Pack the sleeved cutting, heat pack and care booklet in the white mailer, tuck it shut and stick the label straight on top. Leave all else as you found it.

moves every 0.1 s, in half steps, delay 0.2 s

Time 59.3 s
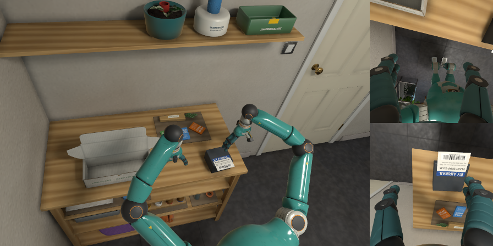C547 R590757462500600500410500456126t500425646i512574647m488574647e656723436 L507742411500600501590500543126t500575645i512426647m488426647e477719351

hold
E500510
E500534
E500564
E501583
E501581
E500558
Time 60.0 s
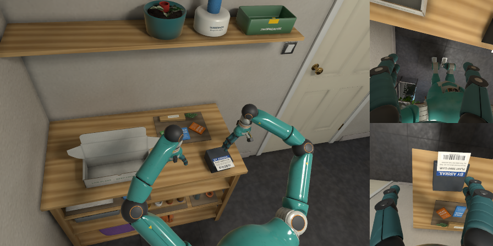C547 R590757462500600500410500456126t500425646i512574647m488574647e656723436 L507742411500600501590500543126t500575645i512426647m488426647e477719351

hold
hold
hold
hold
hold
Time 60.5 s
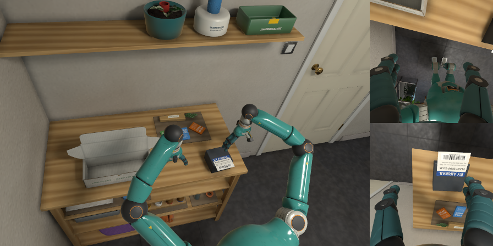C547 R590757462500600500410500456126t500425646i512574647m488574647e656723436 L507742411500600501590500543126t500575645i512426647m488426647e477719351

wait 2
R500496500 L500496500
R501486498e498496504 L501486498e500490500
R501474498e498488504 L501474498e503478499
R501464498e497478501 L501464498e504466495
R501458498e496472500 L501458498e506460496
R500450500502500501500e494466498 L500450500502500501500e508454497
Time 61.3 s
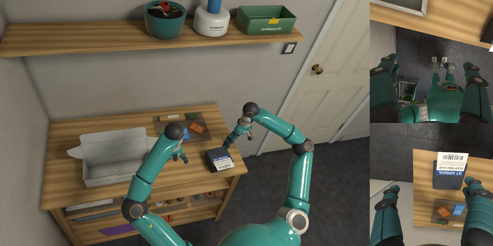C547 R590751462500600500410500456126t500425646i512574647m488574647e655721436 L507737410500600501590500543126t500575645i512426647m488426647e478715351

R500448500e493462497 L502446501e513450495
R500452500e493464497 L502452501e511454496
R500458500e494464498 L500458500e508458497
R499460502e495464496 L500460500e506458496
R500458500e495464496 L500458500e506458496
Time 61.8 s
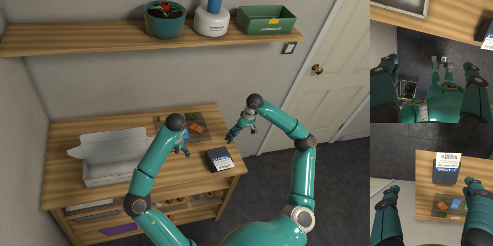C547 R590738462499600501410500456126t500425646i512574647m488574647e654711435 L507724410499600501590500543126t500575645i512426647m488426647e481702349

R500460500e497464497 L500460500e506460496
R500458500e495464496 L500460500e506458496
R500458500e497462497 L500460500e506460496
R500458500e498460495 L500456500e506458496
R500458500e498460495 L500456500e506456496
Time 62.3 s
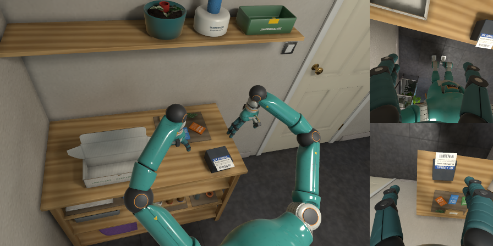C547 R590726462499600501410500456126t500425646i512574647m488574647e653701434 L507712410499600501590500543126t500575645i512426647m488426647e483691349

R501454498e498458495 L501456498e506456496
R501452498e497456492 L501454498e507454494
R500456500e497456492 L500454500e509454495
R500456500e497456492 L500456500e508456497
R500456500e498454490 L500456500502500501500e506458496
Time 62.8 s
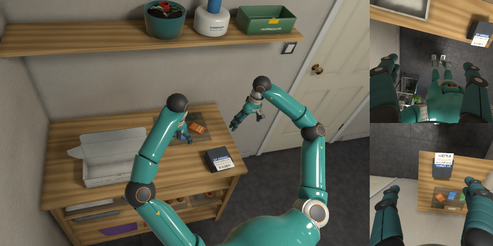C547 R591714462499600501410500456126t500425646i512574647m488574647e652689433 L507700410499600501590500543126t500575645i512426647m488426647e485678348

R500458500e498454488 L500458500e507458494
R500462500e498458490 L500462500e508460497
R500464500e498460490 L500464500e508462497
R499470502e498460488 L499470502498500499500e507466499
R498484504e498468490 L498482504e505472498
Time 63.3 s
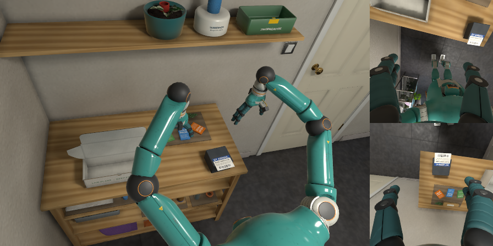C547 R591703462499600501410500456126t500425646i512574647m488574647e651677430 L507689410499600502590500543126t500575645i512426647m488426647e487667346

R498496504498500499500 L498494504498500499500e504484500
R498506504 L498506506
hold
hold
hold
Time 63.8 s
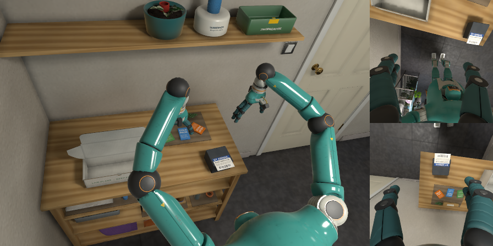C547 R590702463500600500410500456126t500425646i512574647m488574647e650674429 L507688411500600500590500543126t500575645i512426647m488426647e488664347

hold
hold
R494500498499496502500
R485500494498490510500
R472498490496482518500e506504501
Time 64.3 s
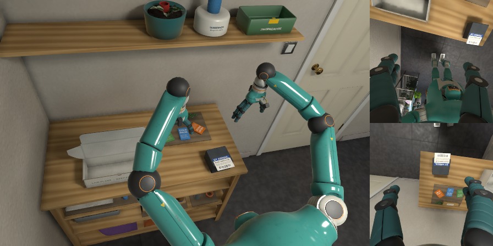C547 R590701462499600500410499455126t500425646i512574647m488574647e650674429 L507687411500600501590500543126t500575645i512426647m488426647e488664347

R461496485495476526500e509502500
R450494478494470534500e513502501
R440490472493464541500e516504503
R432478466494460550500e519502502
R425466461494460559500e521504502
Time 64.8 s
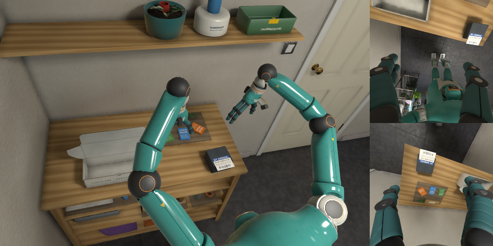C547 R577700457474596492428475436126t500425646i512574647m488574647e653675429 L507687411500600501590500543126t500575645i512426647m488426647e488663347

R424448458495460566500e523506501
R426432459499464572500e525508502
R432416462501470577500e530508502
R442402468502478580500e530508502
R453390477504486580500e530508500
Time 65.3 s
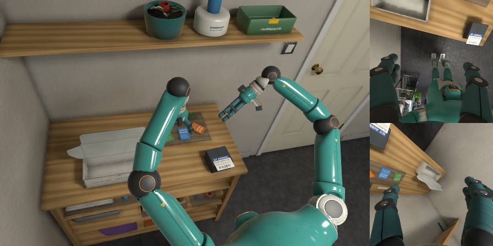C547 R556685446429565473480444419126t500425646i512574647m488574647e659676429 L507687411500600501590500543126t500575645i512426647m488426647e488663347

R466386492505496579500e530510500
R481384509505506574500e529510499
R493388525503516569500e529512499
R506398537501524562500e527508499
R515414550499530552500e528508497
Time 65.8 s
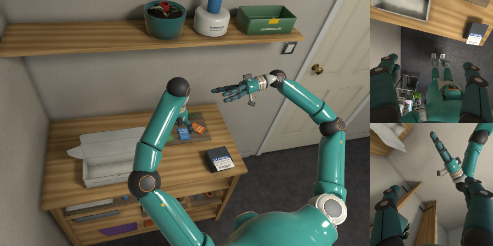C547 R548653445404507474518449416126t500425646i512574647m488574647e666678429 L507687411500600501590500543126t500575645i512426647m488426647e488663347

R523428558499534543500e525510498
R527446562496536533500e523508497
R528462560495536526500e521506496
R527474553496532520500e519506497
R525488548494528513500e513508499
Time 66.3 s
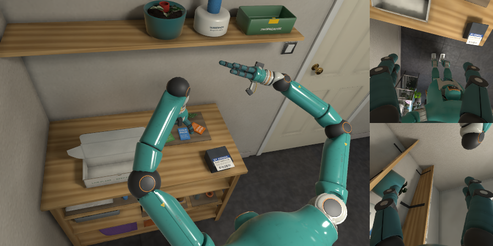C547 R554635461404471505509453412126t500425646i512574647m488574647e672680427 L507687411500600501590500543126t500575645i512426647m488426647e488663346

R521494542495524507500e511506496
R517496531496518505500e509502495
R509500519497512503500e505502498
R507494505
R501504503
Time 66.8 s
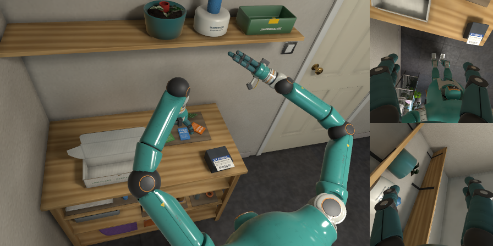C547 R559633472410465525495450414126t500425646i512574647m488574647e675681427 L507687411500600501590500543126t500575645i512426647m488426647e488663347

hold
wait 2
R500500500
R501502503498502499500
R503506508498506499500
R505510513498508499500
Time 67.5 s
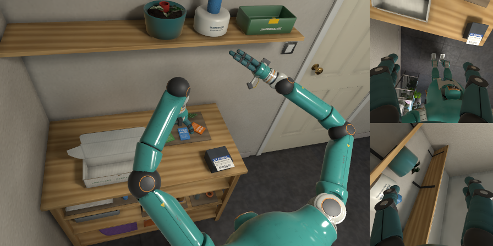C547 R559633472410466526494449414126t500425646i512574647m488574647e675681427 L507687411500600501590500543126t500575645i512426647m488426647e488664347

R505518519497512497500
R507526525496516494500
R507536529493520491500e507502499
R508550532491522485500e509508500
R508566532489522480500e509508500
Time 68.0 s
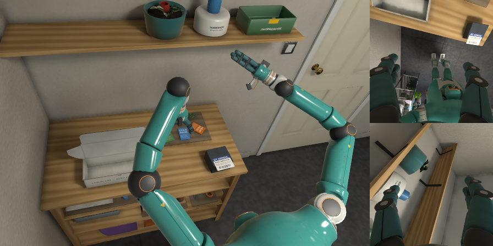C547 R561639478413471539481447417126t500425646i512574647m488574647e676682426 L507687411500600501590500543126t500575645i512426647m488426647e488664347

R511582531488522473500e510506498
R514598523487520464500e512506497
R522614519484520456500e517510496
R539618515478520451500e518506493
R556614511475520448500e519502491
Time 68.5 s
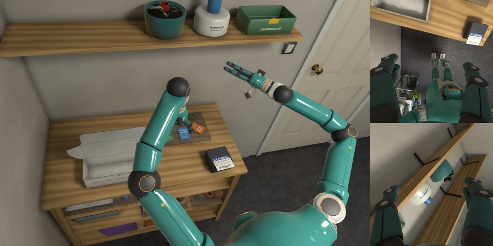C547 R565664486418501557450448430126t500425646i512574647m488574647e680684426 L507687411500600501590500543126t500575645i512426647m488426647e488664347

R570610500474516445500e523500488
R576608485472512444500e525502487
R582602468470506443500e522506490
R584600452466498442500
R586590437466490442500
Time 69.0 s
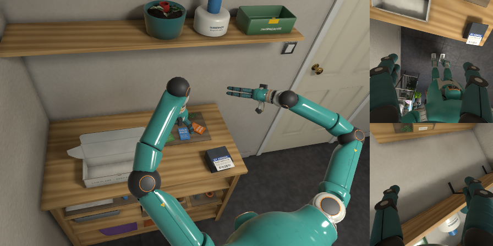C547 R584695484440553560420467449126t500425646i512574647m488574647e687685423 L507687411500600501590500543126t500575645i512426647m488426647e488664347

R587576426468484444500
R585566421466480448500e517504490
R581554420466478453500e514508493
R576540420469476456500
R570528426471474461500
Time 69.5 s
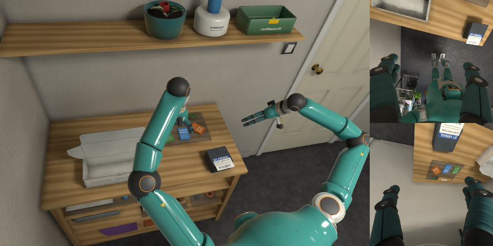C547 R608716463470590531419492442126t500425646i512574647m488574647e693686418 L507687411500600501590500543126t500575645i512426647m488426647e488663347

R564516434473476466500
R556510442475478472500
R547506453479482478500
R535502465483486484500
R523500477490490489500
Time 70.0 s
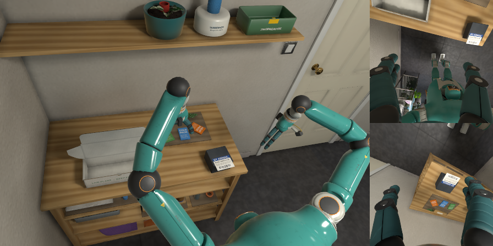C547 R626721445494600504432499426126t500425646i512574647m488574647e696686416 L507687411500600501590500543126t500575645i512426647m488426647e488664347

R512500488493494495500
hold
hold
R500500500
hold
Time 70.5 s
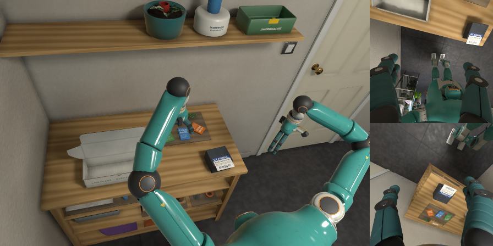C547 R629721441498600498436498423126t500425646i512574647m488574647e697686415 L507687411500600501590500543126t500575645i512426647m488426647e488664347

B501500500
B507503503
B517507507
B529511511
B540515515
L493504506 B548519518
B554521520
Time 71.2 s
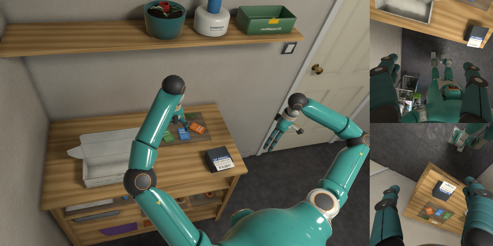C547 R620721448498600499438498422126t500425646i512574647m488574647e685686427 L498687414499600501589500545126t500575645i512426647m488426647e478664352

B558523522
B560524523
B559524523
B556522522
B551520520
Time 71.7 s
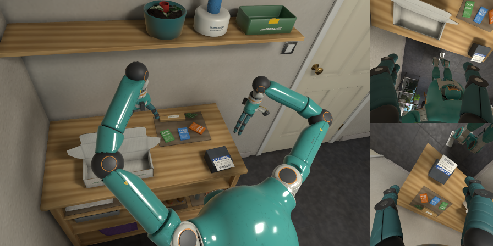C547 R584721472499600498445498417126t500425646i512574647m488574647e650686456 L466687428500600501585500552126t500575645i512426647m488426647e450664364

B543517517
B534513513
B524509509
B513505505
hold
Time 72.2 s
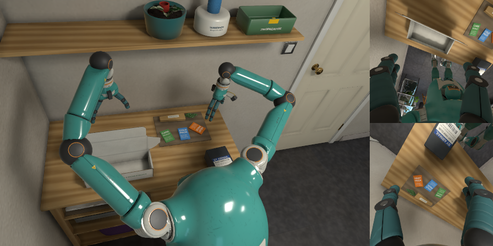C547 R555721488499600498450498413126t500425646i512574647m488574647e625686474 L439687437500600501582500558126t500575645i512426647m488426647e431664371

hold
hold
hold
hold
hold
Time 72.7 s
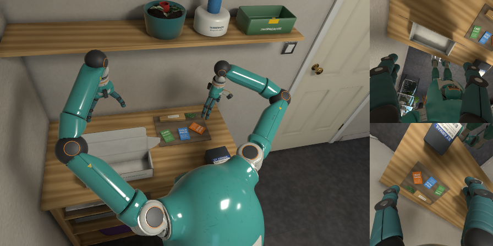C547 R553721488499600498450498413126t500425646i512574647m488574647e624686475 L438687437499600501581500558126t500575645i512426647m488426647e430664371

hold
hold
R489530502t500508500i500492500m500492500 L485520490499486497500t500492500i500509500m500509500e490500479
R476564508t500512500i500488500m500488500 L468540479497474493500t500488500i500512500m500512500e483498460
R467586509t500511500i500489500m500489500 L460550473498468492500t500489500i500511500m500511500e478504454
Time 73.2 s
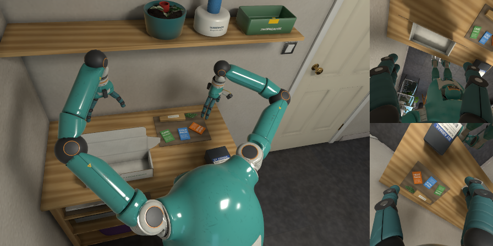C547 R553722489498600498450498413126t500425646i512573647m488574647e623686475 L438687437500600501581500559126t500575645i512426647m488426647e429664369

R463596512t500509499i500490499m500490499 L460550473498466492500t500491500i500511500m500511500e475514455
R463602512t500507500i500489500m500489500 L458552472498464492500t500493500i500511500m500511500
R464604514t500506500i500489500m500489500 L458552472498464492500t500494500i500511500m500511500
R468604522t500506500i500495500m500495500 L458554472497464491500t500494500i500511500m500511500
R475598534t500507500i500496500m500496500 L458552472497466491500t500493500i500511500m500511500
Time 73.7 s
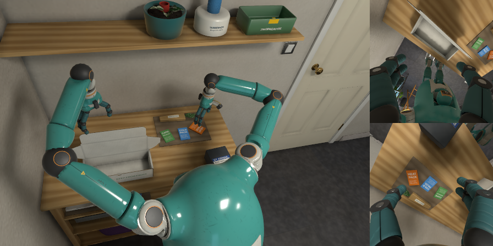C547 R543747491499600498450498413097t500441646i512555647m488555647e617695481 L427701430507600500558496581096t500559646i512445647m488445647e422668357

R491588554i500500499m500500499 L458550472498466492500t500493500i500511500m500511500
R506574574503500499500t500502501i500494500m500494500 L459550471498464492500t500492500i500511500m500511500
R522554586t500499500i500498500m500498500e492518504 L459552471498464492500t500491500i500512500m500512500
R531536588t500501499 L461552472498466492500t500491500i500512500m500512500
R527520571t500510499i500492500m500492500 L460552473498466492500t500491500i500512500m500512500
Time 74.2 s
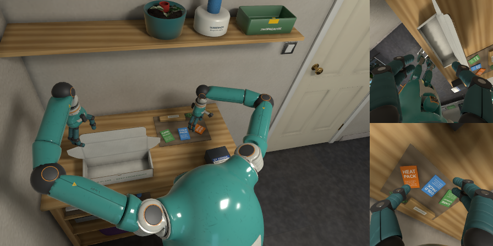C547 R541771505499600498451498413083t500448646i512548646m488548646e612704484 L416715422516599502527494596070t500549646i512461647m488461647e417675347

R520512549t500503500i500501500m500501500 L458552472497464491500t500491500i500511500m500511500
R509504525i500501500m500501500 L458552470497464491500t500489500i500506500m500506500
L459552471498464492500t500488500i500505500m500505500
L459552471498466492500t500487500
L459552471497466493500t500494498i500506498m500506498
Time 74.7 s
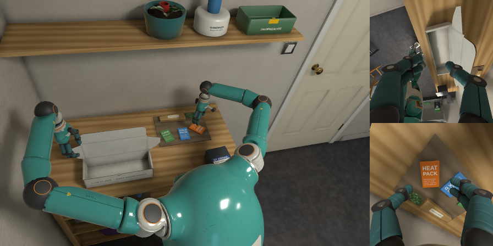C547 R546775519499600498451498413078t500452646i512547647m488547647e611706484 L405730414523597506494495600041t500534646i512476647m488476647e414681339

R502500501 L460552473497464493500t500496500i500501500m500501500
L462548475498466492500t500498500i500499500m500499500
L469538477498474492500
L478528483498482496500
L490514493500490500500
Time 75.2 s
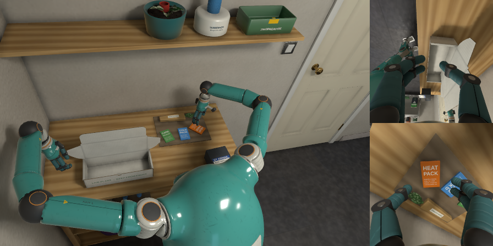C547 R546775519499600499451498413079t500451646i512547647m488547647e612706484 L394743407528595512463499593028t500524646i512479647m488479647e412686333

R500500500 L497504498
L500500500500500500500
hold
R500504500
R497526501t500504500i500497500m500496500
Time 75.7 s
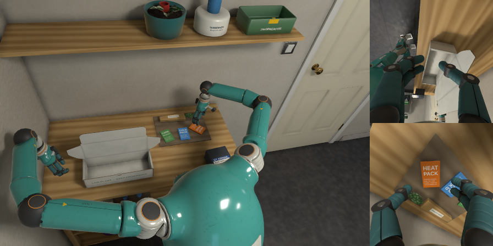C547 R546775519499600499451498413079t500451646i512547647m488547647e612706484 L392746405528595513457500590028t500523646i512478647m488478647e412687332

R497550501t500502500i500499500m500499500
R497564501t500506500i500495500m500496500
R497564501t500500499i500499500m500501500
R499554502500502500500i500501500
R500542500i500502500m500501500
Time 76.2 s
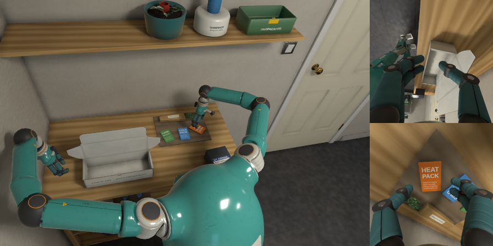C547 R545786519499600498451498413073t500455646i512545647m488545647e610712485 L392746406528595513457500590028t500523646i512478647m488478647e412687332

R500534500t500499500
R500530500e494506501
R500518500
hold
L500500500
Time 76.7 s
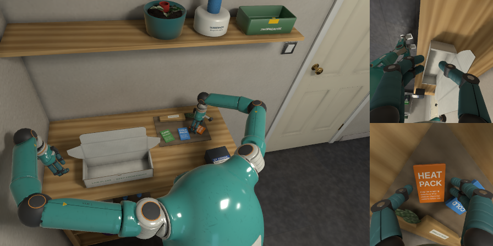C547 R545796520499600498450498414076t500453645i512546647m488546647e608715486 L392746406528595513457500590028t500523646i512478647m488478647e412687332

hold
hold
R500502500
R500504500
R500504500
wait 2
Rt500505500i500495500m500495500
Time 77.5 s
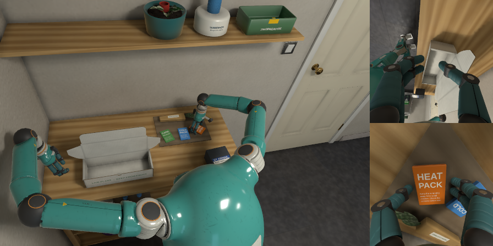C547 R545797520499600498450498414076t500453645i512546647m488546647e608715486 L392746405528595513457500590028t500523646i512478647m488478647e412687332

R502504501
Rm500495500
R500504500t500505500i500495500m500495500
Rt500505500i500495500m500495500
Rt500505500i500495500m500495500
Rt500505500i500495500m500495500
Rt500505500i500495500m500495500
Rt500505500i500495500m500495500
Rt500505500i500495500m500495500
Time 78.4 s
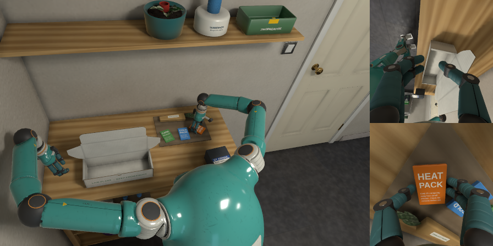C547 R545797520499600499450498414059t500460645i512536647m488536647e608715486 L392746405528595513457500590028t500523646i512478647m488478647e412687332

Rt500500501i500495500m500500499
Ri500499500m500499500
Rt500504500i500498500m500497500
Rt500508499i500496500m500494500
Rt500510498i500494499m500492499
Rm500493499
Rt500510499i500492499m500492499
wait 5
R501496498
R501484498
R500466500
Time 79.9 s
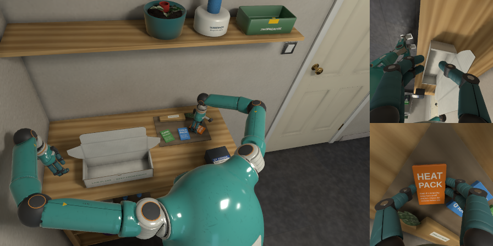C547 R545796519499600498450498414056t500462645i512535647m488534647e608715486 L392746405528595513457500590028t500523646i512478647m488478647e412687332

R498450499
R494432487
R488422471499506502500
R480432453502518504500
R476450438503530502500
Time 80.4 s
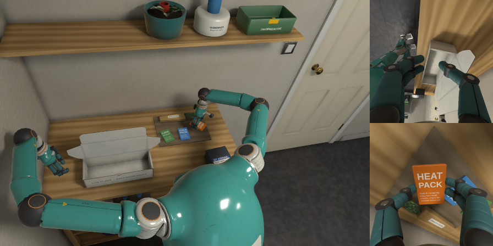C547 R544781517499600499448498414056t500462645i512534647m488534647e611709485 L392746406528595513457500590028t500523646i512478647m488478647e412687332

R470464425503536502500
R467472416502538504500e501480498
R463478408502536504500
R462480405502534504500
R460482401502532504500
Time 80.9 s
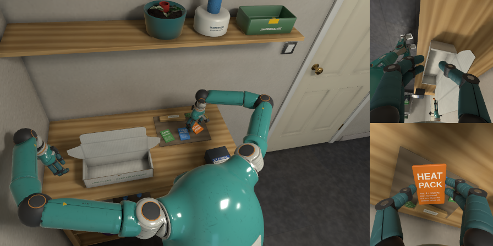C547 R536771496496600504424499435056t500462645i512534647m488534647e612703484 L392746406528595513457500590028t500523646i512478647m488478647e412687332

R461486400502532504500
R460488401502530504500
R457490402502530504500e431502514
R448492405501530503500e409502514
R438492413502530501500
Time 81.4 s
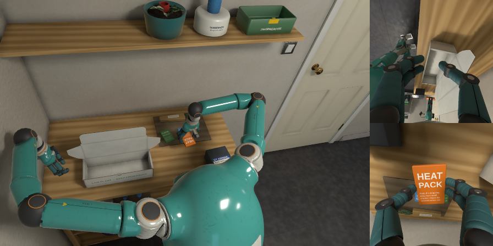C547 R525767470494599509409498459056t500462645i512534647m488534647e600704487 L392746406528595513457500590028t500523646i512478647m488478647e412687332

R423496427502520501500
R412496441
R406500454497500501500
R401502465
R397504470
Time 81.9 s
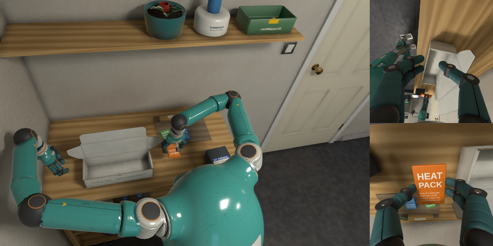C547 R504766451495599511404498472056t500462645i512534647m488534647e569706487 L392746406528595513457500590028t500523646i512478647m488478647e412687332

R396504472
R396502472e409498456
R396502472
R396502472
R398506473
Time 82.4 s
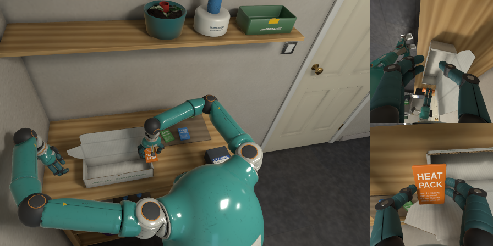C547 R475767443495599511404498472056t500462645i512534647m488534647e542707476 L392745406528595513457500590028t500523646i512478647m488478647e412687332

R396502472
R398502473
R404502475
R415500480
R438500485
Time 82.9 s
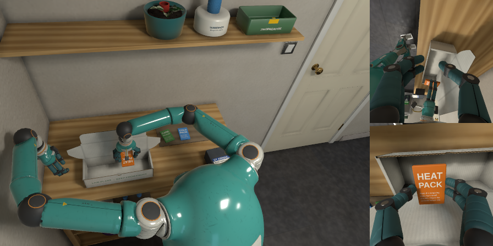C547 R448768436496599510404499472056t500462645i512534647m488534647e521709457 L392746406528595513457500590028t500523646i512478647m488478647e412687332

R461500491
R481500497
hold
hold
R499500502
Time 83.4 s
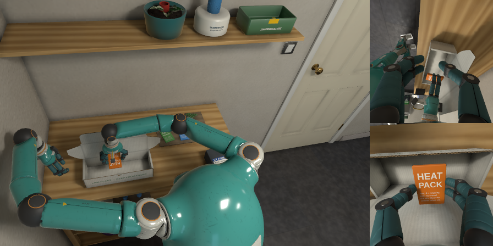C547 R438768433495599511404498472056t500462645i512534647m488534647e514709446 L392746406528595513457500590028t500523646i512478647m488478647e412687332

hold
hold
R497532508502502501500
R494564516502504501500
R495584511e495540489
R497584505e494540487
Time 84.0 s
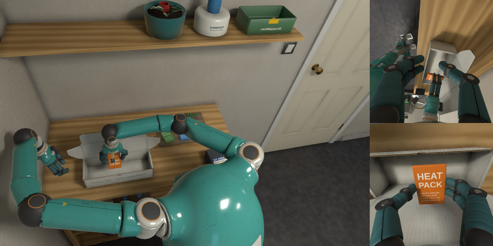C547 R438773434494599511404498473056t500462645i512534647m488534647e514713446 L392746405528595513457500590028t500523646i512478647m488478647e412687332

R499576502e496540488
R500564500500500500500
R502552501
R500538500
R500520500
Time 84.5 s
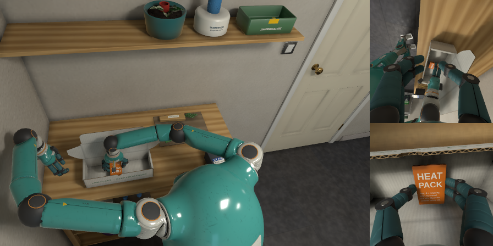C547 R437793435495599511404498474056t500462645i512534647m488534647e513723442 L392746406528595513457500590028t500523646i512478647m488478647e412687332

Rt500507499i500495499m500494499
Rt500502500i500498500m500498500
Rt500499500i500501500m500501500
Rt500498500i500502500m500502500
Rt500497500i500504500m500503500
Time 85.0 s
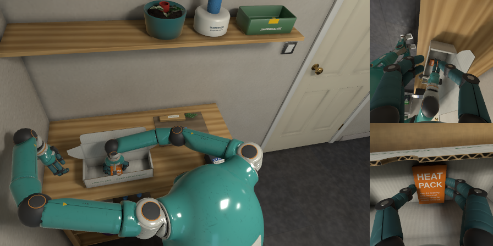C547 R437797435495599511404498473057t500461646i512535647m488535647e513725442 L392746406528595513457500590028t500523646i512478647m488478647e412687332

Rt500496500i500504500m500504500
Rt500494500i500507500m500508500
Rt500497500i500506500
hold
hold
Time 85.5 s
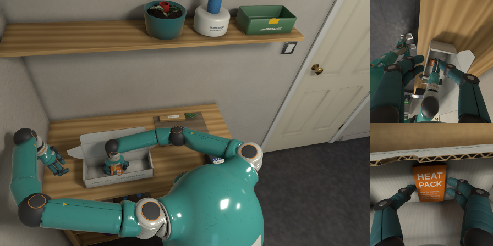C547 R437797435495599511404498474069t500456646i512541647m488541647e513725442 L392746406528595513457500590028t500523646i512478647m488478647e412687332

hold
hold
R500470500
R500436500
R500410500
R506402499t500496500i500504500m500504500
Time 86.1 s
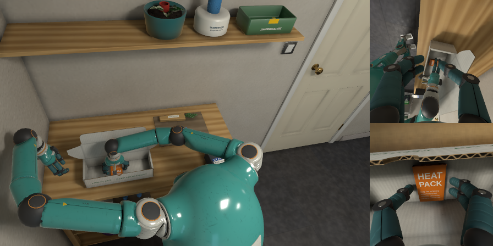C547 R437792435495599511404498473072t500455646i512544647m488544647e513721444 L392746406528595513457500590028t500523646i512478647m488478647e412687332

R529412503e521444545
R558432510
R585460520i500502500
R600484523
R605496522
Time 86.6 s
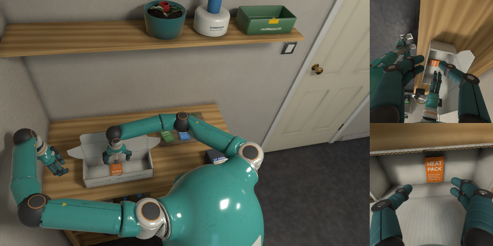C547 R446770437494599512404497473079t500452646i512547647m488548647e522709458 L392746405528595513457500590028t500523646i512478647m488478647e412687332

R605496522
R605496522e579490562
R607496523
R605496522
R605498522
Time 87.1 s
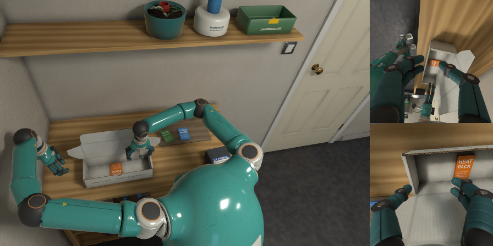C547 R474768443494599512404497473080t500451646i512548647m488548647e544708477 L392746406528595513457500590028t500523646i512478647m488478647e412687332

R604496524
R605496526
R602496534
R592500546499498497500e607486520
R564504569493488496500
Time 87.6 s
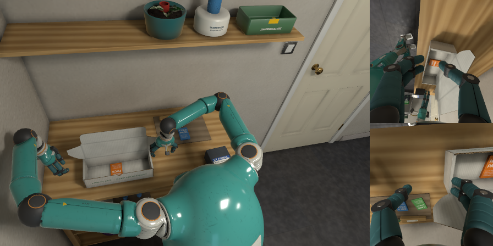C547 R502767450494599512404497473080t500451646i512548647m488548647e570706487 L392746406528595513457500590028t500523646i512478647m488478647e412687332

R534508590490480493500
R501512599490476493500
R474516600489476495500
R462518600491480496500
R459520598495484497500
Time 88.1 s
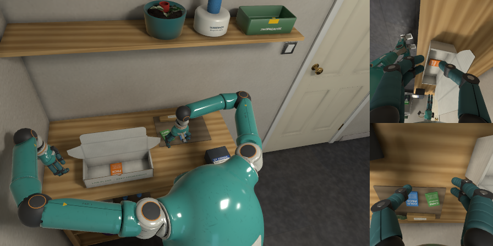C547 R513769471497600504409498460080t500451646i512548647m488548647e587707489 L392746406528595513457500590028t500523646i512478647m488478647e412687332

R461522594
R464524587e461512498
R472520568e468508498
R481514547e475506498
R489508524
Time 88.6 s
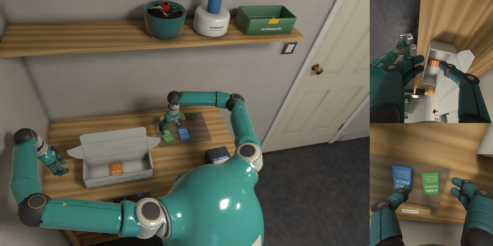C547 R503774496499600499413498452080t500451646i512548647m488548647e577711489 L392746406528595513457500590028t500523646i512478647m488478647e412687332

R494502508
hold
hold
R497526501t500501500
R495552504500498500500t500504500i500497500m500498500
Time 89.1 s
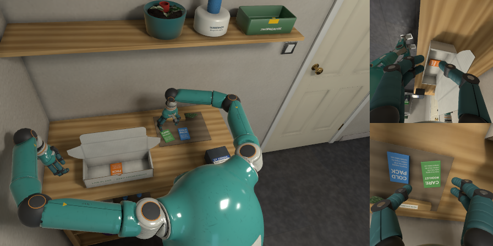C547 R501776500499600499413498451080t500451646i512548647m488548647e576712488 L392746406528595513457500590028t500523646i512478647m488478647e412687332

R493566503t500501500i500498500
R493562503t500503500i500498500
R497554501t500498500m500501500
R497542501t500502500i500497500m500498500
R499534502t500499500i500500499m500499500
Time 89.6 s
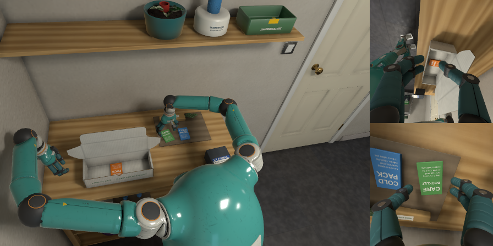C547 R499791501499600499413498451075t500454646i512546647m488546647e573720488 L392746406528595513457500590028t500523646i512478647m488478647e412687332

R500530500i500501500
R500518500
hold
hold
hold
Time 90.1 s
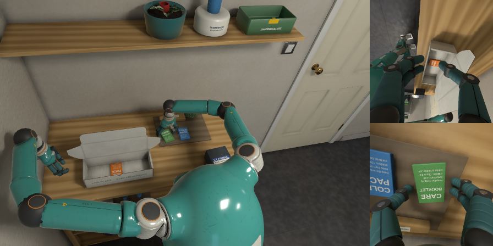C547 R499796501499600500413499451076t500453645i512546647m488546647e572723487 L392746405528595513457500590028t500523646i512478647m488478647e412687332

Rt500504500i500496500m500496500
Rt500505500i500495500
Ri500495500m500495500
Rt500505500i500495500m500495500
Rt500505500i500495500m500495500
Rt500505500i500495500m500495500
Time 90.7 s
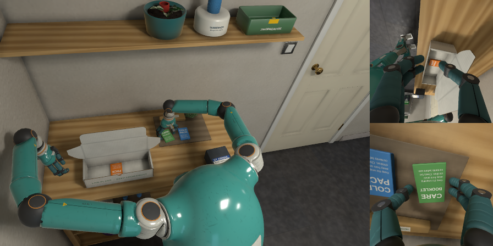C547 R499796501499600500413499451070t500455645i512542647m488542647e572723487 L392746405528595513457500590028t500523646i512478647m488478647e412687332

Rt500505500i500495500m500495500
Rt500505500i500495500m500495500
Rt500505500i500495500m500495500
Rt500501500i500495500m500495500
Ri500495500m500495500
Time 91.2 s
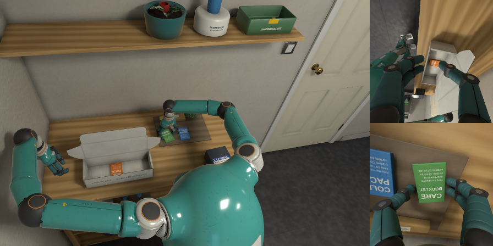C547 R499796501499600500413499451061t500458645i512536647m488536647e572723487 L392746405528595513457500590028t500523646i512478647m488478647e412687332

Ri500495500m500495500
Ri500495500m500495500
Ri500495500m500495500
Ri500499500m500494500
Rt500504500i500498499m500498499
Rt500507500i500496499m500496499
hold
Rt500507500
Ri500495499
hold
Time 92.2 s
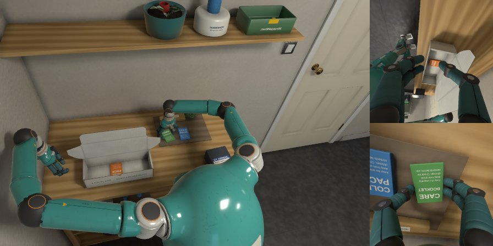C547 R499796501499600500413499451056t500458645i512531646m488531647e572723487 L392746405528595513457500590028t500523646i512478647m488478647e412687332

hold
R501496498
R501484498
R500466500
R503448499e509468504
R508428491e518456505
R518416481502504501500e532452507
R537428455505514503500e553458507
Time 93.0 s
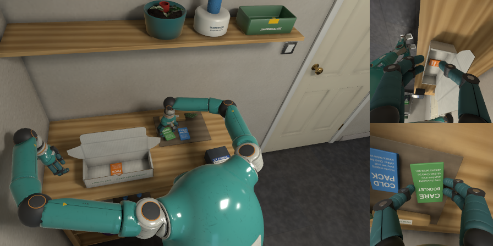C547 R500788501498600500413498451056t500458645i512531646m488531647e574716488 L392746406528595513457500590028t500523646i512478647m488478647e412687332

R551448433507520504500e566464505
R553464417508518503500
R544474405506516502500
R533476400503514502500
R527480398502512501500
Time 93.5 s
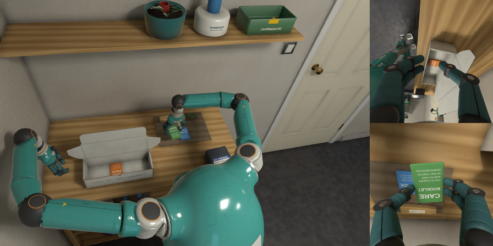C547 R511772485496600507407498462056t500458645i512531646m488531647e589708489 L392746406528595513457500590028t500523646i512478647m488478647e412687332

R516482396503510499500
R499484396502510501500e455488499
R467488409502508501500
R437492425
R414498445
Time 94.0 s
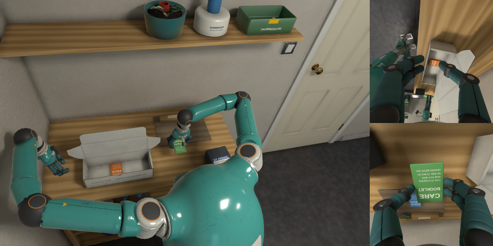C547 R514767458494599511404498472056t500458645i512531646m488531647e580705488 L392746406528595513457500590028t500523646i512478647m488478647e412687332

R400500462
R397502470
R396502472
R395502474
R395504474
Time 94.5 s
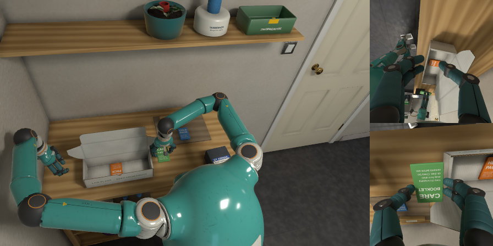C547 R490767445495599511404499473056t500458645i512531646m488531647e551707481 L392746406528595513457500590028t500523646i512478647m488478647e412687332

R397504475e418498446
R397504475e420496440
R397502475501500503500
R398502473
R403500476
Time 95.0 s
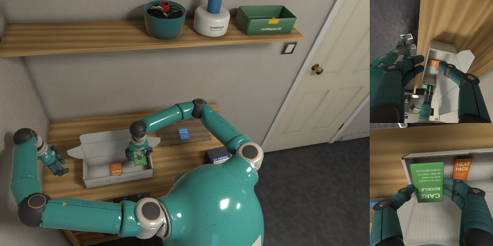C547 R461768438496599511404499473056t500458645i512531646m488531647e528708465 L392746406528595513457500590028t500523646i512478647m488478647e412687332

R415502480
R438502485
R459500492
R479500498
hold
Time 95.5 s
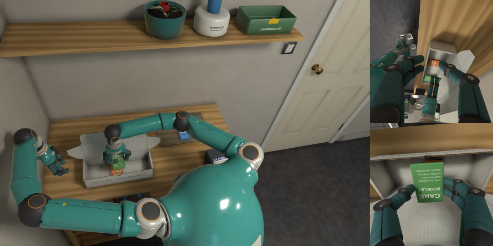C547 R440768432496599511404499473056t500458645i512531646m488531647e514709447 L392746405528595513457500590028t500523646i512478647m488478647e412687332

hold
R500500500
R499504502
R496528509
R494556520
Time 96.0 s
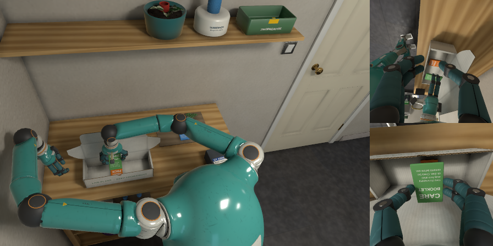C547 R438768432495599511404498473056t500458645i512531646m488531647e514709446 L392746406528595513457500590028t500523646i512478647m488478647e412687332

R495576518
R496580509e498538489
R498570503
R500556500
R500546500
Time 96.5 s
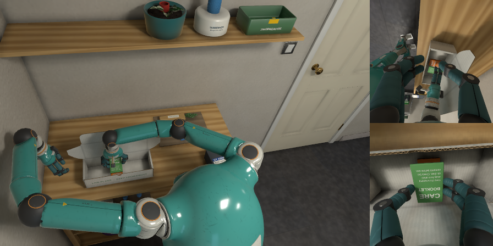C547 R437785435495599511404498473056t500458645i512531646m488531647e513719443 L392746406528595513457500590028t500523646i512478647m488478647e412687332

R500536500
R500520500
Rt500505500i500497500
Rt500501500i500499500m500499500
Rt500499500i500501500m500501500
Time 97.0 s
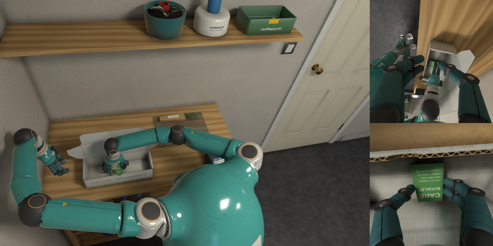C547 R437794435495599511404498473056t500458645i512531646m488531647e513723442 L392746406528595513457500590028t500523646i512478647m488478647e412687332

Rt500498500i500502500m500503500
Rt500496500i500503500m500504500
Rt500495500i500504500m500505500
Rt500495500i500511500m500511500
Rt500499500
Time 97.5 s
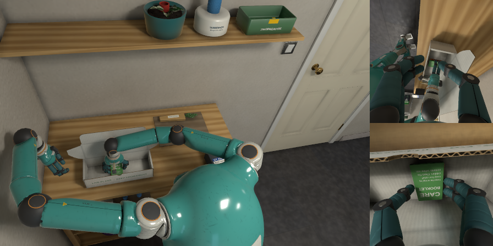C547 R437794435495599511404498473061t500455646i512534647m488534647e513723442 L392746406528595513457500590028t500523646i512478647m488478647e412687332

Rt500502500
hold
hold
hold
R500468500
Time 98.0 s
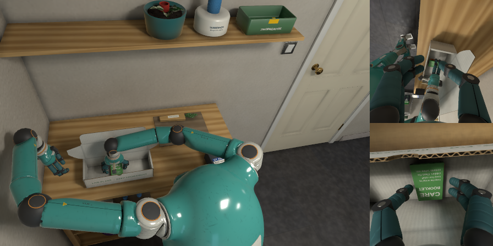C547 R437794435495599511404498473072t500454646i512544647m488543647e513723442 L392746406528595513457500590028t500523646i512478647m488478647e412687332

R501432498
R503406499
R513404499t500504500i500496500m500496500e507442526
R543424507t500505500i500495500m500495500
R578452516t500505500i500495500m500495500
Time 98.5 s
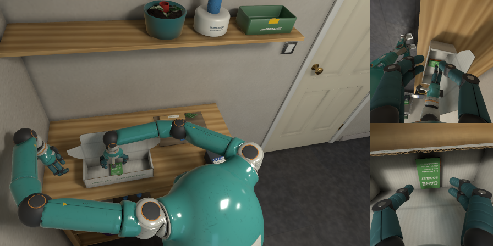C547 R438777435494599511404498473071t500455646i512543647m488543647e514713447 L392746405528595513457500590028t500523646i512478647m488478647e412687332

R601476521t500502500i500499500m500499500
R607488523t500505500i500496500m500496500
R609496524499502497500t500502500i500499500m500499500e577492575
R607496523t500505500i500496500m500496500
R610496523t500499500i500499500m500500499
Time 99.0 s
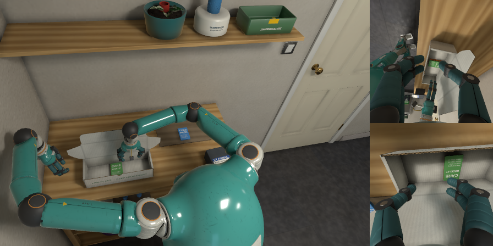C547 R464769440494599512404497474059t500462646i512538647m488538647e533708470 L392746406528595513457500590028t500523646i512478647m488478647e412687332

R609496524t500499500i500501500m500500499
R609496524i500501500m500501500
R607496523
R607496528e598486534
R602496534
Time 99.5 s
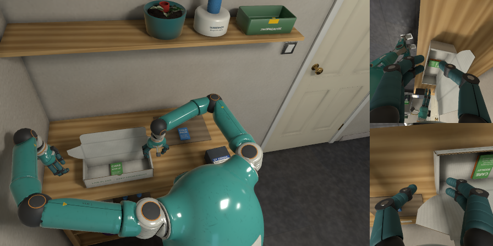C547 R493767447494599512404497474059t500461646i512537647m488538646e557707484 L392746406528595513457500590028t500523646i512478647m488478647e412687332

R589498547499496497500
R571500559499490497500
R545500563500478500500
R521502562500468500500
R505504565501464498500
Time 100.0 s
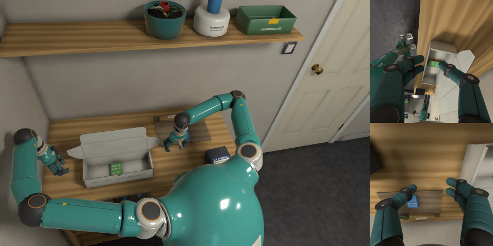C547 R514766460493599511406498466059t500461646i512537647m488538647e584705489 L392746406528595513457500590028t500523646i512478647m488478647e412687332

R496506572503462499500
R485506577502462501500
R480506580502462501500
R477506581502462501500
R477506581503462499500e492502502
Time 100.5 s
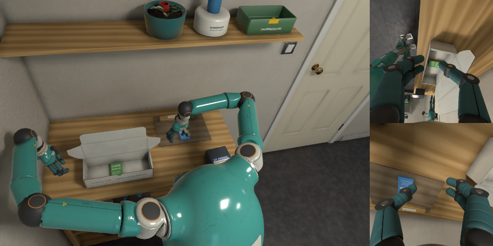C547 R512768480490599508424498436059t500461646i512537647m488538647e592706488 L392746406528595513457500590028t500523646i512478647m488478647e412687332

R476508580503462499500e484502502
R477508578502460501500
R481506572502462501500
R482506563502462501500
R483504558502462501500
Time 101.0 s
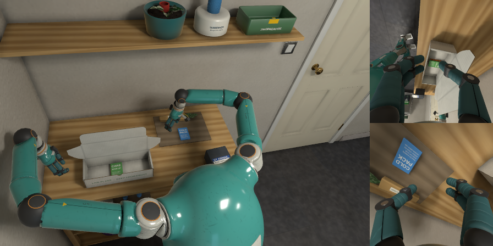C547 R506770501488599504451498413059t500461646i512537647m488538647e588708489 L392746406528595513457500590028t500523646i512478647m488478647e412687332

R484506557502462501500
R485506555503462499500
R485506552503462499500
R485504552502462501500
R485506555502462501500
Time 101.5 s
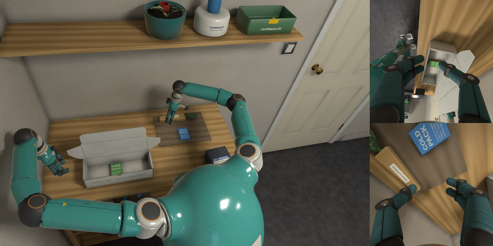C547 R502771516487599500485498401059t500461646i512537647m488538647e579711489 L392746406528595513457500590028t500523646i512478647m488478647e412687332

R485506555503462499500
R483506554503462499500
R485506548502466501500
R488506540502472501500
R493502524503482499500
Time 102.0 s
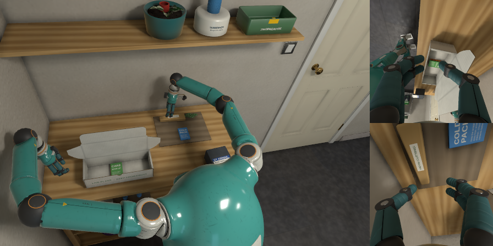C547 R497773530486599495519498402059t500461646i512537647m488538647e564714486 L392746406528595513457500590028t500523646i512478647m488478647e412687332

R499500509
hold
hold
R498526503
R497554505t500504500i500497500m500497500
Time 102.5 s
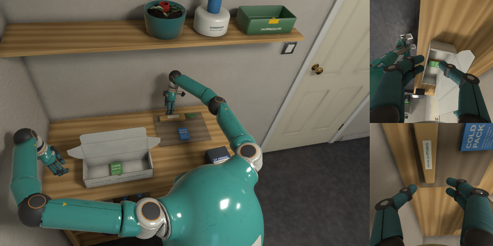C547 R497773533487599495527499404059t500461646i512537647m488538647e559714484 L392746406528595513457500590028t500523646i512478647m488478647e412687332

R497566505t500502500i500498500m500498500
R498562506500498500500t500505499i500496499m500496499
R498552503t500499500i500499500m500499500
R499542502t500499500
R500534500i500501500
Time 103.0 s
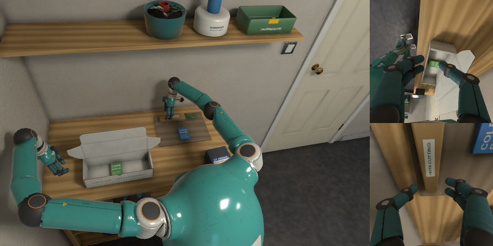C547 R496788534487599494528498404053t500465645i512535646m488535646e552722481 L392746406528595513457500590028t500523646i512478647m488478647e412687332

R502530501i500501500
R500518500
R500506500
hold
Rt500505500i500495500m500495500
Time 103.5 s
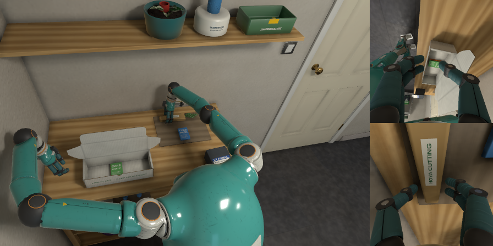C547 R496794534487599495528499404055t500463645i512536646m488535646e549725479 L392746406528595513457500590028t500523646i512478647m488478647e412687332

hold
Rt500505500i500495500m500495500
Rt500505500i500495500m500495500
Rt500505500i500495500m500495500
Rt500505500i500495500m500495500
Rt500505500i500495500m500495500
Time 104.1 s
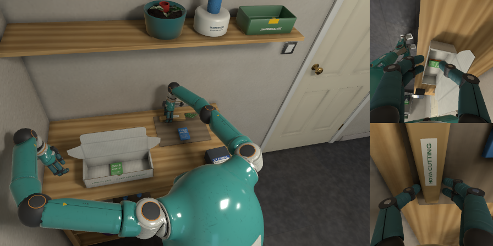C547 R496795534487599495528499404041t500471645i512529646m488528647e549725479 L392746406528595513457500590028t500523646i512478647m488478647e412687332

Rt500501500i500495500m500495500
Ri500501500m500495500
Rt500504499i500498499m500498499
Rt500510497i500494498m500496498
Rt500515495i500490497m500492497
Rt500514496m500491498
Ri500490498m500491498
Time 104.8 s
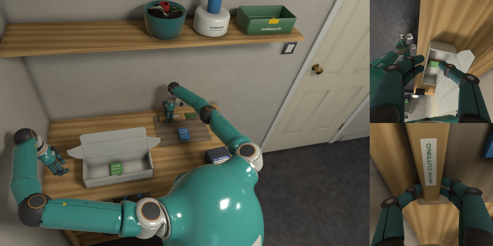C547 R496794534487599495528499404034t500474645i512526646m488524646e549725479 L392746406528595513457500590028t500523646i512478647m488478647e412687332

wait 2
R500490500m500490497
R500478500
R500462500
R499450497
R503438485e548462525
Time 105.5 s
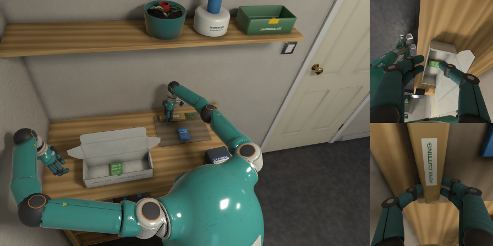C547 R496791534487599495528499404033t500475645i512526647m488524646e552723481 L392746406528595513457500590028t500523646i512478647m488478647e412687332

R507432471499500502500e569458529
R515440455e579464526
R519458436498500503500
R522470423498500503500
R526480410497500505500
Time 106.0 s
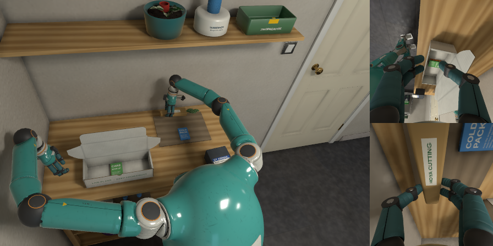C547 R498775527486599495528499404033t500475645i512526647m488524646e570714487 L392746406528595513457500590028t500523646i512478647m488478647e412687332

R529480399497500505500
R532484394497500505500e573482503
R532484394
R532488394496500502500
R530490393496500502500
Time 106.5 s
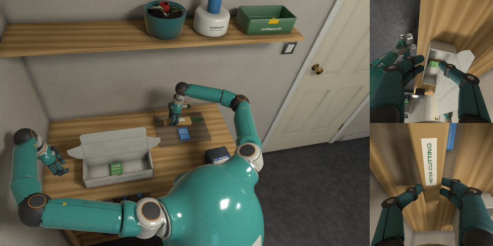C547 R506770501482598495527500404033t500475645i512526647m488524646e592710489 L392746406528595513457500590028t500523646i512478647m488478647e412687332

R530492393496500502500
R528490393498500503500e532486495
R523492393497500505500e518486495
R516492393
R488494399496500502500
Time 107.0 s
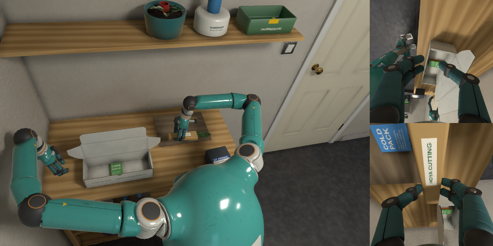C547 R514767472479598494527500404033t500475645i512526647m488524646e601706487 L392746406528595513457500590028t500523646i512478647m488478647e412687332

R454496410
R424500430
R403502450
R395502464
R394502468e387504482
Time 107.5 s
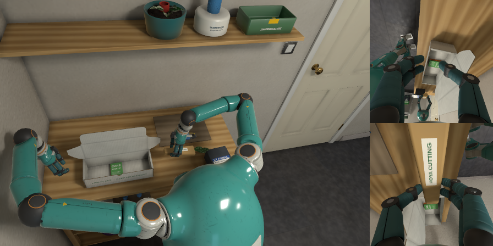C547 R504766449477597492527499404033t500475645i512526647m488524646e580710489 L392746406528595513457500590028t500523646i512478647m488478647e412687332

R395502471
R395502471
R393502470
R393502470
R395502471
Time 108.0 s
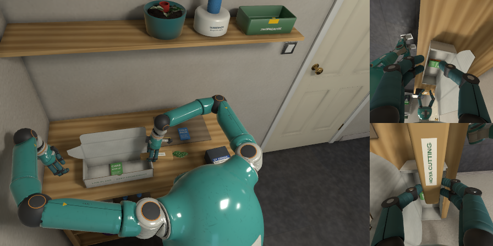C547 R475767440478597492527498404033t500475645i512526647m488524646e550712481 L392746406528595513457500590028t500523646i512478647m488478647e412687332

R395502471
R393502472
R393502472e419494423
R400500474
R410500476
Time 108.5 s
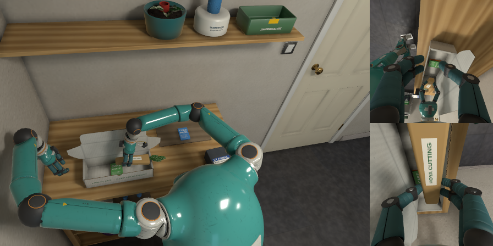C547 R446768432478597492527498404033t500475645i512526647m488524646e526712463 L392746406528595513457500590028t500523646i512478647m488478647e412687332

R435504483
R459500490
R481498497
R493498500
hold
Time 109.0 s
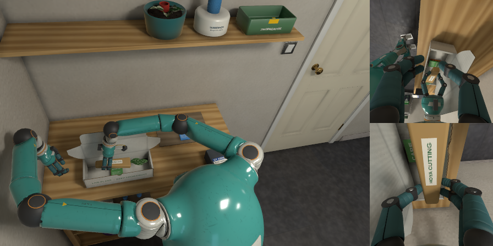C547 R428768426478597492527498404033t500475645i512526647m488524646e514712447 L392746405528595513457500590028t500523646i512478647m488478647e412687332

Ri500489497m500491498
R501504503
R498524511
R495546518
R496564517
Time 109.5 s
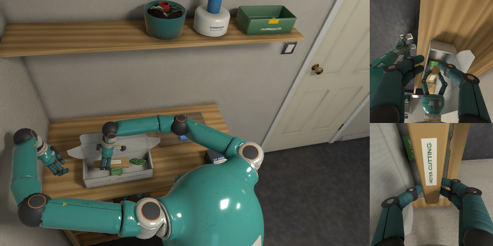C547 R427770428477597492527499404033t500475645i512526647m488524646e514713447 L392746405528595513457500590028t500523646i512478647m488478647e412687332

R498570511
R498564506
R501550503
R500538500
R499532502
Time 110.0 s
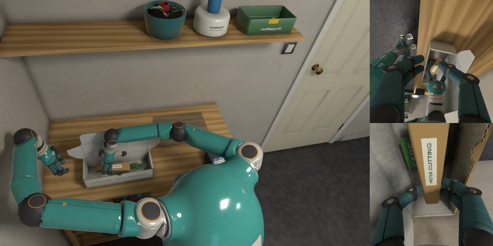C547 R427787430477597492527498404033t500475645i512526647m488524646e514723444 L392746406528595513457500590028t500523646i512478647m488478647e412687332

R500520500
Rt500509498i500491498m500493498
Rt500504499i500497499m500497499
R500504500t500499500i500501500m500501500
Rt500498500i500502500m500502500
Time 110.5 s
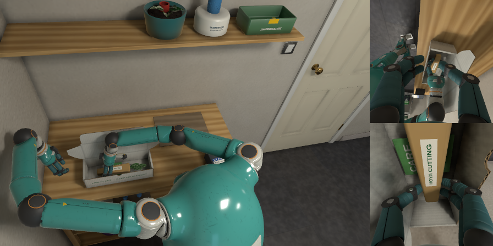C547 R427791430477597492527498404034t500474645i512525646m488524647e514725443 L392746406528595513457500590028t500523646i512478647m488478647e412687332

Rt500497500i500503500m500503500
hold
Ri500502500
Ri500502500
hold
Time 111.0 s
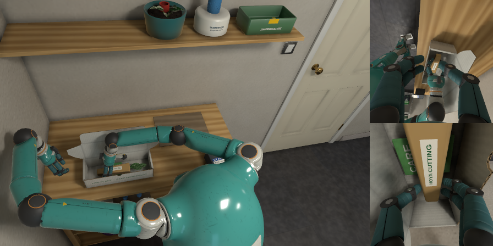C547 R427791430477597492527498404040t500471645i512529646m488528647e514725443 L392746406528595513457500590028t500523646i512478647m488478647e412687332

Rt500499499i500502500
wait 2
Ri500502500
R500496500t500498500
R500472500e504480515
R500442500501502503500e504462522
R506418499i500500501
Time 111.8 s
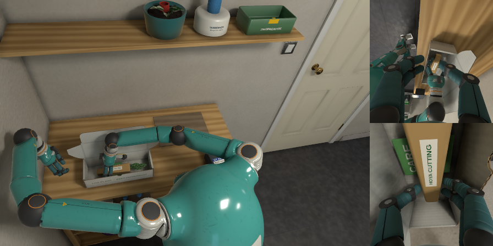C547 R427791430478597492527498404041t500471645i512530646m488528647e514723444 L392746406528595513457500590028t500523646i512478647m488478647e412687332

R513406502t500501501i500497500m500497500
R543420512500496500500t500503501i500495500m500495500
R569438522499492502500t500504501i500495500m500495500
R585454530498492503500t500504500i500495500e573478592
R592462532498492503500t500505500i500495500e576480584
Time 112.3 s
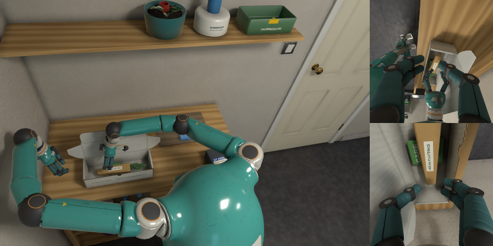C547 R433769432476597492528499404038t500472645i512528647m488525647e522713458 L392746405528595513457500590028t500523646i512478647m488478647e412687332

R593466530499492502500t500504499i500497499m500497499
R593468530499492502500t500502500i500498500m500499500
R594466531499492502500t500504499i500497499m500497499
R594466531499492502500t500500501i500499500m500501500
R593466530499492502500
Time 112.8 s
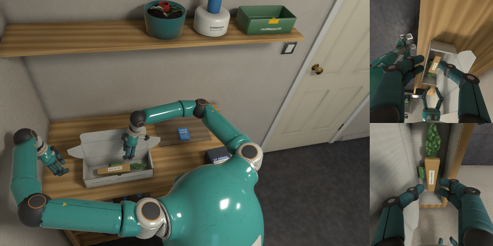C547 R458759440473596490535500406028t500477645i512523646m488521646e544709478 L392746406528595513457500590028t500523646i512478647m488478647e412687332

R593466530499492502500e589480535
R587468529497492501500
R578472528498494499500
R558480522500494500500
R537484513
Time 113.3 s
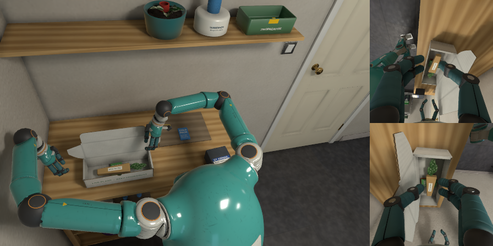C547 R482750448471595488541500409028t500477646i512522646m488522646e568705487 L392746406528595513457500590028t500523646i512478647m488478647e412687332

R520492506
hold
hold
hold
E505499
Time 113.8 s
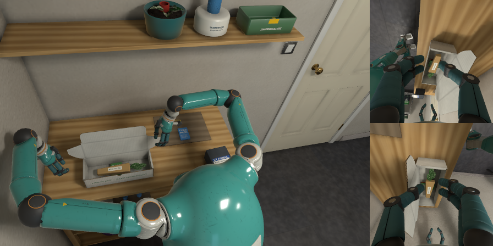C547 R489747451472595487543501410028t500477646i512522646m488522646e574704488 L392746406528595513457500590028t500523646i512478647m488478647e412687332

E518498
E530496
E529496
hold
hold
hold
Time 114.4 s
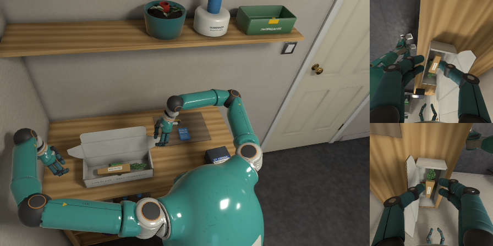C547 R489747451472595487543501410028t500477646i512522646m488522646e574704488 L392746406528595513457500590028t500523646i512478647m488478647e412687332

hold
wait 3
B498503496
B493509486
B488518474
B483525464
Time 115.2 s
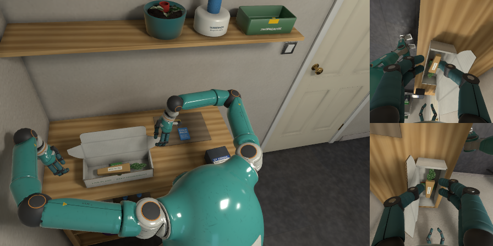C547 R490747451472595487542500409028t500477646i512522646m488522646e575704485 L392746406528595513458500591028t500523646i512478647m488478647e411687333

B481529459
B481529459
B484525465
B488517474
B494508487
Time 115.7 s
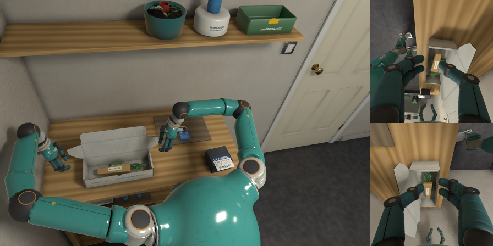C547 R496747442470595492529501404028t500477646i512522646m488522646e586704464 L393746411529595509471500596028t500523646i512478647m488478647e402687336

hold
hold
hold
hold
hold
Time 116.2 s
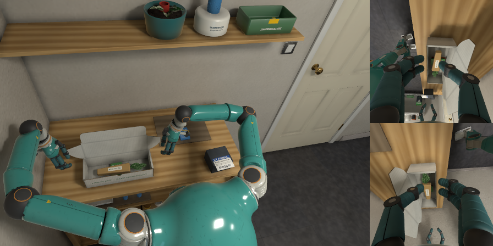C547 R498747440470595492526500403028t500477646i512522646m488522646e588704461 L394746413530595508474500597028t500523646i512478647m488478647e400687337

hold
hold
R500496500 L500494500
R501478498502500501500e497508494 L501476498502500501500e497504494
R501456498503500502500e496506484 L501454498503500502500e499502490
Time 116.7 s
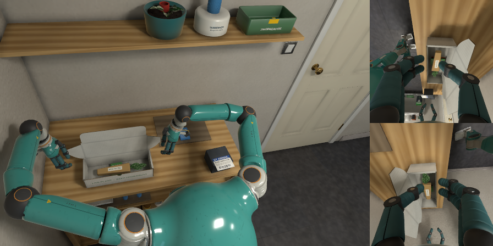C547 R498747440470595492526500403028t500477646i512522646m488522646e588704461 L394745413530595508474500597028t500523646i512478647m488478647e400687337

R501446498503500502500e496490475 L499446497503500502500e506492494
R500460500e497490470 L501460498e509496505
R499482502498500499500e496502472 L499482502498500499500e511508513
R498506503495500497500e494520483 L498510503495500497500e506522517
R499516502e494524494 L499520502e501524514
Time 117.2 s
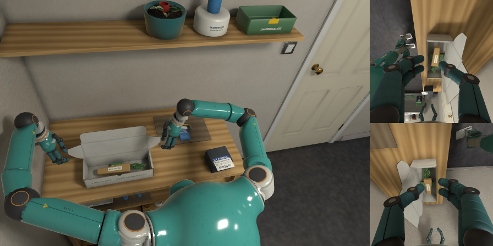C547 R498735440469595494526503403028t500477646i512522646m488522646e587703455 L394733413529595510474498597028t500523646i512478647m488478647e402687336

L499510502
hold
hold
hold
Le497510501
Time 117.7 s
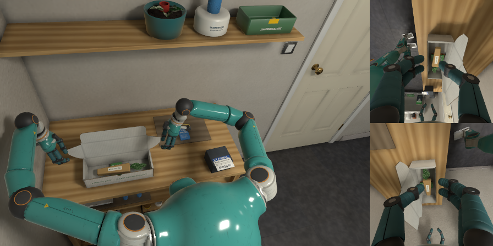C547 R498737440470595492526500403028t500477646i512522646m488522646e586706454 L394736413530595508474500597028t500523646i512478647m488478647e402690338

Le498524503
Le499532506
Le500530504
Le499534509
Le499534509
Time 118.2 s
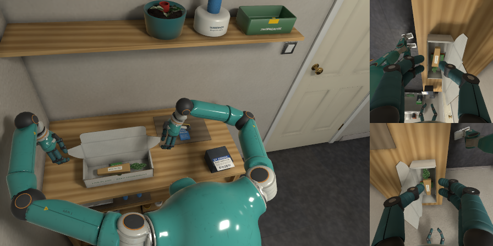C547 R498737440470595492526501403028t500477646i512522646m488522646e586705454 L394736413530595508474500597028t500523646i512478647m488478647e401696339

Le501532510
Le504534514
Le505534515
Le505532515
L500502500
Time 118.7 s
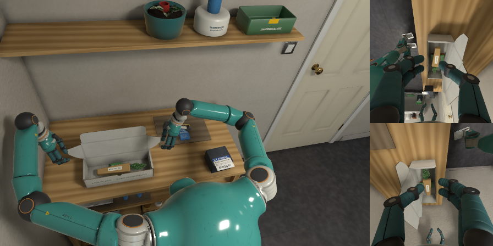C547 R498737440470595492526501403028t500477646i512522646m488522646e586706454 L394736413530595508474500597028t500523646i512478647m488478647e402705342

hold
hold
hold
hold
L500500500
R501500494 L501500494 B502499500
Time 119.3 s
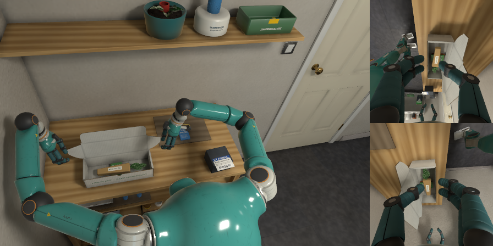C547 R498737440470595492526500403028t500477646i512522646m488522646e586706454 L394736413530595508474500597028t500523646i512478647m488478647e402707343

R504500489 L503500488 B506499500
R505500487 L504500486 B509499500
R503500488 L503502488 B509499500
R502500489 L502500489 B507499500
hold
hold
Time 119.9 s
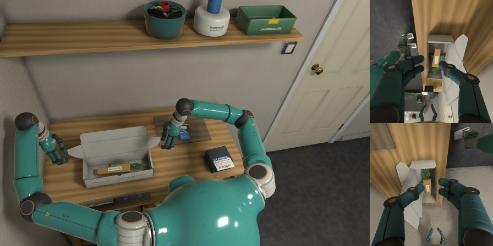C547 R497737440470595492526500403028t500477646i512522646m488522646e585706458 L394736413530595508474500597028t500523646i512478647m488478647e400708343

hold
hold
hold
R494502526 L486504524e503486523
R489504554 L474510548e510470550
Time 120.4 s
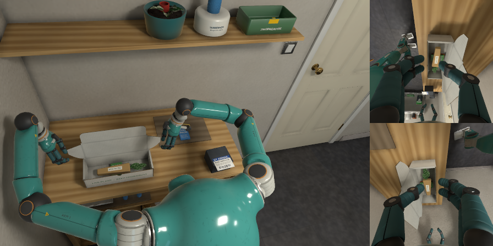C547 R498737440470595492526500403028t500477646i512522646m488522646e585706458 L394736413530595508474500597028t500523646i512478647m488478647e400708343

R483514573 L468518567e518464573
R479522580500500500500 L466524578e531468590
R478538573 L473542574e539486597
R478542561 L485546565
R481542544 L494544550
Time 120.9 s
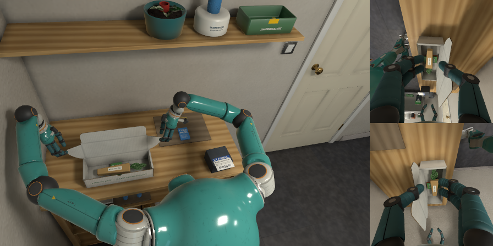C547 R494741456470595491526499403028t500477646i512522646m488522646e582707458 L386741428530595508474500597028t500523646i512478647m488478647e407701363

R487528530 L496532535
R494514515 L497516517500498500500
hold
hold
L500500500
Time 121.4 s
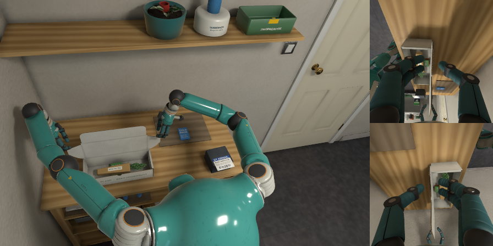C547 R490749465470595492526500403028t500477646i512522646m488522646e579710457 L385749438530595508474500596028t500523646i512478647m488478647e415700376

hold
hold
R495520497 L504522500
R491540495 L510542499
R488548493 L512548500500502500500
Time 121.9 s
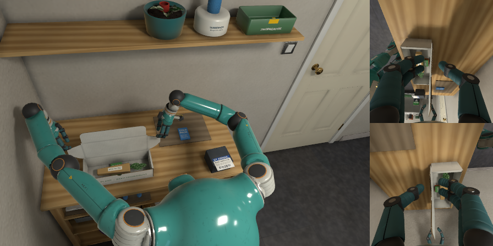C547 R490749465470595492526500403028t500477646i512522646m488522646e579711457 L385749438530595508474500596028t500523646i512478647m488478647e414701375

R489540496 L511540502
R490534497 L511536502
R492530498 L508530502
R494518499 L506518501
hold
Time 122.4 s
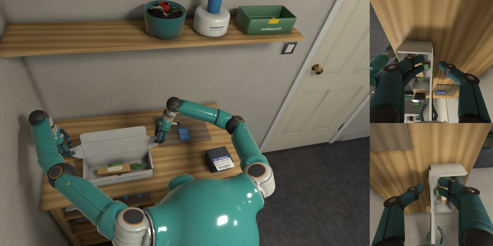C547 R487760464470595492526500403028t500477646i512522646m488522646e577717456 L388761438530595508474500597028t500523646i512478647m488478647e412708371

R500500500
hold
Rt500506500i500496501m500496501 Lt500494500i500505500m500505500
hold
R500500500t500506499i500496500m500496500 Lt500494500i500505500m500505500
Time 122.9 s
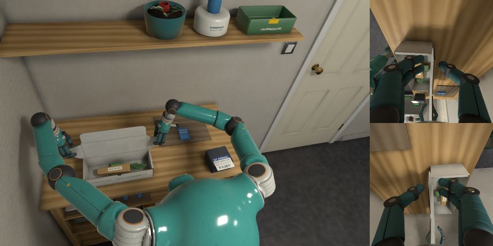C547 R486762463470595492526500403027t500478646i512521646m488522646e577717456 L388762438530595508474500597027t500522646i512479647m488479647e412709371

Rt500506500i500494500m500494500 Lt500494500i500505500m500505500
Rt500506500i500494500m500494500 Lt500494500i500505500m500505500
Rt500505500i500495500m500495500 Lt500494500i500505500m500505500
Rt500506500i500494500m500494500 Lt500494500i500505500m500505500
Rt500506500i500494500m500494500 Lt500494500i500505500m500505500
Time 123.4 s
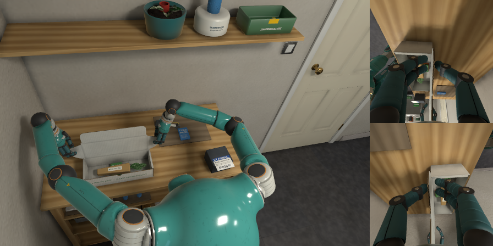C547 R486762463470595492526500403010t500487646i512513647m488514647e577717456 L388762438530595508474500597009t500513646i512486647m488486647e412709371

Rt500506500i500494500m500494500 Lt500494500i500505500m500505500
Rt500503500i500494500m500494500 Li500505500m500505500
Rt500504498i500497499m500497499 Lt500499500i500501500m500503500
Rt500510494i500493496m500493496 Lt500493496i500505497m500505497
Rt500516491i500489494m500489494 Lt500487493i500509495m500509495
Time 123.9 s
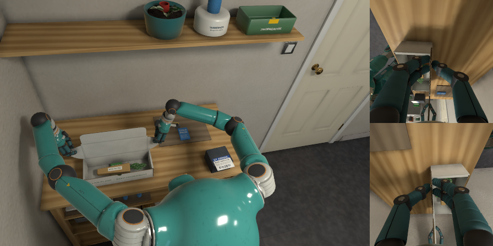C547 R487762463470595492526500403000t500491647i512508648m488508648e577717456 L388762438530595508474500597000t500508647i512491648m488491647e412709371

Rt500517491i500488494m500488494 Lt500482490i500513494m500512494
hold
Lt500484492
hold
R500500496498508499500 L499500497498490499500
R502500489493522500500 L503500490493476496500
R502500485487532502500 L506500485490468494500
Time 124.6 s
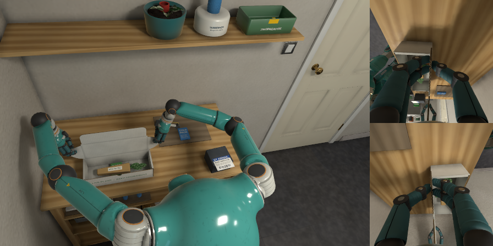C547 R486762463470595492525500403000t500493645i512508647m488508646e577717456 L389762438530595508474500596000t500506645i512492646m488492646e412709370

R503500483486536501500 L507500483489466491500
R499500481486536501500 L509500484489464491500
R497498482486536501500 L512498488488464493500
R494498483486536501500 L513498489489464491500
R492500482485536503500 L515498490489464491500
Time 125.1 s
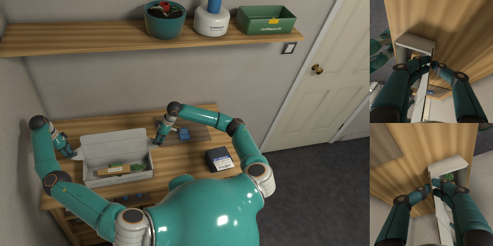C547 R487762459467594491495489401000t500493645i512507646m488509647e580720455 L390762434533594509446511583000t500506645i512493646m488491647e408711364

R491500481485534503500 L517500491487466490500
R490500482485534503500 L520500493487466490500
R488500484485534503500 L519500495487466490500
R487500483483534502500 L519500495487466490500
R486500485484534500500e494504499 L518500497486466492500
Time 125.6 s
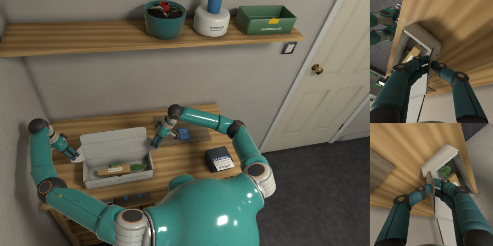C547 R486762455463592490463476410000t500493645i512508647m488508646e581723455 L393762431537592510423524559000t500506645i512492647m488492647e406713358

R485500486484534500500t500515493i500486494e494502499 L520500498486466492500
R485500489483534502500 L521500500487466490500
R485500489483534502500 L519500499485466489500
R484502491483534502500 L518500501484466491500
R484502491481534501500t500514493i500484492 L518500501484468491500t500485493i500515493
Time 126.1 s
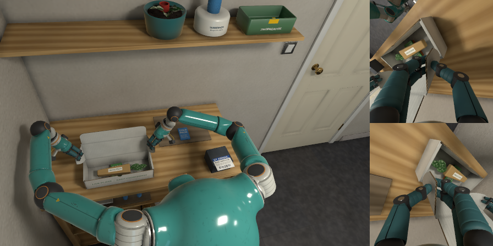C547 R483762452459591489437464432000t500494645i512509648m488508646e579725454 L397762430540591511411536527000t500506645i512490647m488492646e405714355

R484502491481532501500 L517502503484468491500
R483502493482532499500 L519502504484466491500
R484504491486530501500 L518504501489468491500
R487508486492526502500 L516506496495474493500
R495516476504518505500 L516514484506484497500t500486493i500517491
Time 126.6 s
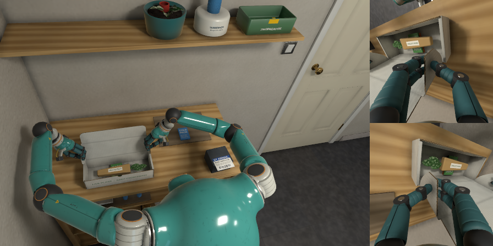C547 R479761450456589489419456461000t500494644i512510648m488508646e577727453 L401762430543589513411544493000t500506645i512489648m488492646e404715353

R501526466519506507500t500512495i500482491 L514524471520494502500
R506534462530500508500 L513534466528500507500
R508538463533496508500 L512538468532504509500t500488494i500519490e492526403
R508542467533494508500t500511496i500480490 L510540471533506510500
R507544472534490506500 L508544475533510510500t500489496
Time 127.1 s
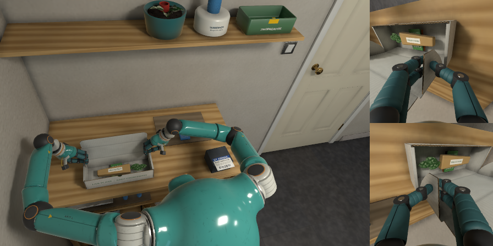C547 R479766444450586508418456464000t500495644i512511648m488508646e581733451 L404766425539587531411544490000t500504644i512488648m488491646e400719332

R508544479536488502500 L505542480534512513500
R507542483534486501500 L502542485530514515500
R506534490526488499500 L499534490522512513500
R501520494513492498500 L499520497510508506500t500491496i500521489m500513494
Rt500510496i500479489
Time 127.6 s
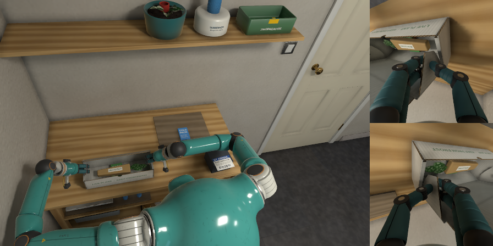C547 R482775439445578530424467445000t500495644i512511648m488508646e583739449 L405775419532578553406533509000t500504644i512488649m488491647e402723314

R498506499
hold
Lt500495498i500511495m500507497
Lt500499500i500499500m500500501
Lt500501500i500498500m500499500
L502506501t500503500i500498500m500498500
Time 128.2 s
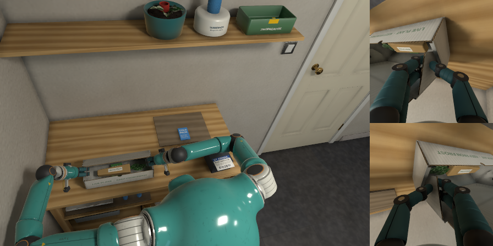C547 R482776439444577532424469442000t500495644i512511648m488508646e583739449 L405776419532577555406531512000t500504644i512488649m488491647e402724314

Rt500509496i500478488 Lt500505500i500498499m500497499
Lt500511501i500495498m500492499
Lt500515502i500494499m500492500
Lt500515501i500496499m500494500
Lt500508501i500499499
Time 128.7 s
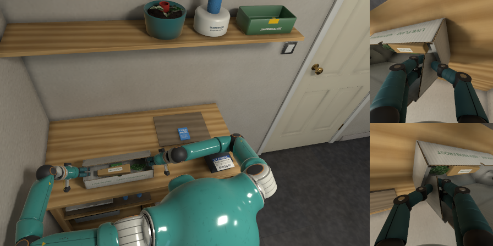C547 R482776439444577532424469442000t500495644i512511648m488508646e583739449 L405777419533577554406531512011t500512644i512483648m488485646e402724314

Lt500501500
L501494491
L501482475t500498500
L500474461t500501500i500498500m500498500
Rt500509497i500478487 L502470457499504502500
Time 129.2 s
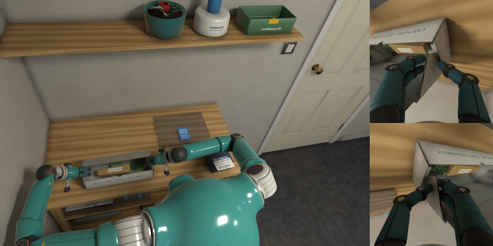C547 R482776439444577532425469442000t500495644i512511648m488508646e583739449 L405776418533577554406531513023t500521645i512481647m488481646e402722312

L502464457494512503500
L503456455490524506500
L506450455486530508500
L507448453486532508500
L511450458484534507500
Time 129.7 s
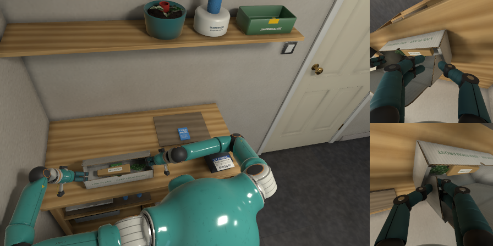C547 R482776439444577532425469442000t500495644i512510648m488508646e583739449 L406766405536581546407528522026t500522645i512479647m488479647e401710305

L517452466483534509500
L526456476485532505500
L531462483489532498500
L535468492491534492500
L538470499490534489500
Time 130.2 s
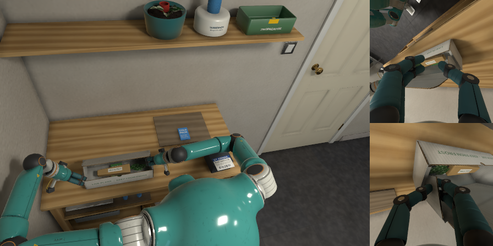C547 R482776439444577532424469442000t500495644i512510648m488508646e583739449 L411753395540588524415527546026t500522645i512479647m488479647e400703308

L545472506488534488500
L551472511489532487500
L555474513491532488500
L555476513491534488500e499512564
L555476513491534488500e501494566
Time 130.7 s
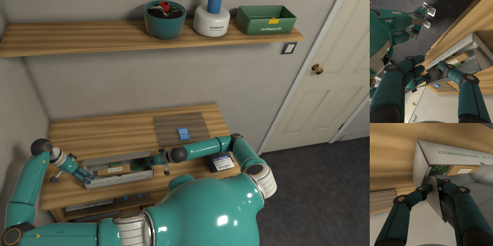C547 R482776439444577532424469442000t500495644i512510648m488508646e583739449 L424745395553585501436539566026t500522645i512479647m488479647e399709323

L555474516491532488500e502482564
L555476516491532488500e506480566
L554480518491532488500e509482568
L559482525493528489500e512480570
L569490533493522492500e515486569
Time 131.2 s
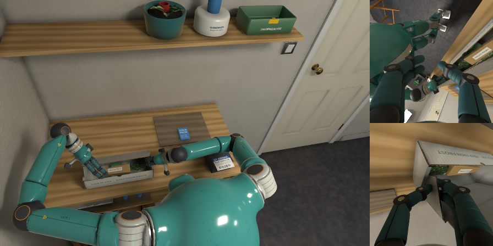C547 R482776439444577532424469442000t500495644i512510648m488508646e583739449 L439738399558578476464551578026t500522645i512479647m488479647e400705341

L572498544496512495500e519498571
L571508553499504497500
L563512551
L548510540
L530508524
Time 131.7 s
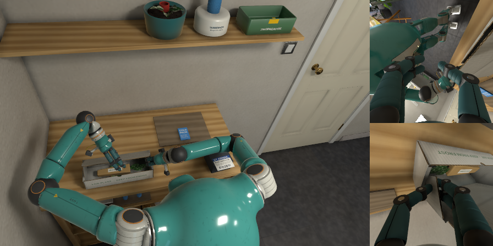C547 R482776439444577532424469442000t500495644i512510648m488508646e583739449 L458737409558573464478556580026t500522645i512479647m488479647e405706360

L513504510500500500500
hold
L497500501
hold
L497508501
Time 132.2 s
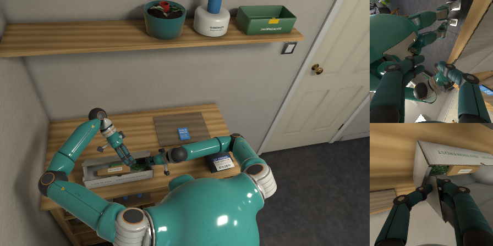C547 R482776439444577532424469442000t500495644i512510648m488508646e583739449 L464738414558573464478556580026t500522645i512479647m488479647e407707364

L497518498
L497526498
L497526498
Rt500504499i500489495m500494498 L499526497
Rt500501500i500500499m500499500 L502524492
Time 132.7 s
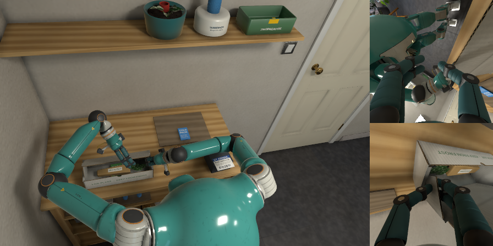C547 R482776439444577532425469442000t500495644i512510648m488508646e583739449 L463742413558573465478556580026t500522645i512479647m488479647e407709363

R503502490t500498500i500501500m500501500 L502518492
R510490476498498499500t500497500i500502500m500502500 L500510496500498500500
R517480463t500500499i500500499m500500499 Lt500503501
R524474463497500501500t500500499i500501499m500501499
R531474479488502500500t500493500i500506499m500508499
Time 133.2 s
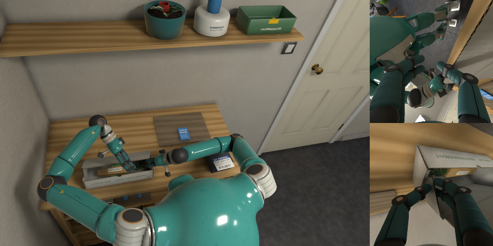C547 R484774434444577531425469442003t500491644i512512648m488510647e583739449 L463746412558574465478555580024t500520645i512479647m488479647e406710361

R541474501475504499500t500491501m500507500 Lt500504501
R547474518467506501500i500504499
R549476524464508502500t500496501i500501500 Lt500505502
R544476528464508502500
R535478532464508502500
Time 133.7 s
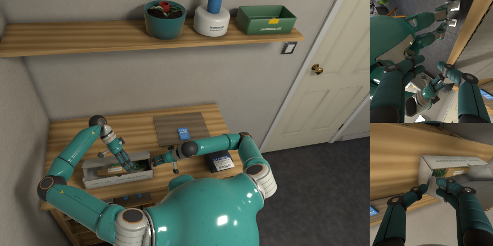C547 R495767434444582516423456454017t500483645i512517647m488517646e596735450 L463746412558574465478555580024t500520645i512479647m488479647e406710361

R520478542466506499500t500499500 Lt500505501
R505476559467504492500
R483472573467502490500
R460474583466502487500
R440480574470500487500
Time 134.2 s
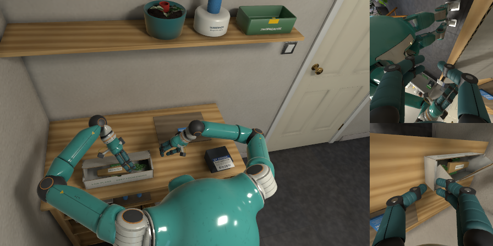C547 R499760447448585492419448474018t500482645i512517647m488517646e602728452 L463746412558574465478555580026t500522646i512479647m488479647e406710361

R423488552477500489500 Lt500505500
R412498523484500491500
R405506493
R401514475500502500500
R401516468 Lt500505501
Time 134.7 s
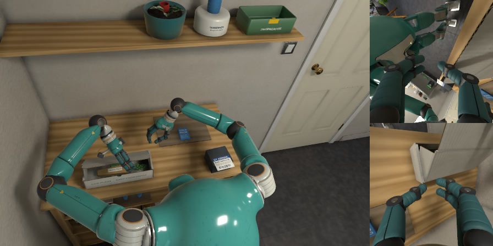C547 R478757456456586474415451483018t500482645i512517647m488517646e575723454 L463746412558574465478555580026t500522645i512479647m488479647e406710361

R408514467e416490477
R418512470e426488475
R441514475e446494478
R467520476e473506487 L500504500498500499500t500504501
R489518480
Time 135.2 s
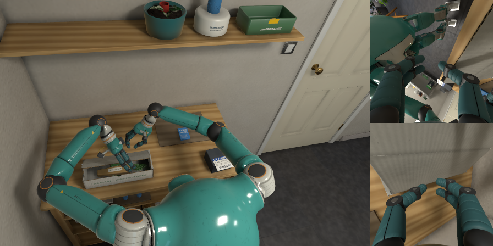C547 R455761448456586475414451484018t500482645i512517647m488517646e554722448 L463746412558574465478555580027t500523645i512479647m488479647e407710361

R500522479
R504514486 L501512498498502503500
R504508493 L503530490498506508500
L506544485495510513500
L504550489495510516500t500503501
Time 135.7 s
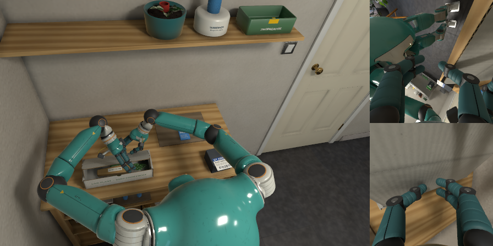C547 R454765443455586476415451484018t500482645i512517647m488517646e555724447 L464748411555575464478555580027t500523645i512479647m488479647e407711361

L505550496502510517500
L504550498509510519500
L503548499518508520500t500502501
L502544501526504520500
L501540503530504520500t500501501
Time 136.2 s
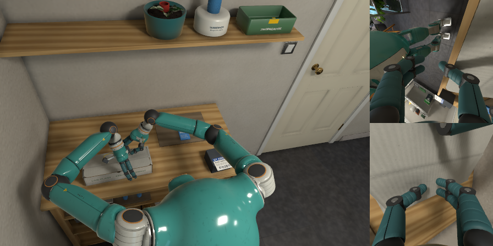C547 R455765443455586475415451484018t500482645i512517647m488517646e555725447 L465761409539585464477546585028t500524646i512479647m488479647e408713363

L498536503531504518500
L499532506531502518500
L498532508533500519500t500501500
L498530511535500516500t500500499
L496530511534500513500
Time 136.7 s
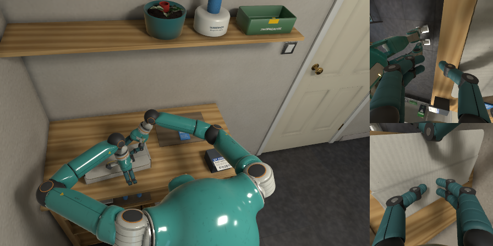C547 R455765443455586475415451484018t500482645i512517647m488517646e555724447 L464771411521597491473515595028t500524647i512479647m488479647e405713357

L495530513535500511500t500499499
L494528518536500510500
L496520514526500506500
L499510506512500503500t500499500
Rt500499501
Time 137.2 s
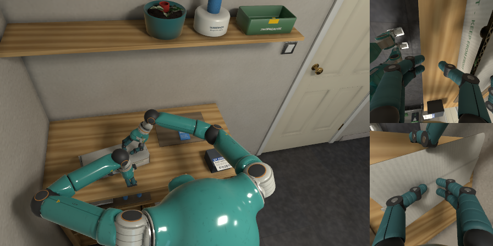C547 R455765443455586475415451484017t500483645i512517647m488517646e555724447 L463778415512597522474482595027t500523645i512479647m488479647e403717349

L499502502
hold
R501500503t500498501
R502500504 L502502504 B500500502
R509502505500502500500 L506502506498502499500 B501500505
R512502507500504500500 L508500507498504499500 B501500508
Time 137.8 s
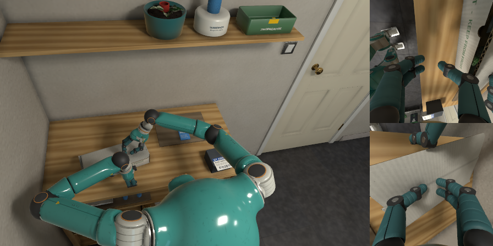C547 R455765444455586475415451484018t500482646i512517647m488517646e555724448 L463778415512597524474480594026t500522645i512479647m488479647e403717349

R515502509500504500500 L511500509498506499500 B502500511
R519502511500506500500 L514502511500506500500 B502500513
R522502514500506500500 L516502512500506500500 B502500515
R526502514500508500500t500497500 L518500513500506500500t500501500 B502499517
R528500516500508500500 L521500516498508499500 B503499519
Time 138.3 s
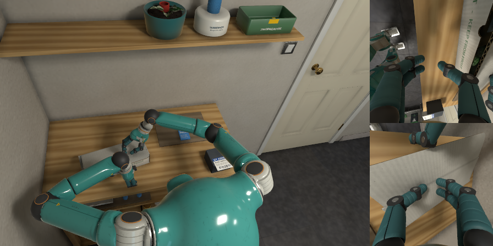C547 R455765444455586476415451484017t500483646i512517647m488517646e555725451 L463778415512596523474480595026t500522645i512479647m488479647e404718348

R529500517498508499500 L522500517498508499500 B503500521
R532502517498508499500 L523500516500508500500 B503500522
R534502517500508500500t500498501 L523502516500510500500 B503500522
R534502518500508500500 L525502516500510500500 B504500523
R534502518500510500500 L525500517500508500500 B504499523
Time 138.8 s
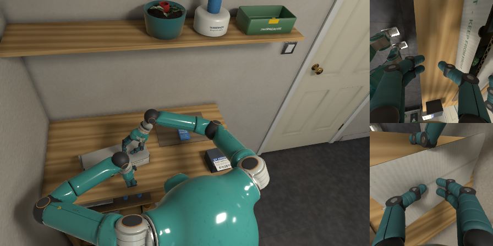C547 R455765444455586476415451484019t500482645i512517647m488517646e555727457 L463778415512597523474480595026t500522645i512479647m488479647e406720346

R534502519500510500500 L525500517498508499500 B503499523
R533502519500508500500 L524500517498510499500 B503500523
R533502517500508500500 L524500518500510500500 B503500522
R531502516500508500500t500498501 L521500516500508500500 B503500521
R529502516499508499500 L520500513500508500500 B503499519
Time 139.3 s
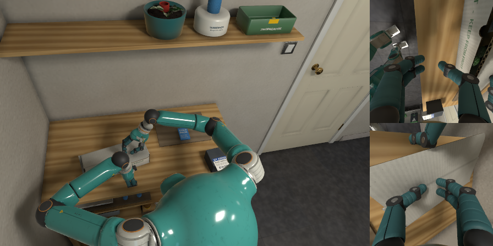C547 R455765444455586476415451484019t500482645i512517647m488517646e555728464 L463778415512597523474481595026t500522645i512479647m488479647e408722344

R526502513500508500500 L519500512500508500500t500499500 B503499518
R523502514500506500500 L517500514500506500500e506496523 B503500516
R520502511500506500500 L514500511500504500500 B502500514
R514502509 L511500509500504500500 B501500511
R513500507500502500500 L510500507500504500500t500501500 B501500509
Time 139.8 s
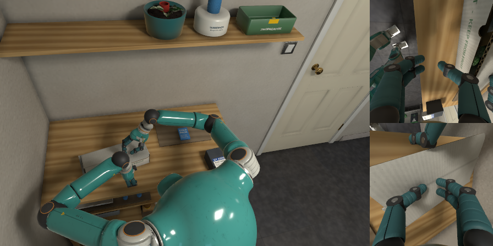C547 R455765444455586476414451484018t500482646i512517647m488517646e554729468 L463778416512597523474480595025t500521645i512479647m488479647e410722343

R510500505500502500500 L507500504 B501500506
R504502502 B501500504
L501500501
R500502500
hold
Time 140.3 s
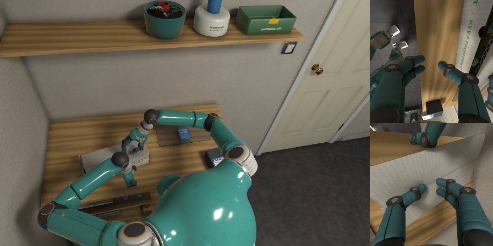C547 R454765444455586475415451483019t500482646i512517647m488517646e553729470 L463778415512597523474480594026t500522645i512479647m488479647e410722342

hold
R491496517500490500500 L504470496
R483494535500480500500t500499500 L509438492
R479494542499476501500 L509422495499500499500
R479498542499476501500 L507426499495498494500
R479500542 L503440506486496488500
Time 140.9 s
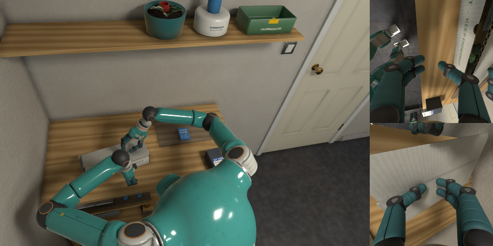C547 R452764448458586471416451475018t500482646i512517647m488517646e550727469 L464770414512597523473480594026t500522645i512479647m488479647e409717343

R479504539 L500454511477492481500
R481508539 L498462515474490475500
R485506533 L498464518473490473500
R491502519 L496464520474490475500
Rt500501500 L495464521474490475500
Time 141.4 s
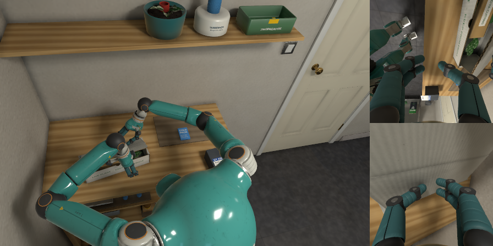C547 R447765459460586467419450469019t500481645i512517647m488517646e543725468 L464755417526596508466501594026t500522645i512479647m488479647e411711350

Rt500501500 L495466521474492475500
R500502500 L495466521474492475500
L495466521473490476500
L494468520473490476500
L493472522474490475500
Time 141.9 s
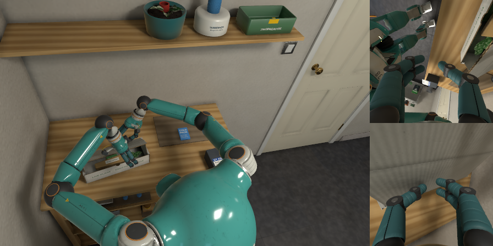C547 R446765460460586467419450469018t500482645i512517647m488517646e543725468 L464745422548587488462533586026t500522645i512479647m488479647e416709359

R500500500500498500500 L491476525477490478500e525488539
L486480532485494487500e525472539
L484486536495498494500e527472538
L491496525499500499500
L497500508
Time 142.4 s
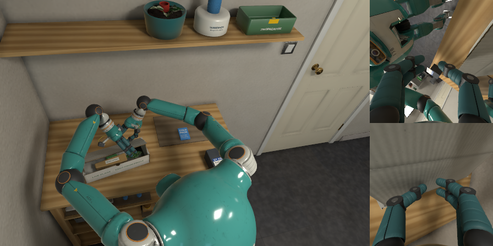C547 R446765460460586467419450468018t500482645i512517647m488517646e543725468 L461738429564573476464556575026t500522645i512479647m488479647e423704369

hold
hold
R485506516t500492500i500508500m500508500 L497512506501498501500
R472512531t500483500i500516500m500517500 L495524510504498502500
R468516533501496501500t500476500i500524500m500524500 L494528511504498502500
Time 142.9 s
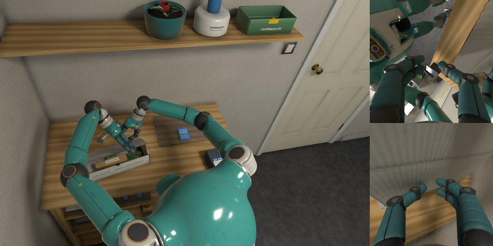C547 R446765461460586467419450468018t500482645i512517647m488517646e541724467 L460738431564573476464556575026t500522645i512479647m488479647e424704371

R471518527503490506500t500480500i500521500m500520500 L494524511504500502500
R475520517502482511500m500513500 L498516507
R483522508504474516500 L500506503501500501500
R486524502505472517500
R487524501505472517500
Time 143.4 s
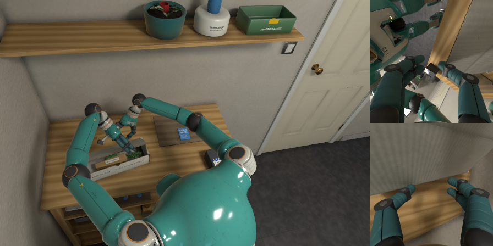C547 R438770467459584463426446460069t500456646i512543647m488542647e532724462 L459744434563575479463553576026t500522645i512479647m488479647e425706371

R490526498502478511500
R494524497501488507500
R499518493
R505512493
R503506494
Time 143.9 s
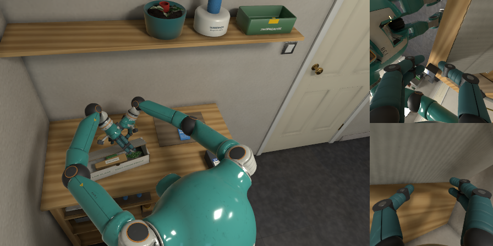C547 R436776467457580457442440446071t500455646i512544647m488544647e528726458 L459744434563575479462553576026t500522645i512479647m488479647e425706371

R501504499500500500500 L501502499
L505508493501500501500
R500500500 L506516486504500502500
L508520485507500505500
L508520485508500506500
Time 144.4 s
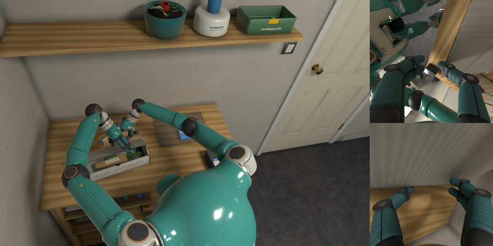C547 R436778466457580457442439446072t500455646i512544647m488544647e528727459 L460745433562576480462552577026t500522645i512479647m488479647e423707369

L509522483512500508500
L508526482514500509500
L508526485517500512500
L506526486518502513500
L506528489518502516500
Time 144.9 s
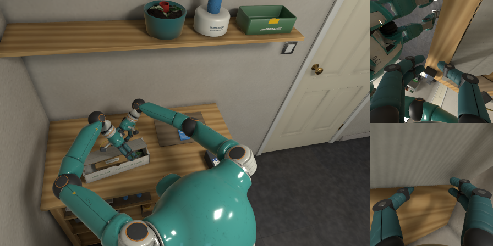C547 R436778466457580457442439446072t500455646i512544647m488544647e529727459 L462751428557582488459540582025t500521645i512479647m488479647e417710360

L505532493516502518500t500503501
L503534497515502519500
L501536499512502522500t500506502
L500536503510502523500t500508502
L497536508509502522500t500510503
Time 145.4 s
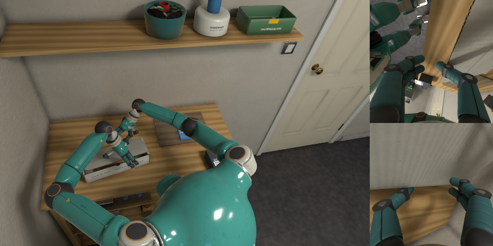C547 R436777466457580457442440445072t500455646i512544647m488544647e528727459 L463759426542591501456520588021t500517644i512479647m488479647e414711355

L495536510511502520500t500512503
L494532511509500519500t500515504
L494520511505498512500t500518505
Lt500521506
Rt500503500 L495502510501500501500t500524506
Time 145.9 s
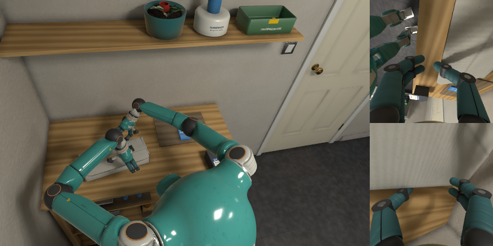C547 R436777467457580458443440445074t500453646i512544647m488544647e528727459 L463767426526596508456505589016t500512642i512479647m488479647e414712355

Lt500526506
Rt500504500 L494502511t500528506
R502504490499500499500t500505500 L494502508t500529506
R502504487510500505500 L497502500503498503500t500530506
R505506482519502509500 L503500492505498506500t500531505
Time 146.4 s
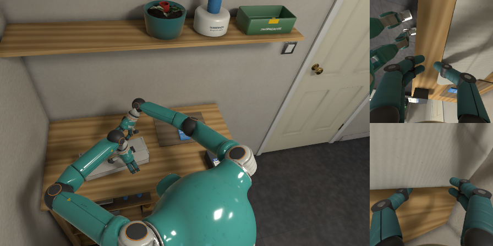C547 R436777467457580458443440444074t500452646i512544647m488544647e529727459 L464768426525596508456504590018t500514643i512479647m488479647e414712355

R506506480525502512500t500506500e560522526 L506500486505498506500t500529504
R508508479526502514500 L506500483505498506500
R508508479526502514500t500507500 L508500482504500507500
R508508479526500514500t500507499 L506498483503500506500t500514501
R505508482524500514500 L503498492t500508500
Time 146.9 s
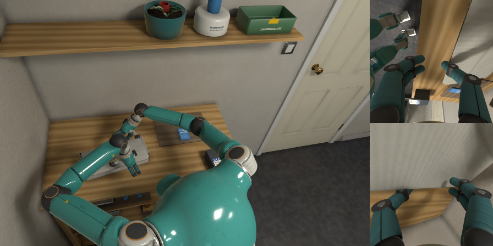C547 R437778466448582478449449431073t500454645i512544647m488544647e542732465 L466768421521597512455498590037t500533648i512479647m488479647e412711352

R503508483519502512500 L501500499t500502500
R503510486519502509500 Lt500498500
R505512487518500508500t500503500i500499500 L497504506500500503500t500496500
R505512490513500505500i500498500 L491510517503498506500t500494499
Ri500497500 L486518529505498512500t500494499
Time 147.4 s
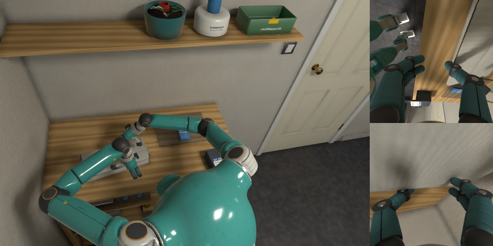C547 R437779463438578495454459421070t500457645i512546647m488544647e549735466 L467767419519597513456496590039t500535648i512479647m488479647e412711351

Rt500500501 L483524532508498512500t500497499
Ri500496500 L485528531509500510500t500503501
L486530524508500509500
R502510493t500501500 L488530519508498506500t500514505
Rt500501500i500501500 L491532514510498505500t500518506
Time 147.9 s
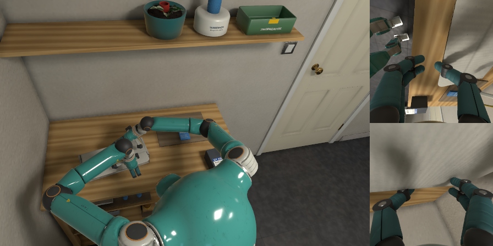C547 R437779463436577499455462419071t500456646i512544646m488544647e550735466 L465773424511598519456488589016t500512641i512479647m488479647e413713354

L493532510511498506500t500522507
L494530511511498506500t500525507
Rt500503500 L492528512511500506500t500527507
Rt500504500 L491530514514500506500t500529507
Rt500505500 L489530518515498508500t500530506
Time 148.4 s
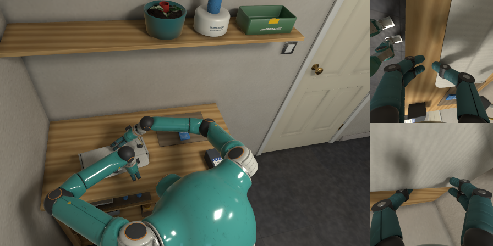C547 R437779464436577499456463418074t500453646i512544646m488544647e550735466 L464782425506596526457479588014t500510641i512479647m488479647e413718352

Rt500506500 L486528521515498508500t500531506
Rt500507500 L485524528514498506500t500532506
Rt500508500 L480520532512498508500t500533506
Rt500510500 L482514533512498508500t500534505
L485506525
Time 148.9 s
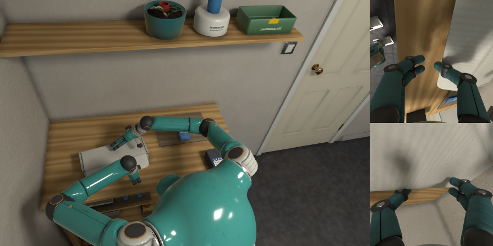C547 R437779465436577499456463418076t500451645i512544646m488544647e550734466 L463790427502593536458468585019t500515643i512479647m488479647e414724350

R505514487t500505500i500498501m500499500
Rt500506500i500493501m500496500 Lt500516501
Rt500509499i500489500m500493499 Lt500511501
Lt500508501
Rt500507500i500491501m500497500 Lt500505501
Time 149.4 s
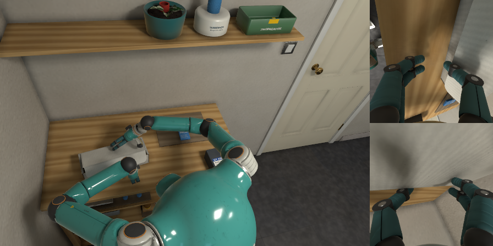C547 R437778463435576497456460420073t500455646i512547646m488542647e550735466 L462792430499592539458464584038t500534647i512479647m488479647e415725350

Rt500506500i500492501m500501501 Lt500503501
Rt500504500i500493501m500503501 Lt500501500
Rt500503500i500494501m500503500 Lt500501500
Rt500502500m500503500 Lt500500499
Ri500495501 L500496506503500500500t500501500
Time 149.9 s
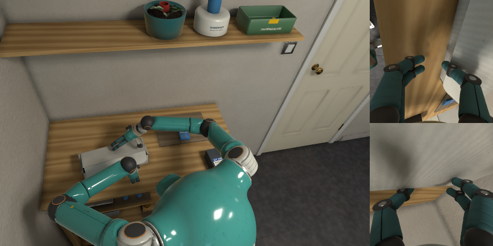C547 R437778463435576497456460420071t500455646i512547646m488540647e550735466 L461791430499592540458464583032t500528647i512479647m488479647e415725350

Rt500502500m500502500 Lt500501500
Rt500501500 L498496504t500501501
Rt500502500
Rt500503500 Lt500502501
Rt500505500i500494501m500499500
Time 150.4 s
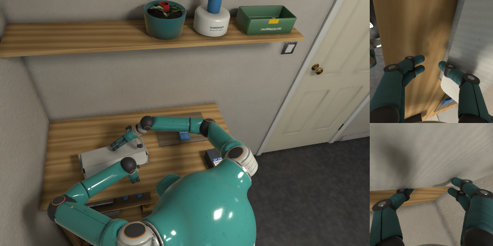C547 R437778463436577498456461419073t500454646i512547646m488542647e550735466 L461791430499591540458463583026t500522645i512479647m488479647e414725350

Rt500506500m500498500
Ri500493500
R502512493496502496500t500505500 L500496503
R500510497483502488500t500504500i500494500 L501496499
R499506501472502482500t500503500i500495500m500501500 L503492497t500505501e499490501
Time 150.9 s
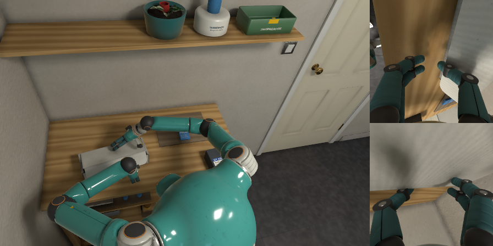C547 R437778463436577497456460419071t500456646i512546646m488541647e550735466 L461791430499591540458463583025t500521645i512479647m488479647e414725350

R497502503467502482500t500501500i500498500 L501486499499500499500
R496498504465500483500m500502500 L500480500496500498500
R495498507464500482500t500497500i500502500m500503500 L500478503494500497500t500505502
R494498508464502482500 L498474504494500497500
R494498508465502483500 L497472506494500497500t500505502
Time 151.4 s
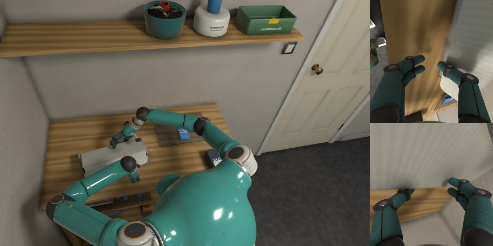C547 R437778465449582475448447433069t500456646i512542646m488542647e540731464 L462787429500592539458465584025t500521645i512479647m488479647e414722350

R496500504467500485500 L495472507492500497500
R497502500478500491500 L493470510492500497500t500506501
R500502497 L491470514492500497500
R502502496499500499500 L489474515492500497500
L491476517493500495500t500507501
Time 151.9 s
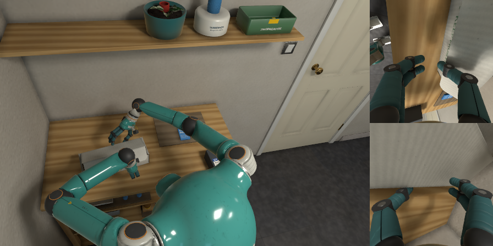C547 R436777467457579457442439445073t500453646i512544646m488544647e528726459 L461780430503595532457472586025t500521645i512479647m488479647e414717353

Rt500501499 L494486511
R502504496t500502499
Lt500508501
hold
Rt500502500 L495498507t500508502
L491498514503500503500
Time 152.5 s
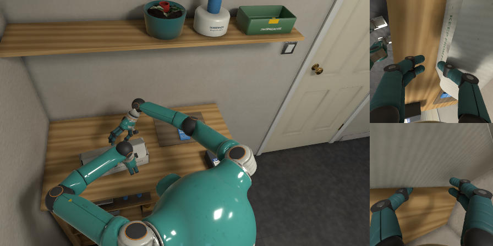C547 R436777466457580458443440445073t500454645i512544646m488544647e528726459 L461777432505595529457476587025t500521645i512479647m488479647e414715354

Rt500503501 L486500521507500505500
L484502523508502503500
L484504523508502503500
L485504522510500505500
L489508521511500506500t500506501
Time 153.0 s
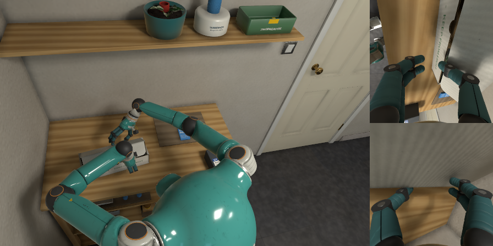C547 R436777467457580458442440445072t500455646i512544646m488544647e528726459 L459777436504594534459471586027t500523645i512479647m488479647e414716354

Rt500502500 L489508521511500506500t500505501
L489506521510498505500
Lt500505502
L495500507
L497500503501500501500
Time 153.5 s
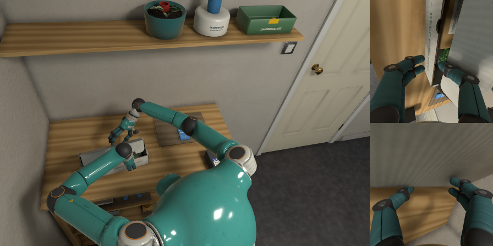C547 R436777466457580457442439445072t500455646i512544646m488544647e528726459 L456779441500591541460462583026t500522645i512479647m488479647e415718354

Ri500499501
Lt500505501
R502502496501500499500 L496500501504500502500
R502504493508502503500 L493506498514504506500e491504484
R503504492517506506500 L490510495521506511500
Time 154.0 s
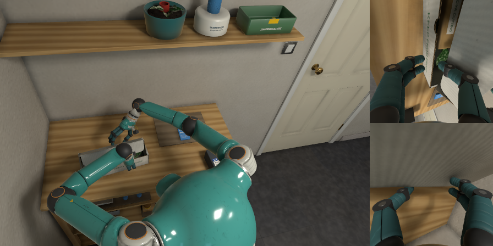C547 R436777467457579457442439445072t500455646i512544647m488544647e529726459 L456779441499591542461461583026t500522646i512479647m488479647e415718354

R505506490521506508500 L493506495515504508500
R502506490521506508500 L496502498508500503500
R503510489520502506500t500500499 L497504500515500508500t500504500
R505512490520500506500i500496500 L499506499522500509500
R503514489520498506500t500499500 L499502499517498506500
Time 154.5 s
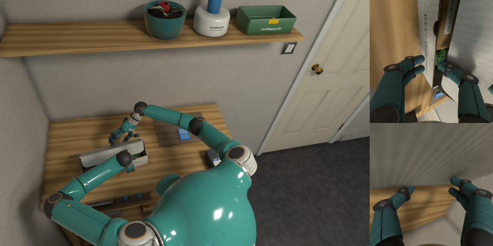C547 R436777466449581472443444440071t500456646i512546647m488544647e539730464 L455781440496584554466448579026t500522646i512479647m488479647e413721349

R503514489518498505500e520502506
R503514492513498502500t500499500i500493500 Lt500507502
Rt500499500i500491500 L496494504501500501500
Ri500490501 L496496504
Ri500489501 Lt500508502
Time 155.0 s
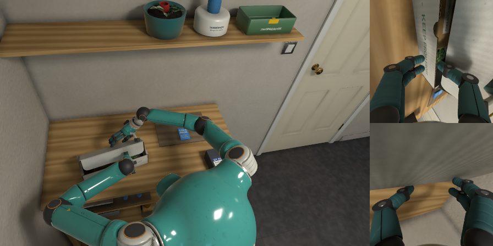C547 R436777465443580483447448433074t500455645i512549646m488544647e544731466 L456782439492579561468440573024t500520644i512479647m488479647e413724346

Ri500488501 L497494506497498500500
L497490506486496494500t500508502
Ri500487500 L497486506475494488500t500509502
Ri500486500 L497482506469494485500
L497480506472494488500e506462533
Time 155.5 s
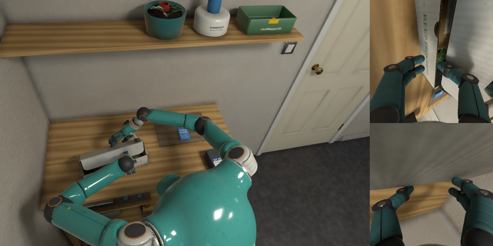C547 R436777465443580483447448433074t500455645i512548646m488544647e544731466 L456781439495585553464449578025t500521645i512479647m488479647e413721349

Ri500485500 L497478506t500508502e502470520
R503512494 L498484504500498500500
R505516493i500489500 L497494503513500505500
R506518495 L497506503521500511500
R506522495 L496514501524500514500t500505502
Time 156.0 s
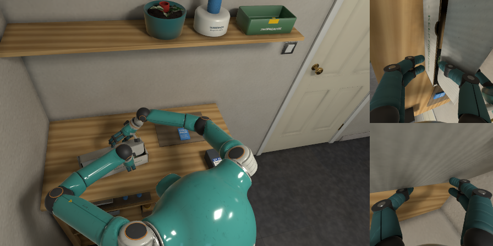C547 R436777465443581483447448433072t500454645i512543647m488544647e544731466 L456778439497589545460457581027t500523646i512479647m488479647e413716352

R506524492i500490500 L497512503522500512500
L496506504515498508500
Rt500501501 L496500504t500505501
Lt500505501
Ri500490500
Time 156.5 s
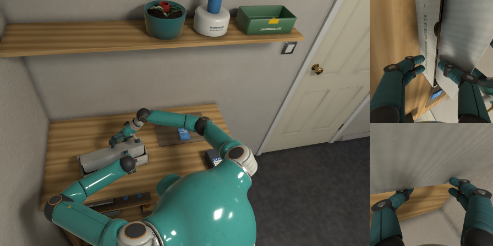C547 R436778465443581483447449432072t500455645i512543647m488544647e544731465 L456781439491581558464443574026t500522646i512479647m488479647e413722349

R505520493 L499496501500500500500
R503516497i500490500 L503494494499498499500t500505501
R501510499 L508490488496498498500
R500506503 L508480488492498497500t500505500
R500502503 L505468490489498494500t500504500
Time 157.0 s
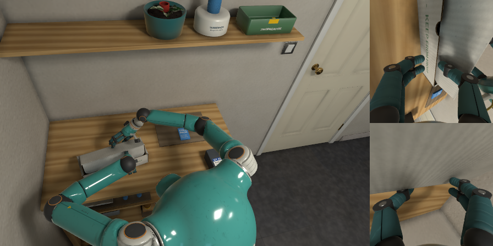C547 R436778465444581483447449432071t500455646i512543647m488544647e543731465 L457780437491582557463444574027t500523646i512479647m488479647e413722348

R500500503t500500499i500493499 L505454493485500492500t500498499
R500502500i500496499 L500446500482500492500t500496499e497446517
Ri500499500 L494444514481500491500e502444523
Rt500499500i500502500 L488452522481500491500
Ri500503500 L482468528483500491500
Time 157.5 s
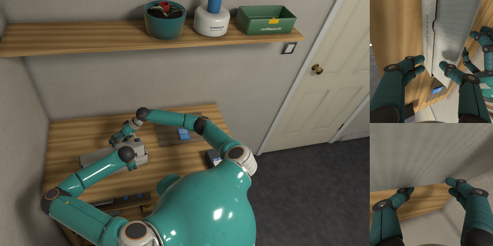C547 R436778466444581483446450432067t500456645i512536646m488544647e543731465 L457768437496589545459457581027t500523645i512479647m488479647e412711352

Ri500504500 L475488532488500492500t500499500
Ri500505500 L469506531492500494500
Ri500506500 L472516526494500497500
Ri500505500 L484524509
R500500500i500504500 L496526496
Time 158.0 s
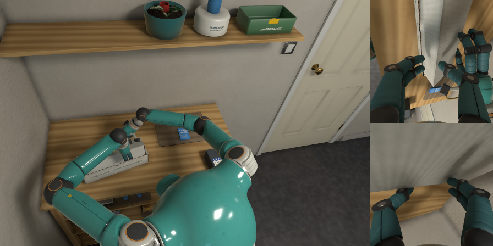C547 R436778465445582483446450432071t500455645i512541646m488544647e543731465 L451765444501594535457469585026t500522645i512479647m488479647e415708357

Ri500502500 L503528489
L505530487
L505532487
Ri500499500 L505530487
L506532489
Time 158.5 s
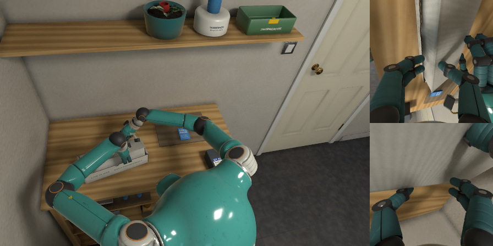C547 R436778465445582483447450432072t500455645i512544646m488544647e543731465 L451772442501593535457469585026t500522645i512479647m488479647e414712356

L503532492
L502530493
L503528494t500498500
L502528496
L502524496
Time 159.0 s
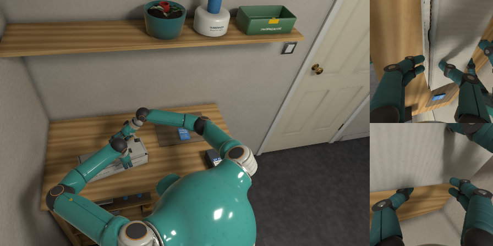C547 R436778465445582483447450432072t500455645i512544646m488544647e543731465 L452779441501593536457468585028t500524646i512479647m488479647e414716355

L500516497t500497500
hold
Lt500496499
hold
Lt500496499
Lt500496499
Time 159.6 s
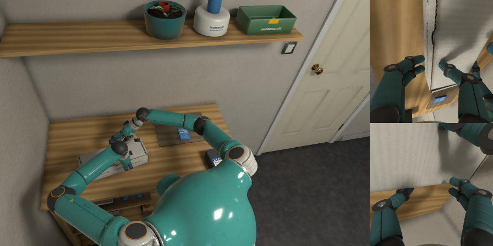C547 R436778465445582483446450432072t500455645i512544646m488544647e543731465 L452781440501593536457468584027t500523646i512479647m488479647e415717354

L502500496
R494506500 L502476493t500495499
R489510500 L502448490499502499500t500493499i500505500m500505500
R487510498 L495440483500510503500t500495500
R490510498 L487452474501518507500i500505500m500505500e481460474
R494508500 L480468464502528509500t500497501i500505500m500505500
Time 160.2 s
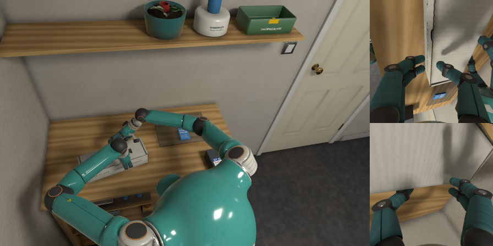C547 R434780465445582483447450432072t500455645i512544646m488544647e541731464 L452773438502593535460468586018t500517645i512482647m488482647e413712353

R500504497 L473478459504534510500t500499500i500502500m500502500
R512502486500506500500 L471484456502536511500t500496499i500504499m500503499
R521500475500510500500 L471484456502536511500t500498500i500503500m500502500
R524500470500512500500 L473484456502534511500t500495498i500504498m500504498
R525500468500512500500 L472484458504534513500t500490496i500508497m500508497
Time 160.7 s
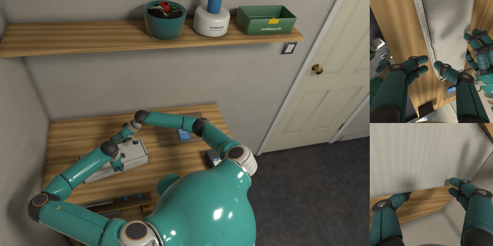C547 R436781463444582486444450434072t500454645i512544646m488544647e543733465 L445766427503593538490463592009t500513645i512487646m488487646e407705340

R525502468500512500500 L471484456502536511500t500498500i500501500m500501500
R525502471499512499500t500501500 L471482456502536511500t500496499i500503500m500503500
R524500470499512499500 L471482456504536510500t500507503i500496502m500497502
R525500471500512500500 L472484458504534510500
R522498474500510500500 L475486461502532511500i500497501m500497501e498476450
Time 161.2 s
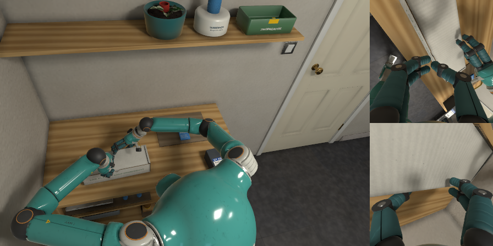C547 R442781455443582492437450441072t500455645i512544646m488544647e551735466 L437761415506592540525460588000t500508644i512491645m488491645e404700324

R518492481500508500500t500505500i500495500m500495500 L480488469502526509500e500478462
R510474496500506500500t500512500i500488500m500488500 L488492484501514504500
R503454506t500512500i500488500m500488500 L496498496
R505434493t500512500i500488500m500488500
R514428479496500498500t500512500i500488500m500488500e501460516
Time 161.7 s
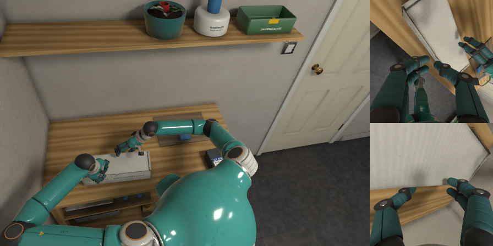C547 R446775452442582496433450445054t500464646i512535646m488535647e554734468 L433758409507591540543461581008t500513645i512488646m488488646e403696315

R518442472489506494500t500512500i500488500m500488500
R521466473481512491500t500503499i500498499m500497499
R519488474475514488500t500509497i500493498m500493498
R518496478474516486500t500502500i500499500m500498500
R516500477472518488500t500508498i500494499m500494499
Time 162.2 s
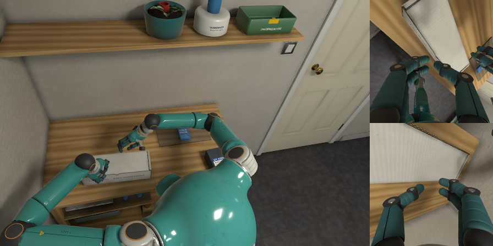C547 R451763445447584490426448457029t500477645i512523646m488523646e553728470 L433759409507591540543461581008t500513645i512488646m488488646e403696315

R518502478472518488500t500510497i500492498m500491498
R519504477472516488500t500500501i500500501m500499500
R516504479475514488500t500503500i500497500m500497500
R509502489485508492500t500493503i500504502m500505502
R503500497i500502501
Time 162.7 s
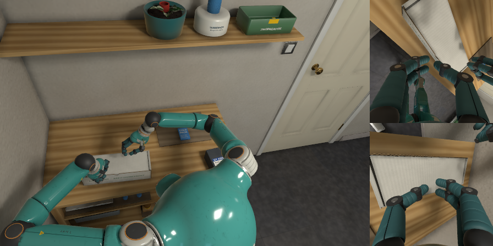C547 R456763439454586477415450482016t500484644i512518646m488516645e554731469 L433758409507591540543461581008t500513645i512488646m488488646e403696315

hold
hold
E499500
E493500
E487500
E487500
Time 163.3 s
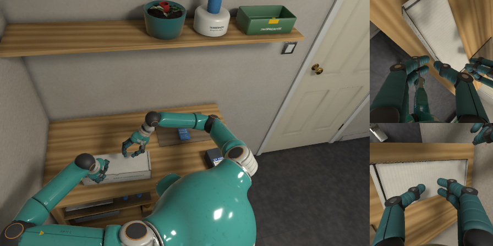C547 R457763438455586475415451484024t500479646i512519646m488520647e554731469 L433758409507591540543461581008t500513645i512488646m488488646e403696315

hold
hold
hold
hold
hold
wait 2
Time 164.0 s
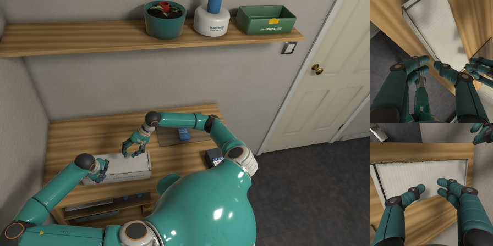C547 R457763438455586475415451484024t500479646i512519646m488520647e554731469 L433758409507591540543461581008t500513645i512488646m488488646e403696315

B498503495
B492508484
B486515471
B480521458
B476527448
B472531439
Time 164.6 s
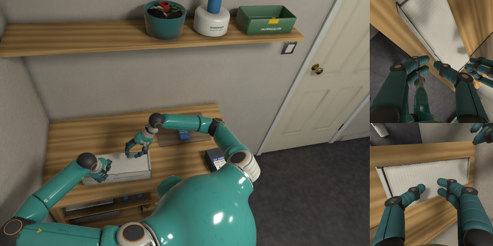C547 R463763437453586479414451491024t500479646i512519646m488520647e563731459 L437759409510591539549461578008t500513645i512488646m488488646e400696318

B470535433
B468536430
B468537430
B469535432
B471533436
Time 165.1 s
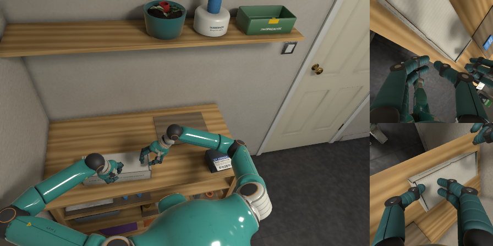C547 R482763427449586491414450513024t500479646i512519646m488520647e584731424 L450758407520591536567461563008t500513646i512488646m488488646e392696328

R499502502 B474529444
B479524453
B484518464
B489511477
B495505490
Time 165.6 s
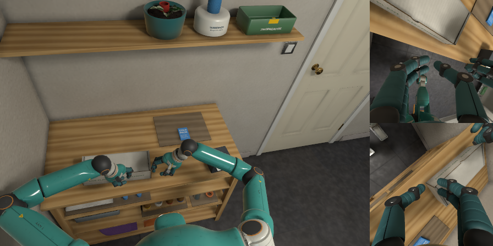C547 R495763416449586502418450529024t500479646i512519646m488520647e595731394 L460758403526591531578461549008t500513646i512488646m488488646e387696337

hold
hold
hold
hold
hold
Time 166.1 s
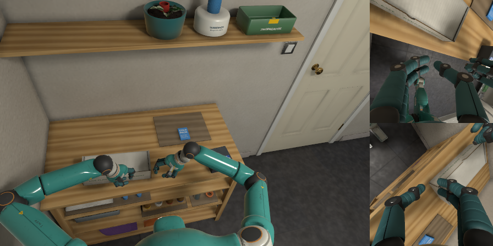C547 R496763415449586502419451531024t500479646i512519646m488520647e595731391 L461759403527591531579461547008t500513646i512488646m488488646e387696338

R520502503508490494500 L474496515498512508500
R539504507518480486500 L448494531496524516500
R546502506522474483500 L436492539496530519500
R544504504521474482500 L433494540497532522500
R546504506521476482500 L429492539497532522500
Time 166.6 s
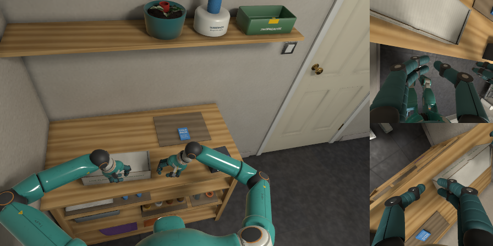C547 R503764416455589506412455515024t500479646i512519646m488520647e599728391 L451758408522594525588470536008t500513646i512488646m488488646e387694338

R546504506521476482500 L429492539495532521500
R546504506521474482500 L429492541497532522500
R546504506521474482500 L431494542497532522500
R546504504521476482500 L431494540497532524500
R546504504521476482500 L431492540497532524500
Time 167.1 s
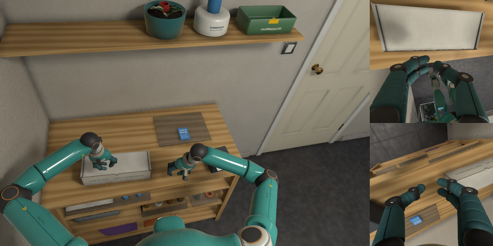C547 R516765418468594514406470486024t500479646i512519646m488520647e606722390 L432756419509598517599489508008t500513646i512488646m488488646e390693343

R546504506522476485500 L431492540497530522500
R546504504522474485500 L434494538497530520500
R546504504521474482500 L446494531498526518500
R546504504521476482500 L460496524499518514500
R546504504521476482500 L478498514500510508500
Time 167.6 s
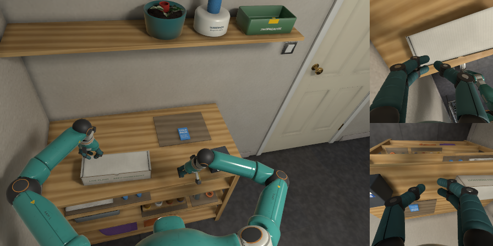C547 R529766419478594527409490460024t500479646i512519646m488520647e614718386 L414754429494599514598508480008t500513646i512488646m488488646e395693349

R546504504521476482500
R546504506521476482500
R546506504521476482500
R546506504520476484500
R546506504521474482500
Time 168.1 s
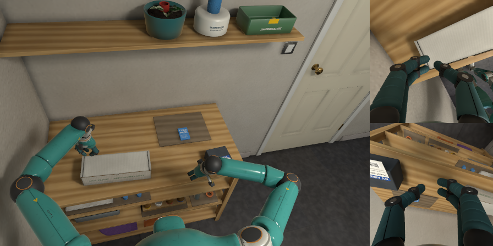C547 R541767421485590541421514440024t500479646i512519646m488520647e623714381 L411754431491599514596512476008t500513646i512488646m488488646e396693350

R548504507522474483500
R548504507522476483500
R548506505520476484500
R546506504520476484500
R546506504521476482500
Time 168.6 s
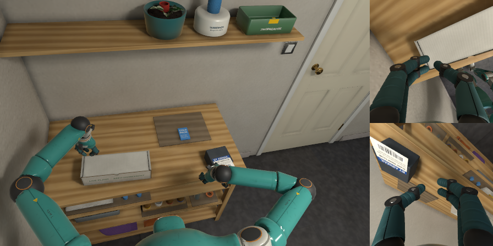C547 R554768423487582555441538429024t500479646i512519646m488520647e634709372 L411754431491599514596512476008t500513646i512488646m488488646e396693350

R546506504521474482500
R548504507522474483500
R548504505522476485500
R548506505520476484500
R548506505521476482500
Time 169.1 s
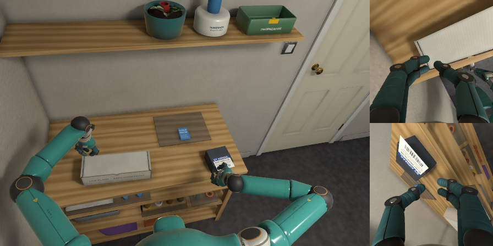C547 R567770425485572568466560428024t500479646i512520646m488520647e642703361 L411754431491599514596512476008t500513646i512488646m488488646e396693350

R548506507521476482500
R548506507522474485500
R548504505522474485500
R548506505521476482500
R548506507521476482500
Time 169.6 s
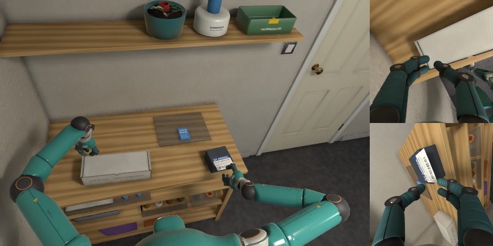C547 R580771427479560577493577437024t500479646i512520646m488520647e648697350 L411754431491599514596512476008t500513646i512488646m488488646e396693350

R548506507520476484500
R542504504518478486500
R532504503513482489500
R518502502508490494500
hold
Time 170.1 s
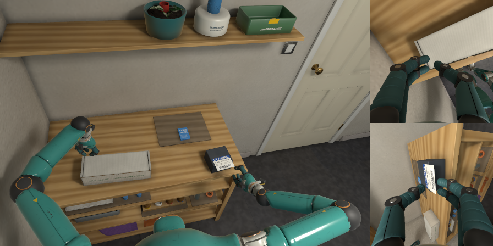C547 R591772428470551581516586452024t500479646i512520646m488520647e650692343 L411754430491599514596512476008t500513646i512488646m488488646e396693350

hold
hold
hold
R498524518
R496546536500502500500
R494548544
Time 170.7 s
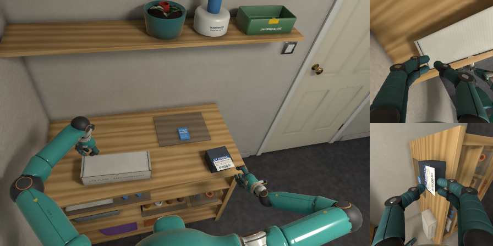C547 R592774430470550581517587453024t500479646i512520646m488520647e650694344 L411753430491599514596512476008t500513646i512488646m488488646e396693350

R495534542
R492522533
R491512529
R492506527
R492502527 L500500500
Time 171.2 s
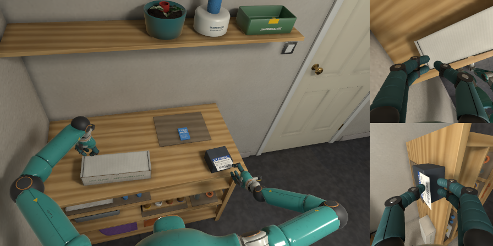C547 R590782440470550581517587453024t500479646i512520646m488520647e648706350 L411754430491599514596512476008t500513646i512488646m488488646e396693350

R494502517
hold
hold
Rt500504500i500496500m500496500
Rt500505500i500495500m500495500
Rt500505500m500495500
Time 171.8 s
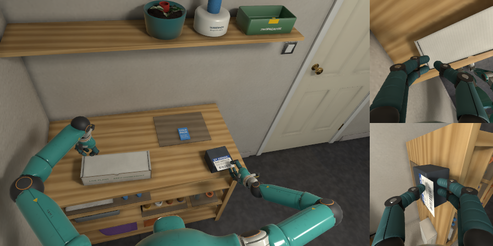C547 R588783444470550581517587453024t500479646i512519646m488520647e647708353 L411754430491599514596512476008t500513646i512488646m488488646e396693350

Rt500505500i500495500m500495500
Rt500505500i500495500m500495500
Rt500505500i500495500m500495500
Rt500505500i500495500m500495500
Rt500505500i500495500m500495500
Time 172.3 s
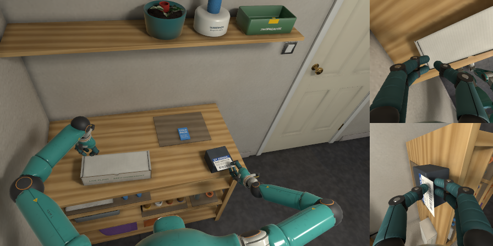C547 R588783444470550581517587453008t500487646i512512647m488513647e647708353 L411754430491599514596512476008t500513646i512488646m488488646e396693350

Rt500505500i500495500m500494500
Rt500501500i500497500m500497500
Rt500505497i500497498m500497498
R500500500t500510495i500494496m500494496
Rt500513493i500492495m500492495
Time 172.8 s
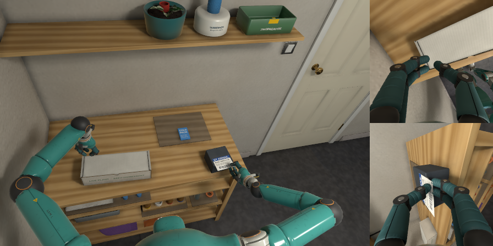C547 R588783443470550581517587453000t500491646i512508647m488508647e647708353 L411754430491599514596512476008t500513646i512488646m488488646e396693350

hold
Ri500492497
hold
Rm500492497
hold
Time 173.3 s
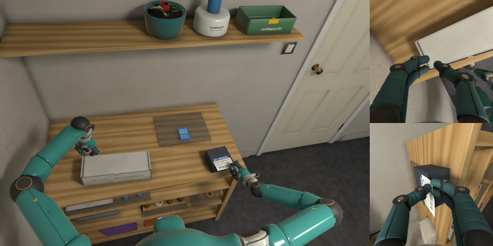C547 R588782444470550581517587453000t500493645i512507646m488506646e647708353 L411754430491599514596512476008t500513646i512488646m488488646e396693350

hold
R498492502498500500500
R497482503496502499500
R494476509491500496500
R491478510483500494500
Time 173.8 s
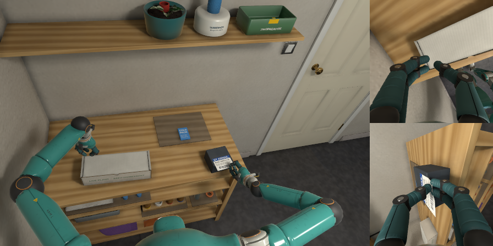C547 R588781444471551581517586452000t500493645i512506646m488506646e647706353 L411754431491599514596512476008t500513646i512488646m488488646e396693350

R489476514481500494500
R487478513483500494500
R486478515487500495500
R484474517491500496500i500494498m500489495
R484472517
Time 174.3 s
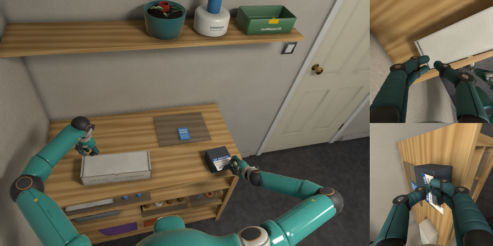C547 R586777446475565571522576439000t500493645i512506645m488509647e643696359 L411753431491599514596512476008t500513646i512488646m488488646e396693350

R484474515500498502500t500511495m500486494
hold
R488488506
hold
hold
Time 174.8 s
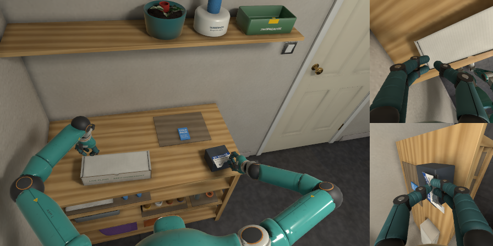C547 R585774448476568569523574436000t500493645i512507646m488511648e642693361 L411753431491599514596512476008t500513646i512488646m488488646e396693350

R494496501507500504500
R497500495513500505500t500510495m500484493
R500504490515498507500
R501506494517498508500t500512494i500492497m500488495
R506516491513500505500m500493497
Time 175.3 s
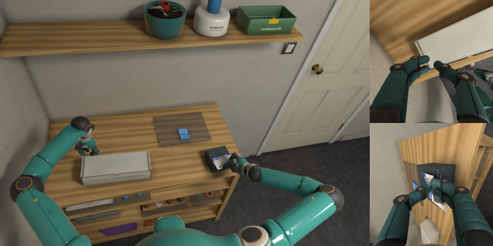C547 R585773447474562574522578442000t500494645i512506646m488507646e644696359 L411753430491599514596512476008t500513646i512488646m488488646e396693350

R507512489513500505500i500491496
R507510489513500505500
R505512489511500505500
R502510492511500505500
R502510492512500503500e504518493
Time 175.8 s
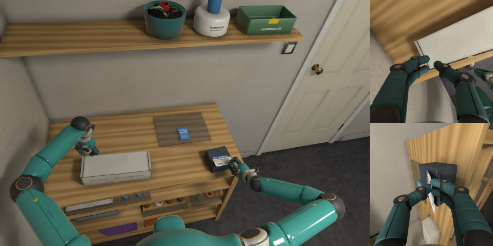C547 R586777444471552580518585451000t500494645i512506646m488507646e646702354 L411754430491599514596512476008t500513646i512488646m488488646e396693350

R503506495508500502500
hold
hold
hold
hold
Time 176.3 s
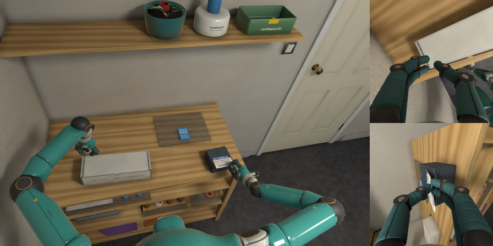C547 R587778443470547583516588456000t500494645i512506646m488507646e647705353 L411753430491599514596512476008t500513646i512488646m488488646e396693350

hold
hold
R500500502
hold
hold
hold
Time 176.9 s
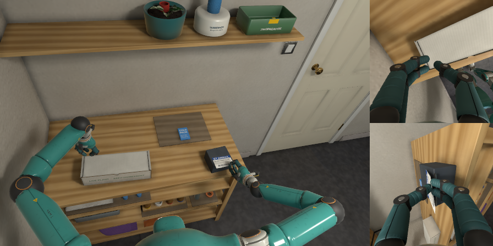C547 R587778444470547583516588456000t500494645i512506646m488507646e647705353 L411754430491599514596512476008t500513646i512488646m488488646e396693350

R497488503496500499500t500510495i500490495m500494498
R497478505492500498500
R496472507493500496500
R495470505491500496500
R495466505490500498500
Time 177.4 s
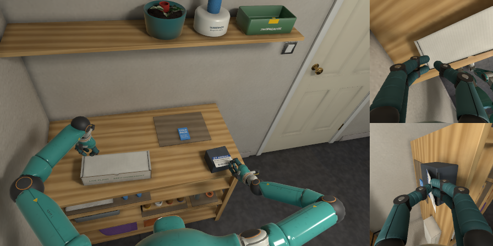C547 R586775444471550581517587453000t500494645i512506646m488508647e646701354 L411754430491599514596512476008t500513646i512488646m488488646e396693350

R495466505492500498500m500492497
R496480501494500499500
hold
R502500500
hold
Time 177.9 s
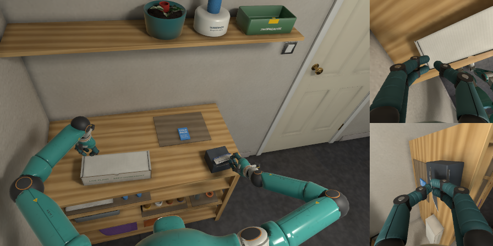C547 R585768445472556578519583447000t500494645i512506645m488508647e646694355 L411754430491599514596512476008t500513646i512488646m488488646e396693350

hold
hold
R487478495504500501500
R468458488508502502500
R438464486
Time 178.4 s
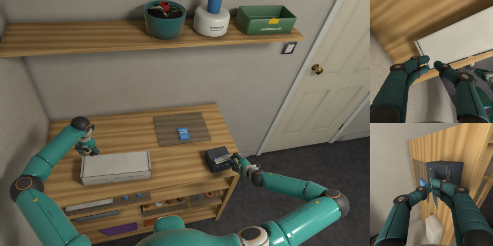C547 R584767445471555578519583448000t500494645i512506645m488508647e646694354 L411754431491599514596512476008t500513646i512488646m488488646e396693350

R409484487504502501500
R392496490502504500500
R390498489
R390500487500504500500
R390500487502504500500
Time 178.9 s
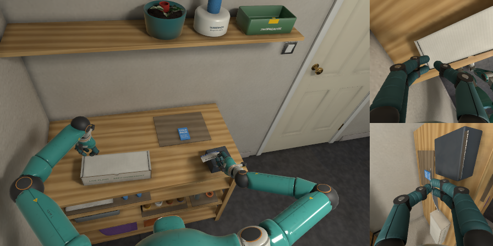C547 R561761441473553581517585450000t500494645i512506645m488508647e639701366 L411754431491599514596512476008t500513646i512488646m488488646e396693350

R388500487502504500500e423548575
R388500487e412542570
R390500489500504500500
R390500487500504500500
R390502487502504500500
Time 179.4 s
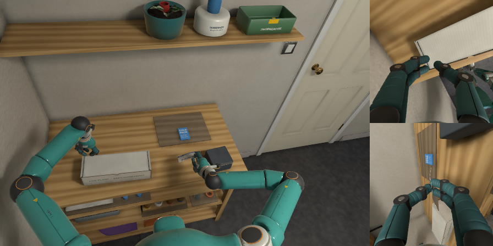C547 R531761438476552582515586450000t500494645i512506645m488508647e618714385 L411753431491599514596512476008t500513646i512488646m488488646e396693350

R390500487502504500500
R388500487
R388500487500504502500
R390500487
R390498487502504500500
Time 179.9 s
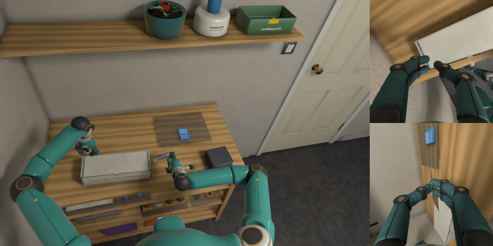C547 R501762434479551583513586450000t500494645i512506645m488508647e587723395 L411754430491599514596512476008t500513646i512488646m488488646e396693350

R390500487
R390500487502502500500 L504500501
R390500487502504500500 L524500510
R390500487 L549500519
R394504490500502502500 L567500528
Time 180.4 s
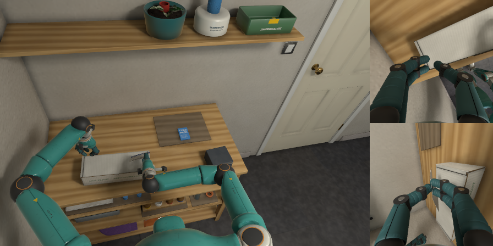C547 R471761431482550585511587451000t500494645i512506645m488508647e555726393 L413754431491599514596512476008t500513646i512488646m488488646e397693351

R402512496500504502500 L579500532
R430526502 L581500533
R461532509 L573500529500498500500
R488524509 L556500523
L539500517500500500500
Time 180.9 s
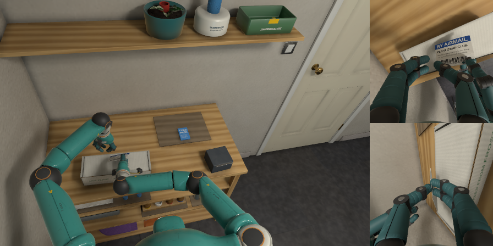C547 R449766431484550585510587451000t500494645i512506645m488508647e533727384 L433754439491599514597512477008t500513646i512488646m488488646e409694362

L519500508
hold
L500500500
hold
R498500502500498500500 L500504498
R492500506499486506500 L495516495
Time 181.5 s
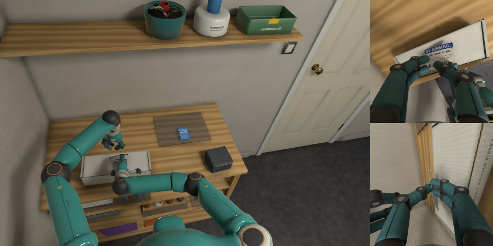C547 R449767431483550585509587451000t500494645i512506645m488508647e533727383 L438754441491599514597512477008t500513646i512488646m488488646e413694365

R487502511497478512500 L488530491
R490512510497482512500 L484536490
R493520505499490506500 L484536490e486508491
R498524498 L484534490
R501522494502498500500 L486530491
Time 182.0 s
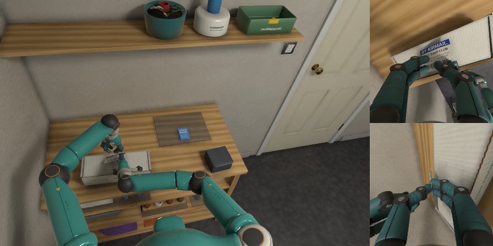C547 R446769433470550581510586451000t500494645i512506645m488508647e538729386 L436760440491599514596512477008t500513646i512488646m488488646e410697363

R504522493 L491518494
R506522493
R504522493 L500500500
R504522493
R503514497
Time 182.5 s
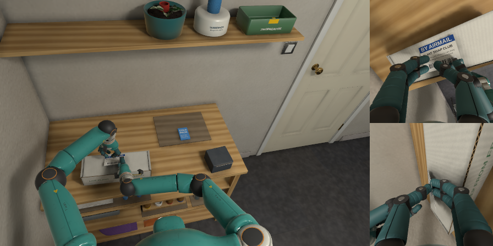C547 R447775431469549581510587452000t500494645i512506645m488508647e539732385 L433765438491599514596512476008t500513646i512488646m488488646e408698362

R502508498
hold
hold
hold
hold
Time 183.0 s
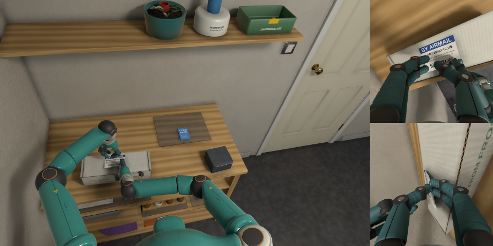C547 R447777430469549581510587452000t500493645i512504645m488507647e539733384 L433765438491599514596512476008t500513646i512488646m488488646e409698362

L500498502
hold
L500498502
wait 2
L500528502
L498556502
L498558502
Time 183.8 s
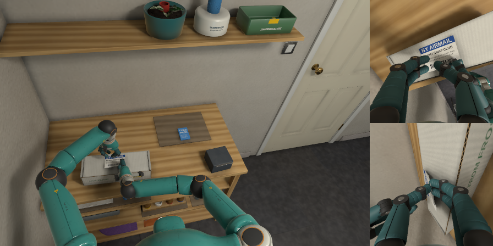C547 R447777430469549581510587451000t500493645i512504645m488507647e539733384 L433765438492599514596512476008t500513646i512488646m488488646e409699362

L497542503
L500534502
L500530500
L500520500
hold
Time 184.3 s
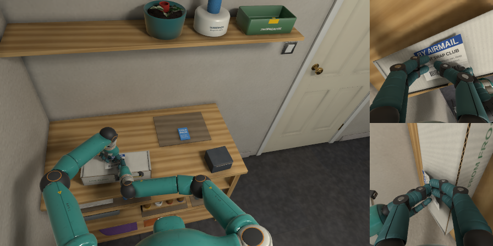C547 R447777430469549581510587451000t500493645i512504645m488507647e539733384 L433778439492599514596511476006t500512645i512488646m488488646e410705363

hold
Lt500506503
Ri500494497m500492496 Lt500507503
Lt500508504
L496510501t500509504
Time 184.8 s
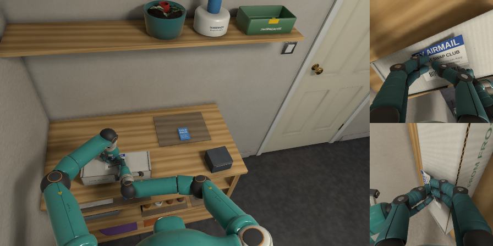C547 R447777430469550581510587451000t500493645i512504645m488507647e539733384 L433778439492599514597511476004t500509643i512488646m488488646e410706363

R502506502 L495496503
R502508502 L492482508t500510504
R501508504 L488486524t500509504
R501510504 L483498537t500503501
L488518526t500496498
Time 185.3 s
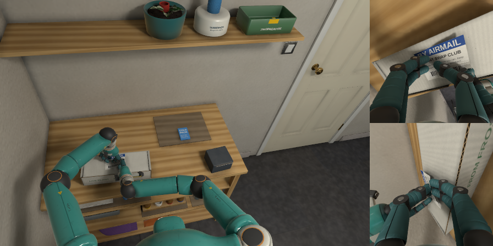C547 R447777430469550581510587451000t500493645i512504645m488507647e539733384 L432776440492599514597511476012t500517647i512488646m488488646e411705364

L495526511
L498522502t500495498
L496518499
L496500501498500502500
L503486503496500501500t500499501
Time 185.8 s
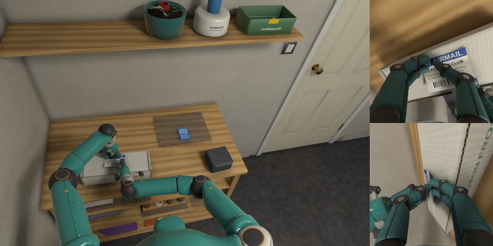C547 R447777431468549581510587451000t500493645i512504645m488507647e539733384 L431778444492599514597511476008t500513645i512488646m488488646e415707366

L531484509492500500500
L554490514488500499500t500500501
L560502516486500497500t500501500
L550510514486500497500
L529520507
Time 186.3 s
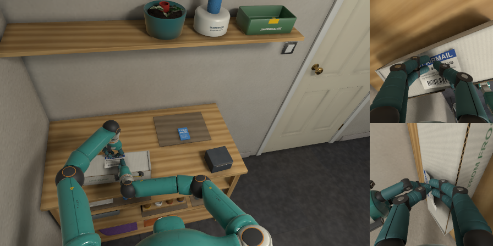C547 R447777431469549581510587451000t500493645i512504645m488506647e539733384 L439776446493600507597509475007t500512646i512488646m488488646e426707371

R502510502500500500500t500509496i500496497m500495497 L510528502
R501508504496500499500t500503499i500498499m500499499 L498522502
R501506506492500498500t500499500i500500499m500502501 L496518501
R501504506492500498500t500498500i500501500m500503501 Lt500502502
R500500508490500498500t500497500i500503500m500504501 Lt500503502
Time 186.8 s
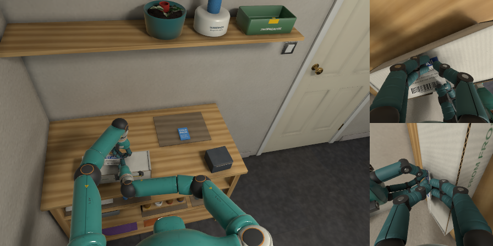C547 R447777431469551580511585449000t500492645i512505646m488506646e539732385 L444778447494600503597506475006t500511644i512488646m488488646e433709374

R500498510490500498500t500496500i500505500m500505500 Lt500501501i500501500m500501500
R500496510490502500500t500493500i500510501m500507500 Lt500497500i500504499m500504499
R498498508481502496500t500495500i500510501 Lt500495498i500506498m500506498
R499500504471500493500i500510501
R500500500466500494500i500509501 Lt500505502i500497501m500497501
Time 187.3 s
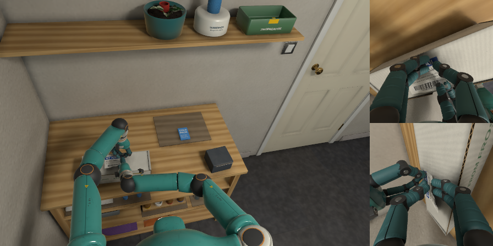C547 R447776432470560575512580441009t500486645i512510645m488513647e538730385 L444778447495600503597506475003t500510644i512489646m488490646e433709374

R500500498468500495500i500508501 Lt500508504m500494502
R500498490479500495500m500499499 Lt500509505i500493503m500493503
R501496480i500504501 Lt500510505i500492503m500493503
R501492469504498501500i500502501 Lt500511505i500493503m500494503
R503488462512498503500 Lt500511505i500494503
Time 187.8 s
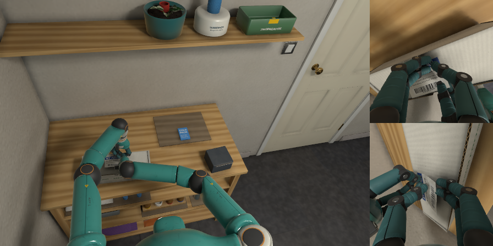C547 R448776431474577558515562423015t500484645i512518646m488514647e537726386 L444778448494600503597506475001t500508643i512490645m488490646e433708374

R502484455517498506500i500498500m500502499 Lt500510504
R502482457521498507500i500496500m500502499 Lt500509504m500499500
R505490479514500503500i500495500m500502500 Lt500509503i500497501
Lm500501499
Lm500502499
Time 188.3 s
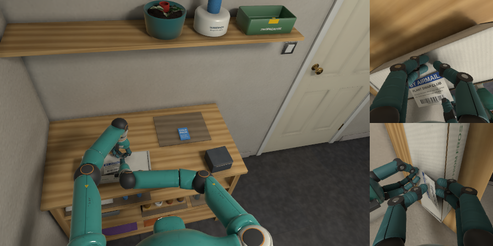C547 R449772422471568567514573433015t500484645i512518647m488515646e541728387 L444778448494600503597506475009t500512645i512487647m488486648e433708374

Lt500509503
Li500497501
hold
R499502504m500500501 Lt500510504i500498501
R499504506m500499501
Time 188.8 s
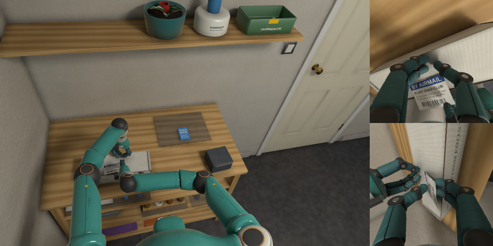C547 R449772421471568568513573433014t500484645i512515647m488516646e541728387 L444778448494600503597506475008t500513645i512487647m488488647e433708374

hold
Li500498500
Lt500510503i500499500
hold
Rt500505500i500494500m500499500 L498504498i500501500
L497478497498500502500
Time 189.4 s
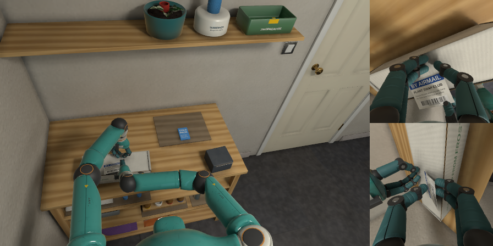C547 R449773422471568568513573433014t500484645i512515647m488515647e541728387 L444778448494600503597506475009t500513645i512486647m488488647e433708374

Rt500505500i500494500 L493456494498496502500i500502500
Rt500505500i500494499 L486448491500488500500t500497499i500501499
Rt500505500i500494499 L483462484500480498500t500492498
Rt500505500i500496500 L479476483500472498500
Rt500501499i500499499m500497499 L479486483498466498500t500495498
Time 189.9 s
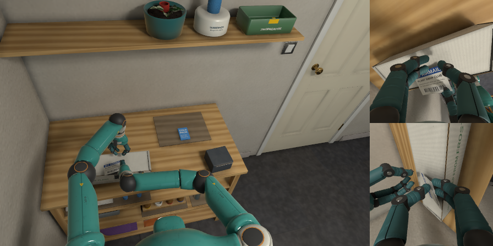C547 R449772422471568568513573433002t500491645i512507646m488514647e541728387 L441768446494600502598506483013t500518647i512488646m488488647e427703372

Rt500504497i500497498m500494498 L478488481498464498500
Rt500507496i500494497m500491497 L476490478500464498500
Rm500494497 L476488478500464498500
Rm500496499 L478490479498464498500
Ri500494497 L478490481498464498500
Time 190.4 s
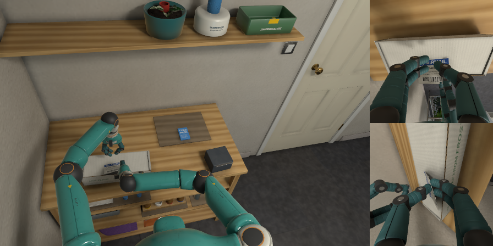C547 R449773422471568568513573433000t500494644i512505646m488510646e541728387 L435764440496600501599504516008t500513645i512488646m488488647e418700368

L476488480500464498500
L476486478500464498500
L478488479500464498500
L478490481498464498500
L478488481498464498500
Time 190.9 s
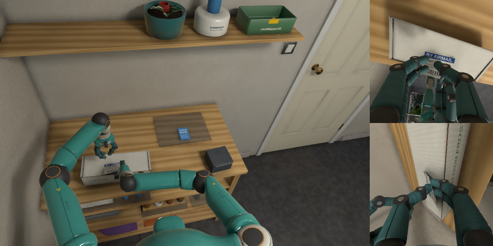C547 R449773422471568568513573433000t500494644i512505646m488510646e541728387 L429760435498600500587502549008t500513645i512488646m488488647e410697363

L478488479500464498500
L478488479500466498500
L478488481500466498500
R500496502 L483492486498474500500
R498486508 L491498494498488500500
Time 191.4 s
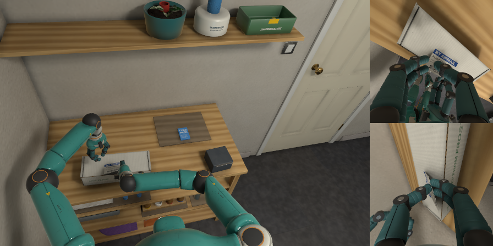C547 R449773422471568568513573433000t500494644i512505646m488510646e541728387 L423757429500600501567500575008t500513645i512488646m488488647e403695357

R497478514
R496476519
R495482523504502499500
R494488527511506498500
R493494529515508497500
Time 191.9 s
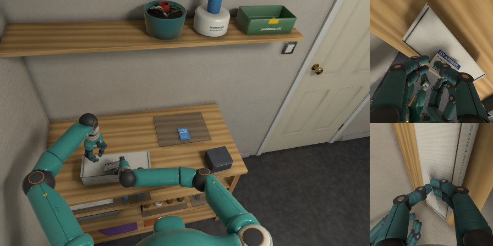C547 R448768426472567569513573433000t500494644i512505646m488510646e540725388 L422756429500600500562500578008t500513645i512488646m488488647e402695356

R493498531522510495500
R494500525519508496500
R498500510509504498500t500507497i500493497m500495498
Rt500506497m500496498
hold
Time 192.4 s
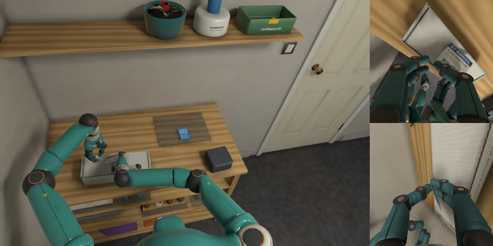C547 R447766433479558579511582444000t500494644i512505646m488510646e534724385 L422756429500600500562500578008t500513645i512488646m488488647e402695356

R500502500i500494498
hold
hold
R500500498 L500502498
hold
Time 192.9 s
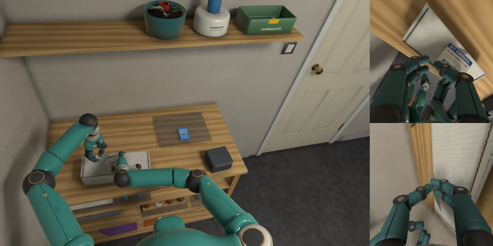C547 R447767433479558579511582443000t500494644i512505646m488510646e534724385 L422756429500600500562500578008t500513645i512488646m488488647e402695356

R500502498
hold
hold
hold
Lt500514504i500487504m500487504
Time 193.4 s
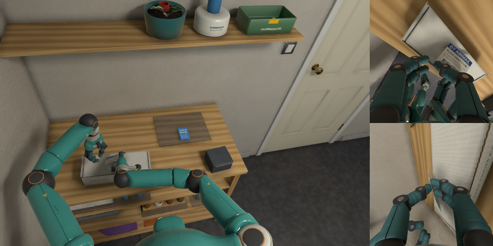C547 R447767433479558579511582443000t500494644i512505646m488510646e534724385 L422756428500600500562500578008t500513645i512488646m488488647e402695356

Lt500541505i500467505m500462505
Lt500568493i500427492m500429493
Lt500571480i500427482m500432484
Ri500493496m500497499 Lt500550477i500448482m500453483
Lt500526483i500473484m500473485
Lt500511491i500487491m500484489
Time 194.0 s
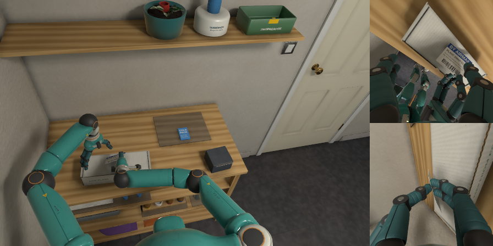C547 R447767433479558579511582443000t500494644i512505646m488510646e534724385 L422756428500600500562500578126t500591635i512410638m488413640e402695356

hold
Lt500504496i500497497m500496496
Lt500502498
R499502506499496504500 Lt500500499
R497506512498490508500
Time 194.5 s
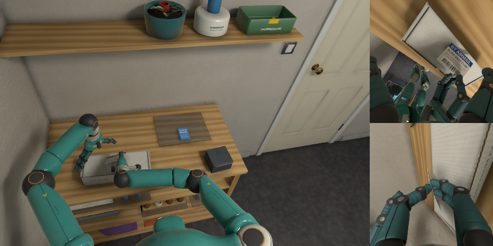C547 R447767433479558579511582443000t500494644i512505645m488510646e534724385 L422756428500600500562500578126t500602626i512398629m488398629e402695356

R500512508499490506500
R502516500498496502500
R501520494494498501500
R502520490494500499500
R504520493494500499500
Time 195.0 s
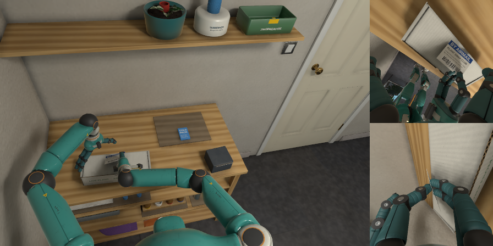C547 R446770433472559576512580442000t500494644i512505645m488510646e537726386 L422756428500600500562500578126t500601626i512398629m488398629e402695356

R504520493494500499500
R503518495494500499500
R502518492494500499500
R501518494
R501516494496500499500
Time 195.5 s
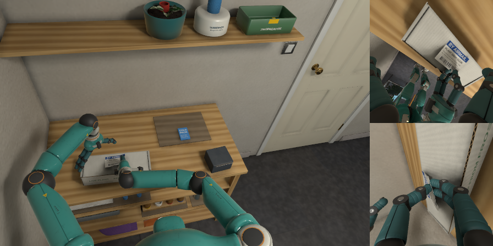C547 R447775431473563573513577438000t500494644i512505645m488510646e538728386 L422756428500600500562500578126t500601626i512398629m488398629e402695356

R501510496496500499500
hold
Rt500507497i500493497m500497499
Rt500508497i500492497m500497499
Rt500510495i500490496m500495498
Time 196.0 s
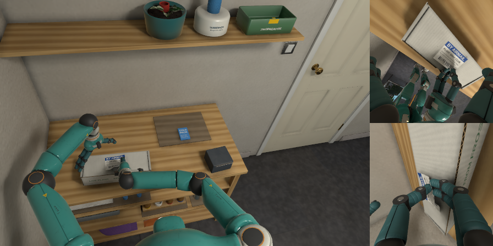C547 R448777431473565571513576436000t500493644i512505645m488509646e537729385 L422756428500600500563500578126t500601626i512398629m488398629e402695356

R498502498500502500500m500496498
R497502495500504500500t500511495
R497502493500506500500
R497502493500506500500
R495502495500506500500
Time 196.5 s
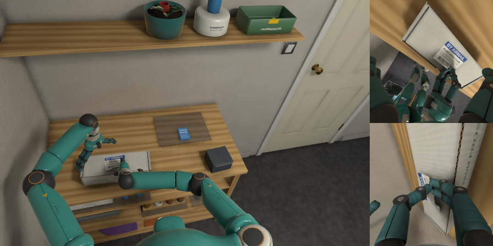C547 R448778430475565572511575435000t500493644i512504646m488508645e536729385 L422756428500600500563500578126t500601626i512398629m488398629e402695356

R493502494500506500500
R495502495
R499502496502502500500
hold
hold
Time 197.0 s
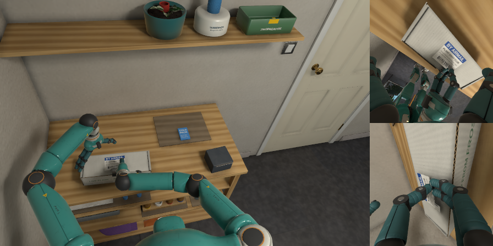C547 R447778429478565573509576435000t500493645i512504646m488508645e534729383 L422757428500600500562500578126t500601626i512398629m488398629e402695356

L487524493502500498500
L474550486507500495500
L465568482508500494500
R498502500 L464570479508500494500
L466572480510500494500
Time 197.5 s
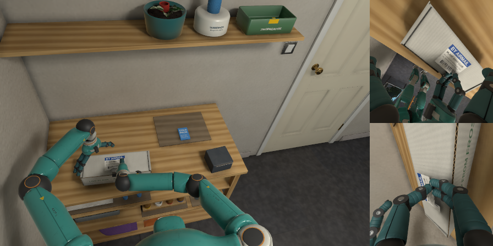C547 R447777429478565573508576435000t500494645i512505646m488508645e534729383 L418766426503600503563496578126t500601626i512398629m488398629e397699352

Ri500489494m500497499 L471568485509500496500
L482562490505500497500
L491556496
L498544500
L500530500
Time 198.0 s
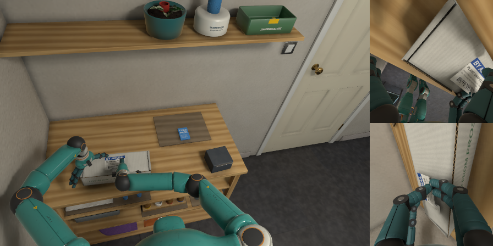C547 R447777429478565573508576435000t500493645i512504645m488508646e534729383 L411783422507599508562489577126t500601626i512398629m488398629e393708346

L498522498
L497518497
L497516495
hold
hold
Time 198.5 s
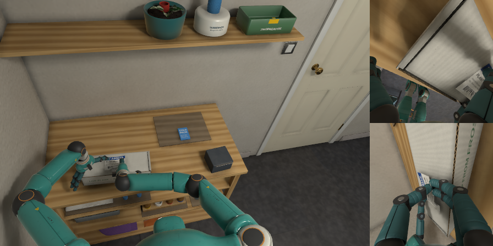C547 R447777429478565573508576435000t500493645i512504645m488508646e534729383 L411788423508599511562487577126t500602625i512398629m488398629e393710345

hold
L498496498
L504482499
L519480504
R500502500 L533486510
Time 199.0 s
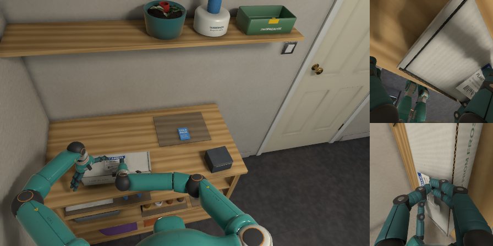C547 R447778429478565573508575435000t500493645i512504645m488508646e534729383 L412786422507599510562488577126t500602626i512398629m488398629e393709346

L531502507
R500504500 L518514502
L504522499
R500504502 L500524498
L498518498
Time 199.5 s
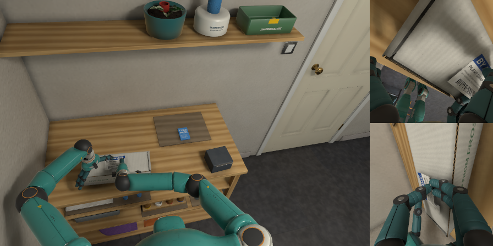C547 R447777429478565573508576435000t500493645i512504645m488508646e534729383 L417787424507599509562489577126t500602625i512398629m488398629e395710348

L498512498
L500498498
L504484501
L519482506
R500504500 L533486510
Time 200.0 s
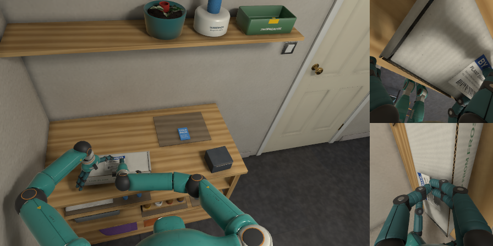C547 R447778429478565573509575435000t500493645i512504645m488508646e534729383 L418786423507599510562488577126t500602626i512398629m488398629e395710348

L530502505
L516514502
L506522499e506504508
L500524500
hold
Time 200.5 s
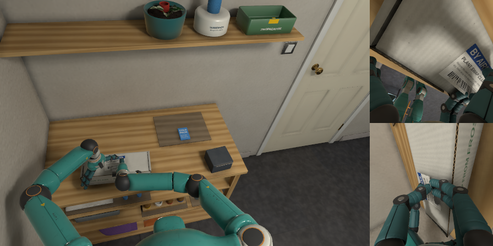C547 R447778429478565573508576435000t500493645i512504645m488508646e534729383 L424787425507599509562489577126t500602625i512398629m488398629e397710351

R500504500
L500498500
L504484501
L519482504
L533488508
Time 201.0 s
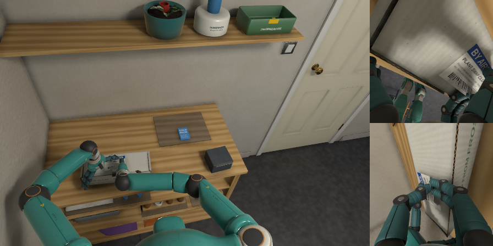C547 R447778429478565572508575435000t500493645i512504645m488508646e534729383 L424786425507599510562488577126t500602626i512398629m488398629e397709350

L529502507
L516514504
L506522499
L500524498
Ri500489495m500499499 L498522498
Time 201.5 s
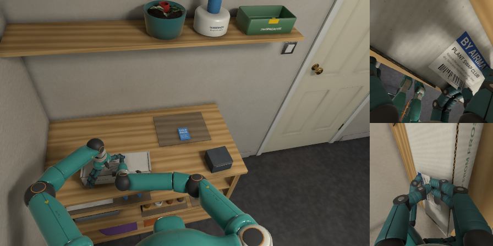C547 R447778429478565573508576435000t500493645i512505646m488508646e534729383 L430787426507599509562488577126t500602625i512398629m488398629e399710353

L499516496
L498504498
L500492498
L500482500
L500478502t500501500
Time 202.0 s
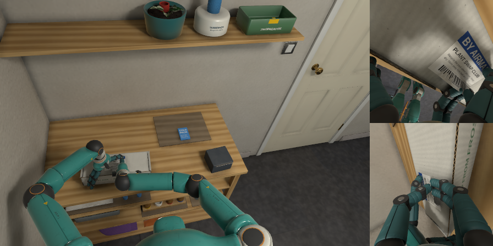C547 R447778429478565573508575435000t500493645i512505646m488507645e534729383 L430787426508599510562487577126t500602625i512398629m488398629e399710352

L500484502
hold
Lt500499500
Lt500499500
L500504500
L498514498
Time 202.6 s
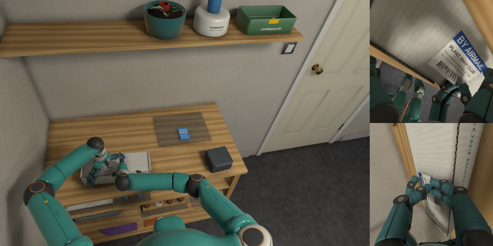C547 R447778429478565573508576435000t500493645i512505646m488508645e534729383 L430784426506599509562489577126t500602626i512398629m488398629e399708353

L497524497
R498506502 L495528497
Rt500509496i500491496m500499500 L495526497
R498504502496500499500t500503498i500497498m500501500 L495522495
R497502503492500498500t500499500i500500499
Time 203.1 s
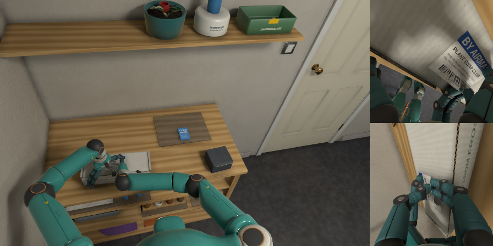C547 R447778430478565573508576435000t500493645i512505646m488507645e534729383 L430787426508599510562487577126t500602625i512398629m488398629e399710352

R497500505492500498500t500498500i500502500m500503500
R496498507492500498500t500497500i500503500m500504500
R496496507492498498500t500496500i500505500m500506500
R496496507490498498500t500494500i500510501m500509501
R497496505482500496500i500511501m500506501 Lt500499501
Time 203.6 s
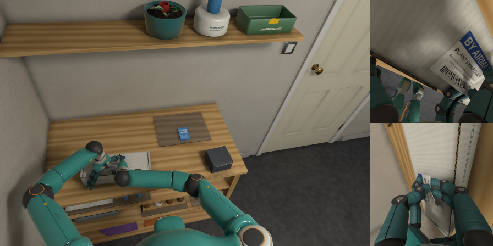C547 R447778430479571567509570429002t500489645i512507645m488511645e533728383 L430788426509599512562486577126t500603625i512398629m488398629e398711352

R498498502475500494500i500511501m500504501
R500500502469500493500i500508501
R498502498468500495500t500499500m500500501
R499502496480500497500
Ri500507502
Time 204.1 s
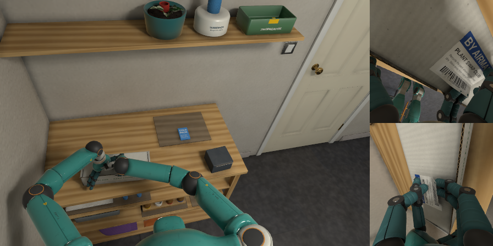C547 R447778431483585549512552415014t500484645i512514645m488517646e529723382 L429788426509599512562486577126t500603625i512398629m488398629e398711352

hold
L497512497t500498502
R499500496i500507503
R500500492 Lt500497502
R501500486
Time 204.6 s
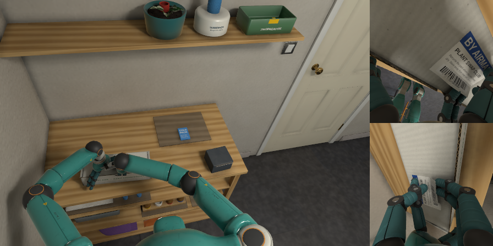C547 R447778430483587547513549414015t500484645i512515646m488516647e528723382 L429788426509599512563486577126t500603625i512398629m488398629e398711352

R502498482
R505498487m500499499 Lt500497502
Ri500504501
Rm500499500
Ri500501500
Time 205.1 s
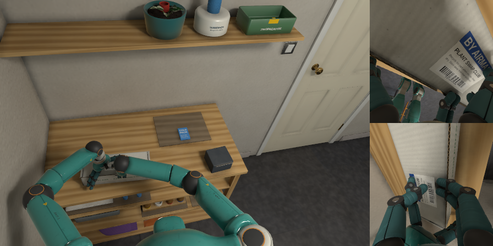C547 R447777427483587547513549414016t500484645i512519648m488515646e530724383 L429788426509599512563485577126t500602625i512398629m488398629e398711352

Lt500497502
R500500498i500499500 L497510495
R506490483506500501500 L495494497
R515478469512500501500t500495500i500502499m500504500 L491480496
R528470467514500503500t500487500i500510499m500513500e541498526 L479486495
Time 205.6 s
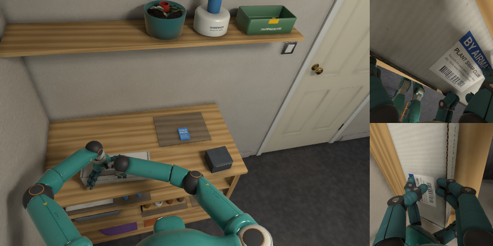C547 R448776425483586548512550415016t500484645i512518648m488515647e532724384 L429787426508599511562486577126t500602626i512398629m488398629e398710352

R542466471510500502500t500479500i500519499m500521500 L471500493t500501500
R554462478506500501500t500477500i500523500m500524500 L478520491t500502499
R562458481504500501500i500517500 L491526496
R566458482504500499500 L500520498
R561462483502502498500 L500514498
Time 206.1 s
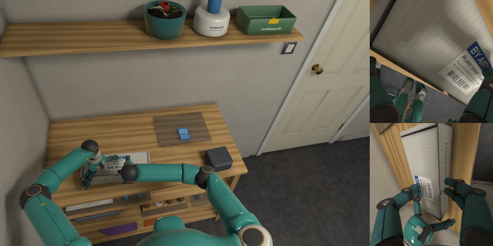C547 R460765418481580556511559420063t500459645i512539647m488539647e546723391 L424787425507599510562488577126t500603625i512398629m488398629e397710350

R548472488502502500500 L496496499
R532480493 L488482497493500503500
R515488497 L474486496
R504496499 L466500494
L475520492
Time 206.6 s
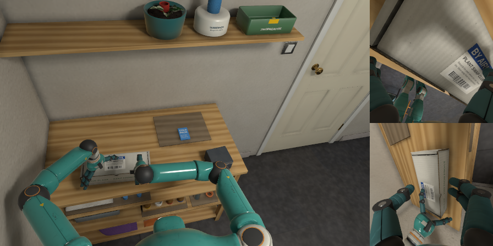C547 R471758415481579558511561421069t500456645i512543647m488543647e555721395 L421785424507599509562489577126t500602626i512398629m488398629e396709350

L489526495
L498520500
L497514497
L492498498
L488482497
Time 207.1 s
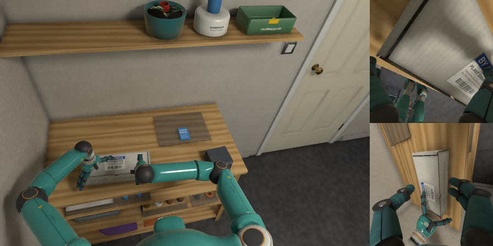C547 R471758415481579558511560421069t500456645i512543647m488543647e555722395 L418788423508599510562487577126t500603625i512398629m488398629e395710348

R500498502 L474486496
L466498494
L475518492
L491526496
L498520498
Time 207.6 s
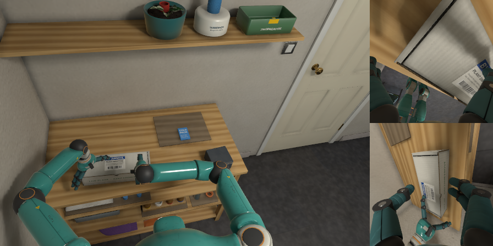C547 R471758415481579558511560421069t500456645i512543647m488543647e555721395 L412787422507599508562489577126t500602625i512398629m488398629e393709347

L498514498
L501498494
L503482486
L506486475
L508498467
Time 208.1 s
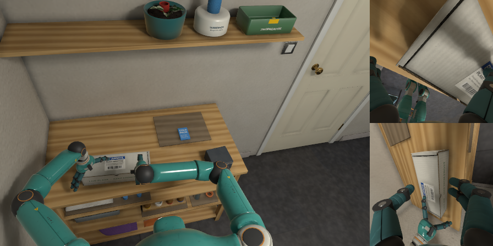C547 R471758415481579558511560421069t500456645i512543647m488543647e555722395 L412786421507599509562489577126t500602625i512398629m488398629e392709345

L504518474
L498526489
L498520498
L501512496
L506496499
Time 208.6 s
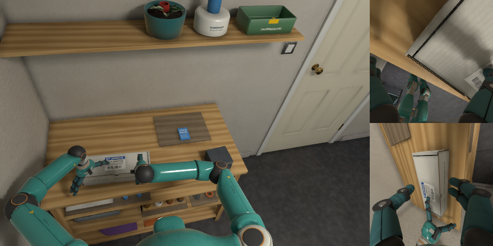C547 R471758415481579558511560421069t500456645i512543647m488543647e555721395 L413788416508599510562488577126t500603625i512398629m488398629e390709341

L514480503
L529484507
L536498506
L524518501e511504515
L506526499
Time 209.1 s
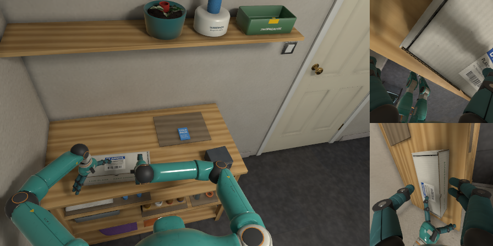C547 R471758415481579558511560421069t500456645i512543647m488543647e555721395 L418786417507599508562489577126t500602626i512398629m488398629e391708344

L500520500
L500512498
L506496501
L514480503
L527484506
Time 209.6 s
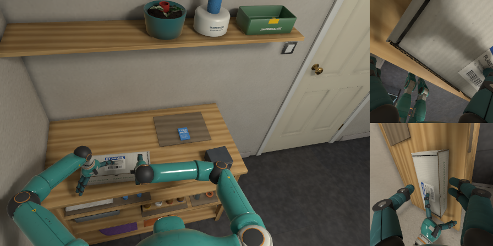C547 R471758415481579558511560421069t500456645i512543647m488543647e555722395 L419787417508599510562488577126t500602625i512398629m488398629e391708344

L536498506
L524520501
L506526499
L498520498
hold
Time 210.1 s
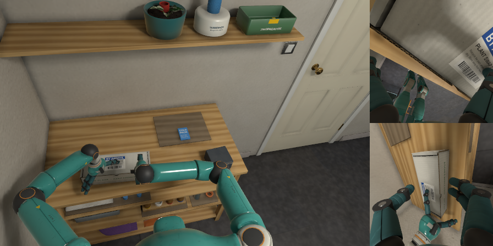C547 R471758415481579558511560421069t500456645i512543647m488543647e555721395 L426787418507599509562488577126t500602625i512398629m488398629e393709347

hold
hold
hold
hold
hold
R500498502 Lt500498501
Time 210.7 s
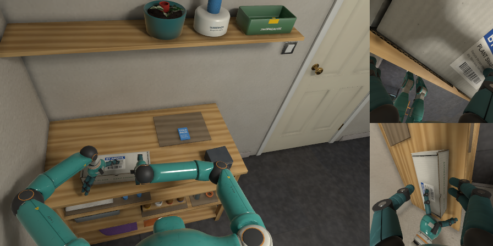C547 R471758415481579558511560421069t500456645i512543647m488543647e555722395 L426788418509599511562486577126t500603625i512398629m488398629e393709346

hold
R500498502
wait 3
L504494499
L512480501
L527484506
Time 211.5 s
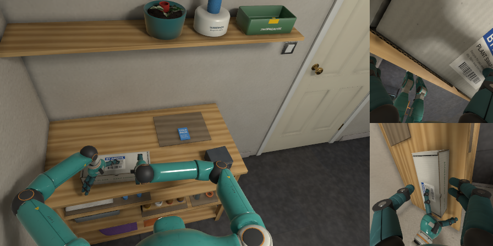C547 R471758415481579558511560421069t500456645i512543647m488543647e555721395 L426788418509599511562486577126t500602625i512398629m488398629e393709346

L536498506t500501500
L524518503
L506526499
L497520497
L497512495
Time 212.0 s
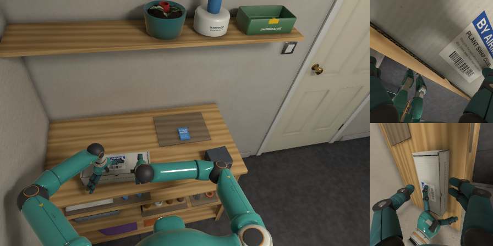C547 R471758415481579558511560421069t500456645i512543647m488543647e555721395 L432787420507599508562489577126t500603625i512398629m488398629e396709349

L499496494
L503480488t500498501
L506484475
L506498466
L500518473
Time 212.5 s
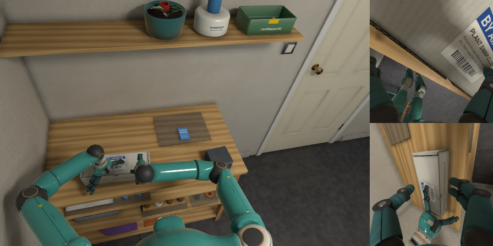C547 R471758416481579558511560421069t500456645i512543647m488543647e555721395 L432785418507599509562489577126t500602626i512398629m488398629e394708348

L498526489t500501500
L498520498
L498510498
L496494499
L490480500t500498501
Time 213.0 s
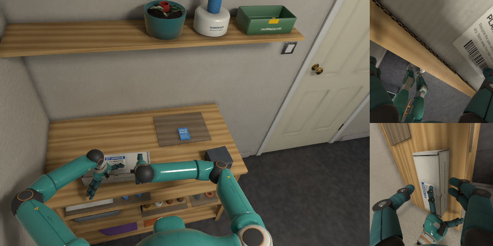C547 R471758415481579558511560421069t500456645i512543647m488543647e555721395 L432788413508599510562488577126t500603625i512398629m488398629e392709345

L476482499
L466498494t500499500
L473518492
L487526495
L498520500t500501500
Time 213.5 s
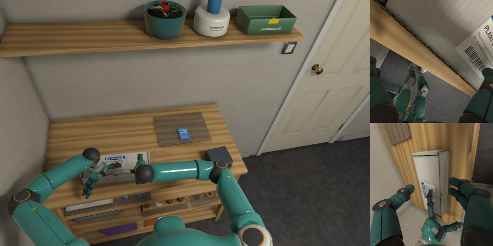C547 R471758415481579558511560421069t500456645i512543647m488543647e555721395 L427786412507599508562489578126t500601626i512398629m488398629e390708343

L498512498
L494494499
L488478499
L476482499
L466500494e494488490
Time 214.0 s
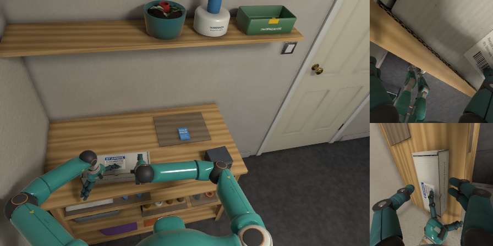C547 R471758415481579558511560421069t500456645i512543647m488543647e555721395 L425787412508599509562488577126t500603625i512398629m488398629e390707342

L475520492
L491526496
L498520498
L498510498
L494494499t500498501
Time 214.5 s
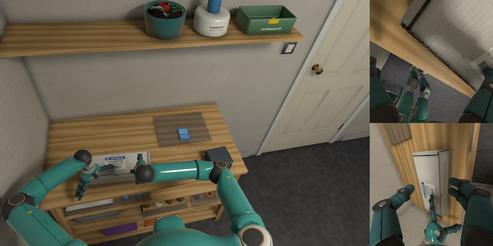C547 R471758415481579558511560421069t500456645i512543647m488543647e555721395 L420788411508599509562488577126t500603625i512398629m488398629e388707340

L488478499
L474482498t500498501
L466498494
L475518492t500501500
L491526496t500501500
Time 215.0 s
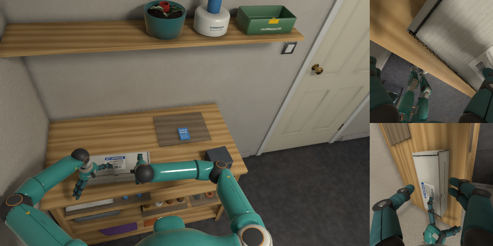C547 R471758415481579558511560421069t500456645i512543647m488543647e555721395 L416785411507599508562489577126t500601626i512398629m488398629e387705338

L498520500
L500508498
L500486500t500498501
L503462505
L506442518497500503500
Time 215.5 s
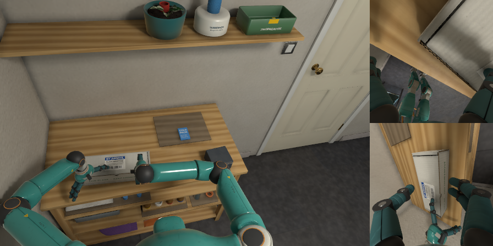C547 R471758415481579558511560421069t500456645i512543647m488543647e555721395 L414788410508599509562488577126t500603625i512398629m488398629e387706337

L510434529495500505500
L513430540492500506500t500501500
L516428549492500506500
L515428553493500505500
L514434546493500505500
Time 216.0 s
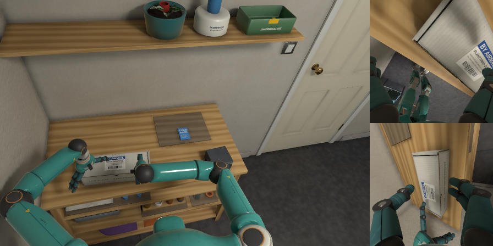C547 R471758415481579558511560421069t500456645i512543647m488543647e555721395 L416771417504600505563494578126t500602626i512398629m488398629e392700345

L508458527
L502486509
hold
hold
hold
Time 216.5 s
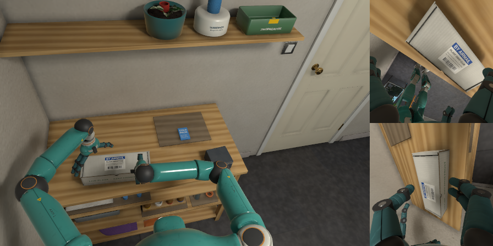C547 R471758415481579558511560421069t500456645i512543647m488543647e555721395 L418760425501600501563498578126t500603626i512398629m488398629e398696352

hold
hold
R500502498
hold
hold
hold
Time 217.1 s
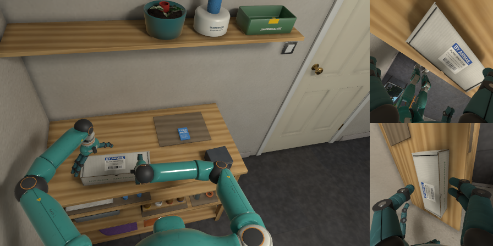C547 R471758415481579558511560421069t500456645i512543647m488543647e555721395 L418760425501600501563498578126t500603626i512398629m488398629e397696352

L504486511498500502500
L506474518
L507480514498500502500
L501494504
hold
hold
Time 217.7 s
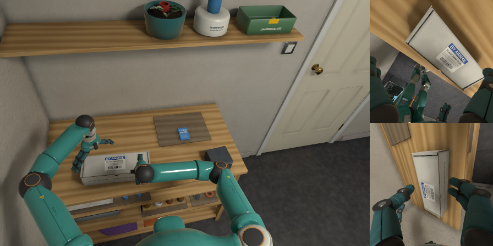C547 R471758415481579558511560421069t500456645i512543647m488543647e556721395 L419756427500600500562500578126t500603626i512398629m488398629e400695355

hold
hold
hold
hold
hold
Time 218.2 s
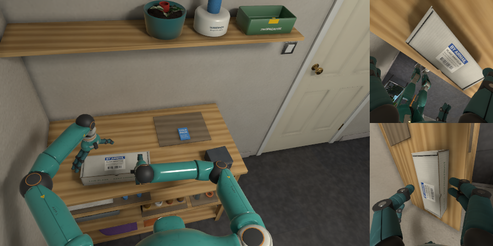C547 R471758415481579558511560421069t500456645i512543647m488543647e555721395 L419756427500600500563500578126t500603626i512398629m488398629e400695355

hold
hold
hold
hold
hold
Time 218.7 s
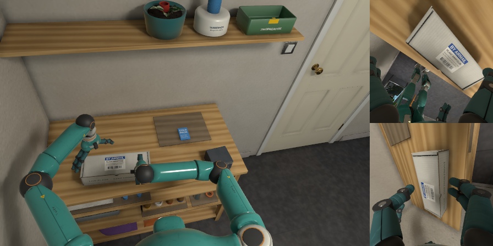C547 R471758415481579558511560421069t500456645i512543647m488543647e555721395 L419756427500600500563500578126t500603626i512398629m488398629e400695355

done
